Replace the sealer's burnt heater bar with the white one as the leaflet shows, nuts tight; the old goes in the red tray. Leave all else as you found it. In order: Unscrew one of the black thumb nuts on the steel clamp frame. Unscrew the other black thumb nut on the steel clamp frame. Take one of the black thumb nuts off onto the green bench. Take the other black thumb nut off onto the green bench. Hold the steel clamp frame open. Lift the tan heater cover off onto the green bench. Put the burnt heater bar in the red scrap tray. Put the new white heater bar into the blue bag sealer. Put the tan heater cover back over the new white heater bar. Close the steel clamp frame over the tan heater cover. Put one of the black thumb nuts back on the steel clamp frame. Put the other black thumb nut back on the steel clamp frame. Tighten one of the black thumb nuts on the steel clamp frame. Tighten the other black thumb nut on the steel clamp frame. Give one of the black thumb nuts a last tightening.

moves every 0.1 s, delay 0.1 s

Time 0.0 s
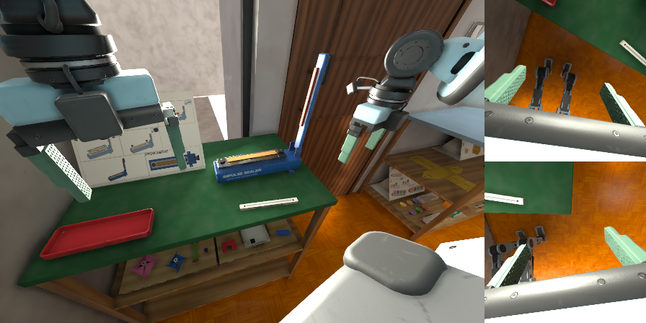C538 R577560336501600500587500550110e633517285 L464539290500600500586500551110e410502238

hold
R493498500500499507500
R482495499499496519500
R474492499498494528500
R470490499498493532500
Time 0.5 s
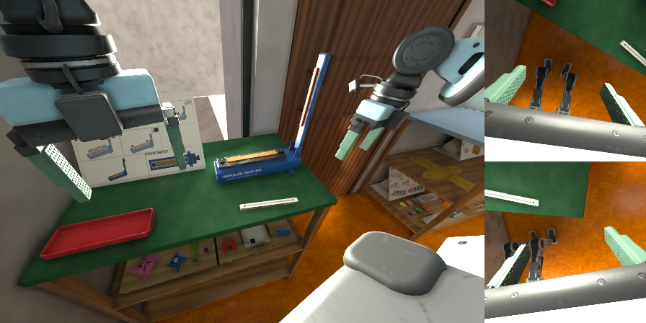C538 R570559336477597498582521554110e636525284 L464539291500600500586500551110e410502238

R468490499498493532500
R469490499498494531500
R473495500497494520500
R478500501496495503500
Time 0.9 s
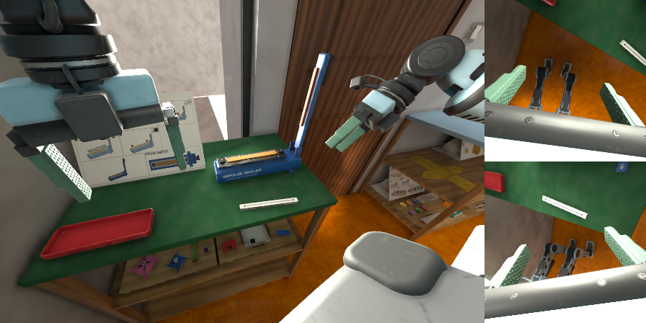C538 R558555335440580490560553560110e638530283 L464539291500600501586500551110e410502239

R480505502495495493500
R482507502495496490500e469554550
R480507503494496489500e459548550
R473508504493494485500e448533551
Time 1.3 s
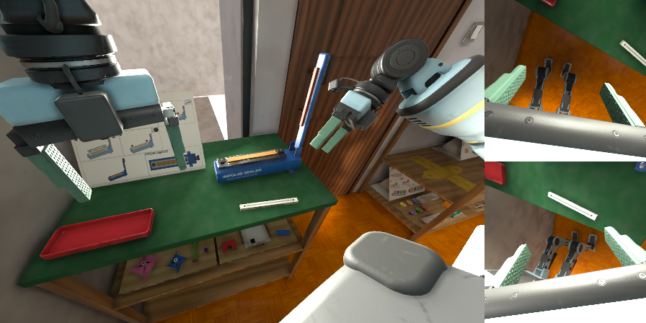C538 R549557336452585480563550560110e625550303 L464539290500600500586500551110e410502238

R468509504492492482500e442515548
R465509504493493482500e446497539
R464510502495494483500e457483528
R464510501496496484500e461477522
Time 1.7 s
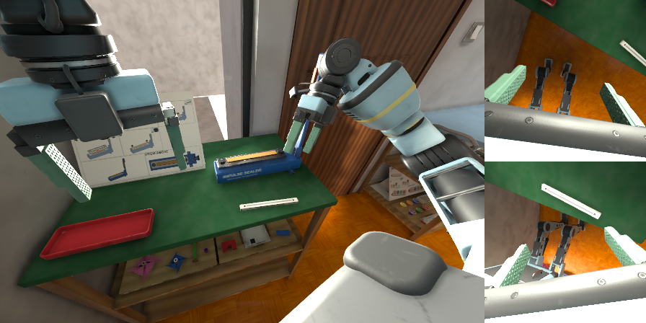C538 R535562338477592467568539562110e603551320 L464539291500600500586500551110e410502238

R460512498502501487500e468475516
R453515493509506491500e474477511
R450517490513508493500e474481509
R449516489514509494500e464485510
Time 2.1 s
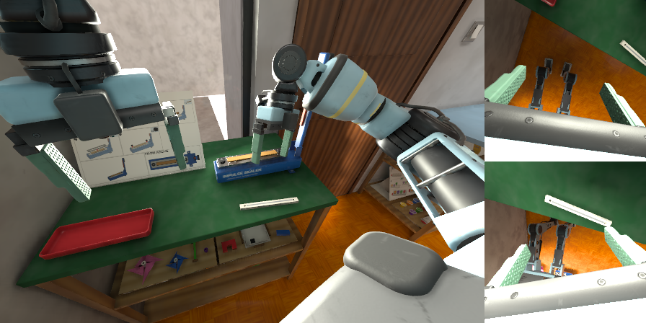C538 R516567335491597477577521560110e589540326 L464539290500600500586500551110e410502238

R449516490514509494500
R450516490513508495500
R459514491511507496500
R471509494508505497500
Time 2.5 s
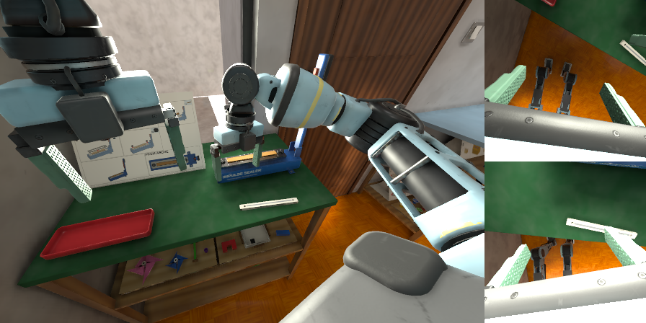C538 R495574332499600496585503553110e571539329 L464540291500600500586500551110e410502238

R484504497505503499500
hold
hold
hold
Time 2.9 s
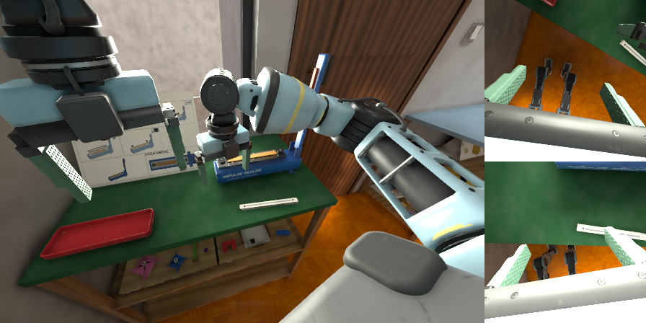C538 R491575331500600500586500550110e566538329 L464539291500600500586500551110e410502238

hold
B501500494
B503499482
B506499467
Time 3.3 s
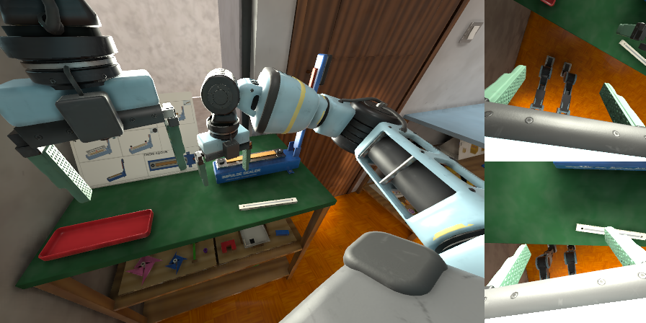C538 R491575331500600500586500550110e566538330 L464539291500600501586499551110e410502239

B508498453
B510497442
R500501500 B512497434
B513497428
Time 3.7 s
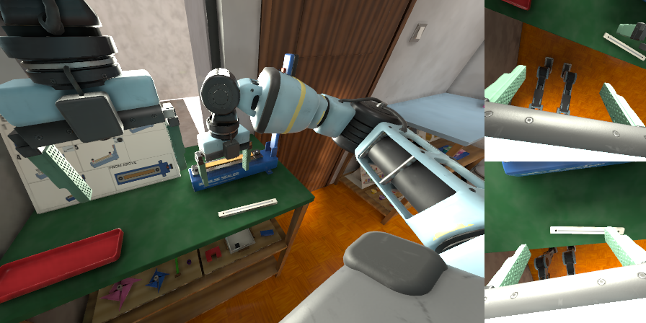C538 R491575331499600500586500550110e566538329 L464539291500600500586500551110e410502239

B513497426
B512496429
B511497434
B510497442
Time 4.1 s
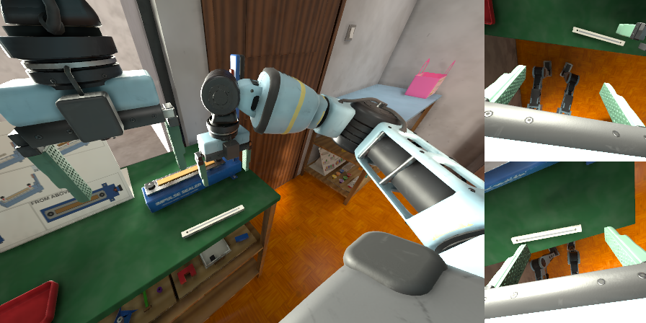C538 R491575331499600500586500550110e566538329 L464539291500600500586500551110e410502238

B508498453
B506499466
B504499481
hold
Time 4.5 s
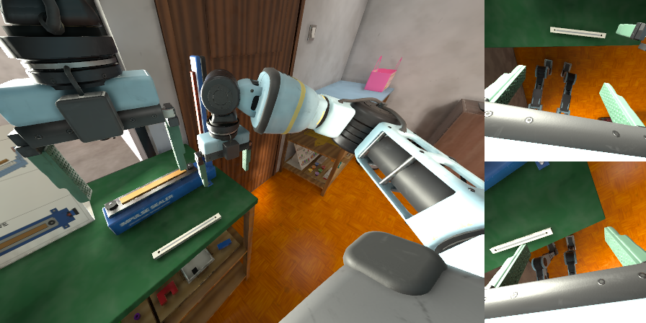C538 R491575331499600500586500550110e566538329 L464539291500600500586500551110e410502238

hold
hold
hold
hold
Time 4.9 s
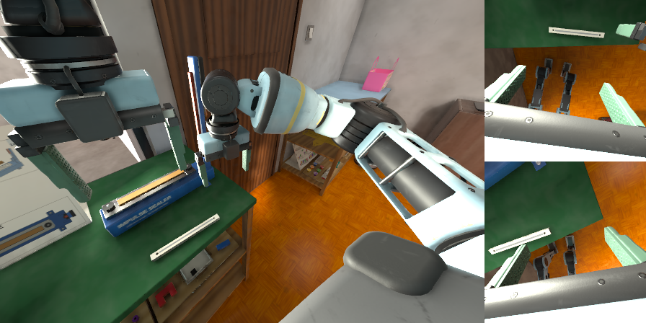C538 R491575331500600500586500550110e566538329 L464539291500600501586500551110e410502238

R491499505500510500460 L492505504500501500460
R482497510500521500460 L481510507500502500460
R474496514500530500460 L469516512500503500460
R471496516500534500460 L461520515500504500460
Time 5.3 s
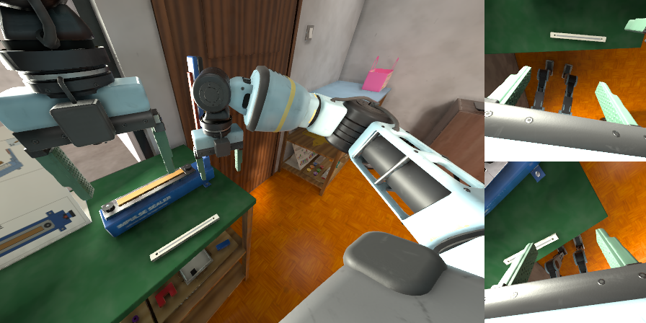C538 R485574334500600500597500526073e559538329 L457543293500600501587500549082e406505238

R470496516500536500467 L457523517500505500460
R470495516500536500500e468490494 L456523518500505500473
R469495517500536501500 L457523518500505500500
R469495517501537501500 L457524517500504500500
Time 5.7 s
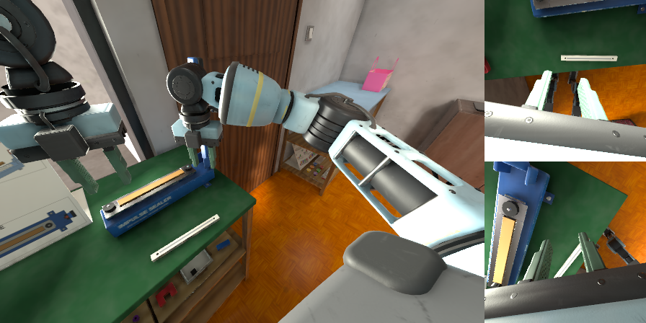C538 R471574342500600500596500472040e545536327 L438555301500600500591499542040e399515237

R470497517500537500500 L456525517500504500500
R470495517500536500500 L456523518500505501500
R470496516500535500500 L458522517500505501500
R472496515501533501500 L461521516501504500500
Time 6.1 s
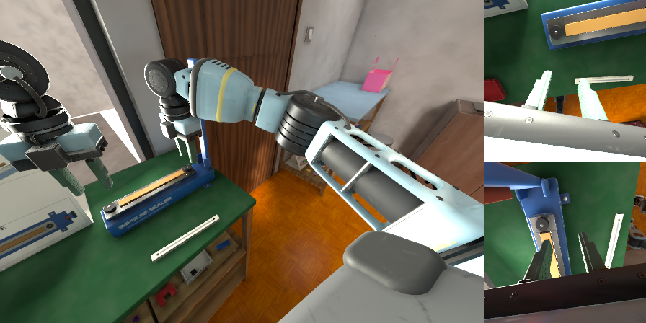C538 R459572349501600499567499426040e528534320 L419565308500600499593500536040e396523237

R476501514501529501500 L468522513501503500500
R480508512501524500500 L477523510500503501500
R487515507501515500500 L487523506
R494517503 L495521502
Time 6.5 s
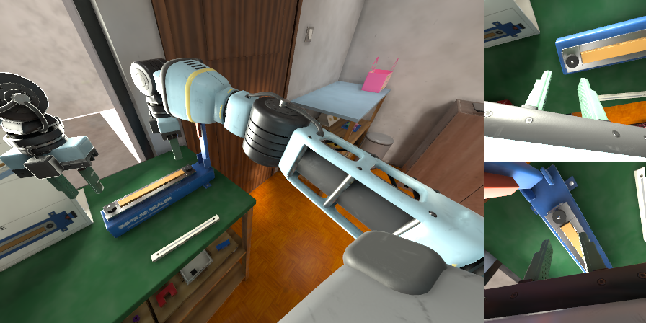C538 R450575353500600500538500407040e513533312 L408575313500600499595500532040e395528238

R499513502 L500513500
R500505500500500500500
R500501499
hold
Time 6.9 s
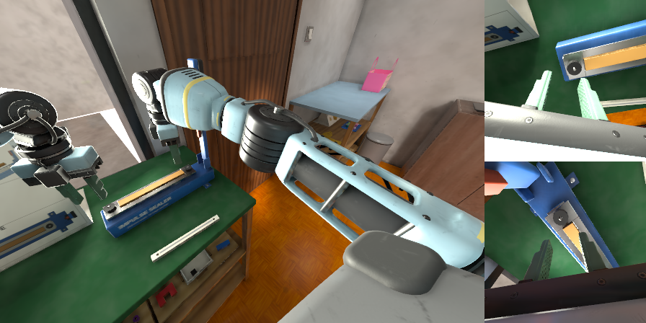C538 R450578354500600500537500407040e513535312 L408578312500600500595501532040e394530238

L500500501
R504507502 L503506502
R508515505 L507513504
R511520507 L508517505501500499500
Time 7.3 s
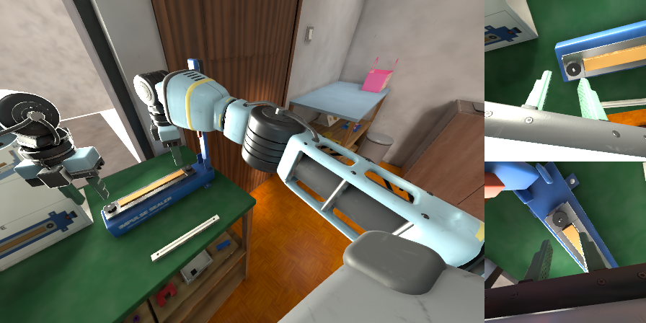C538 R451581355500600500537500407040e516537314 L410581313500600500595500532040e395531239

R512521506 L507517505
R509519504 L505515503
R504515502 L503513501
R500512500 L500512500
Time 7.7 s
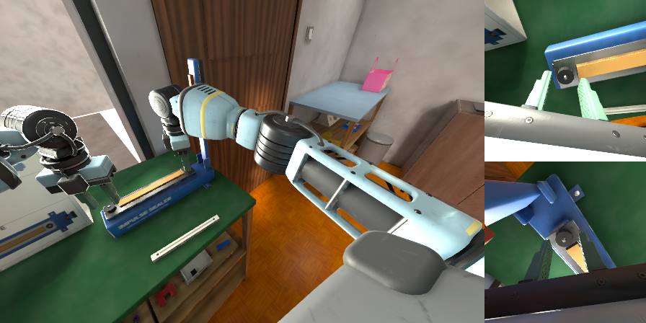C538 R455589356500600500537500407040e521542318 L412587315500600501595499532040e395535239

R500511500 L499510499
R500508500 L500506500
hold
hold
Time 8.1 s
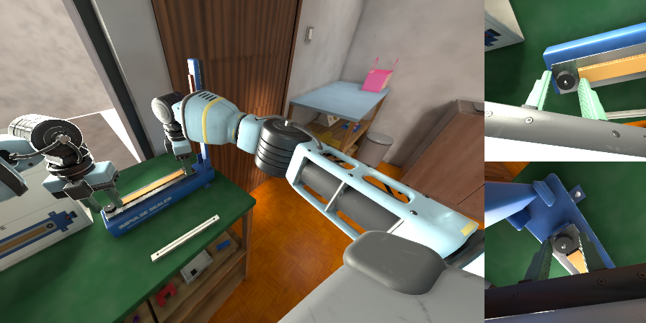C538 R455592356500600500537500407040e521544318 L412590315500600501595499532040e395536239

hold
R500503500 L500502500
R500504500 L500503500
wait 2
R500499501 L500501500499500500473
R500494502500499500473 L500499500
R500493502 L499499500
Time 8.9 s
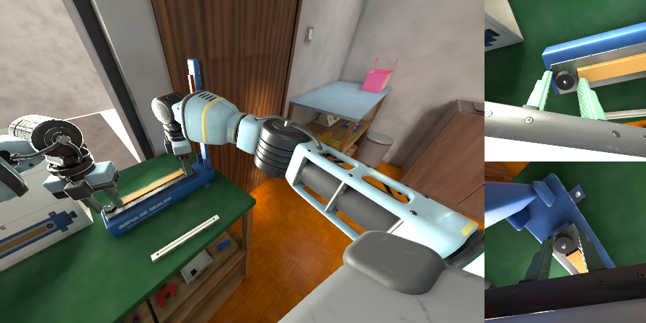C538 R455592356500600500537500407040e521543318 L412590315501600500595499532025e395536240

hold
hold
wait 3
L500498500
hold
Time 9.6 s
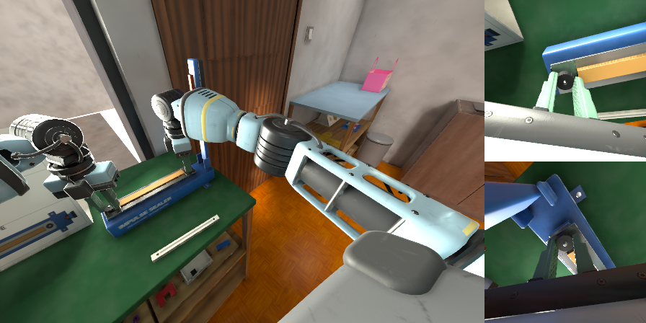C538 R455590357500600500538500407023e521543317 L412590315501600500595499532024e395536240

hold
R500499500500481500500 L500498500500477500500
R500499500501462500500 L500498500500453500500
R500499500501453501500 L500498500500444500500
R500499500500453500500 L500498500500444500500
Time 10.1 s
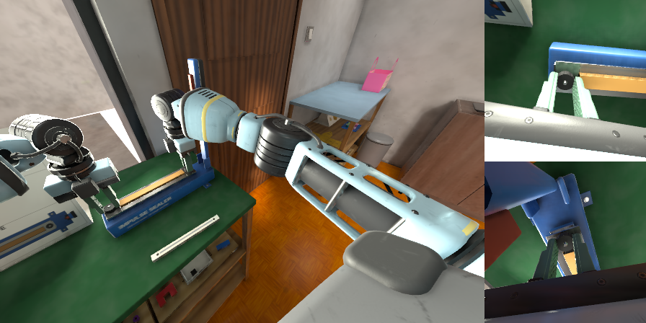C538 R455590357500600500574500432023e521543318 L412590315501600500565499576023e395536239

R500499500500452500500 L500498500500443500500
R500499500500459500510e500496500 L500498500500450500510e502494499
R500499500500495500508 L500498500500489500508
R500499500500534500500 L500499500500532500500
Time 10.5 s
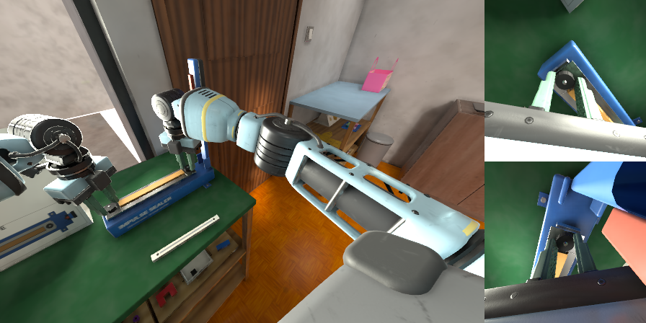C538 R455590357500600500596500471032e521542318 L412589315500600501514499599033e395534239

R500501500500552500500 L500501499500552500500
R500501500500556500500 L500501500500556500500
R500500500500556500500e500499500 L500500500500557500500
R500500499500552501496 L501500500500553501494
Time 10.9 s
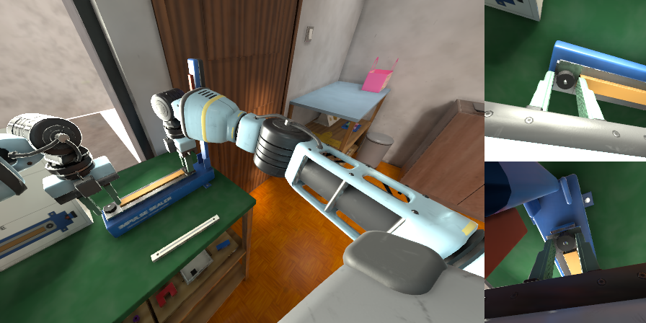C538 R455590357500600500546500411031e521543317 L412589315501600500581499558031e395536239

R501500498500533501500 L502500501500533501500
R500501496 L505501501
R494500495499502499500 L506501495
R487500494 L508501489
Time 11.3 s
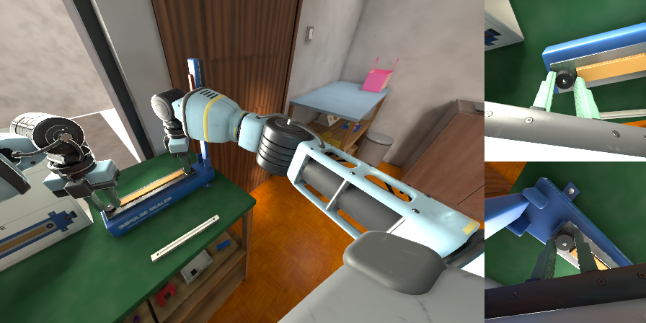C538 R454590356500600500517500401027e521543317 L412590314499600500594501533028e395536239

R486500499 L503500489
R494500505500499501500 L496500495
R512500510 L490500509500500499500
R524500508 L489500522
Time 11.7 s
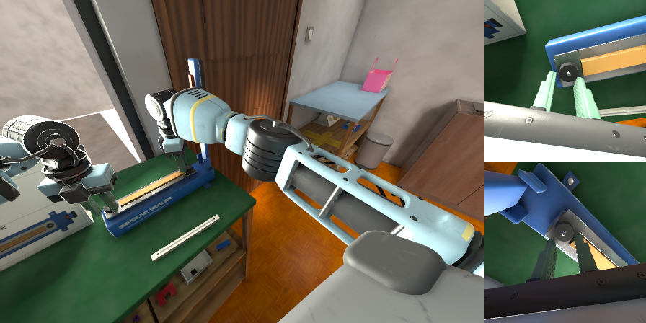C538 R452590357499600500518500402028e517543315 L412590313501600501595499532028e394537239

R522501504 L494500521
R509501496 L502500510
R490500491 L510500491
R477499491 L511500478e485496484
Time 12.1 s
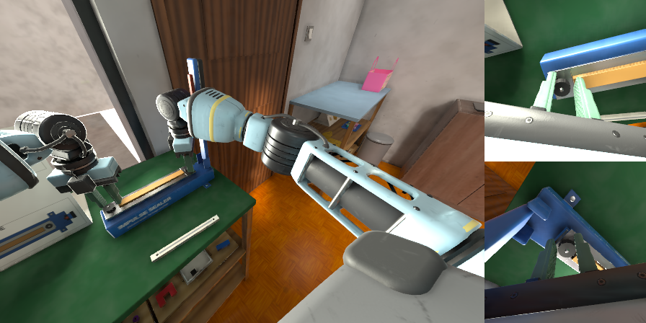C538 R456590356500600500517500401027e524544319 L412590316500600500595500532028e396537241

R479499497 L505500480e487496486
R492499505 L497500491
R511499511 L490499509
R523501508 L488500522
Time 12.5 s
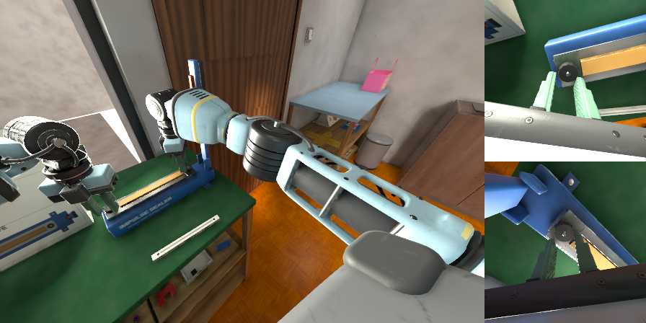C538 R452590357500600500518500402028e517543315 L412590314501600501595499532028e394536239

R521501503 L494500519
R509501497e517500510 L503501508
R490501492 L510501491
R477500491 L511500478
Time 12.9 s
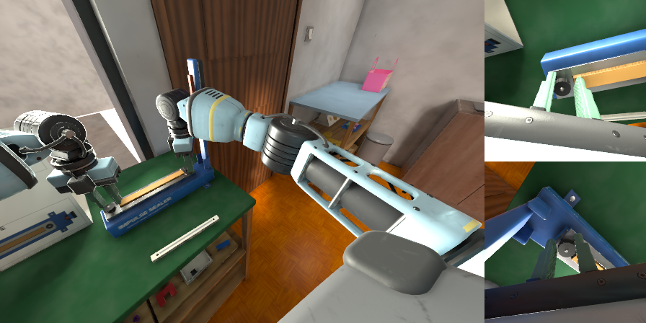C538 R456590356500600500517500402027e523543319 L411590316500600500595500533028e396536241

R479499498 L506500480
R492499505 L497500492
R511500510 L490500509
R523501509 L489500522
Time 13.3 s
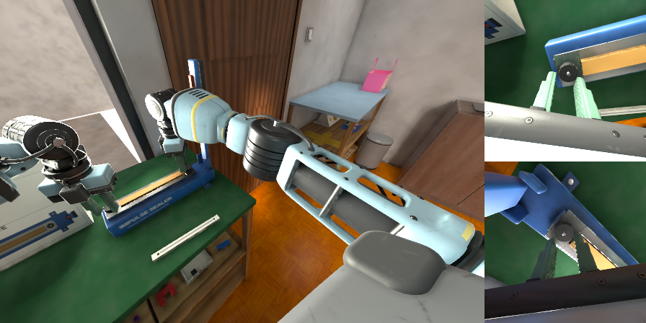C538 R452590357499600500518500402028e517543315 L412590313501600501595499532028e394537239

R522501503 L494500520
R509501496 L503500509
R490501492 L509501491
R477499492 L510500478
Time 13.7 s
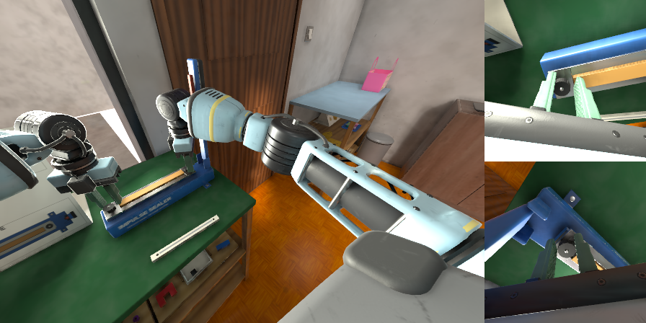C538 R456591356500600500517500402027e523544319 L411590316500600500595500533028e396537240

R479499498 L506500480
R492499505 L497500492
R512499511 L490500509
R523500509 L489500522
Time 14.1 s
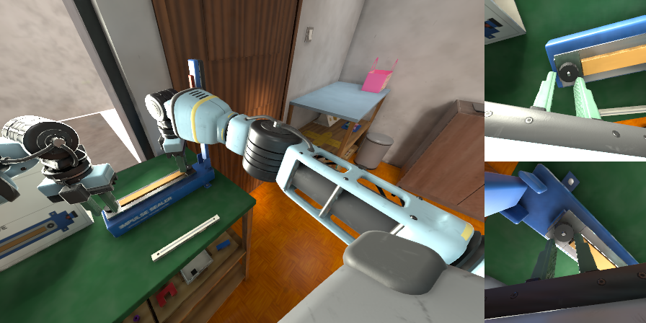C538 R453590357500600500518500402028e517543315 L412590313501600501595499532028e394537239

R521501503 L494500520
R509501496e517500511 L503500509
R490501492 L509500491e495494495
R477499492 L510500478e486495486
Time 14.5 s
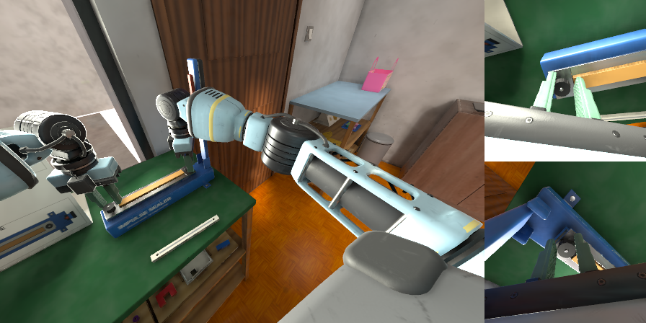C538 R456590356500600500517500402027e523543319 L411589316500600500595500533028e396536241

R480499498 L506500480
R492499505 L497500491
R512500511 L490500509
R523500508 L489500522
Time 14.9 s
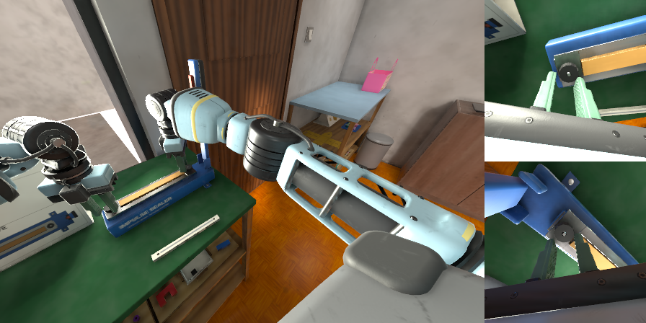C538 R452590357499600500518500402028e517542315 L412590313501600501595499532029e394536239

R522500503 L494500520
R509501497 L503500509
R490501492 L510500491
R477500492 L511500478
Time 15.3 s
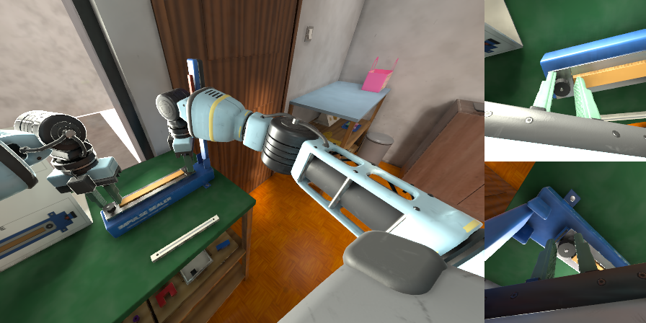C538 R456590356500600500517500402027e523544319 L411590316499600500594500533028e396536241

R480499498 L506500480
R493499505 L497500491
R512499511 L490500509
R522500508 L489500522
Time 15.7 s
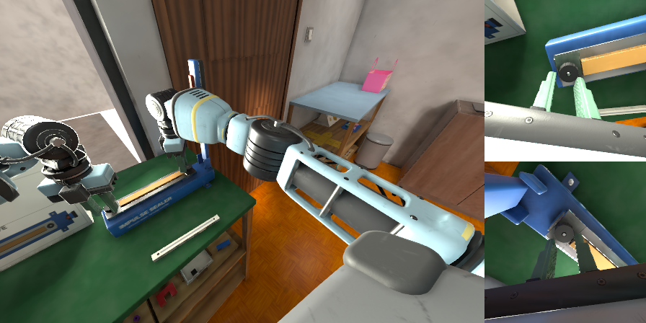C538 R453590357500600500518500402028e517543315 L412590313501600501595499532028e394537239

R521500503 L494500520
R509501496 L502500509
R490501492 L510500491
R477500492 L511500478
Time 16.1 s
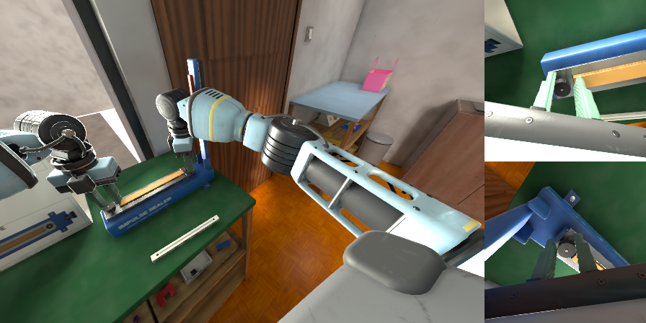C538 R456590356500600500517500402028e523544319 L411589316500600500595500533028e396537241

R480499498 L505500480
R492499505 L497500491
R506499509 L492500503
R513500507 L492500511
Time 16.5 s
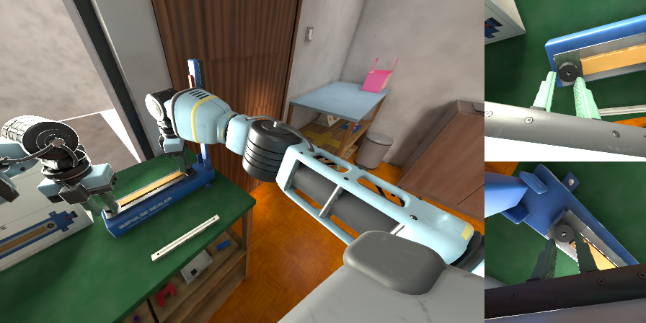C538 R452590357499600500518500402028e515543314 L412590312501600501595499532028e393537238

R513501504 L495500510
R508501501 L500500506
R503501500
hold
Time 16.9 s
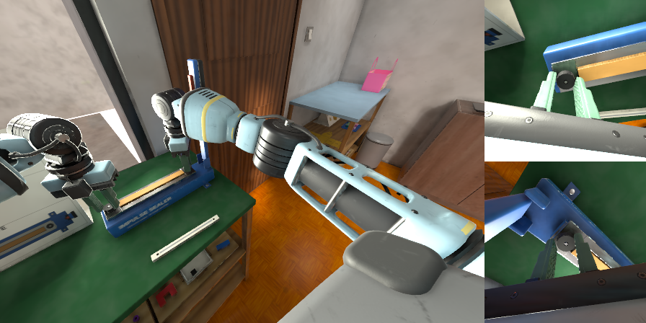C538 R455590357500600500518500402027e521544318 L412590315500600500595500532027e395537240

R500500499
hold
R500500500
hold
hold
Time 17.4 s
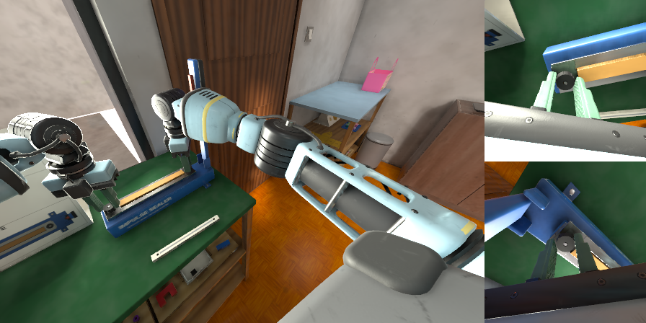C538 R455590357500600500518500402027e521544318 L412589315500600500595500532027e395537240

L500501500
hold
hold
hold
Re500504501 L503500501e499504502
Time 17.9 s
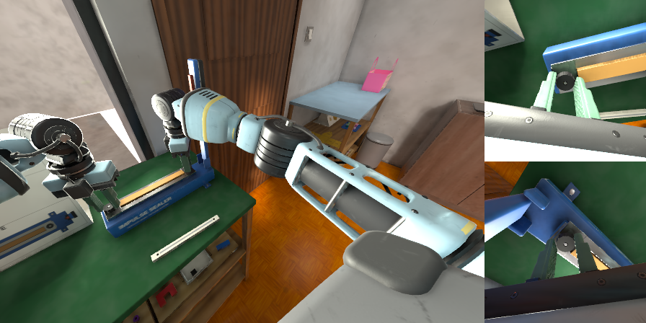C538 R455590357500600500518500402027e521544318 L412590315500600500595500532027e395537240

L505500500
L507500495
L507499490
L503499489
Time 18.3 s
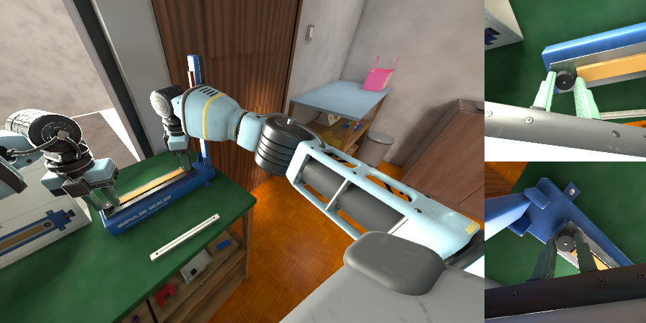C538 R455588356500600500518500402027e522543318 L413588313500600500594500533028e394536238

L495499495
L489499510
L488500522
L495500519
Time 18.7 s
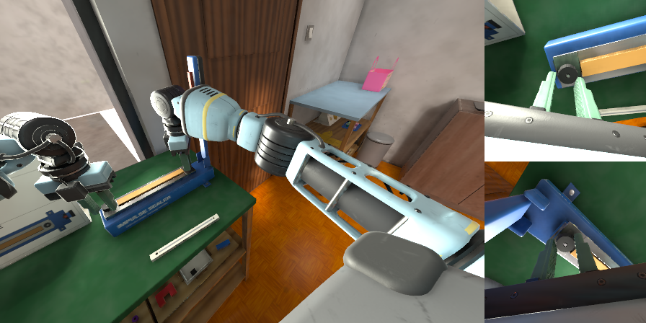C538 R455588356500600500518500402027e521543318 L411588314501600500595499532028e396536240

L504500507
L511500490
L511500479
R500499500 L505500481
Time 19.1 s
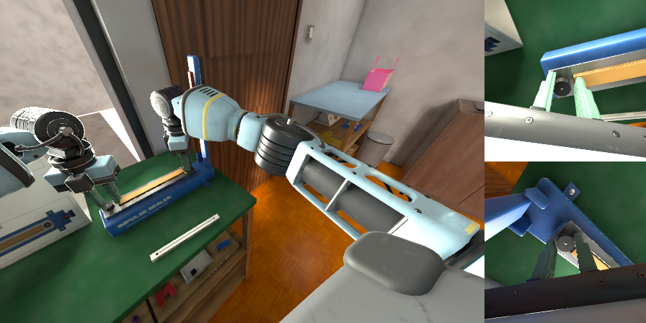C538 R455588356500600500518500402027e522543318 L412588315500600501595500533028e395536239

L496500492
L490500509
L489500521
L495501519
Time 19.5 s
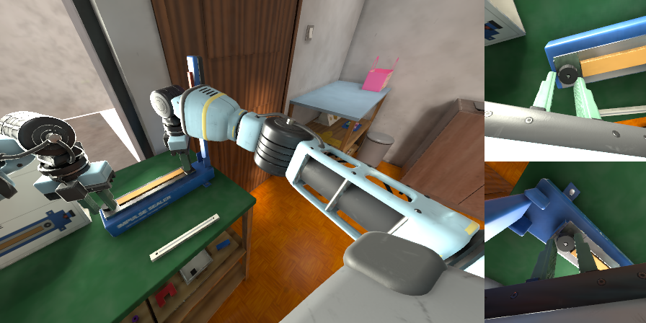C538 R455588357500600500518500402027e521543318 L411588314501600501595499532028e395537240

L504501508
L511500491
L511499478
R500500502 L505499481
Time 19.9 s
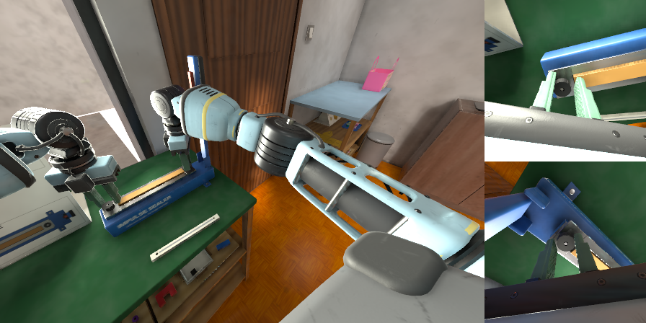C538 R455588356500600500518500402027e521543317 L413588315500600500595500533028e394537239

R501500505 L495500493
R505500506 L489500510
R510500506 L489501522
R511500502 L495501519
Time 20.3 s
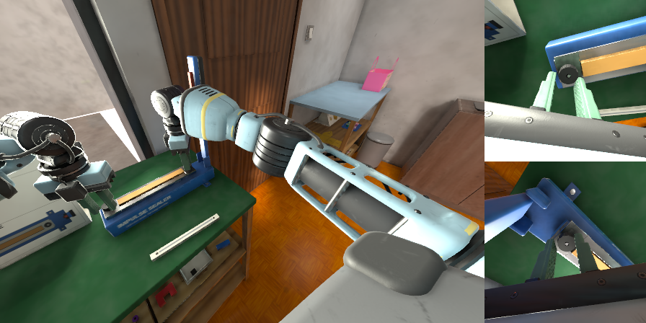C538 R456588357499600499518500402028e522543319 L411588315501600501595499532028e396537241

R505500496 L504501508
R490500492 L511500491
R477500492 L510500478e485495484
R479500498 L505500481
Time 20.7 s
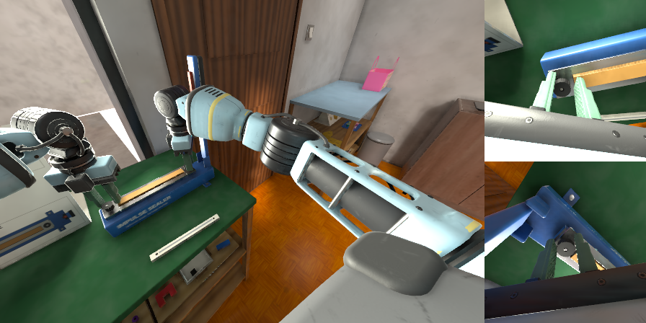C538 R455588356500600500517500401028e520543316 L412588314499600500595501533028e394536238

R492500505 L496500492
R512500511 L490500510
R523500509 L490499522
R521500503 L495500519
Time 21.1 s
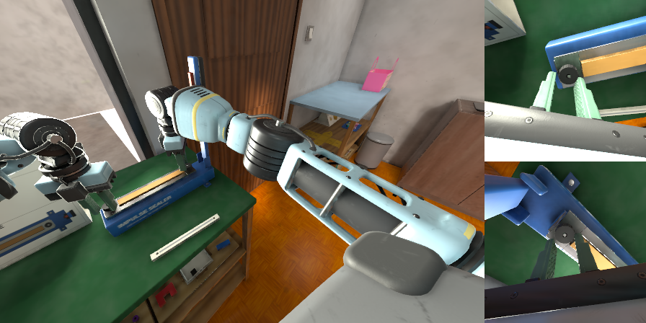C538 R454588357499600499518499402029e521543318 L411588315501600501595499532028e396536240

R510500496 L503500509
R498500493 L508501497
R491500494 L507500489
R490500497 L504500490
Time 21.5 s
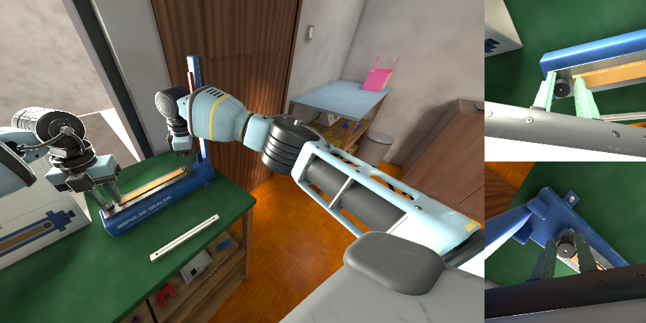C538 R458588356500600501517501401028e524544319 L412588316500600500595500533028e396536240

R494500500 L500500495
R499500502499499500485 L499500499500500499485
L499500500
R499499500500500500500
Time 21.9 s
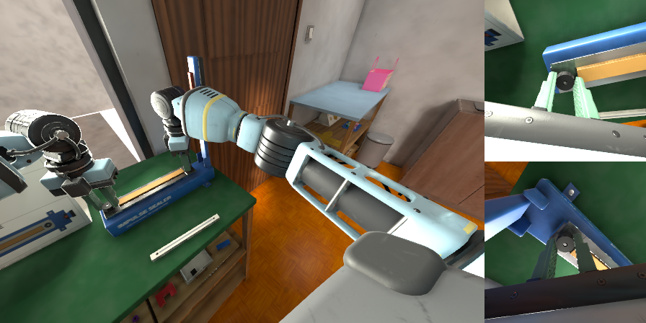C538 R455589356500600500518500402024e521544318 L412588315500600500595500532025e395536239

hold
R500499500 L500499500
R500497500 L500497500
R500496500 L500496500
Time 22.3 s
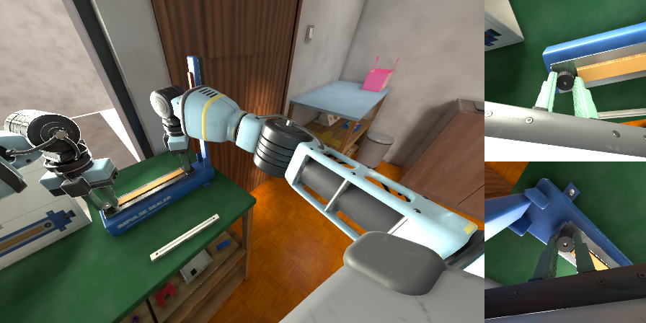C538 R455588356500600500518500402023e521543317 L412588315501600500595499532025e395536239

hold
L500499500
hold
hold
R501491499 L500490499
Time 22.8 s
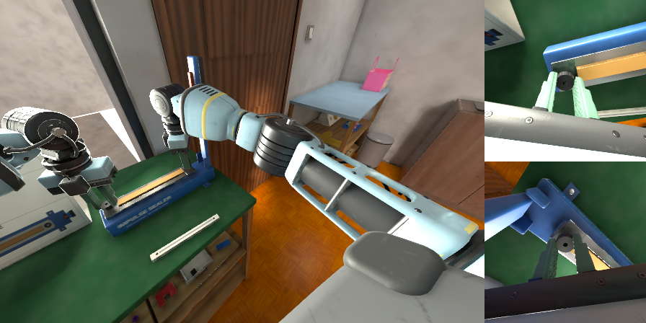C538 R455587356500600500518500402023e521543317 L412587315501600500595499532025e395536239

R502482497 L500482495
R508484487e517494510 L502484484
R514492477 L504493472
R519498470 L504499465
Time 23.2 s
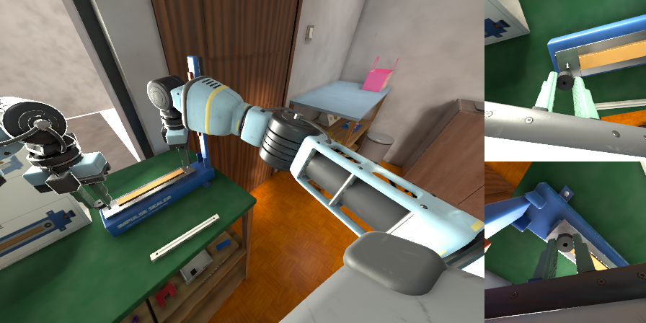C538 R458581351500600501518501402023e528541321 L413581308500600501595500532025e391533234

R521506465 L504506460499500500500
R521517465 L504516459
R516529474e523519507 L503528469e485510478
R509537485 L502536481
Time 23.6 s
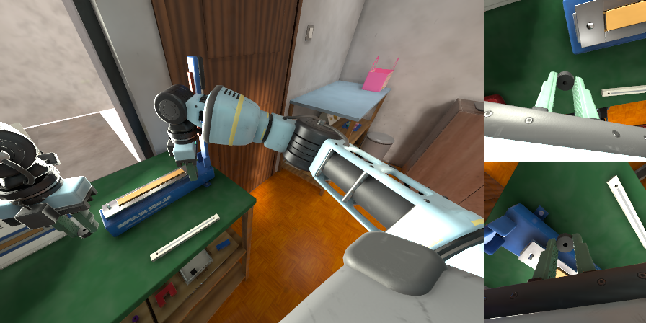C538 R466588338500600501518501402023e541549326 L414587293500600501595500532025e383536223

R504541494 L501540492
R501539498 L501539498
R500532499 L500532500
R500522499500500500511 L500522500500500500510
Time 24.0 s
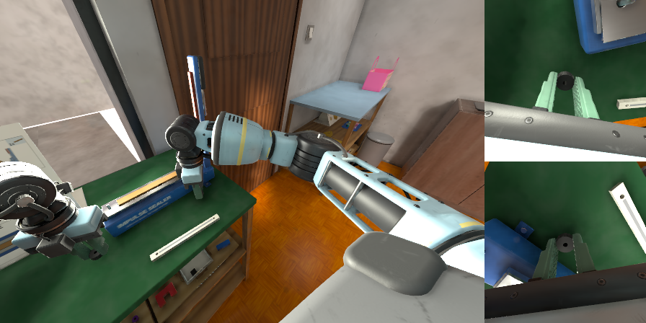C538 R468604336500600500518500402023e543557326 L415603290500600500595500532025e382543221

R500510500 L500510500
hold
hold
hold
hold
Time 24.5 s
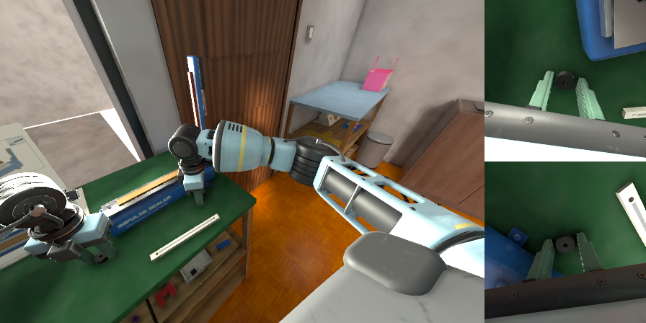C538 R468606336500600500518500402034e543559325 L415606291500600500595500532035e382545222

R500489500
R500477500
R500462500e498478503
R500455501 L500498500
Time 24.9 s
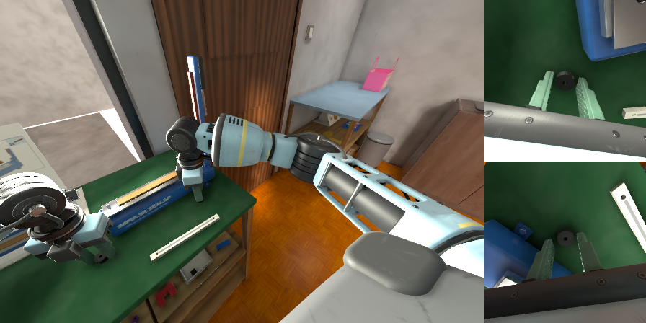C538 R468597336500600500518500402034e543554326 L415606290500600500595500532035e382545222

R503458503 L500489500
R505468504500498500505 L500477500
R505481504500488500500 L501463502e502479502
R503491502500476500500 L502454506500499500535
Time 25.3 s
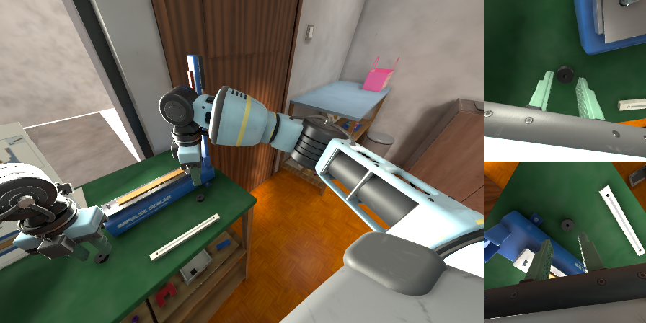C538 R469583338500600500525500403039e543546327 L415596291500600500595500532035e382540222

R502496502500468499500 L504458511500493500500
R501497502500464499500 L506469515500486500500
R501497501500462500500 L507478518500475501500
R501496501500462500500e503495500 L508483521500466501500
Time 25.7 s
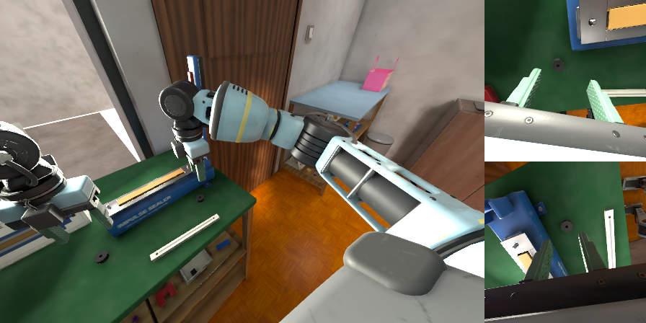C538 R470581338500600500570500428039e543546327 L417582297500600500585500552070e386533227

R502496502500463500500e502494501 L510487524500462500500
R502497502500462500500e502495501 L510490526500462500500e518491523
R502498502500462500500 L511492528500462500500e521490522
R501495502501462500500 L512490530500461500500e524492524
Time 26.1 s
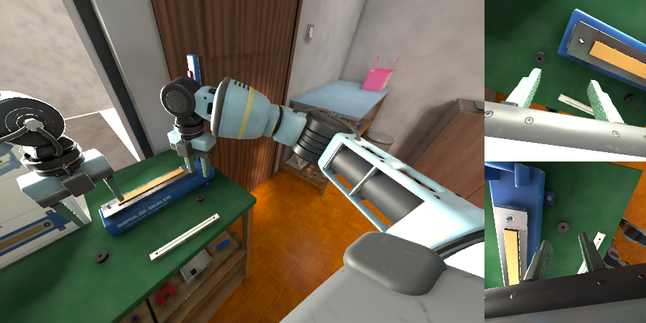C538 R470580339500600500597500477039e544543327 L422577308500600500544500590070e394528236

R502498501500463500500 L512493529500461500500e525496524
R502497501500462500500 L512492529501462500500e526495523
R502497502500462500500 L512492530501462501500
R502497502500462500500e505490500 L512492530500461501500
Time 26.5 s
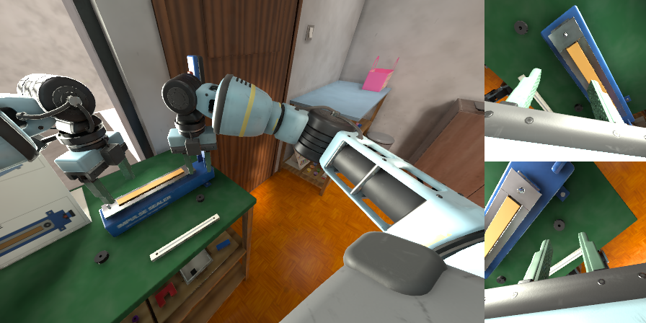C538 R471578340500600500595500532039e545542327 L427573320500600500488500599070e406527247

R503498502500462500500 L511492530500461500500
R503496502501463500500 L511493528501463500500
R502498502500463500500e503496500 L510500524501468501500
R502497502500462500500 L508506520501474501500
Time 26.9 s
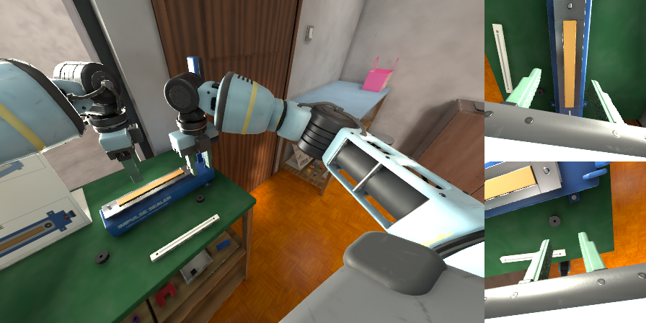C538 R472578341500600500563500577039e546540327 L431572332501600500439501579070e422527257

R503497503500462500500 L504514512500485500500
R503498502501462500500 L501518505500495500500
R502497502501463500500 L499512501
R502497502500465499500
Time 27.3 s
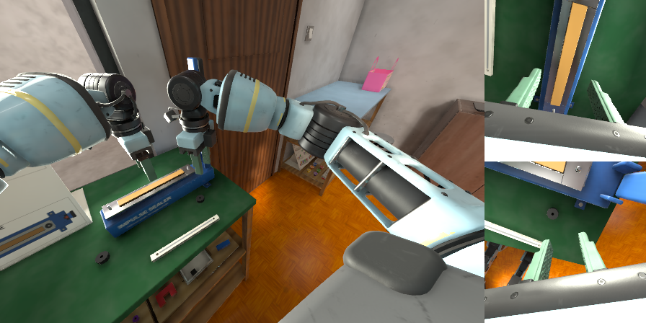C538 R473577342500600500512500599039e547540328 L432578335501600500428501570070e426530259

R501498501500478499500
R500500500500492500500
R500500500 L500500500
hold
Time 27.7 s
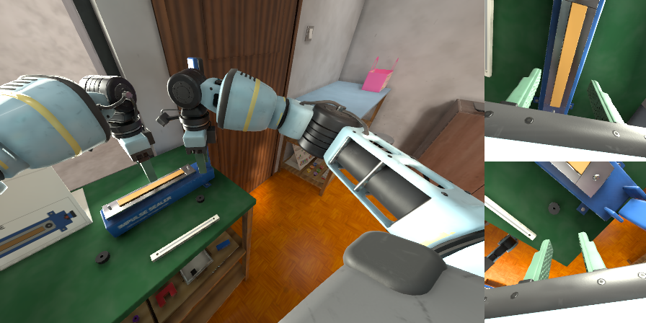C538 R474577342500600500492500600039e547540328 L432578335500600500429500570070e426530259

L500501500
L500508500
L500516499
L500522499500499500500
L501523499
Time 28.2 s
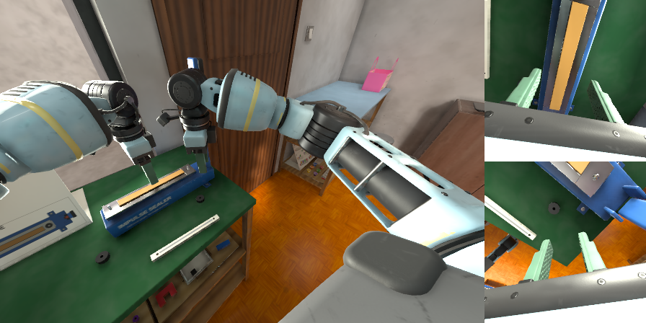C538 R474577342500600500492500600039e547540328 L432582335500600500428500570070e424533259

L501520499
L500515500
L500512500
L500511500
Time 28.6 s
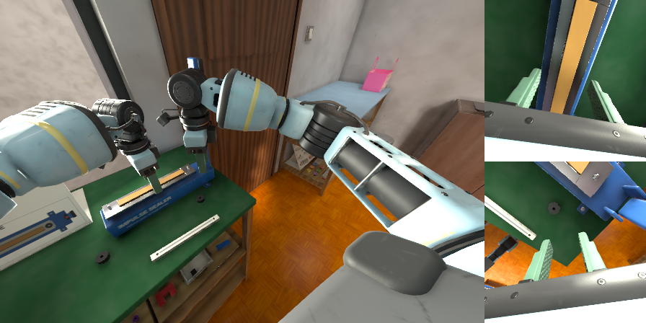C538 R474577342500600500492500600039e547540328 L432590335500600500428500569070e423537259

L500507500
hold
hold
L500500500500500500471
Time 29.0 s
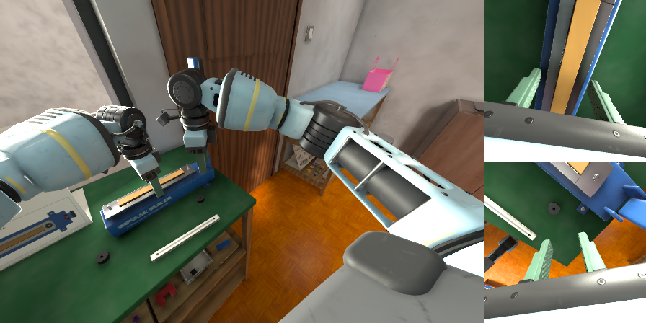C538 R474577342500600500492500600039e547540328 L432593335500600500428500569070e422538259

hold
L500500500
hold
hold
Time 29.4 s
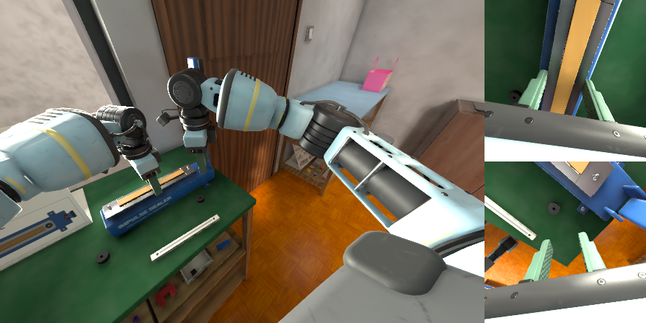C538 R474577342500600500492500600039e547540328 L432593335500600500428500569052e422538259

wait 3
L500488500
L500475499500499500500
L500461492500492500500
L498453482500484501500
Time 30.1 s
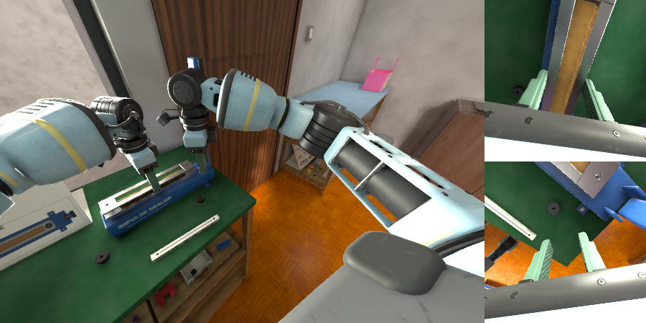C538 R474577342500600500492500600039e547540327 L432584334500600500425500566052e421533258

L496450474500476500500
R498500499500499500500 L496452469500471500500
R491499500500494500500 L497454467500470500500
R481498502500488500500 L497454466499470500500
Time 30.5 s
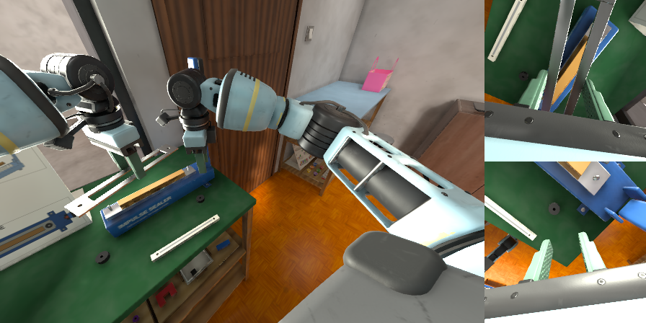C538 R472577342500600500489500599039e545540327 L431563322499600501405499532052e410520248

R468496503501479500500 L496454466499469499500
R458495503501472500500 L496454467500469500500e486472474
R455494503501471500500 L496456468500471500500e490471475
R457494504500472500500 L497458470499472500500
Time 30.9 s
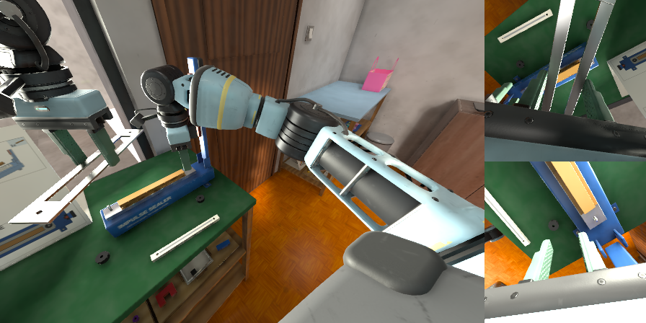C538 R456574343500600500454500589039e527536321 L430544308499600501401500487052e404508238

R463500504500475500500 L498458470499472500500
R470508503501480501500 L497456469500471500500
R482514502501488501500 L497462473500475500500
R493517501 L498471480500482500500
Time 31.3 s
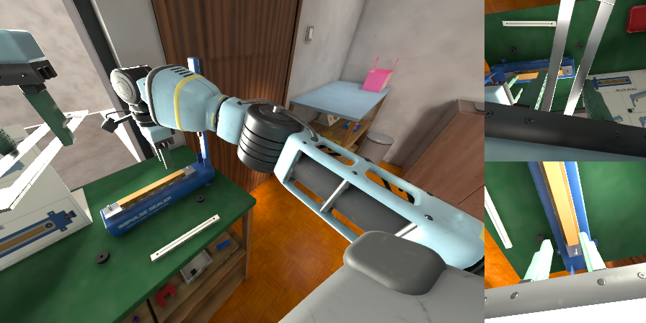C538 R444577345500600499430501572039e511535310 L429527295500600500414500449052e402499228

R499513501 L500484490500490500500
R501506501 L500494497500496500500
R500501500501500500500
hold
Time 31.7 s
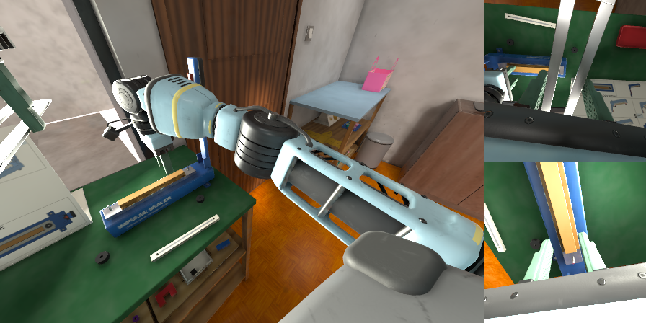C538 R443580344500600500430500571039e511537310 L428523292500600500419500441052e402497226

L500499500
hold
R500502500
R499510500
R499517500
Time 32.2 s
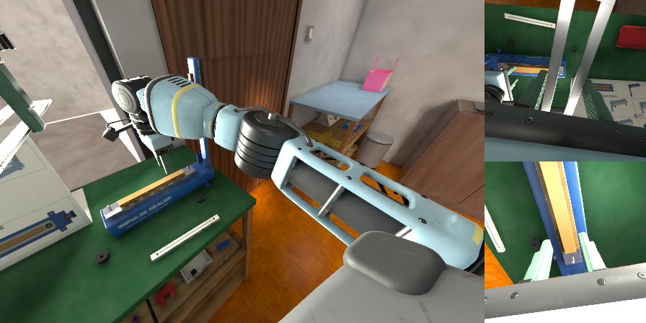C538 R443581345500600500430500571039e511538310 L428523292500600500419500441052e402497226

R499519500
R500517500
R500515500
R500511500
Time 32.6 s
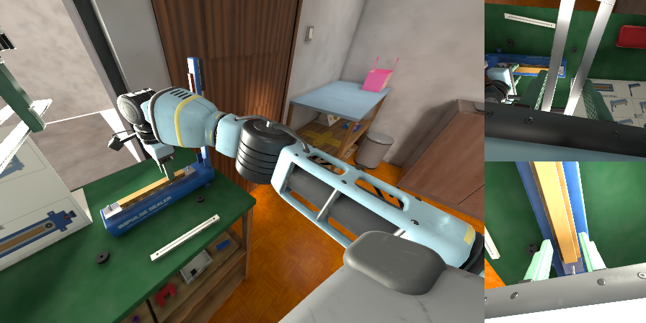C538 R443589344500600500430500571039e512542311 L428523292500600500419500441052e402497226

R500506500
hold
R500500500500500500472
hold
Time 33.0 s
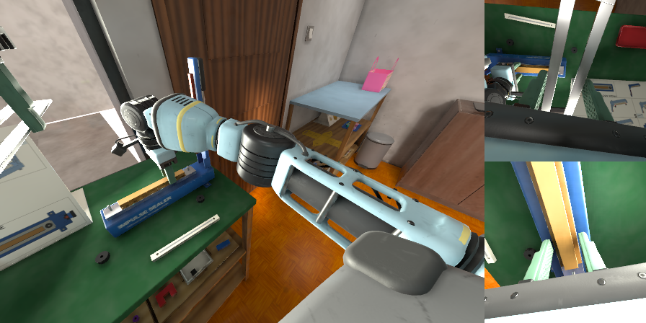C538 R443591345500600500430500571039e512543311 L428523292500600500419500441052e402497226

hold
hold
hold
hold
R500490500
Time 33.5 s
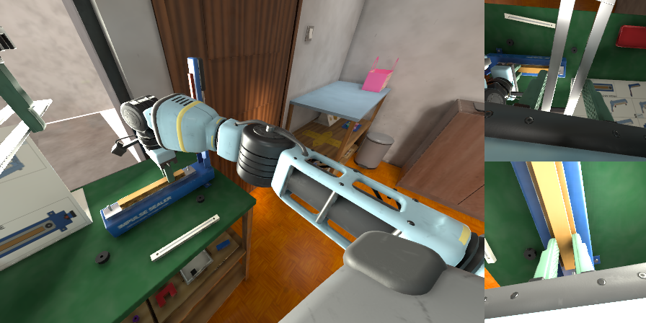C538 R443591345500600500430500571021e512543311 L428523292500600500419500441052e402497226

R501481497
R505480486e514490510
R510485474e525496517
R514492465e528501519
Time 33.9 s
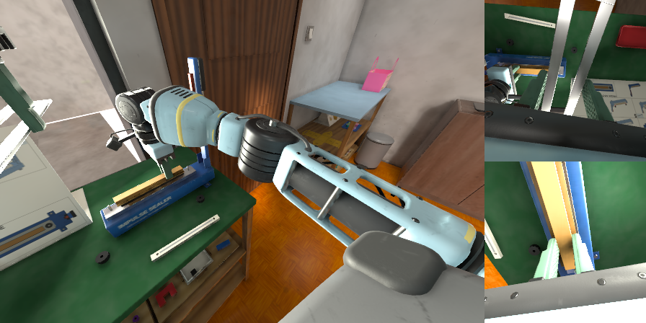C538 R444585341500600501430500571021e517540315 L428523292500600500419500441052e402497226

R516503458e527508517
R515516461e523513513
R510527472e513519507
R505537484e508523503
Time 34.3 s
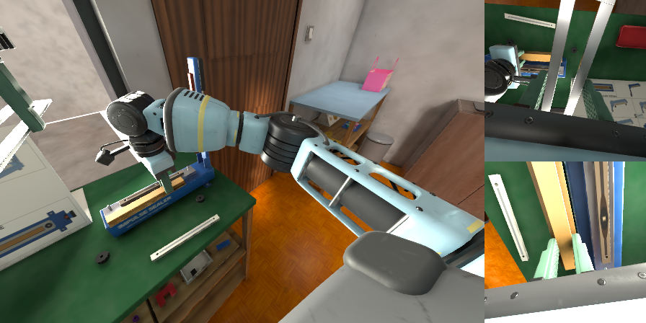C538 R450587325500600501430499571021e526545320 L428523292500600500419500441052e402497226

R502541494499500500500e505522501
R501538498
R500529500
R500518500500499500513
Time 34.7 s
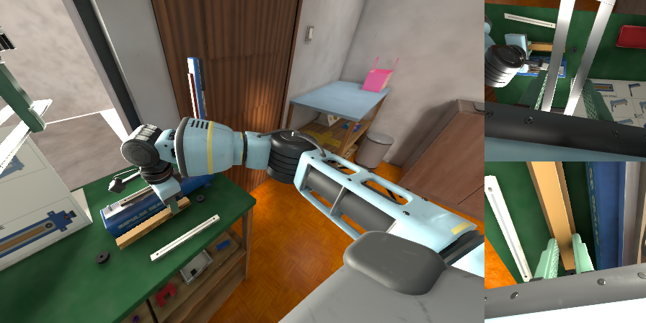C538 R451604322500600500430500571021e527554320 L428523292500600500419500441052e402497226

R500508500
hold
hold
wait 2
R500489500
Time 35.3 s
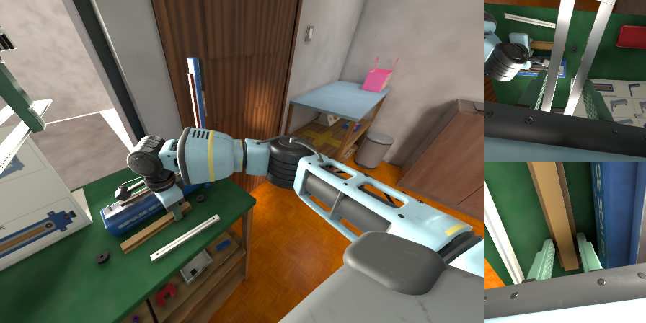C538 R451607322500600500429500571034e527555320 L428523292500600500419500441052e402497226

R500477500
R500464501
R499455503
R495452512
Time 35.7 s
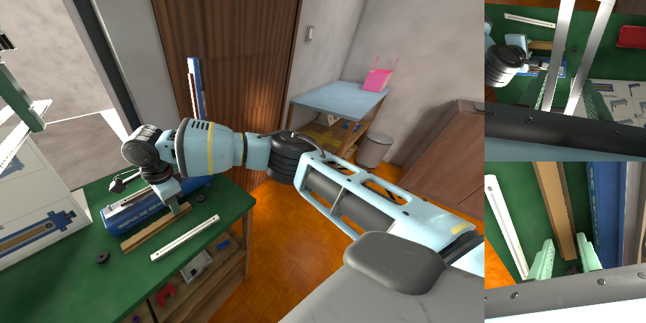C538 R451596323500600500429500571034e527548321 L428523292500600500419500441052e402497226

R492457522e488472493
R489467531e483475489
R486477537e475479484
R487489536
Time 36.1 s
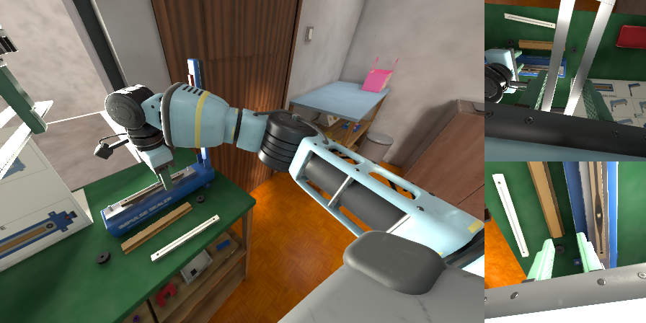C538 R447580333500600499429501571034e519538316 L428524292500600500419500441052e402498226

R489497532
R493507521
R497516509
R499515503
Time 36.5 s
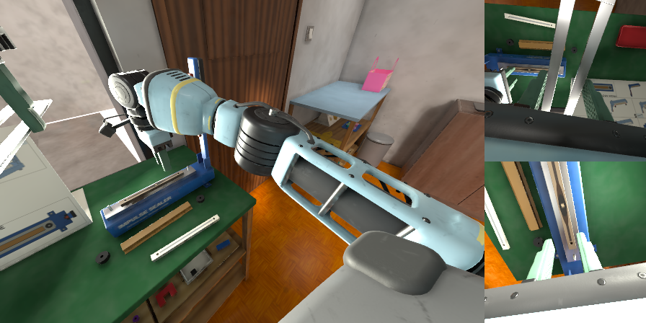C538 R443579344500600499429501571034e510537310 L428523292500600500419500441052e402497226

R500507501
hold
hold
R500508500
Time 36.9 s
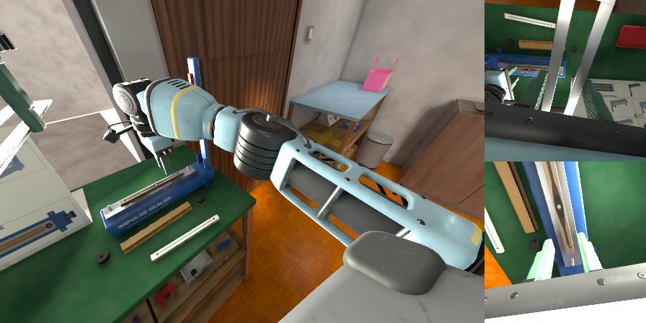C538 R443582344500600500429500571034e511538310 L428523292500600500419500441052e402497226

R500516501501501500500
R500519501
R500516500
R500514499
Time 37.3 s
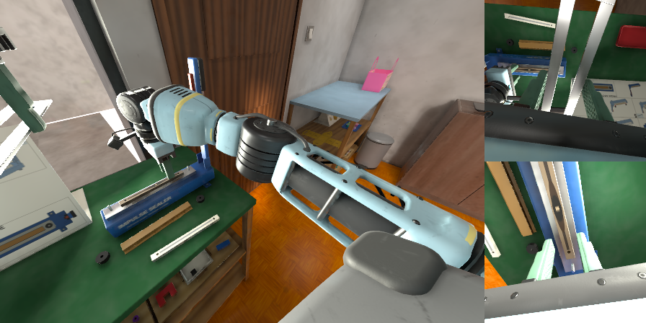C538 R443588345500600500430500571034e512542311 L428523292500600500419500441052e402497226

R500511500
R500507500
hold
hold
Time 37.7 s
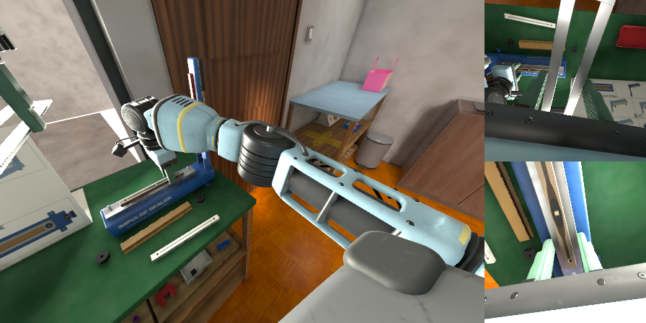C538 R443592345500600500430500571034e512544311 L428523292500600500419500441052e402497226

R500499500500500501473
hold
R500500500500500500500
hold
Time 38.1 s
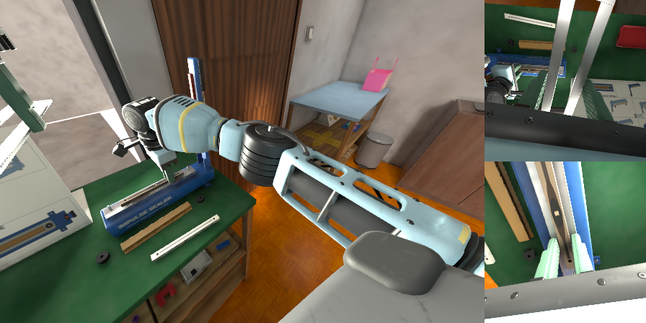C538 R443592345499600500430499571015e513544312 L428523292500600500419500441052e402497226

hold
hold
R500490499
R501480496500502500500
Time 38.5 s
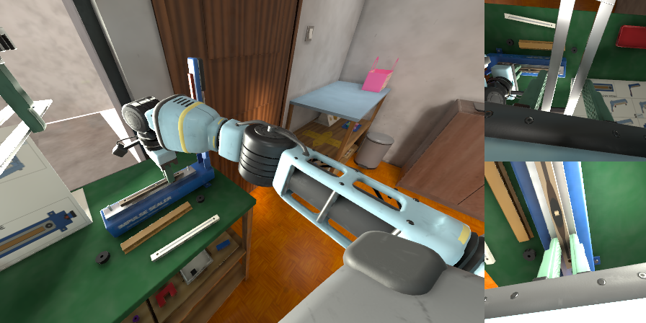C538 R443591344500600500430500571015e512543312 L428523292500600500419500441052e402497226

R505477484500511500500
R510482471500522500500e523495516
R513489461499529500500e526498517
R515496454498533500500
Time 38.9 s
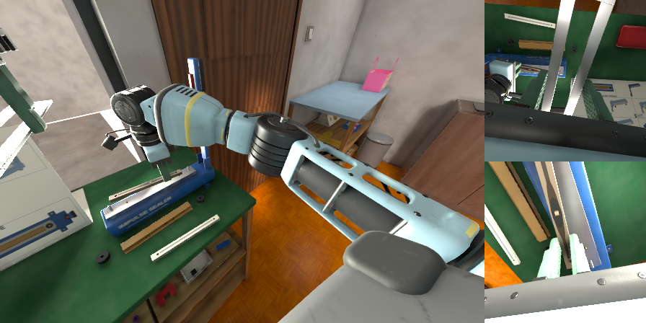C538 R446583334500600501452499588015e521541317 L428523292500600500419500441052e402497226

R515501451498534500500
R515500451499535500500
R513500459498529500500
R509500470498522500500e506501503
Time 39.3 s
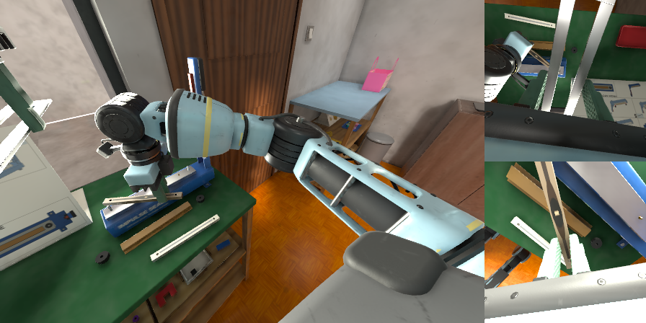C538 R452583315500600501498499600015e527544321 L428523292500600500419500441052e402497226

R505500483499512499500e503498501
hold
R500500498499501500500
hold
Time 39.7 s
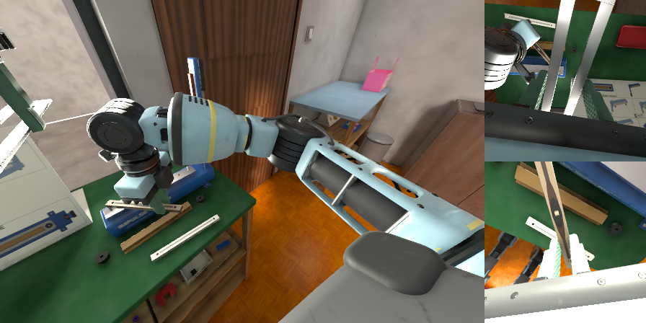C538 R454583310500600500509500600015e528544321 L428523292500600500419500441052e402497226

R500500500
hold
B500499504
B502497513
B504495524
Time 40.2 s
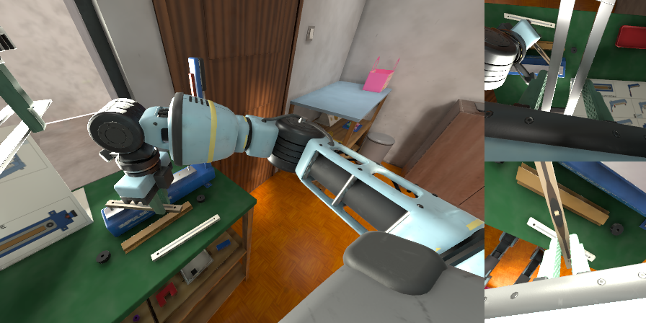C538 R454583310500600500509500600015e528544322 L428523292500600500419500441052e402497226

B506492534
B507490544
B509488553
B510486561
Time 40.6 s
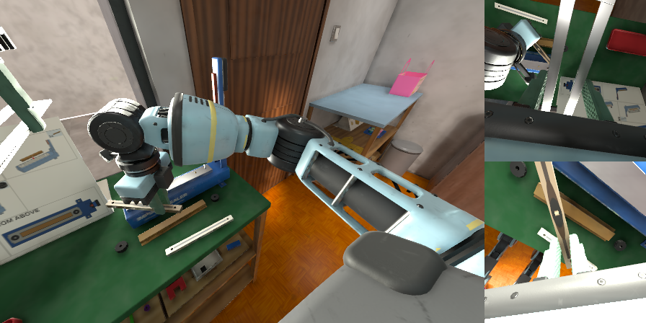C538 R454583310500600499509500600015e528544321 L428523292500600500419500441052e402497226

B511484567
B512484572
B513483577
B514482579
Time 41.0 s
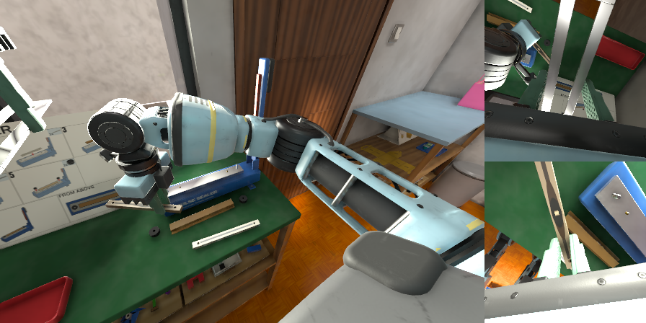C538 R454583310500600499509501600015e528544321 L428523292500600500419500441052e402497226

B514482581
B514482580
B513483577
B512484574
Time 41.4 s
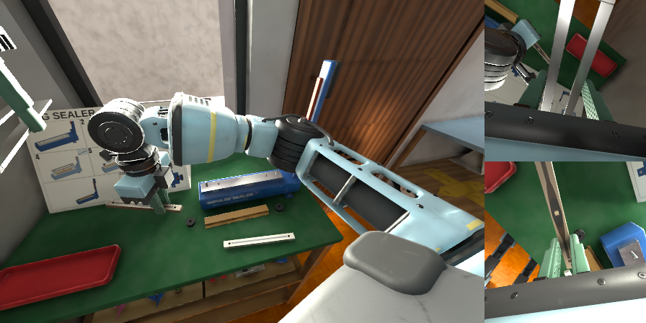C538 R454583310500600499509501600015e528544321 L428523292500600500419500441052e402497226

B512485569
B511485564
B509487556
B507489547
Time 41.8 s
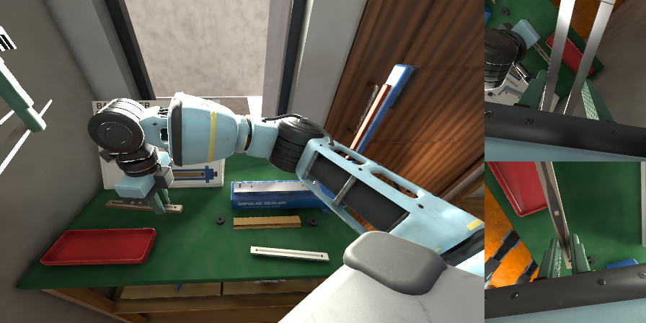C538 R454583310500600499509501600015e528544321 L428523292500600500419500441052e402497226

B506491538
B505494528
B503496518
hold
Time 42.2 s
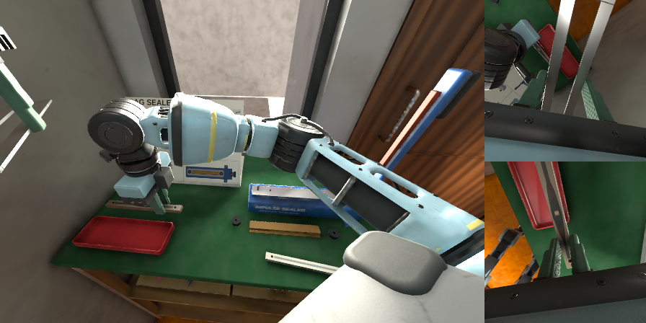C538 R454583310500600499509500600015e528544321 L428523292500600500419500441052e402497226

hold
hold
hold
hold
R492500496 L499499492500493500500
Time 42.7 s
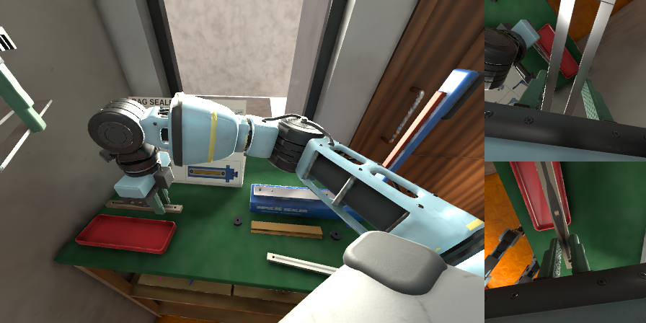C538 R454583310500600500509500600015e528544321 L428523292500600500419500441052e402497226

R483500490 L499499484500485500500
R472500484 L497499475500478500500
R466503482501501500500 L496499469500472500500
R473511486 L496499467500470500500
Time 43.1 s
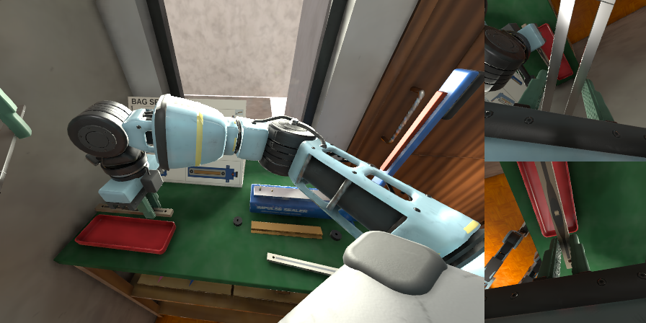C538 R445583305501600499510501600015e517543315 L428523285500600500437500423052e397496218

R484518491 L497498468500471500500
R493520496 L499498475500476500500
R498518499 L499499482499483500500
R500511500 L499500490499491500500
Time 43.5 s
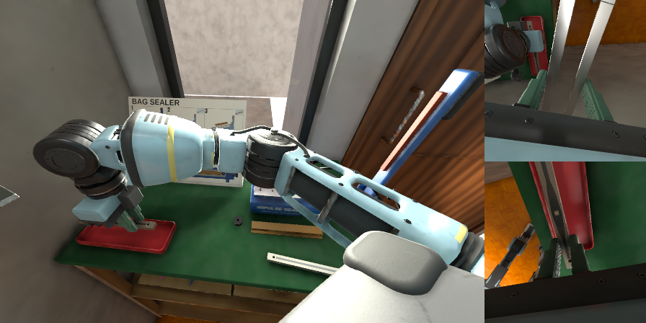C538 R439591302501600500510500599015e514547313 L427523272500600501471500404052e393494208

hold
hold
hold
R500500500
R500502501
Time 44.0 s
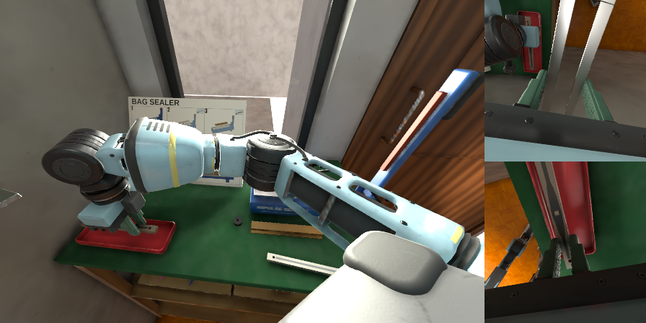C538 R439593302500600500510500599015e514548313 L426523271500600500476500403052e393494207

R498510504
R497518506500500501500e500506500
R497522506
R499522505
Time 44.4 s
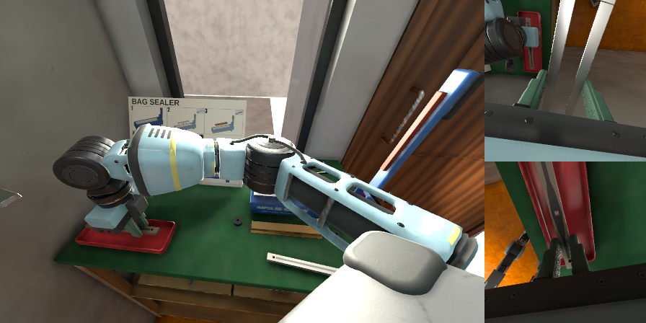C538 R438599304500600500510500599015e514550312 L427523271500600500476500403052e393494207

R500520502
R500517500500500500513
R500510500
hold
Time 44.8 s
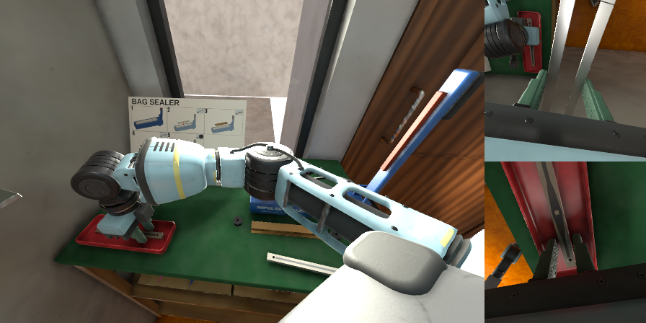C538 R438606305500600500510500599028e514555312 L427523271500600500476500403052e393494207

hold
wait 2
R500488500
R500475500
R503462501
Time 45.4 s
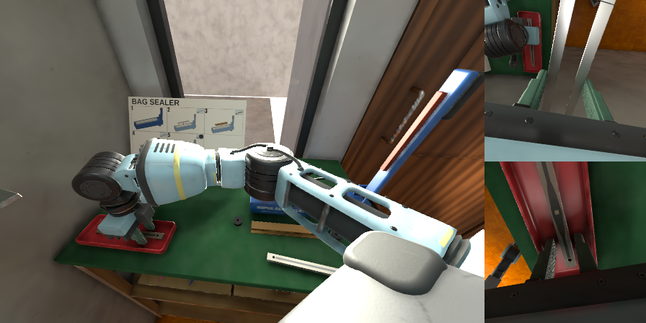C538 R438603305500600500510500599028e514552312 L427523271500600500476500403052e393494207

R509455503e505475506
R523459508e519477514
R535469511
R534484511
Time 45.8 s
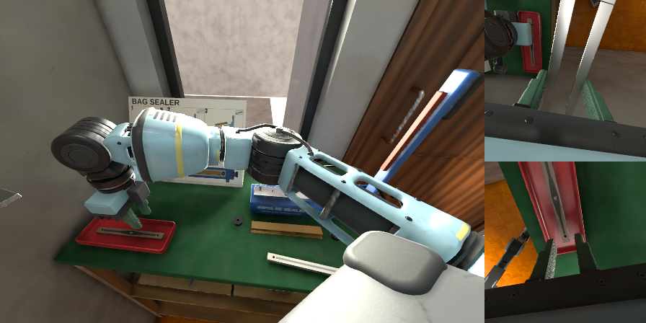C538 R444586307499600500510500599028e522544318 L426523271500600500476500403052e393494207

R526494508
R514500504
hold
hold
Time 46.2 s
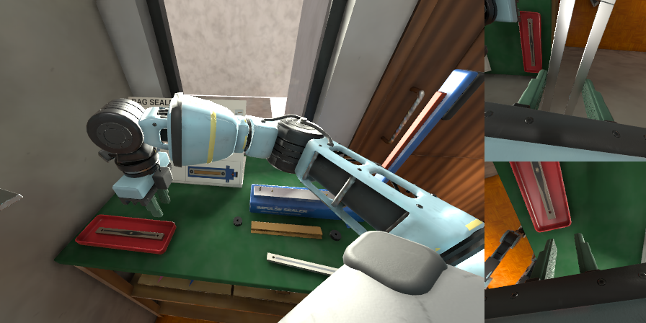C538 R453583310499600500510500599028e528544321 L426523271500600500476500403052e393494207

R500500500
B500500499
B499502492
B497504479
B494508464
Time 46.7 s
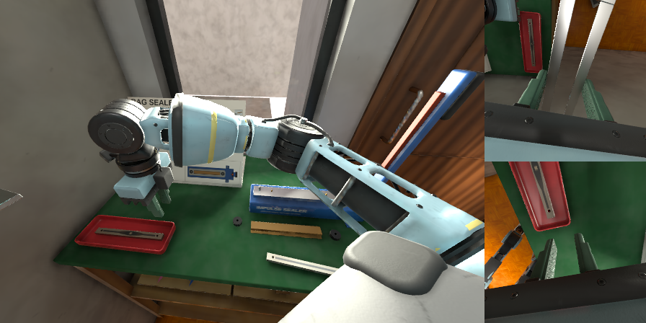C538 R453583310500600500510500599028e529544321 L426523271500600500476500403052e393494208

B492511451
B491513441
B491514433
B490515428
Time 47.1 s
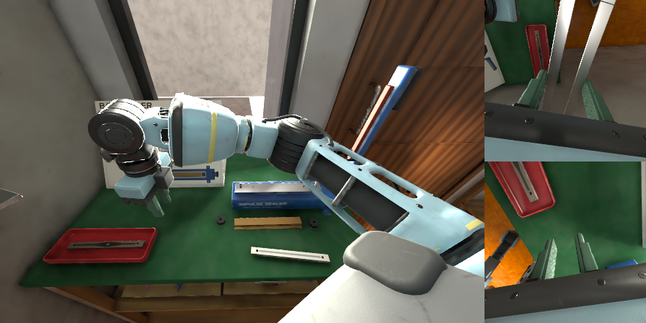C538 R453583310500600500510500599028e531544320 L426523271500600500476500403052e393494210

B490516427
B490515430
B490514435
B492512445
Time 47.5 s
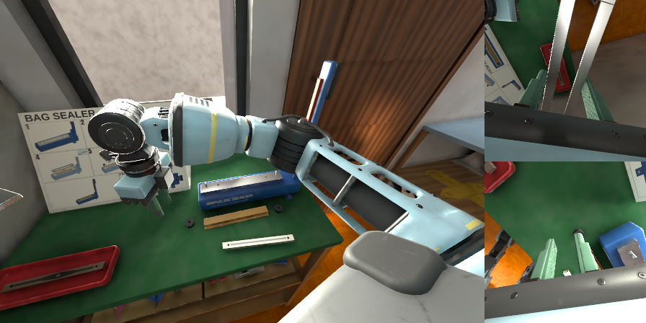C538 R453583310500600500510500599028e530544320 L426523271500600500476500403052e393494209

B494510455
B496506469
B497503484
hold
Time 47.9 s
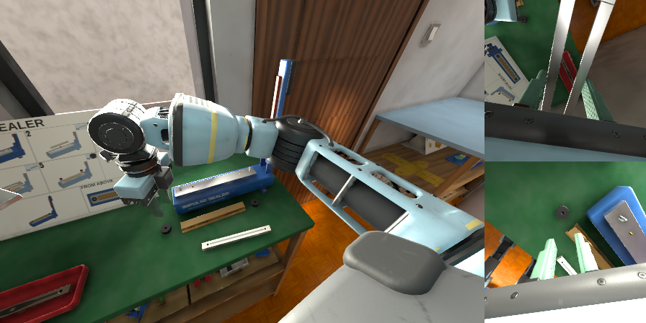C538 R453583310500600500510500599028e528544321 L426523271500600500476500403052e393494207

hold
hold
hold
hold
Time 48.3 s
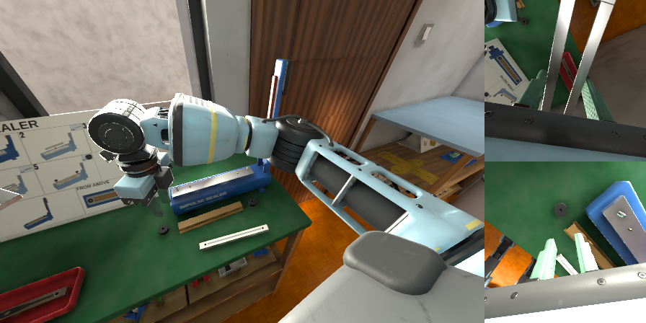C538 R453583310500600500510500599028e528544321 L426523271500600500476500403052e393494207

R502500500500500500506
R511500499500498500500
R522500499500495500500e521495509
R537500498500492500500e534491513
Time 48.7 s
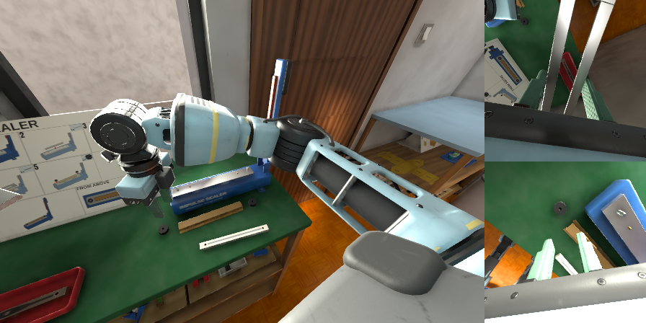C538 R457583310500600500508500600034e532544323 L426523271500600500476500403052e393494207

R548499497500490500500e546495515
R553500496500490500500e549502513
R554500496500489499500e548502509
R554499497499489499500
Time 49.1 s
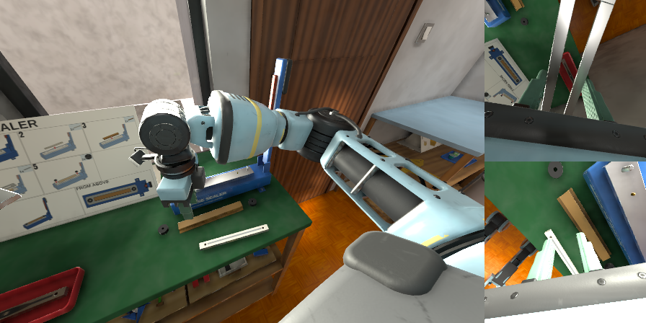C538 R477583309499600501494499600034e552542329 L426523271500600500476500403052e393494207

R555500497499489499500
R555501496500489499500
R551502497500489500500
R539509498499491500500
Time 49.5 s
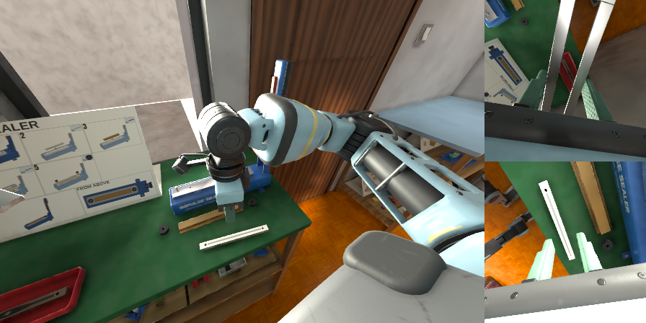C538 R500584307500600501478499597034e574545329 L426524271500600500476500403052e393494207

R525518498499495499500
R512522499500498499500
R504520500
R501512500
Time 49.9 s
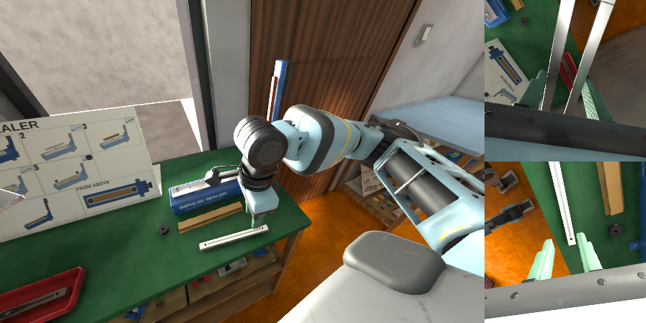C538 R509591307500600500471500596034e582550327 L426524271500600500476500403052e393494207

hold
hold
hold
R500507501 Le501504501
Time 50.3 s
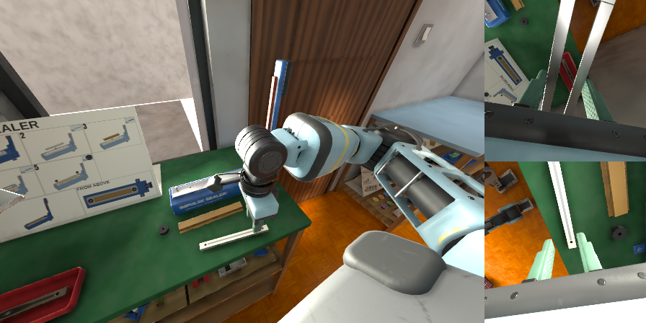C538 R509593307500600500471500596034e582550327 L426524271500600500476500403052e393494207

R499516502
R500522503
R500524503
R500523502
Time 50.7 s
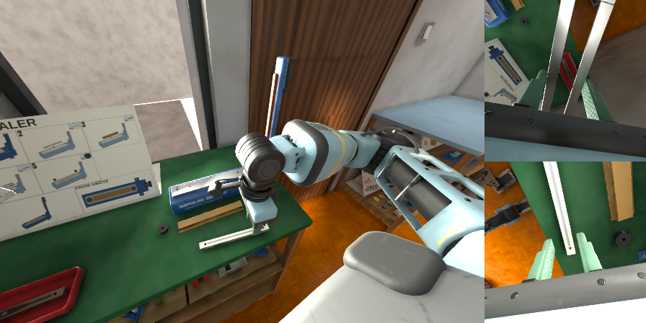C538 R509600307500600500471500596034e583554327 L427522271500600500476500403052e393494207

R500517502
R500513501
R500510500
R500506499
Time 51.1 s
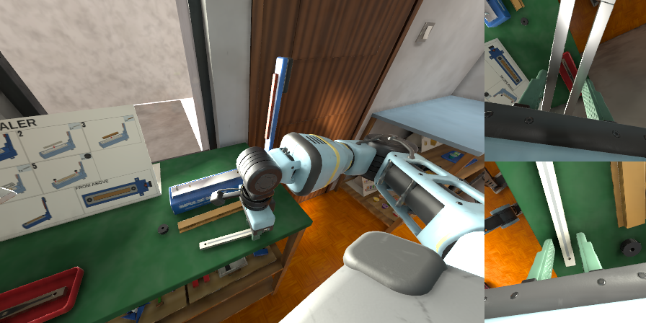C538 R509606308500600500471500596034e584557326 L427522271500600500476500403052e393494207

hold
R500500500
R500500500500500500474
hold
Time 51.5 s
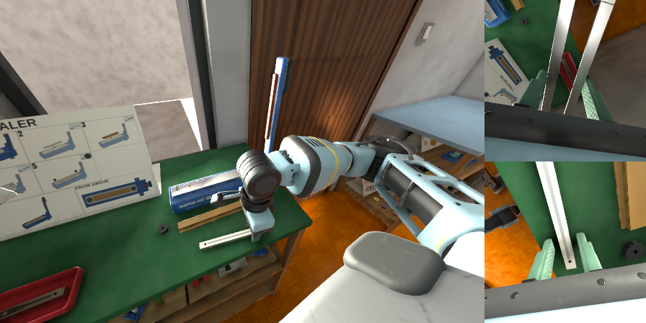C538 R509607308500600500471500596030e584557326 L427522271500600500476500403052e393494207

R500500500
hold
hold
hold
R500489500
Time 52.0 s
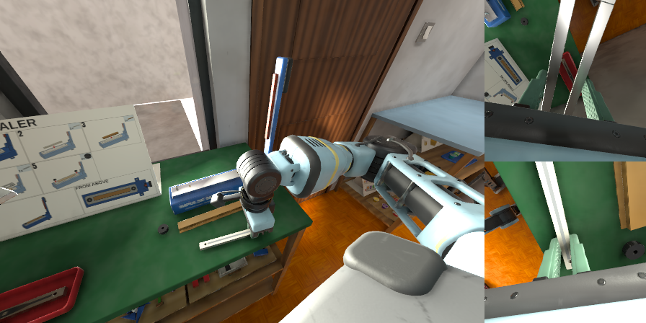C538 R509607308500600500471500596015e584557326 L427522271500600500476500403052e393494207

R500477500
R498463501
R495455502
R483455507e479476506
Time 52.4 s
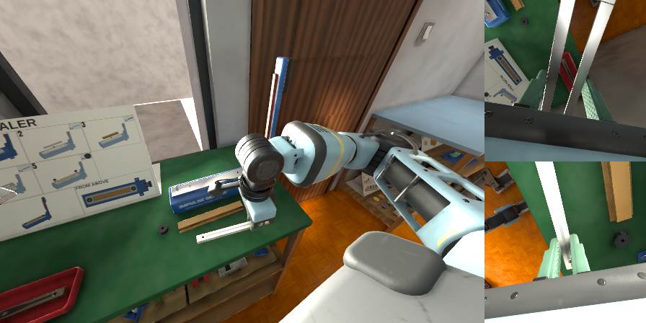C538 R508593308500600500471500596015e581551327 L427522271500600500476500403052e393494207

R470464513e470479507
R459478518
R453491520e458487503
R452498520e458483500
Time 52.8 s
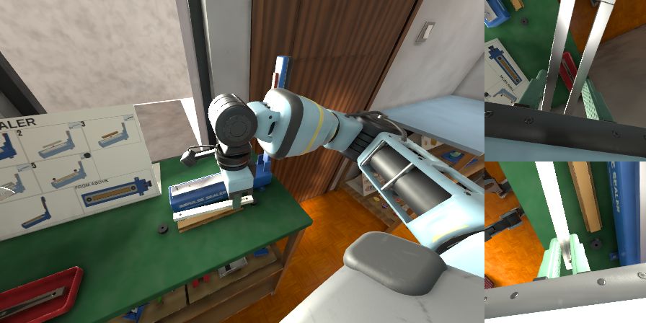C538 R492582315501600499471501596015e566543329 L427522271500600500476500403052e394494207

R454500520
R463501516
R475501512
R487501506
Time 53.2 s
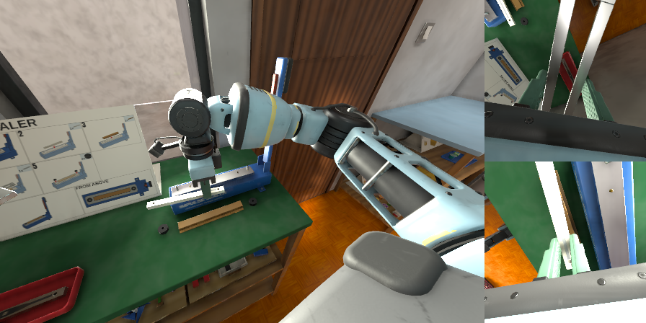C538 R476582322500600499471501596015e552541328 L427522271500600500476500403052e394494207

hold
hold
hold
B500500499
B499503491
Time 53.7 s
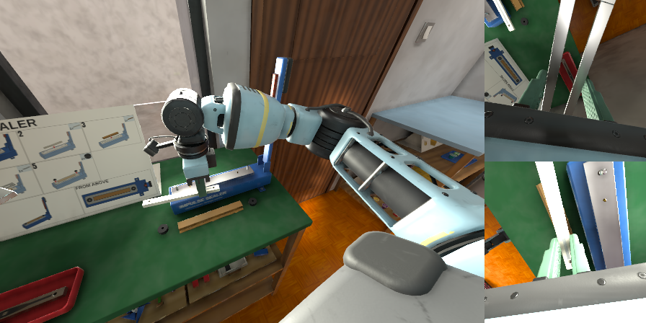C538 R475582322500600500471500596015e551541328 L427522271500600500476500403052e393494207

B496507476
B493512459
R500499499 B491516445
B489519435
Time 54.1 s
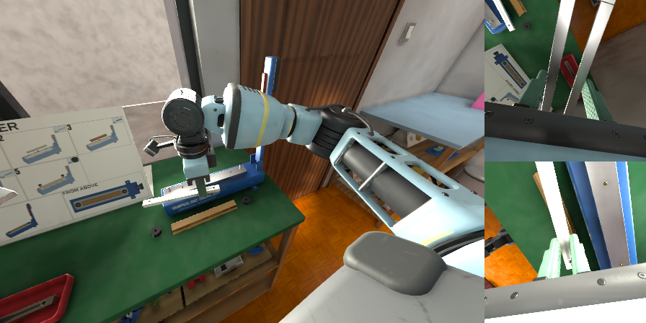C538 R475582322500600500471500596015e553541326 L427522271500600500476500403052e393494209

B489520432
B490520435
B491517442
B492513453
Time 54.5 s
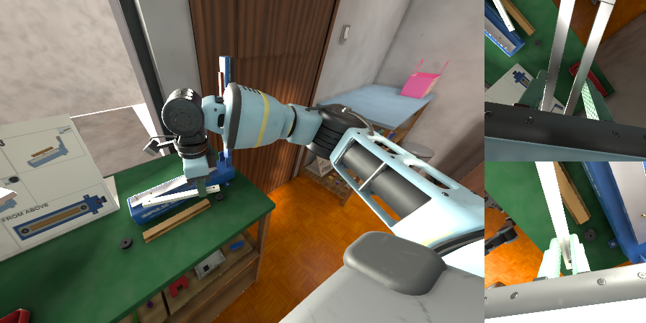C538 R475582322500600500471500596015e553541327 L427522271500600500476500403052e393494209

B495509469
B498504486
hold
hold
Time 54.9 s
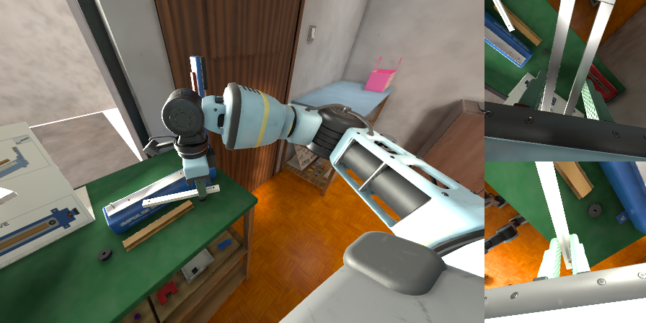C538 R475582322500600500471500596015e551541329 L427522271500600500476500403052e394494207

hold
hold
hold
hold
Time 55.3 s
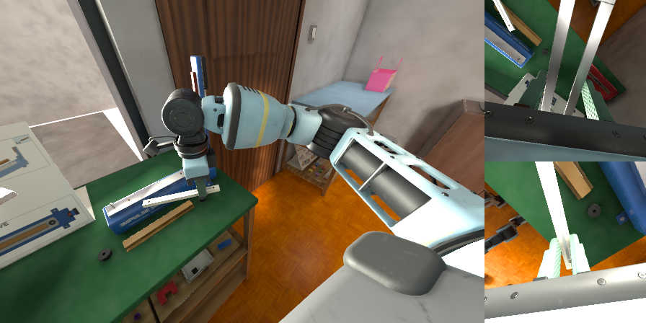C538 R475582322500600500471500596015e551541328 L427522271500600500476500403052e393494207

hold
R493498505500497500500
R485496512500493500500
R475494519500489500500
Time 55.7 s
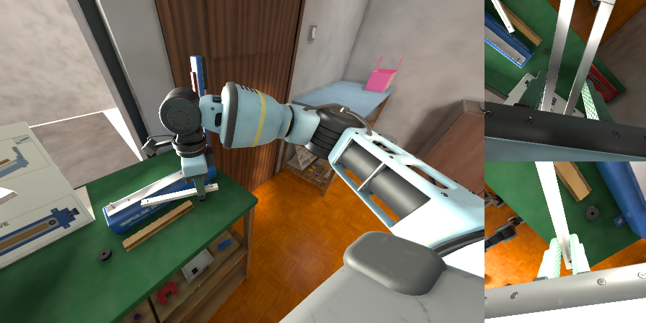C538 R472581325500600499466501594015e547540328 L427522271500600500476500403052e393494207

R468493525500486500500
R464492528501484500500
R463491529501483501500
R466491527501484501500
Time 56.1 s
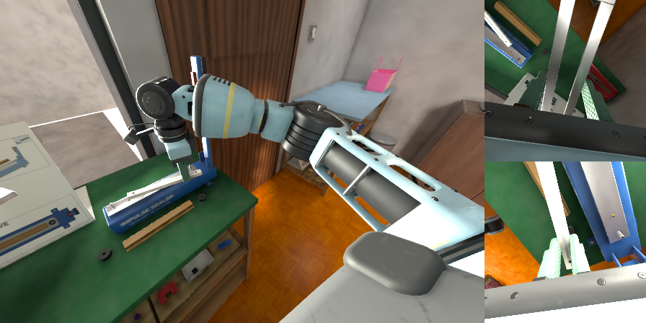C538 R458578336501600499446501584015e532538323 L427522271500600500476500403052e393494207

R470493524501486501500
R475498521502489501500
R481507516501491501500
R487514510501494500500
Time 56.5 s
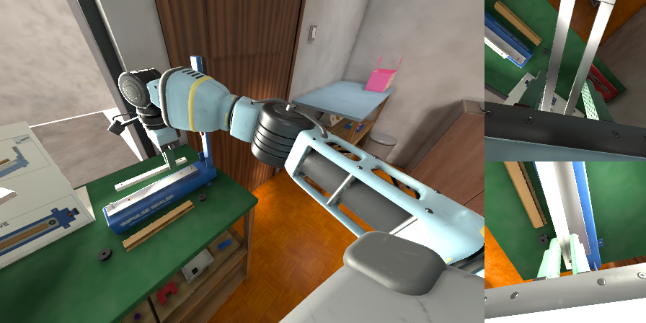C538 R447578345500600499432501573015e516536314 L427522271500600500476500403052e393494207

R494518504
R498515501
hold
hold
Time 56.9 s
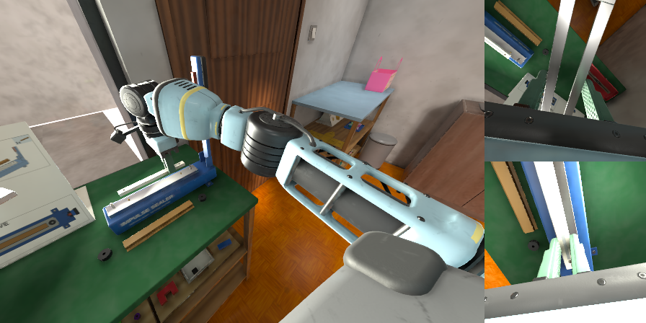C538 R445583346500600500431500572015e514538312 L427522271500600500476500403052e393494207

hold
R499506499500499501500
R497513498
R497514498
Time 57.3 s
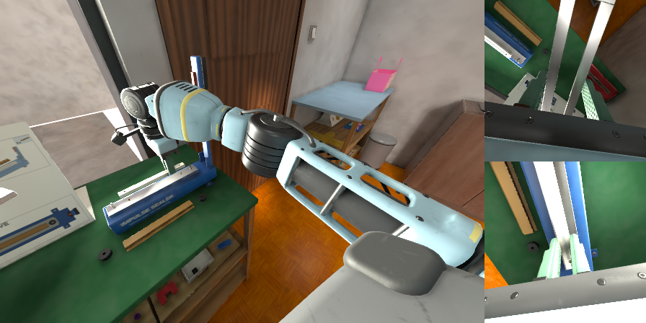C538 R445586346500600500430500571015e514540313 L427522271500600500476500403052e393494207

R498511498
R500510499
R500508500e499501501
R500504501e500498500
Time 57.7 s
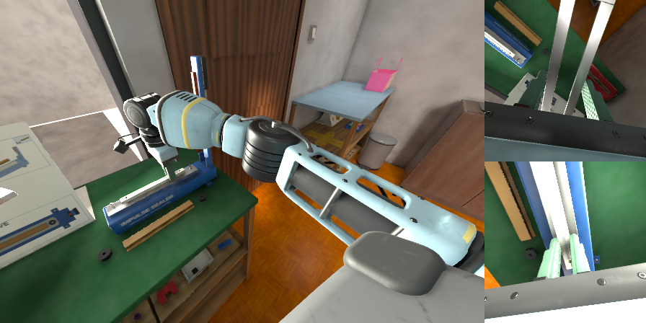C538 R444590345499600500430499571015e514542313 L427522271500600500476500403052e393494207

hold
hold
hold
R500498501
R500493501
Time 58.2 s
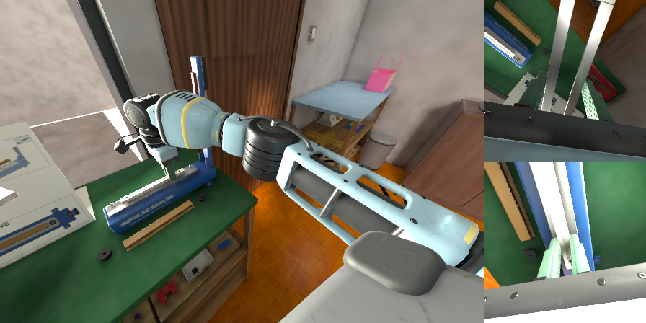C538 R444590345500600500430500571015e514541313 L427522271500600500476500403052e393494207

R499492501
R499496500
R499502500
R500506500
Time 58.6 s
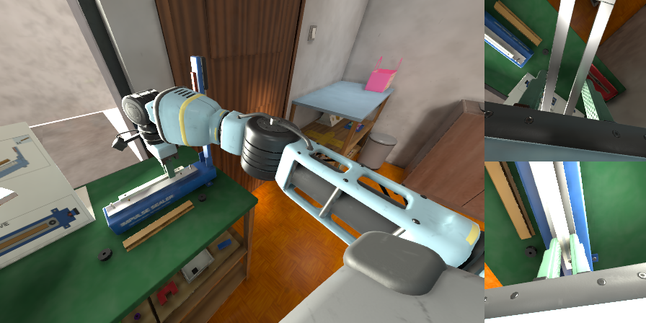C538 R444588346499600500430500572015e513540312 L427522271500600500476500403052e393494207

R500508500
R500507500
hold
hold
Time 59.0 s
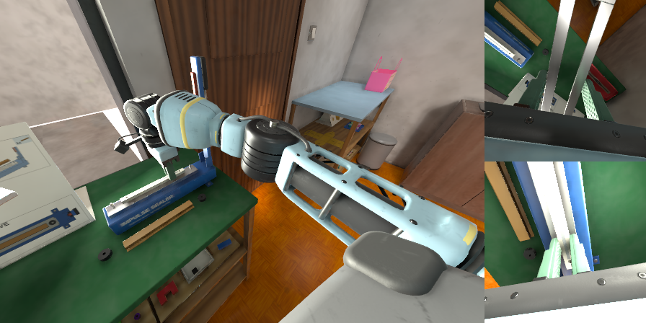C538 R444591346500600500430500572015e513542313 L427522271500600500476500403052e393494207

hold
hold
R499500500
R499501500500499500513
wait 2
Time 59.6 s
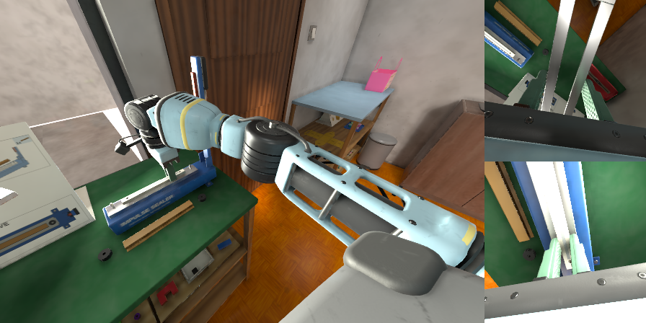C538 R444591346500600500430500571026e513542312 L427522271500600500476500403052e393494207

hold
R501500500
hold
hold
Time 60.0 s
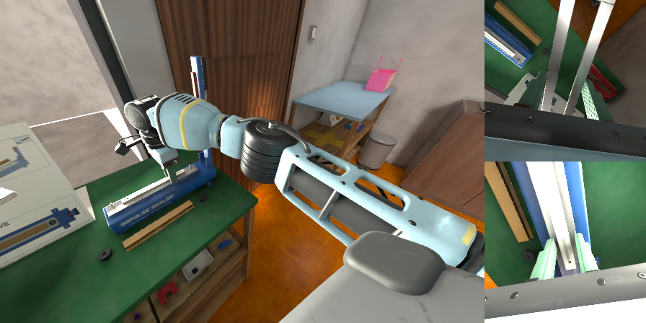C538 R444592346500600500430500571028e514542312 L427522271500600500476500403052e393494207

hold
R500491500
R501482498500500500512
R507478488
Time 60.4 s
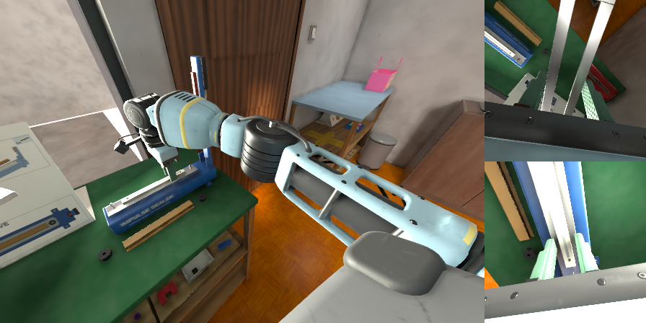C538 R444588345500600500430500571036e514540312 L427522271500600500476500403052e393494207

R515481478500501500500
R521487470e535498521
R524496463e536500519
R522507467
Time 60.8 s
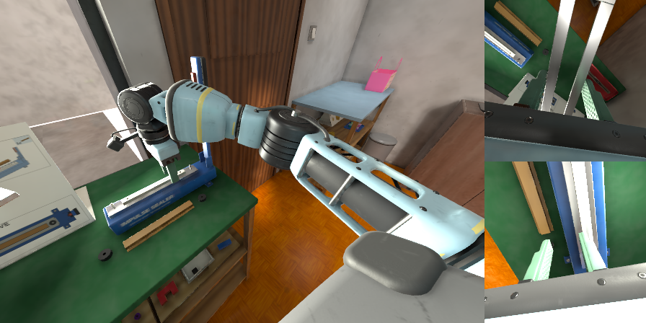C538 R452583333499600501430499572040e527540321 L427523271500600500476500403052e393494207

R515517477
R507521488
R503520496
R501514499
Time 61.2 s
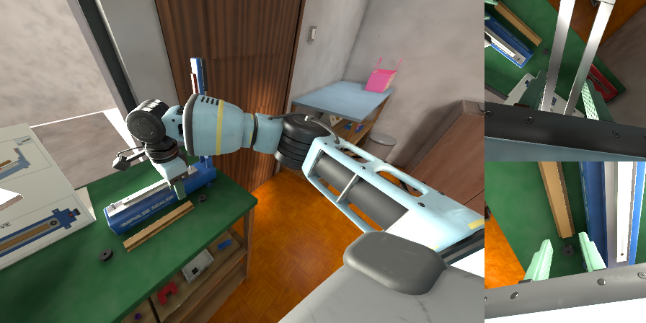C538 R456591327500600500430499572040e532545323 L426523271500600500476500403052e393494207

hold
hold
hold
R498507498
R495515495
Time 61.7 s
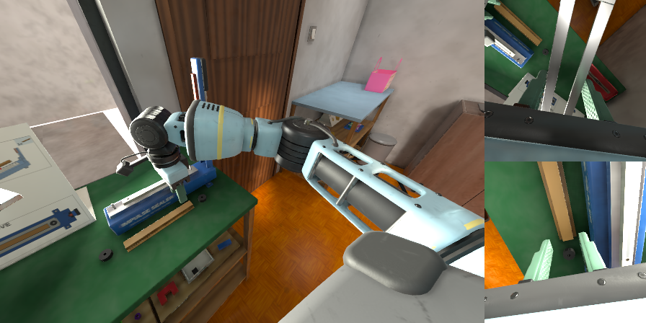C538 R456592327500600500430500572040e532546323 L426523271500600500476500403052e393494207

R493522493499500500500
R492523493
R494521494
R496517496
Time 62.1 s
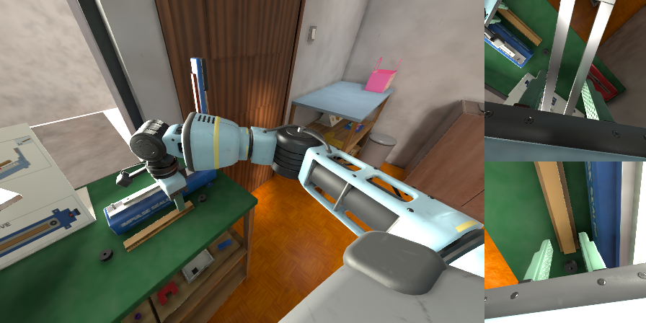C538 R453601324500600499430501572040e529551322 L426523271500600500476500403052e393494207

R499514498
R500511500
R500506500
hold
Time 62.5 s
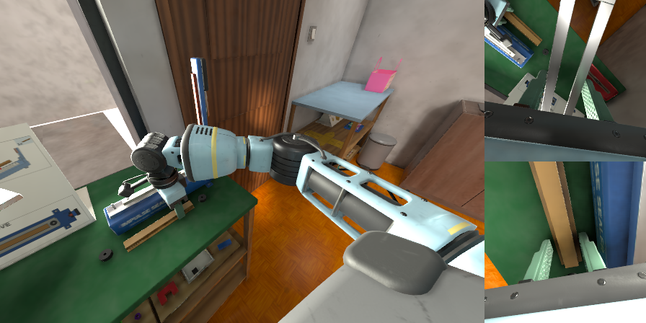C538 R452607324500600499430500572040e529554321 L426523271500600500476500403052e393494207

hold
R500500500500500500472
hold
hold
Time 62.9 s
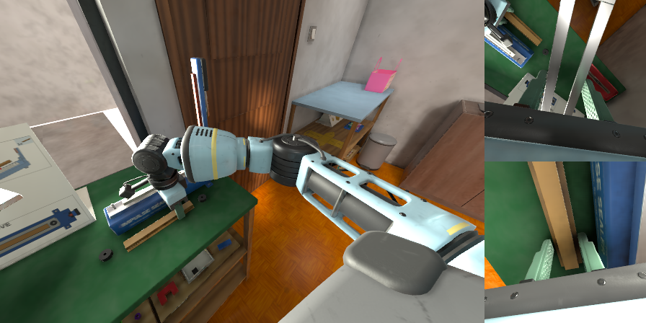C538 R452607324500600499430500572023e529554321 L426523271500600500476500403052e393494207

hold
hold
hold
R500489500
R500477500
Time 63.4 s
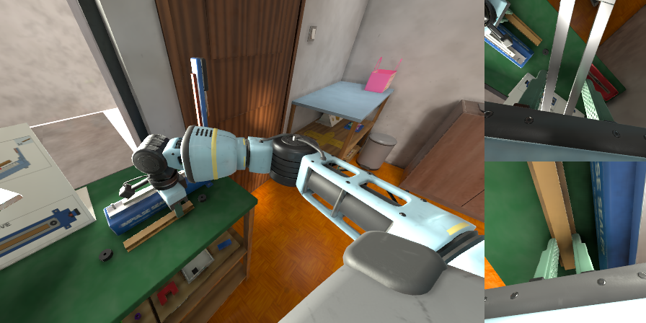C538 R452606324500600499430500572021e529553321 L426523271500600500476500403052e393494207

R500463501e497479501
R499454504e496472500
R495452514
R492458525
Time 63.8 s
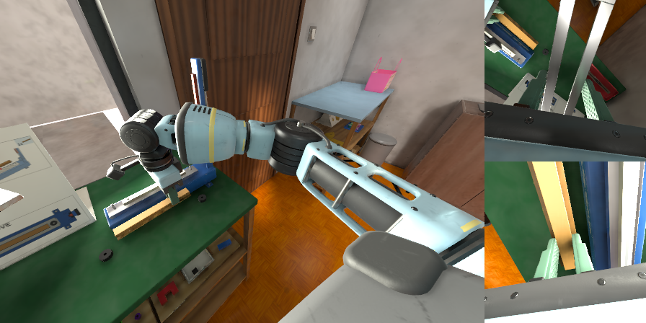C538 R451588326500600499430500572021e527543321 L426523271500600500476500403052e393494207

R489469534
R487481538501500500500
R488492537
R490502531
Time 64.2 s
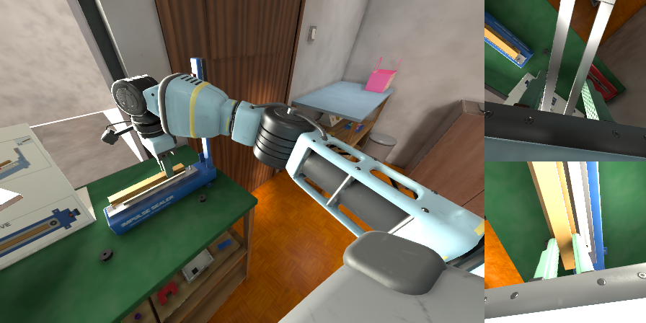C538 R446578341500600499430501572021e517536315 L426523271500600500476500403052e393494207

R494511520
R497517509
R499516503
hold
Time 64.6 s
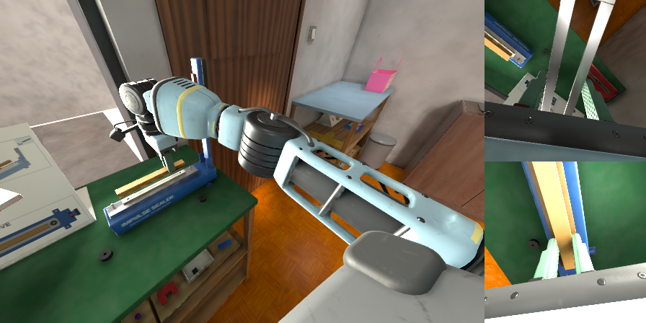C538 R445584347500600500430500572021e513539312 L426523271500600500476500403052e393494207

hold
R500500499
R499505498
R498509497
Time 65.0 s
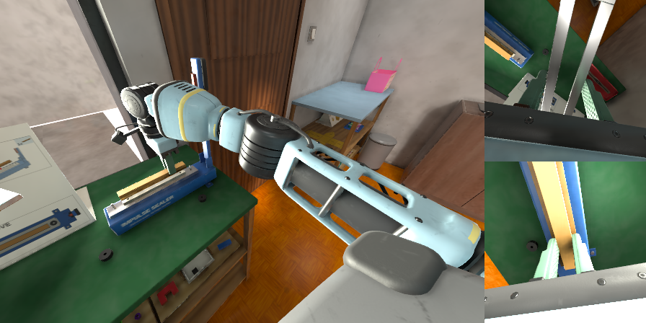C538 R445585346500600500430500572021e513539312 L426523271500600500476500403052e393494207

R498510498
R499509499
R500508499
R500507500
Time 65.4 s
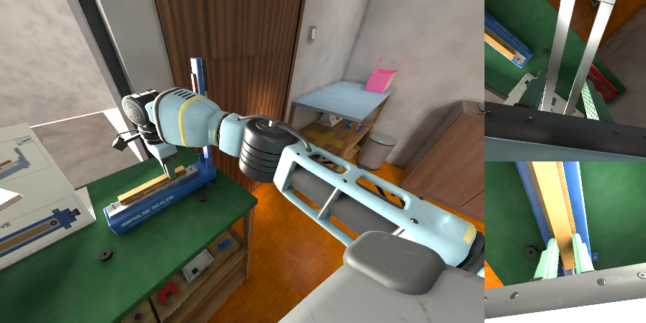C538 R444589346500600500430500572021e513542312 L426523271500600500476500403052e393494207

hold
R500501500
hold
hold
R501503500
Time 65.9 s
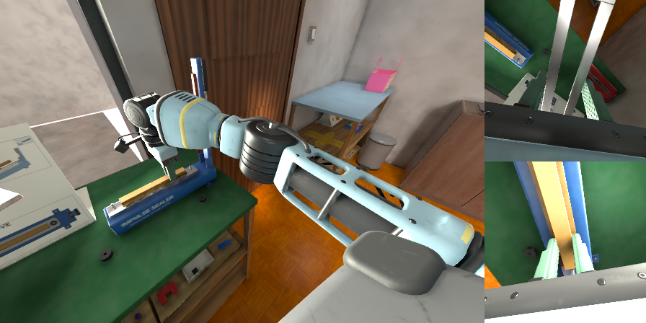C538 R444590346500600500430500572021e513542312 L426523271500600500476500403052e393494207

R501505500500500500513
R501504500
R500502500
hold
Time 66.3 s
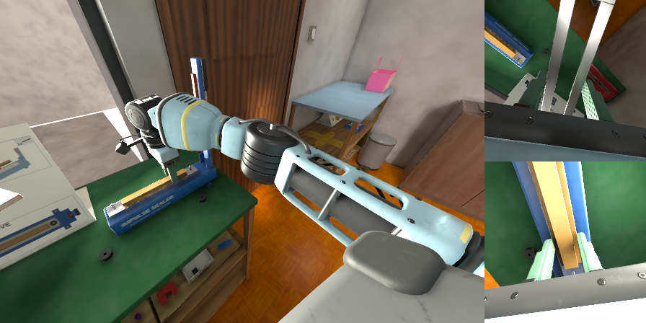C538 R444592346500600500430500572034e514543313 L426523271500600500476500403052e393494207

R500500500
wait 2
R501489500
R502480499500502500506
R504480496500510500500e507488504
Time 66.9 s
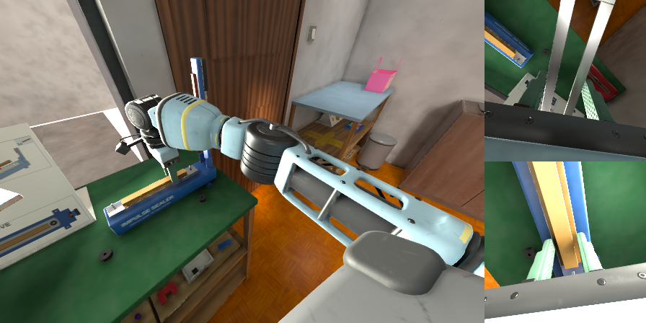C538 R445589346500600500430500572035e514541313 L426523271500600500476500403052e393494207

R508486494500519500500e513491509 L500500501500501500500
R511492493500528500500e517496512 L501505508500507500500
R512496492500535500500 L503512517500515500500
R514499491499538500500 L504520527500525500500
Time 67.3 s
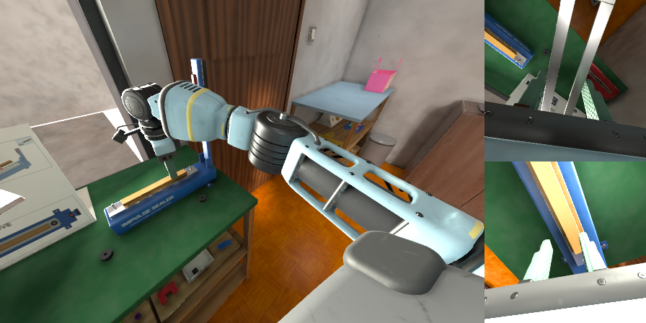C538 R448584343500600501457499590040e521539317 L427525273500600500469500405052e393496211

R515500490499539500500 L504525535500532500500
R515500489499540500500 L505528539500535500500
R515500489499540500500e519503509 L505528539501536500500
R515500490499540500500e519501508 L505528539501536499500
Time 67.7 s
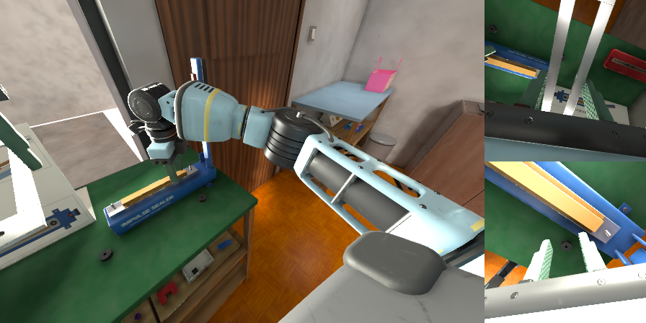C538 R454583339500600500514500599040e529541322 L428536288500600499428499430052e396504224

R515500489500539500500e517502507 L505528539500536499500
R515500489500539500500e517503507 L505529539500536500500
R515500490499539500500e516503506 L505529539501536500500
R515501489499540500500e514504505 L505529539501536500500
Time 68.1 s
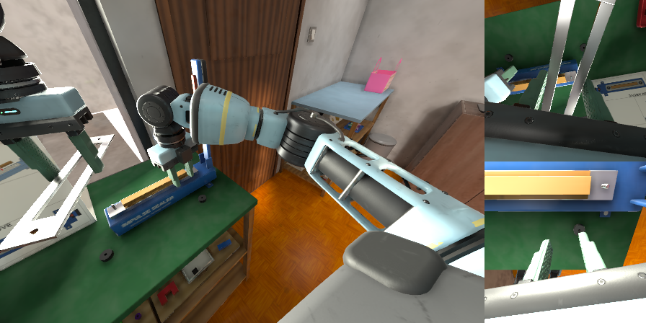C538 R461583334500600501566500575040e537542325 L430549305500600499403500477052e402513238

R515499489499540500500e515501505 L505527540501536500500
R515501489499539500500 L505528539501536500500
R515499490499539500500 L505528539501535500500
R514499490499538500500 L504526538501534500500
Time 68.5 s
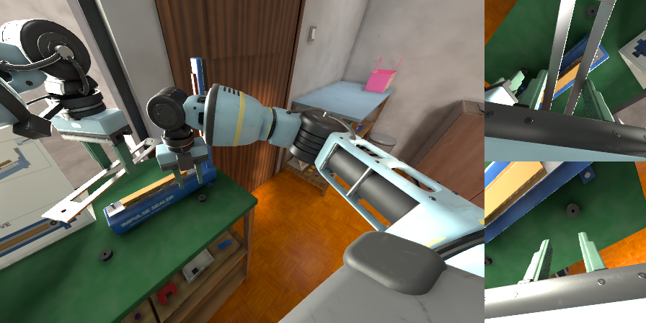C538 R467583330500600500597500526040e543543327 L432561322501600500405501531052e413521251

R514500490500536500500 L504526535501532501500
R514500490500537500500e515500503 L503525528501525501500
R515500490500539500500e516499503 L502525519501516501500
R514500490499537500500e512500502 L500523509501508500500
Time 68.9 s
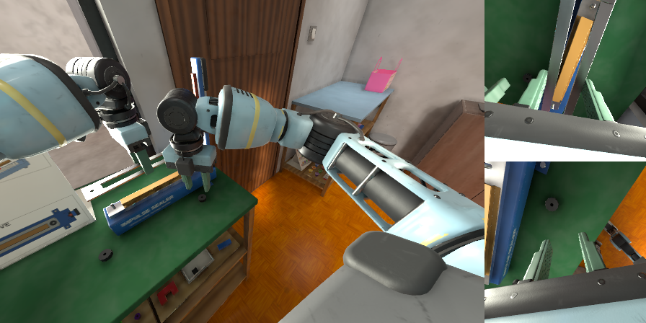C538 R473583325500600500596500471040e549543328 L434573335500600500426500567052e427529259

R513500490499534500500 L500520503
R508499494500523500500 L500511500
R503500497 L500504500
L499499500
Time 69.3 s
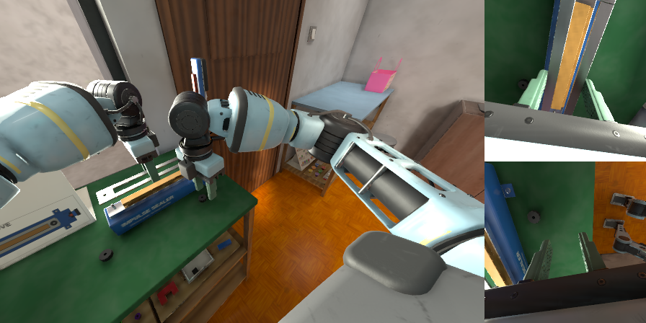C538 R478583322500600501576501435040e553544329 L434581336500600500429500570052e426533260

hold
hold
L500505500
L499513500
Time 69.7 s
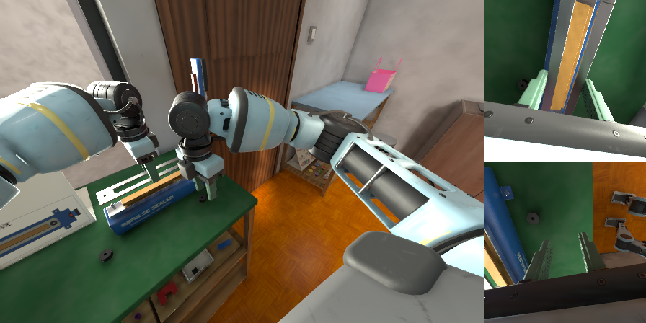C538 R478583322500600500576500435040e553544329 L434581336500600500429500570052e426533260

L499516499
L499514499
L500511500
L500509500
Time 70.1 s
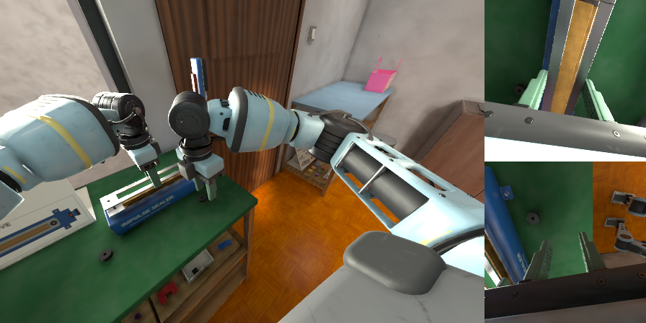C538 R478583322500600500576500435040e553544329 L433587336500600500429500570052e425536260

L501506500
L500502500
hold
hold
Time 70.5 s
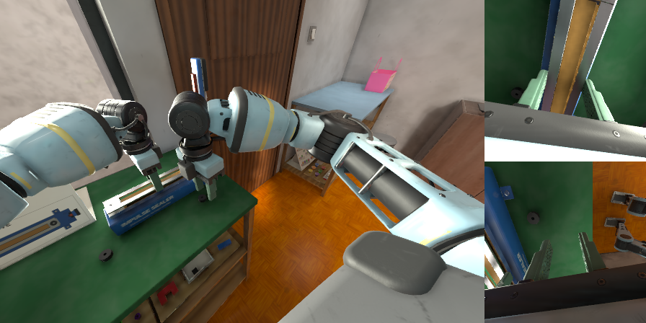C538 R478583322500600500576500435040e553544329 L433590336500600500429500570052e425537260

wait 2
L500501500
L500502500
L500502500
L499501501
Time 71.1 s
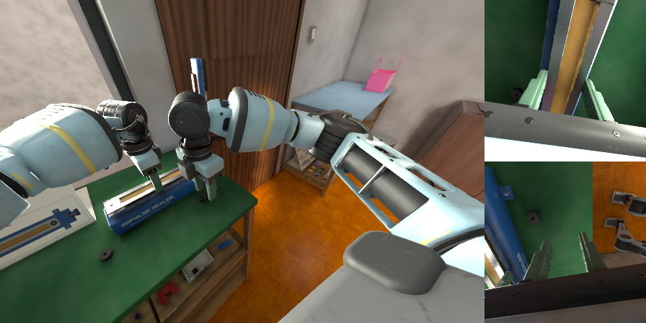C538 R478583322500600500576500435040e553544329 L433591336500600500429500570052e425538260

L500500500
L501499499
L500499500
L499499501
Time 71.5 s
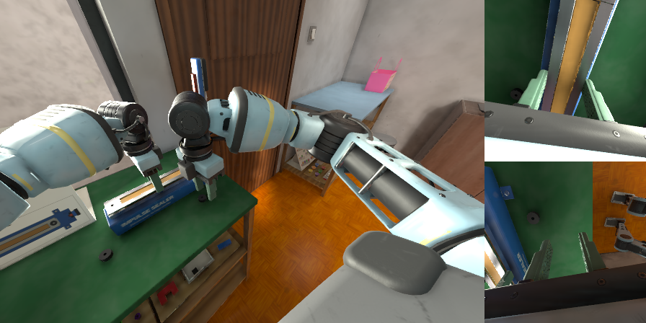C538 R478583322500600500576500435040e553544329 L433591336500600500429500570052e424538260

L500500500
L501500498
L500500498
L500501500499500500500
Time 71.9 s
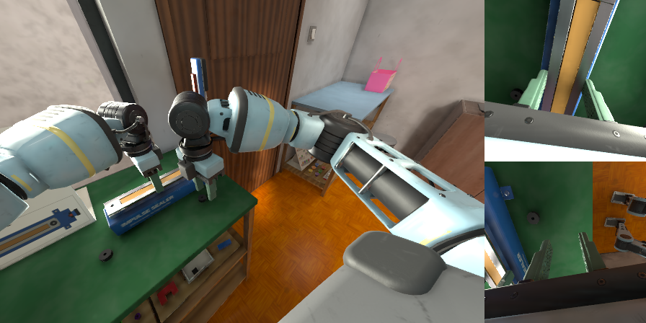C538 R478583322500600500576500435040e553544329 L434591336500600500429500570052e424538259

L499503501
L500505501
hold
hold
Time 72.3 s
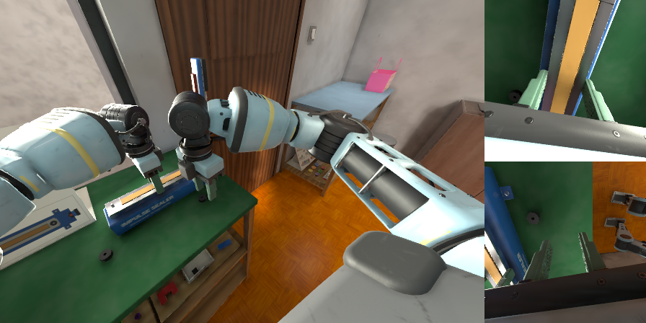C538 R478583322500600500576500435040e553544329 L433593336500600499429501570052e425539260

L500499499
hold
hold
L500500500
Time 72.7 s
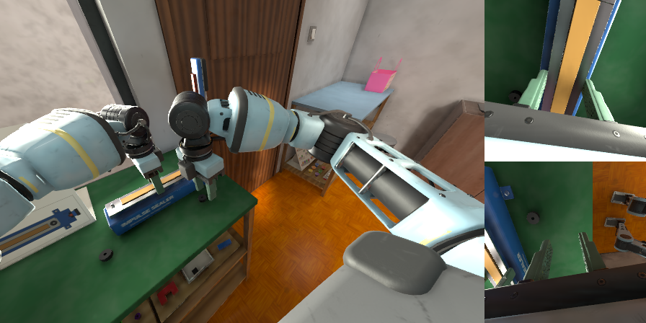C538 R478583322500600500576500435040e553544329 L433593336500600500429500570052e425539260

L500501500500500500513
L500501500
L500501500
hold
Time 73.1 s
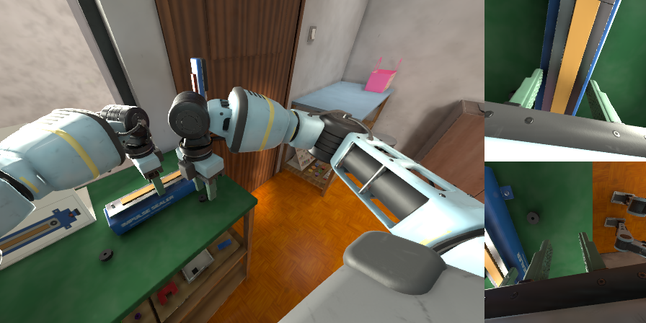C538 R478583322500600500576500435040e552544329 L433593336500600500429500570065e425539260

hold
hold
R496500507500492500500 L500489499
R492500515500483500500 L499479497500501500476
R488500520500477500500 L493477485500505500500
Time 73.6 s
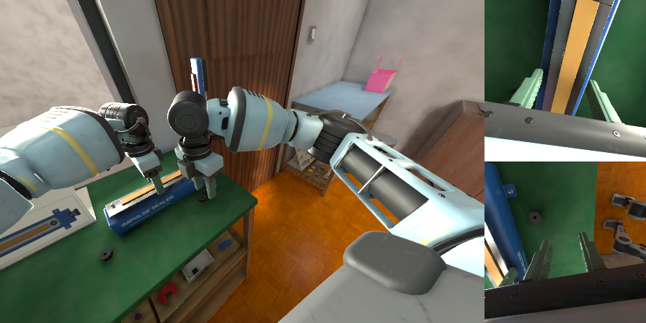C538 R476583325500600500584500445040e551544329 L433589336500600500429500570058e424537260

R487501522500475500500 L488482472500511500500
R486504522500473500500 L483487461500515500500
R488508520501473500500 L481494453500518500500e447491464
R491515516501480500500 L479499449500519499500e450492459
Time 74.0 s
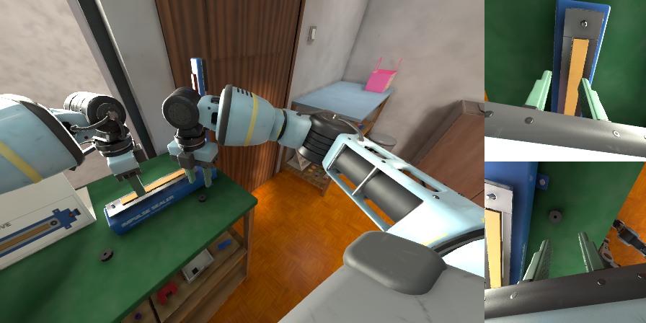C538 R471585335500600500598500481040e546545328 L427583321499600500445499583041e404532247

R494520510 L478500448499520499500e455497457
R497521505500498500500 L480502450499520499500e462500458
R499519502 L481505451499520500500e467503459
R500513501 L485511461499516500500
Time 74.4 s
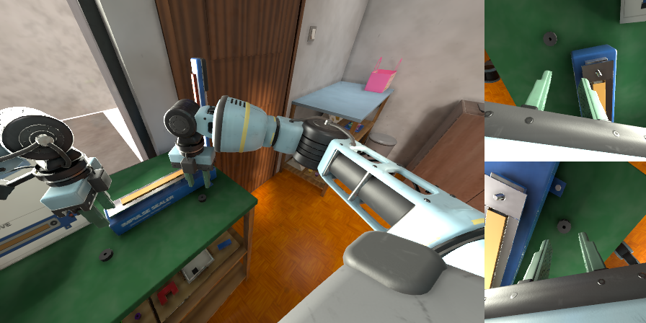C538 R469594338500600500599500489040e544549327 L419584299500600501471499596041e387531229

R500506500 L490519475499509499500
L495523488
L498523495499501500500
L499516499
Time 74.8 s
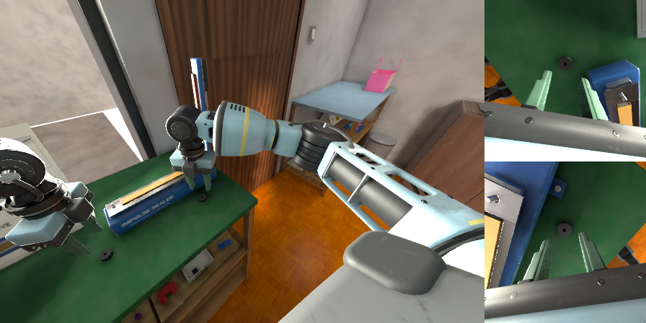C538 R469595338500600500599500489040e544549327 L416593292500600500479500598041e383536223

L500508499
hold
hold
R500502500 L500501500
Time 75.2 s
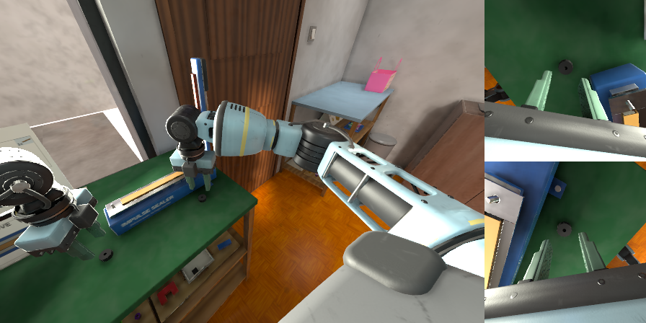C538 R469595338500600500599500489040e544549327 L416595292500600500479500598041e383537223

R500510500 L499509500
R499518500 L499518500
R499522500e501509499 L499522500501500500500
R499521500500499500500e501508499 L500521500
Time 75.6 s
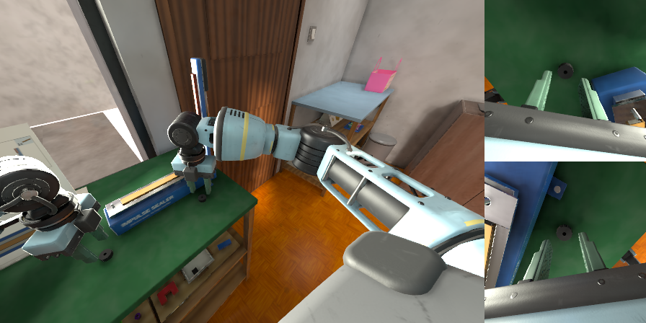C538 R469601337500600500599500489040e544552327 L415601292500600500479500598041e383540223

R500518500e501506500 L500518500
R500515499 L500514500
R500507500 L500508500
R500502500
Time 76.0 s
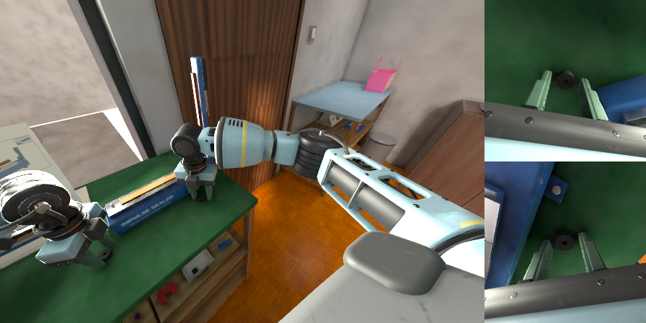C538 R469607337500600500599500490040e545554327 L415606292500600500479500598041e383543223

hold
R500500500500500500473 L500500500500500500472
hold
hold
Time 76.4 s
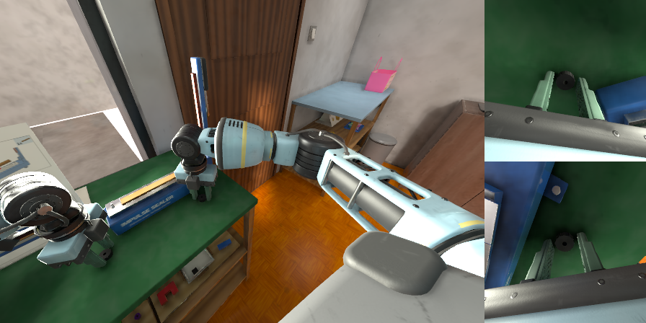C538 R469607337500600500599500490025e545554327 L415607292500600500479500598025e383543223

hold
hold
hold
R500490500 L500489500
R500478500 L500477500
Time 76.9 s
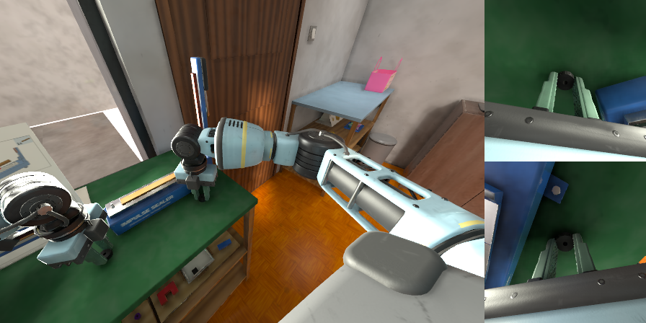C538 R469605337500600500599500490024e545553327 L416605292500600500479500598024e383542223

R500464501 L500464501e501479499
R499456503 L500456504
R493453511 L499453515500503500500
R488459520 L497460525499507500500
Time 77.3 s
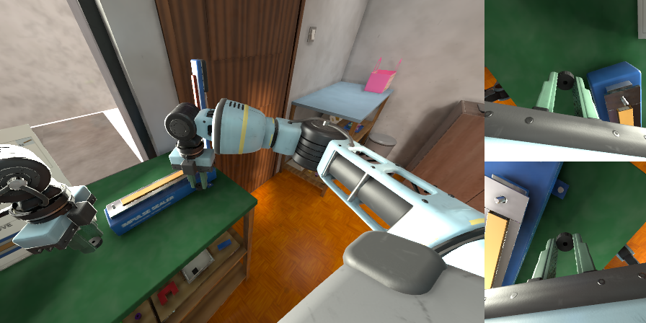C538 R467589340500600500599500490024e542546327 L415589295500600501481499598024e384534225

R483468530 L496469536500509500500
R480480534 L496480540500510500500
R480491533 L497490539500510500500
R483501529 L497500534500509501500
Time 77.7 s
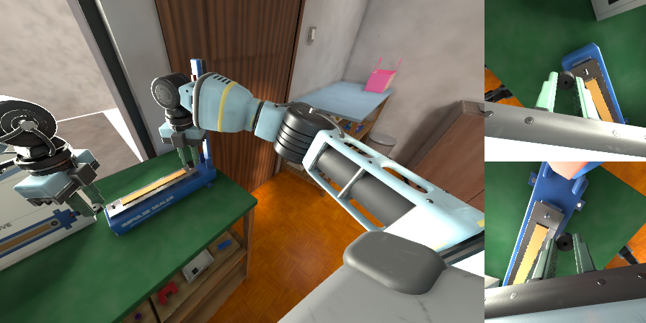C538 R460579353500600499599500490024e528538321 L414579310501600499495501600024e393531237

R489510520 L498510522501506501500
R495516509 L499517509
R499514502 L499515502
L500507500500500500500
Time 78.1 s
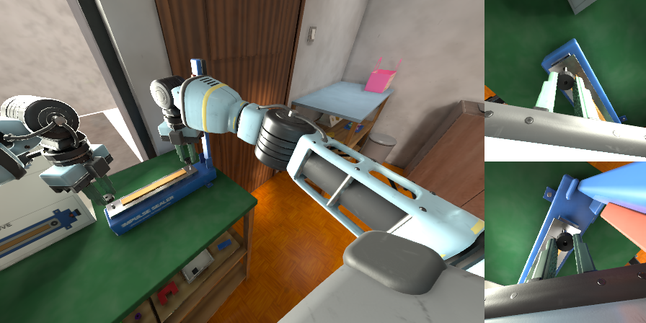C538 R457584358500600500599500490024e522540318 L413584316500600500500500600024e397534241

L500501500
hold
R500501500e501504501 Le499504500
R499504500 L500503500
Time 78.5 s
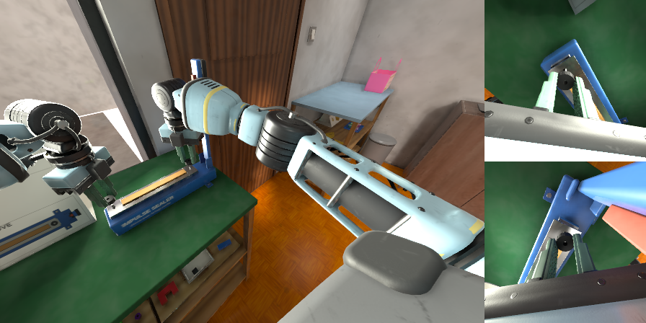C538 R457583358500600500599500490024e522539318 L413583316500600500500500600024e397533241

R499508500500501500500 L500508500
R499507500 L499507500
R500510500 L500510500
R500507500 L500507500
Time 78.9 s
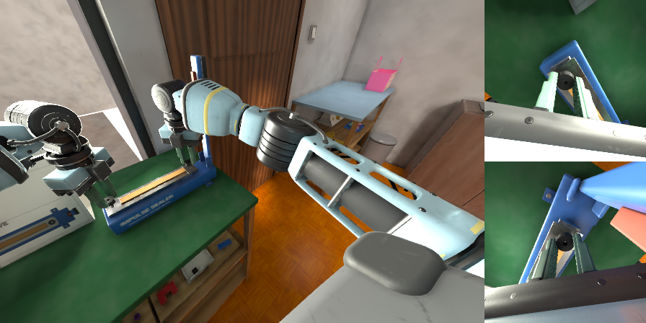C538 R457586357500600500599500489024e522541318 L413585316500600500500500600024e397534241

hold
hold
hold
R500504500 L500503500
R500507500500503500500 L500506500500503500500
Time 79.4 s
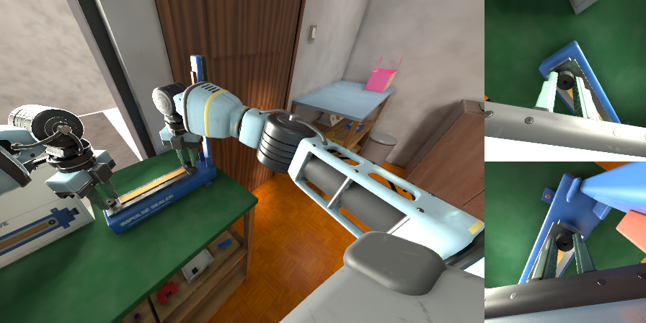C538 R457587357500600500599500489024e522542318 L413587316500600500500500600024e397535241

R500505500500517500500 L500506500500517500500
R500503500500533500500 L500502500500533500500
R500503500500541500500 L500501501500541500500
R500502500500543500510 L500501500500543500510
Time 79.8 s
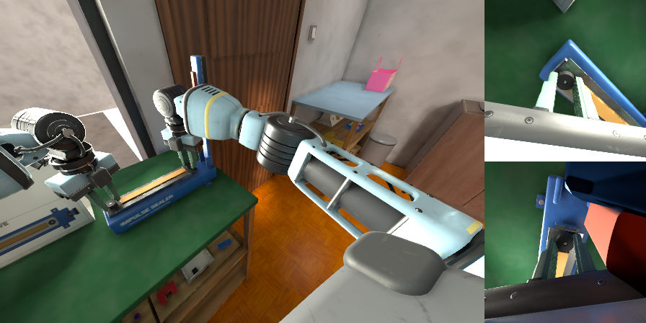C538 R457588357500600500587500451024e522543318 L413588316500600500540500592024e396536241

R500502500500543500507 L500501500500542500507
R500501500500543500500e501499500 L500500500500542500500
R500499500500542500500 L500499501500542500500
R500498500500539501496 L501499500500540499496
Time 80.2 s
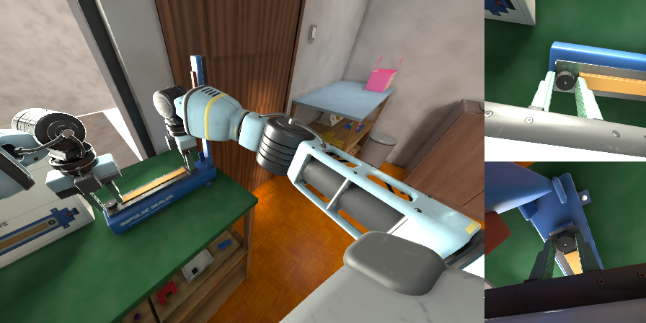C538 R457588357500600500541500409031e522543318 L413588316500600500586500551031e396537241

R501500497500525500500 L503500501500525499500
R503500496500509500500 L504500503
R507500497 L503500508
R510499499 L501499512
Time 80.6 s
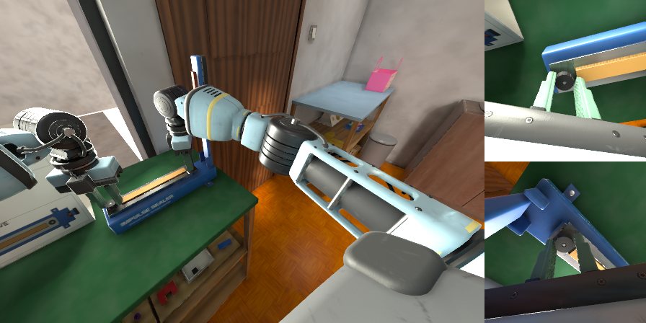C538 R458588357500600501520501402029e525544320 L414588317500600500595500531028e398537242

R509499504 L497499509501500500500
R502500506 L494499500
R487499503 L496500485
R475500499 L502501476
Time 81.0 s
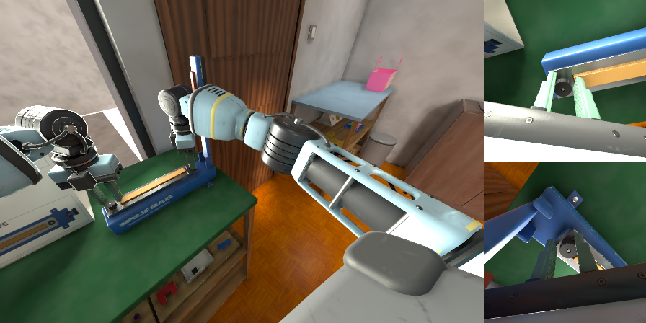C538 R458588358500600499520499402029e522543318 L412588317500600501595500531027e396538241

R479500495 L507501483
R494500493 L508501497
R515500497 L504500515
R526500503e535505520 L498500524499500500500
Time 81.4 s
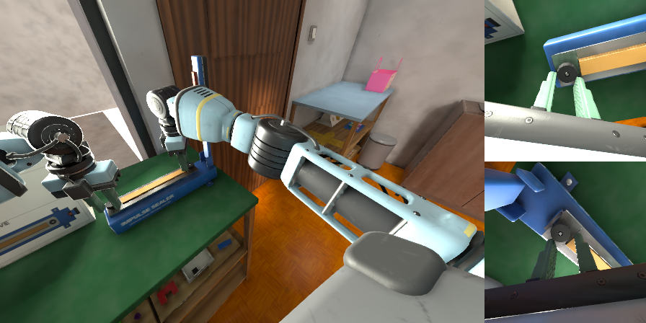C538 R455588356500600501520501402029e522544318 L414588315500600500595500531028e396538240

R520500506e521500510 L493499517
R505500507 L493499503
R486499503 L497499486
R475500499 L502501476
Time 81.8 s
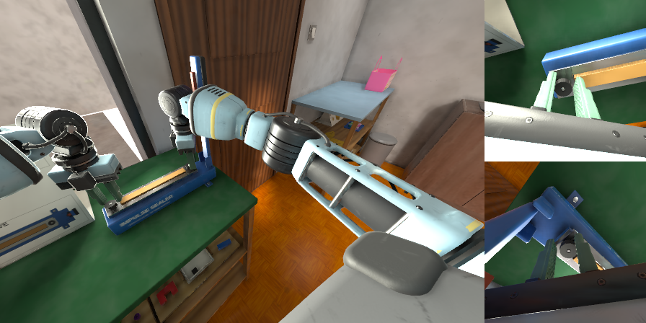C538 R458589358500600499520499402029e522543318 L412588317500600500595500531027e396538242

R480500495 L507501483
R494499493 L508501497e500495499
R514500497 L504501515e512495511
R525500502 L497499524e518500517
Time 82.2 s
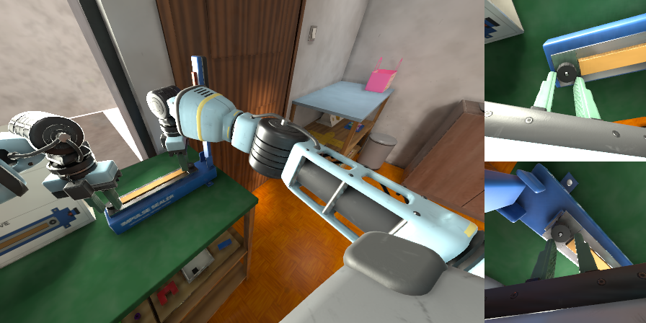C538 R455588356500600501520501402029e522543318 L414588315500600500595500531028e396536240

R520500506 L494499517
R505500507 L493499503
R486499503 L497499486
R475500499 L502500477
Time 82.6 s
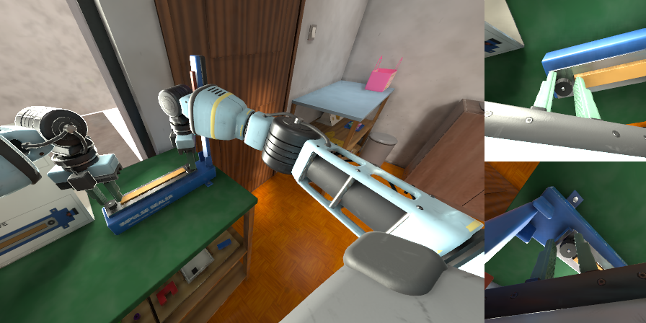C538 R458588358500600499520499402029e522543318 L412588317500600500595500531028e396537241

R480499495 L506501483
R495499493 L507501497
R514500497 L504501514
R525501502 L498500523
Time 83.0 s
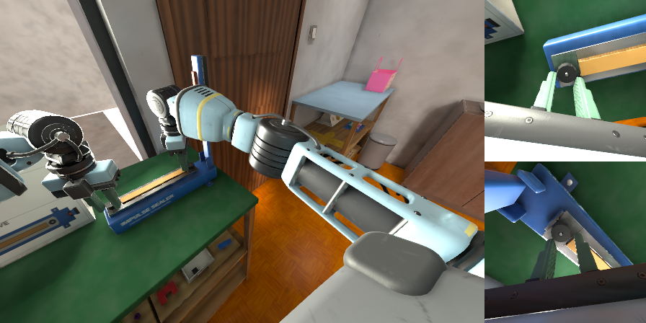C538 R455588356500600501520501402029e522543318 L414588315500600500595500531028e396537240

R520501505 L494499517
R505501507 L493499504
R486500504 L497499486
R475500499 L502501476
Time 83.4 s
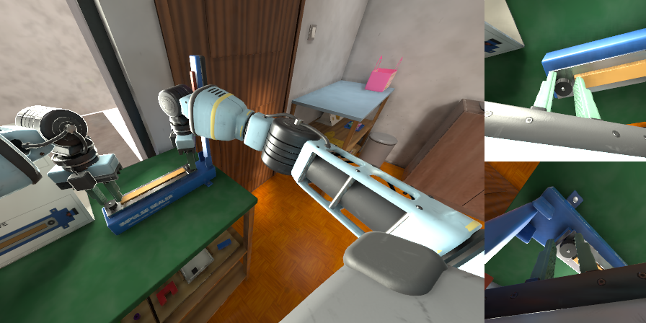C538 R457588358500600499521499402028e522544318 L412588317500600500595500531028e397537242

R480499495 L506501483
R495499493e506499503 L507501497
R514500497e527503517 L504501514
R525501502e535506519 L498500524
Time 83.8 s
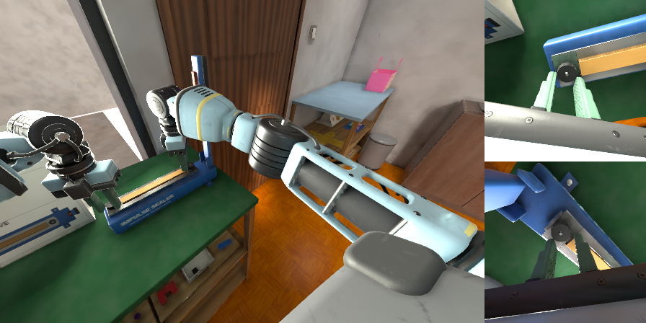C538 R455588356500600501520501402028e522543318 L414588315500600500595500531028e396537240

R519501505e518503510 L494500517
R505501507 L493499503
R487500503 L497499486
R475500499 L503500477
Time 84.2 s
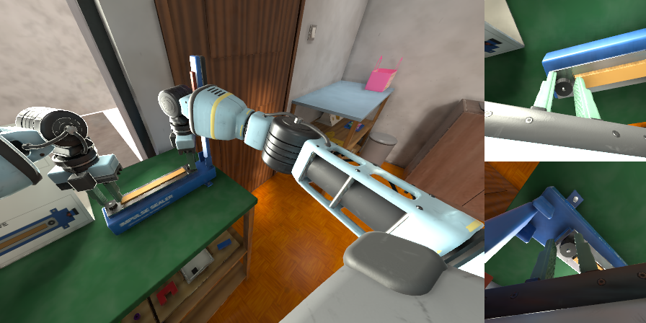C538 R458589358500600499520499402029e522543318 L412588317500600500595500531027e396537242

R480500495 L506500483
R494500493 L507501496
R514500497 L504500514
R525500502 L498500524
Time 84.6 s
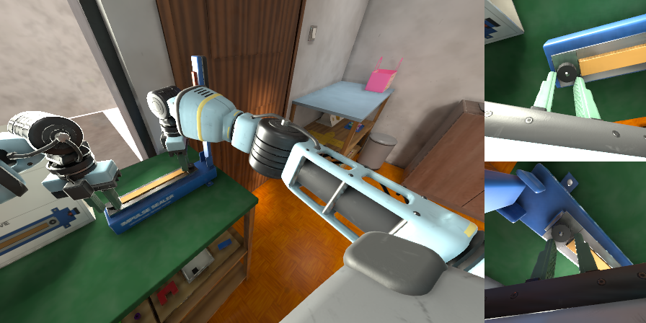C538 R455588356500600501520501402029e522543318 L414588315500600500595500531028e396537240

R520500505 L494499517
R505500507 L493499503
R486500503 L496499486
R475499499 L503501476
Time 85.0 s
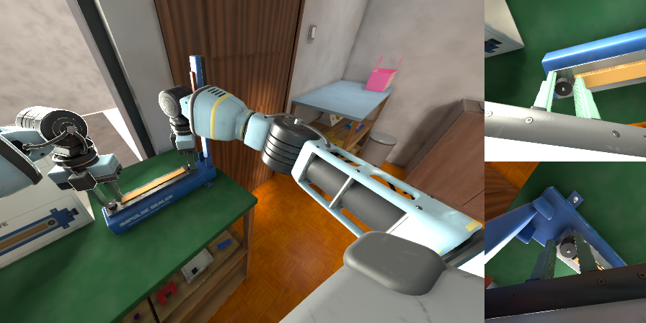C538 R457589358500600499520499402028e522544318 L412588317500600500595500531027e397538242

R480499495 L507501483
R495499493 L507501497
R514500497 L504501514
R525501503e534504519 L498500524
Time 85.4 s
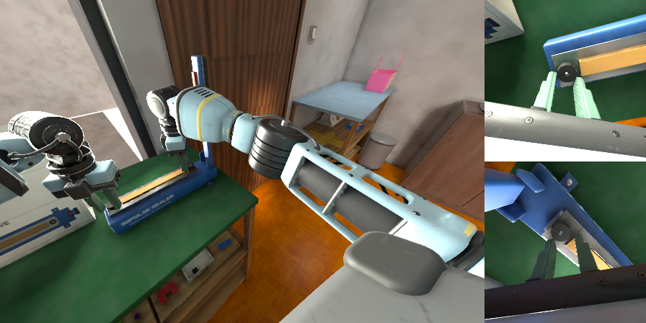C538 R455588356500600501520501402029e522544318 L414588315500600500595500531027e396538240

R520501505 L493500517
R507500507 L492499504
R494500505 L495499492
R488500501 L499500487
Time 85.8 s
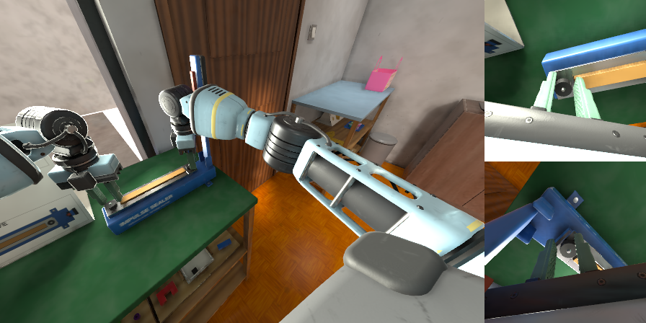C538 R459588358500600499520499402029e524543319 L412588318500600500595500531028e398538242

R490500499 L502501491
R496500498 L502501497e499496499
R499500498 L502501500
hold
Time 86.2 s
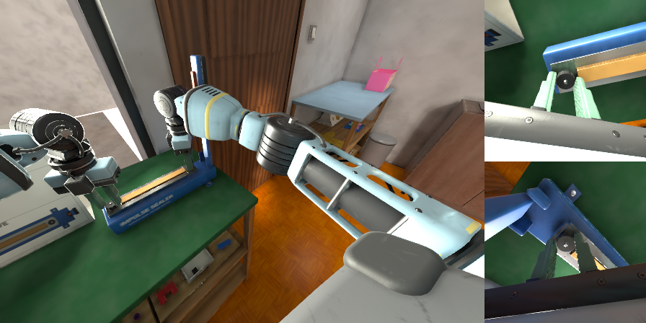C538 R457588357500600500520500402027e523543318 L413588316500600500595500531027e396537241

hold
hold
R500500501500477500504 L500500500500477500504
R500500501500454500500 L500500500500454500500
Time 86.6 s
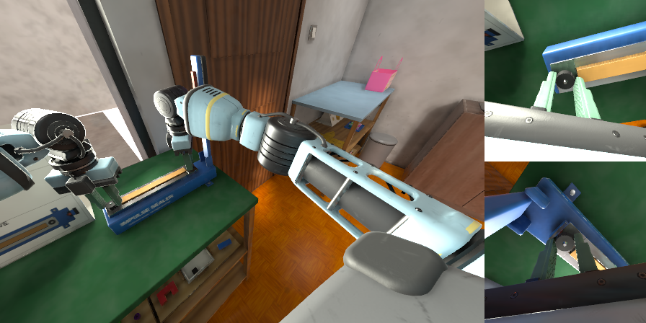C538 R457588357500600500533500406027e523543318 L413588316500600500590500543031e396537241

R499501500500445500500 L500501500500445500500
R499501499500444500500 L500501500500444500500
R500501500501444500500e500497502 L500501500500444500500
R500500500501448500500 L500500500500448500500
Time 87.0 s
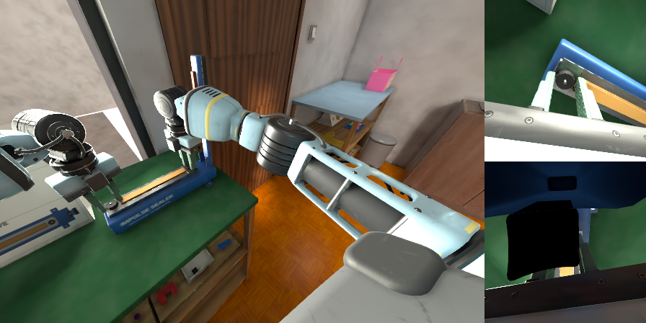C538 R457589357500600500592500460031e523543319 L413588316500600500530500596031e396537241

R500500500500467500500 L500500500500467500500
hold
R500500500500498500500 L499500500500498500500
R500500500500500500482 L500500500500500500482
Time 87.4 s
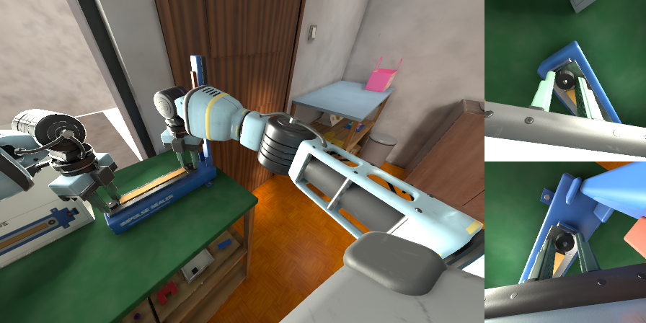C538 R457589357500600500599500489031e523543319 L413588316500600500500500600031e396537241

hold
hold
hold
R500500500500503500500 L500500500500503500500
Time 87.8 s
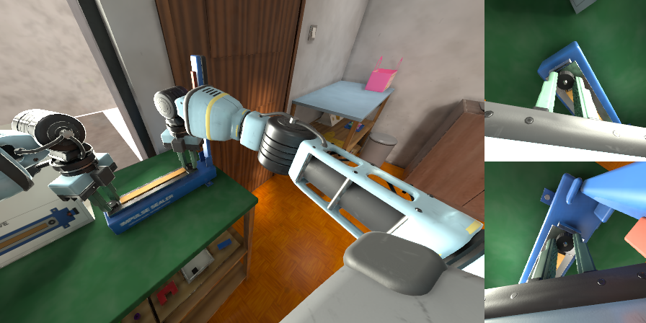C538 R457589357500600500599500488024e523543319 L413588316500600500501500600024e396537241

R500500500500516500500 L500500500500516500500
R501500500500531500500 L500500500500531500500
R501500500500538500500 L500500500500538500500
R500500500500539500500 L500500500500539500500e501499502
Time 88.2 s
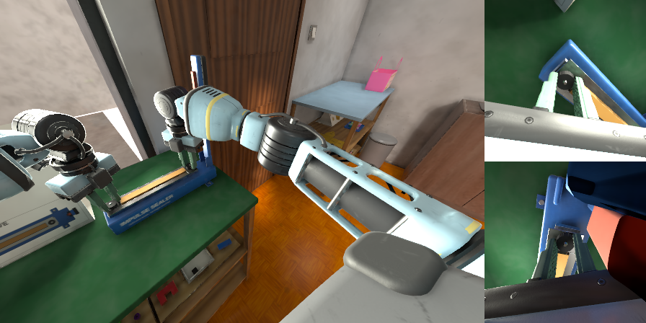C538 R457589357500600500588500453024e523543319 L413588316500600500538500593024e396537241

R500500500500540500500 L500500500500539500500
R500500500499537500500e500496499 L500500500500536500500
R500500500500523500500 L500500500500523500500
R500500500500508500500
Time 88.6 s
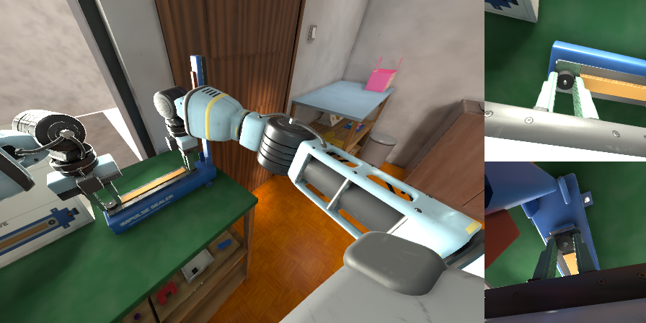C538 R457589357500600500556500417024e523543319 L413588316500600500576500565024e396537241

hold
hold
R500500500500522500500 L500500500500522500500
R500500500500540500500 L500500500500540500500
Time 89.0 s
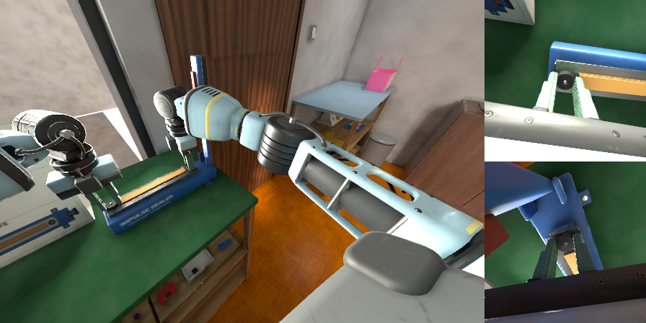C538 R457589357500600500545500410024e523543318 L413588316500600500584500554024e396537241

R500500500500530500500 L500500500500529500500
L500500500500511500500
R500500500500502500500
hold
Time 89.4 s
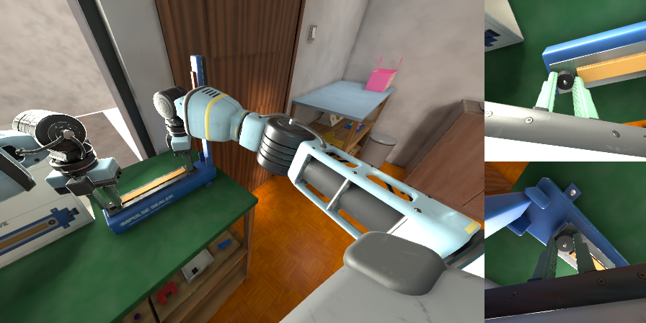C538 R457589357500600500520500402024e523543318 L413588316500600500595500530024e396538241

R500499500500500500510 L501500500500500500510
R501499498 L502499501500500500503
R502498496 L504499503
R507499497 L502499508
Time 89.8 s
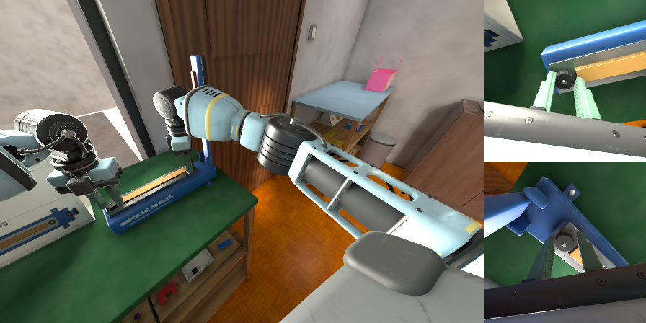C538 R457589356500600501520500402034e524544319 L414588316500600500595500530028e397538241

R511500500 L500499513
R508500506499500500492 L497499510
R502500509 L494499501
R486500505 L497499486
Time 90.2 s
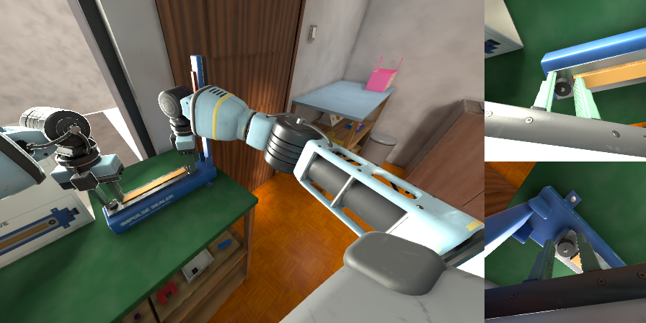C538 R459589358500600500520500402028e525544320 L412588319500600499595500530027e399538243

R475500499 L502500476
R475500494 L507501483
R482500490 L507502499
R508501496 L502502516
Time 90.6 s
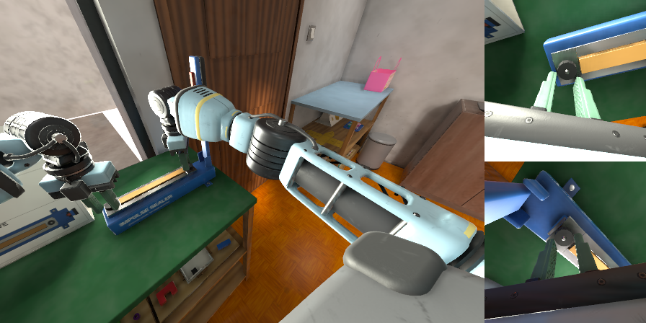C538 R454588356501600500521500402028e518543316 L415588313500600500595500530027e395538239

R526500503 L499500524
R526500508 L494499516
R511500509 L492499502
R488500505 L496499485
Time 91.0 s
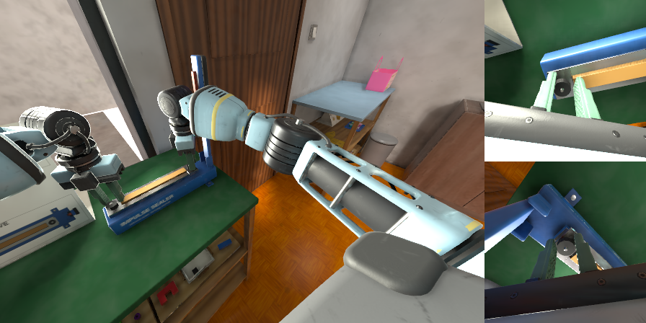C538 R459589358500600500520500402028e525544320 L412588319500600500595500530027e398538243

R474500499 L501501476e481497481
R478500494 L507501483e489497489
R489500492 L508501495e499497498
R507501496 L506500508
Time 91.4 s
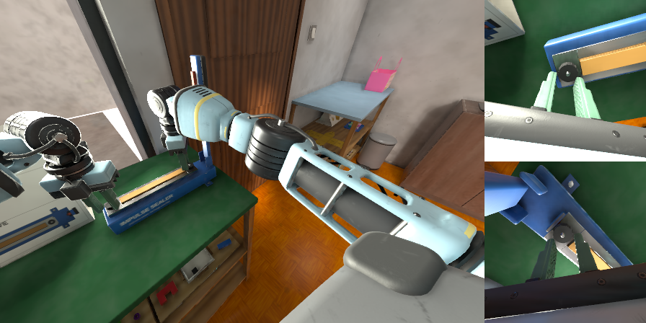C538 R454588356501600500520500402027e518543316 L415588313500600501595500530027e395537239

R515500500 L502499513
R515500504 L498499511
R513500506499498498500 L497499504501496500504
R513500507500480497503e502496500 L498499499501477500500
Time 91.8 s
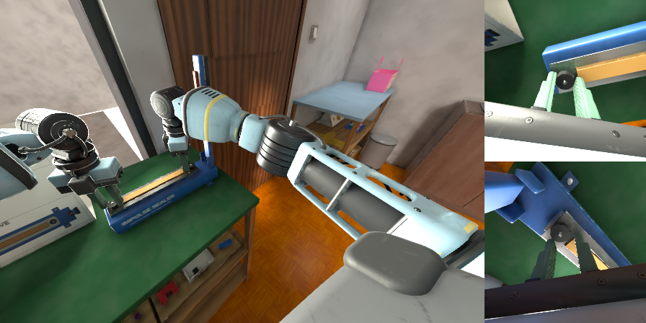C538 R454589356497600500524501403028e523544318 L414588316500600500595500532031e397537241

R513501506501459496500e503495500 L500500499500456500500
R511501507501448497500e502497500 L502500501500446500500
R501501501500444498500e497498498 L501501501500444500500
R498501499501444499500 L499501499500444500500
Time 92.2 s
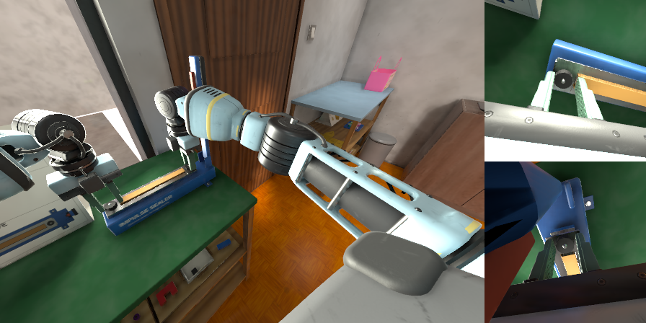C538 R457589357500600500581500442031e523543318 L413588316500600500549500587031e396536240

R499500499501448500500 L500500500500448500500
R501500500500468500500 L500500500500467500500
R501500500500488499500 L500500500500488500500
L500500500
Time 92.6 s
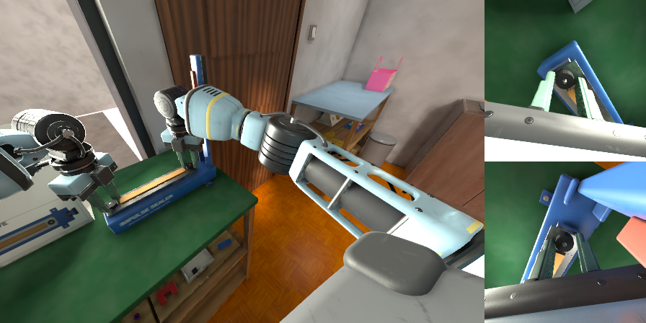C538 R457589357500600500599500488031e523543319 L413588316500600500501500600031e396536241

R499500500500500500482 L500500500500500500482
hold
hold
hold
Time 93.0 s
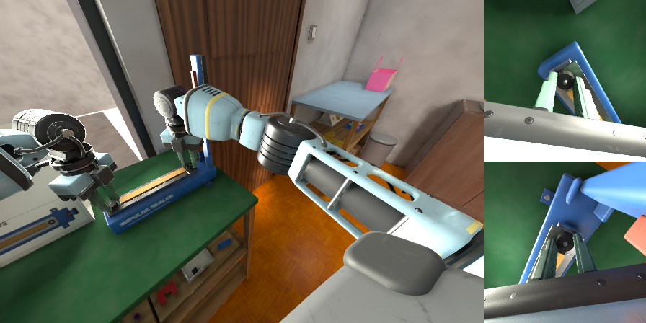C538 R457589357500600500599500488025e523543318 L413588316500600500501500600025e396536241

R500500500500503500500 L500500500500503500500
R500500500500517500500 L500500500500517500500
R500500500500532500500 L500500500500531500500
R500500500500539500500e502498499 L500500500500538500500
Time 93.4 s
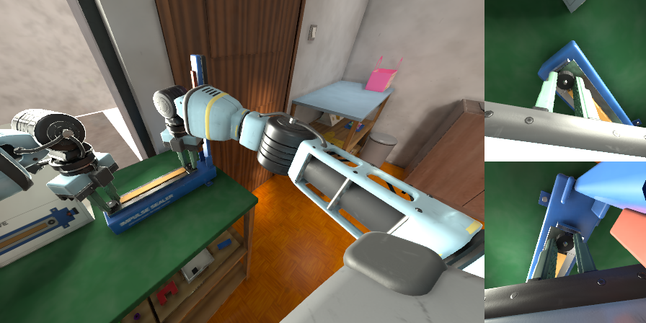C538 R457588357500600500594500466025e523543318 L413588316500600500524500597024e396536241

R500500500500540500500 L500500500500540500500
R501500500500539500500 L500500500500540500500
R500500500499537501500 L500500500500537500500
R500500500500525501500 L500500500500523500500
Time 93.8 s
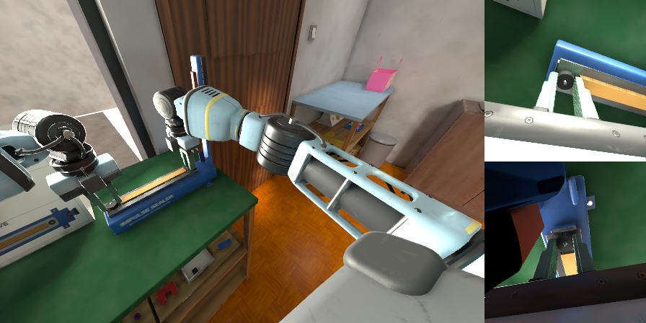C538 R457589357500600500562500421024e523543318 L413588316500600500572500569023e396537241

L500500500500509500500
hold
hold
R500500500500523500500 L500500500500522500500
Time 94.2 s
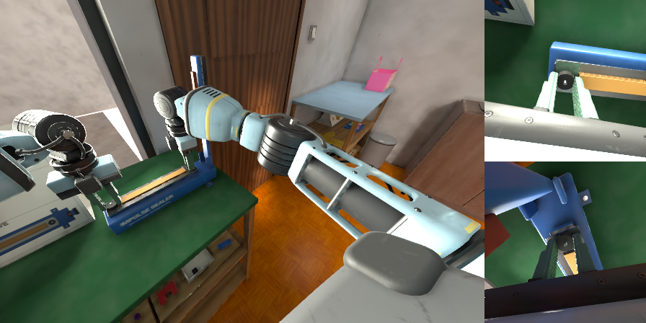C538 R457589357500600500556501417024e523544319 L413588316500600500577500564023e396537241

R500500500499541500500 L500500500500540500500
R500500500499532500500 L500500500500531500500
R500500500500513500500
R500500500 L500500500500503500500
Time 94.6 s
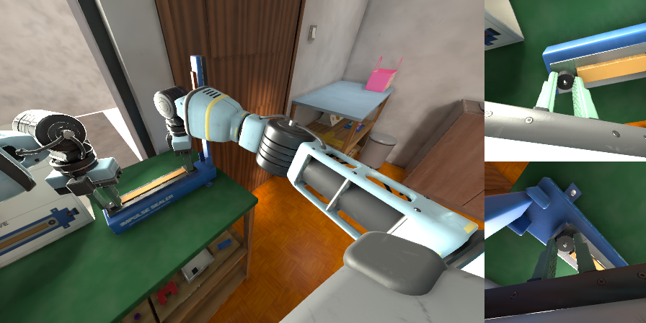C538 R457589357500600500520500402024e522544318 L413589316500600500595500531023e396538241

hold
R500500500500501500511 L500500500500501500512
hold
hold
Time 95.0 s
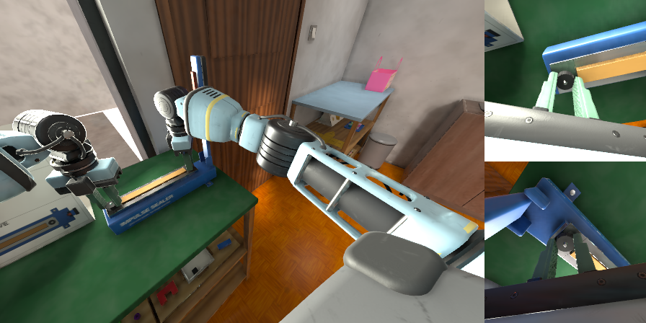C538 R457589357500600500519500402024e523544318 L413589316500600500595500530035e396538241

hold
hold
hold
hold
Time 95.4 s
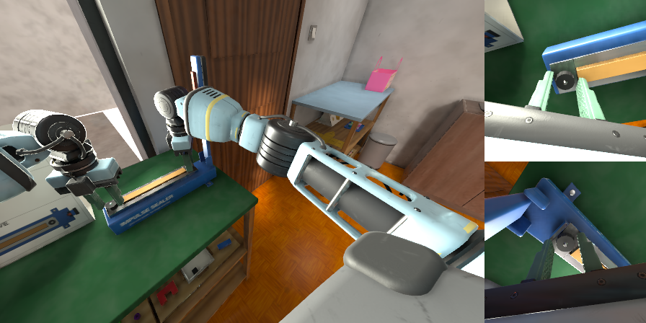C538 R457589357500600500518500402035e523544318 L413589316500600500595500530035e396538241

hold
R500500500500477500500e502497500 L500500500500477500500
R500500500501453500500 L500500500500454500500
R500500500501444500500 L500500500500445500500e500494499
R500500500500448500500 L500500500500448500500
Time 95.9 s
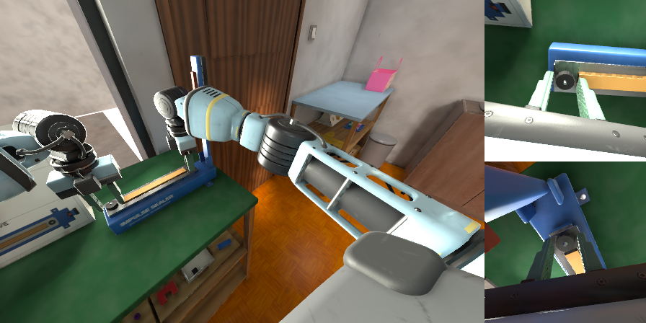C538 R457589357500600500567500426035e523544319 L413589316500600500567500574035e396537241

R500500501500468500500 L500500500500467500500
R500500501500488500500
R500500500 L500500500500498500500
R500500500500500500478 L500500500500500500478
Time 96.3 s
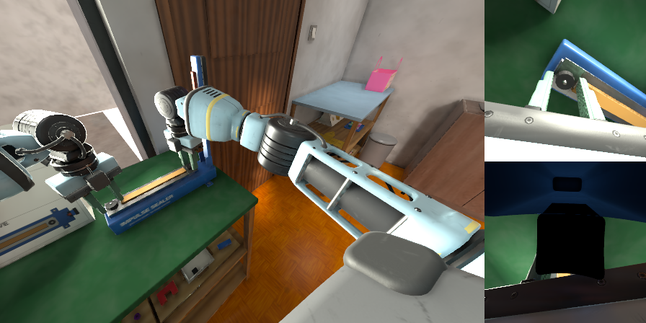C538 R457589357500600500586500448035e523544319 L413589316500600500542500591035e396536241

hold
R500500500
hold
R500500499500504499500 L500500500500504500500
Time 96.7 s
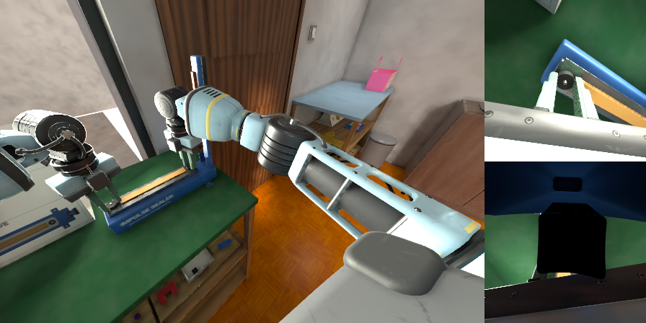C538 R457589357500600500586501448024e523544319 L413589316500600500542500591023e396536241

R500500499500524500500 L500500500500523500500
R500500500500544500500e500498500 L500500500500544500500
R501500501499555500500 L501500500500556500500
R501500500499554500500 L500500500500555500500
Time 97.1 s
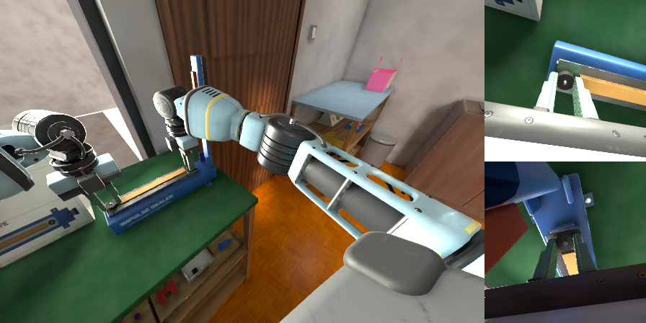C538 R457589357500600500548500412025e523543318 L413588316500600500582500558023e396537241

R500500500500535500500 L500500500500536500500
R500500500500514500500
hold
hold
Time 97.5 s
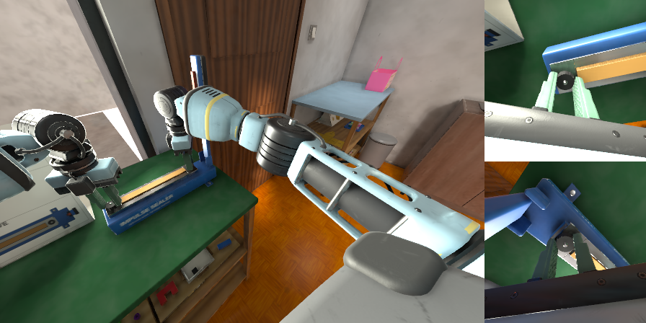C538 R457589357500600500519500402024e522543318 L413588316500600500595500531025e396537241

R500500500500500500511 L500500500500502500510
hold
hold
hold
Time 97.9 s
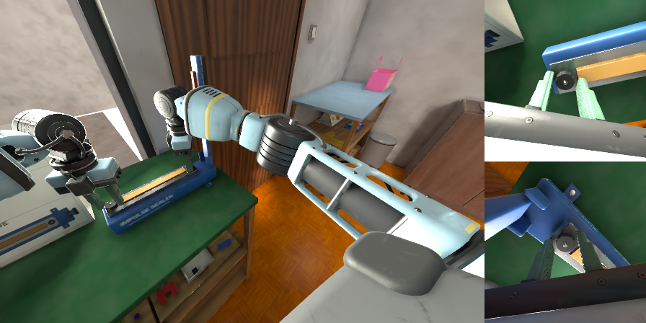C538 R457589357500600500519500402035e523543318 L413588316500600500596500530035e396537241

hold
hold
R500490500 L500490500
R501480498500500500525 L501480498500500500525
R506471488 L507471488
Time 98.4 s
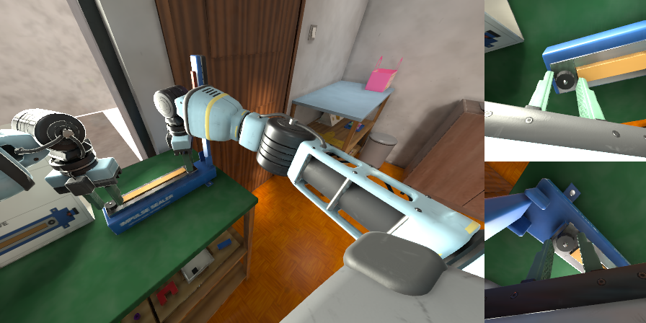C538 R457586357500600500519500402038e523541318 L413585316500600500596500529036e396535240

R513469478e528489512 L513469477
R519470470 L518471469
R521475466e532491513 L519476466
R517483471e526489509 L515484471e490490486
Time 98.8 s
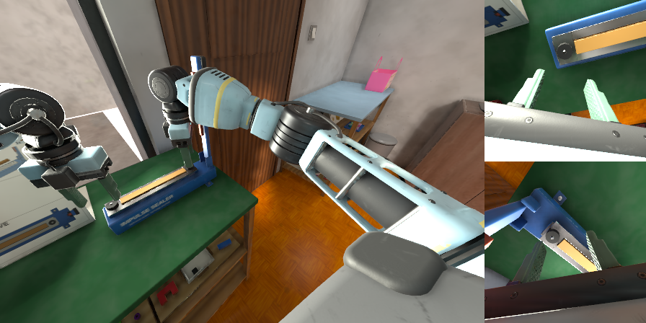C538 R463574347500600500519500402060e535538324 L419574306500600501596500529060e391530234

R512488480e517487505 L511489480
R506494490e509491502 L506494491e498494496
Le500496499
hold
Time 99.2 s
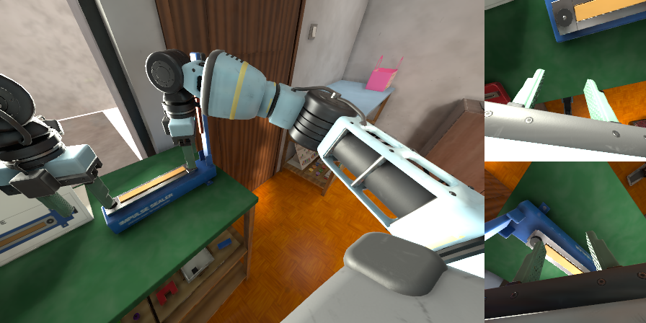C538 R467569340500600500519500402060e540533325 L423568299500600501596500529060e390526231

hold
L500500500
hold
hold
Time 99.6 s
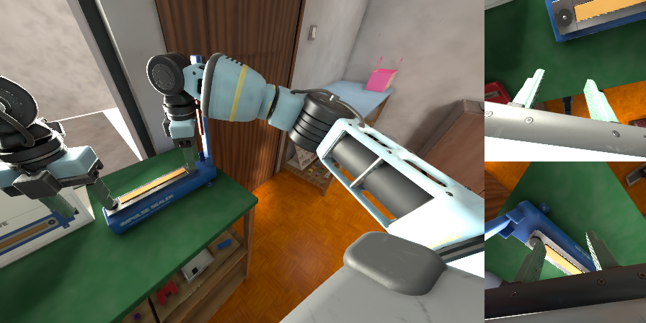C538 R467569340500600500519500402060e540534325 L423569299500600500596500529060e390527231

hold
hold
hold
hold
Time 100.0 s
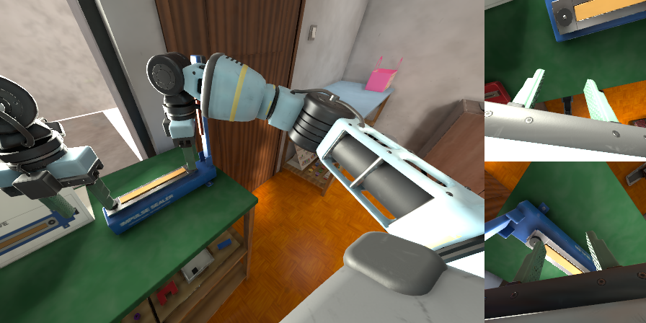C538 R467569340500600500519500402060e540534325 L423569299500600500596500529060e390527231

hold
hold
hold
hold
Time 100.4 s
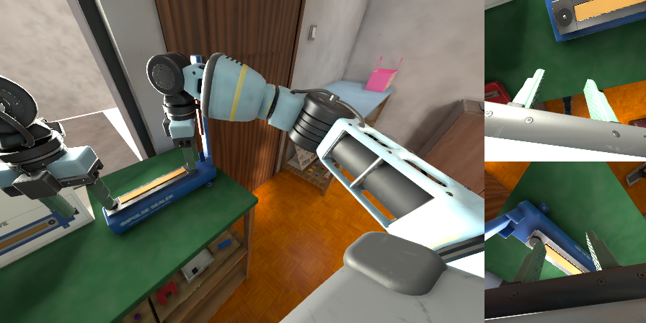C538 R467569340500600500519500402060e540534325 L423569299500600500596500529060e390527231

done
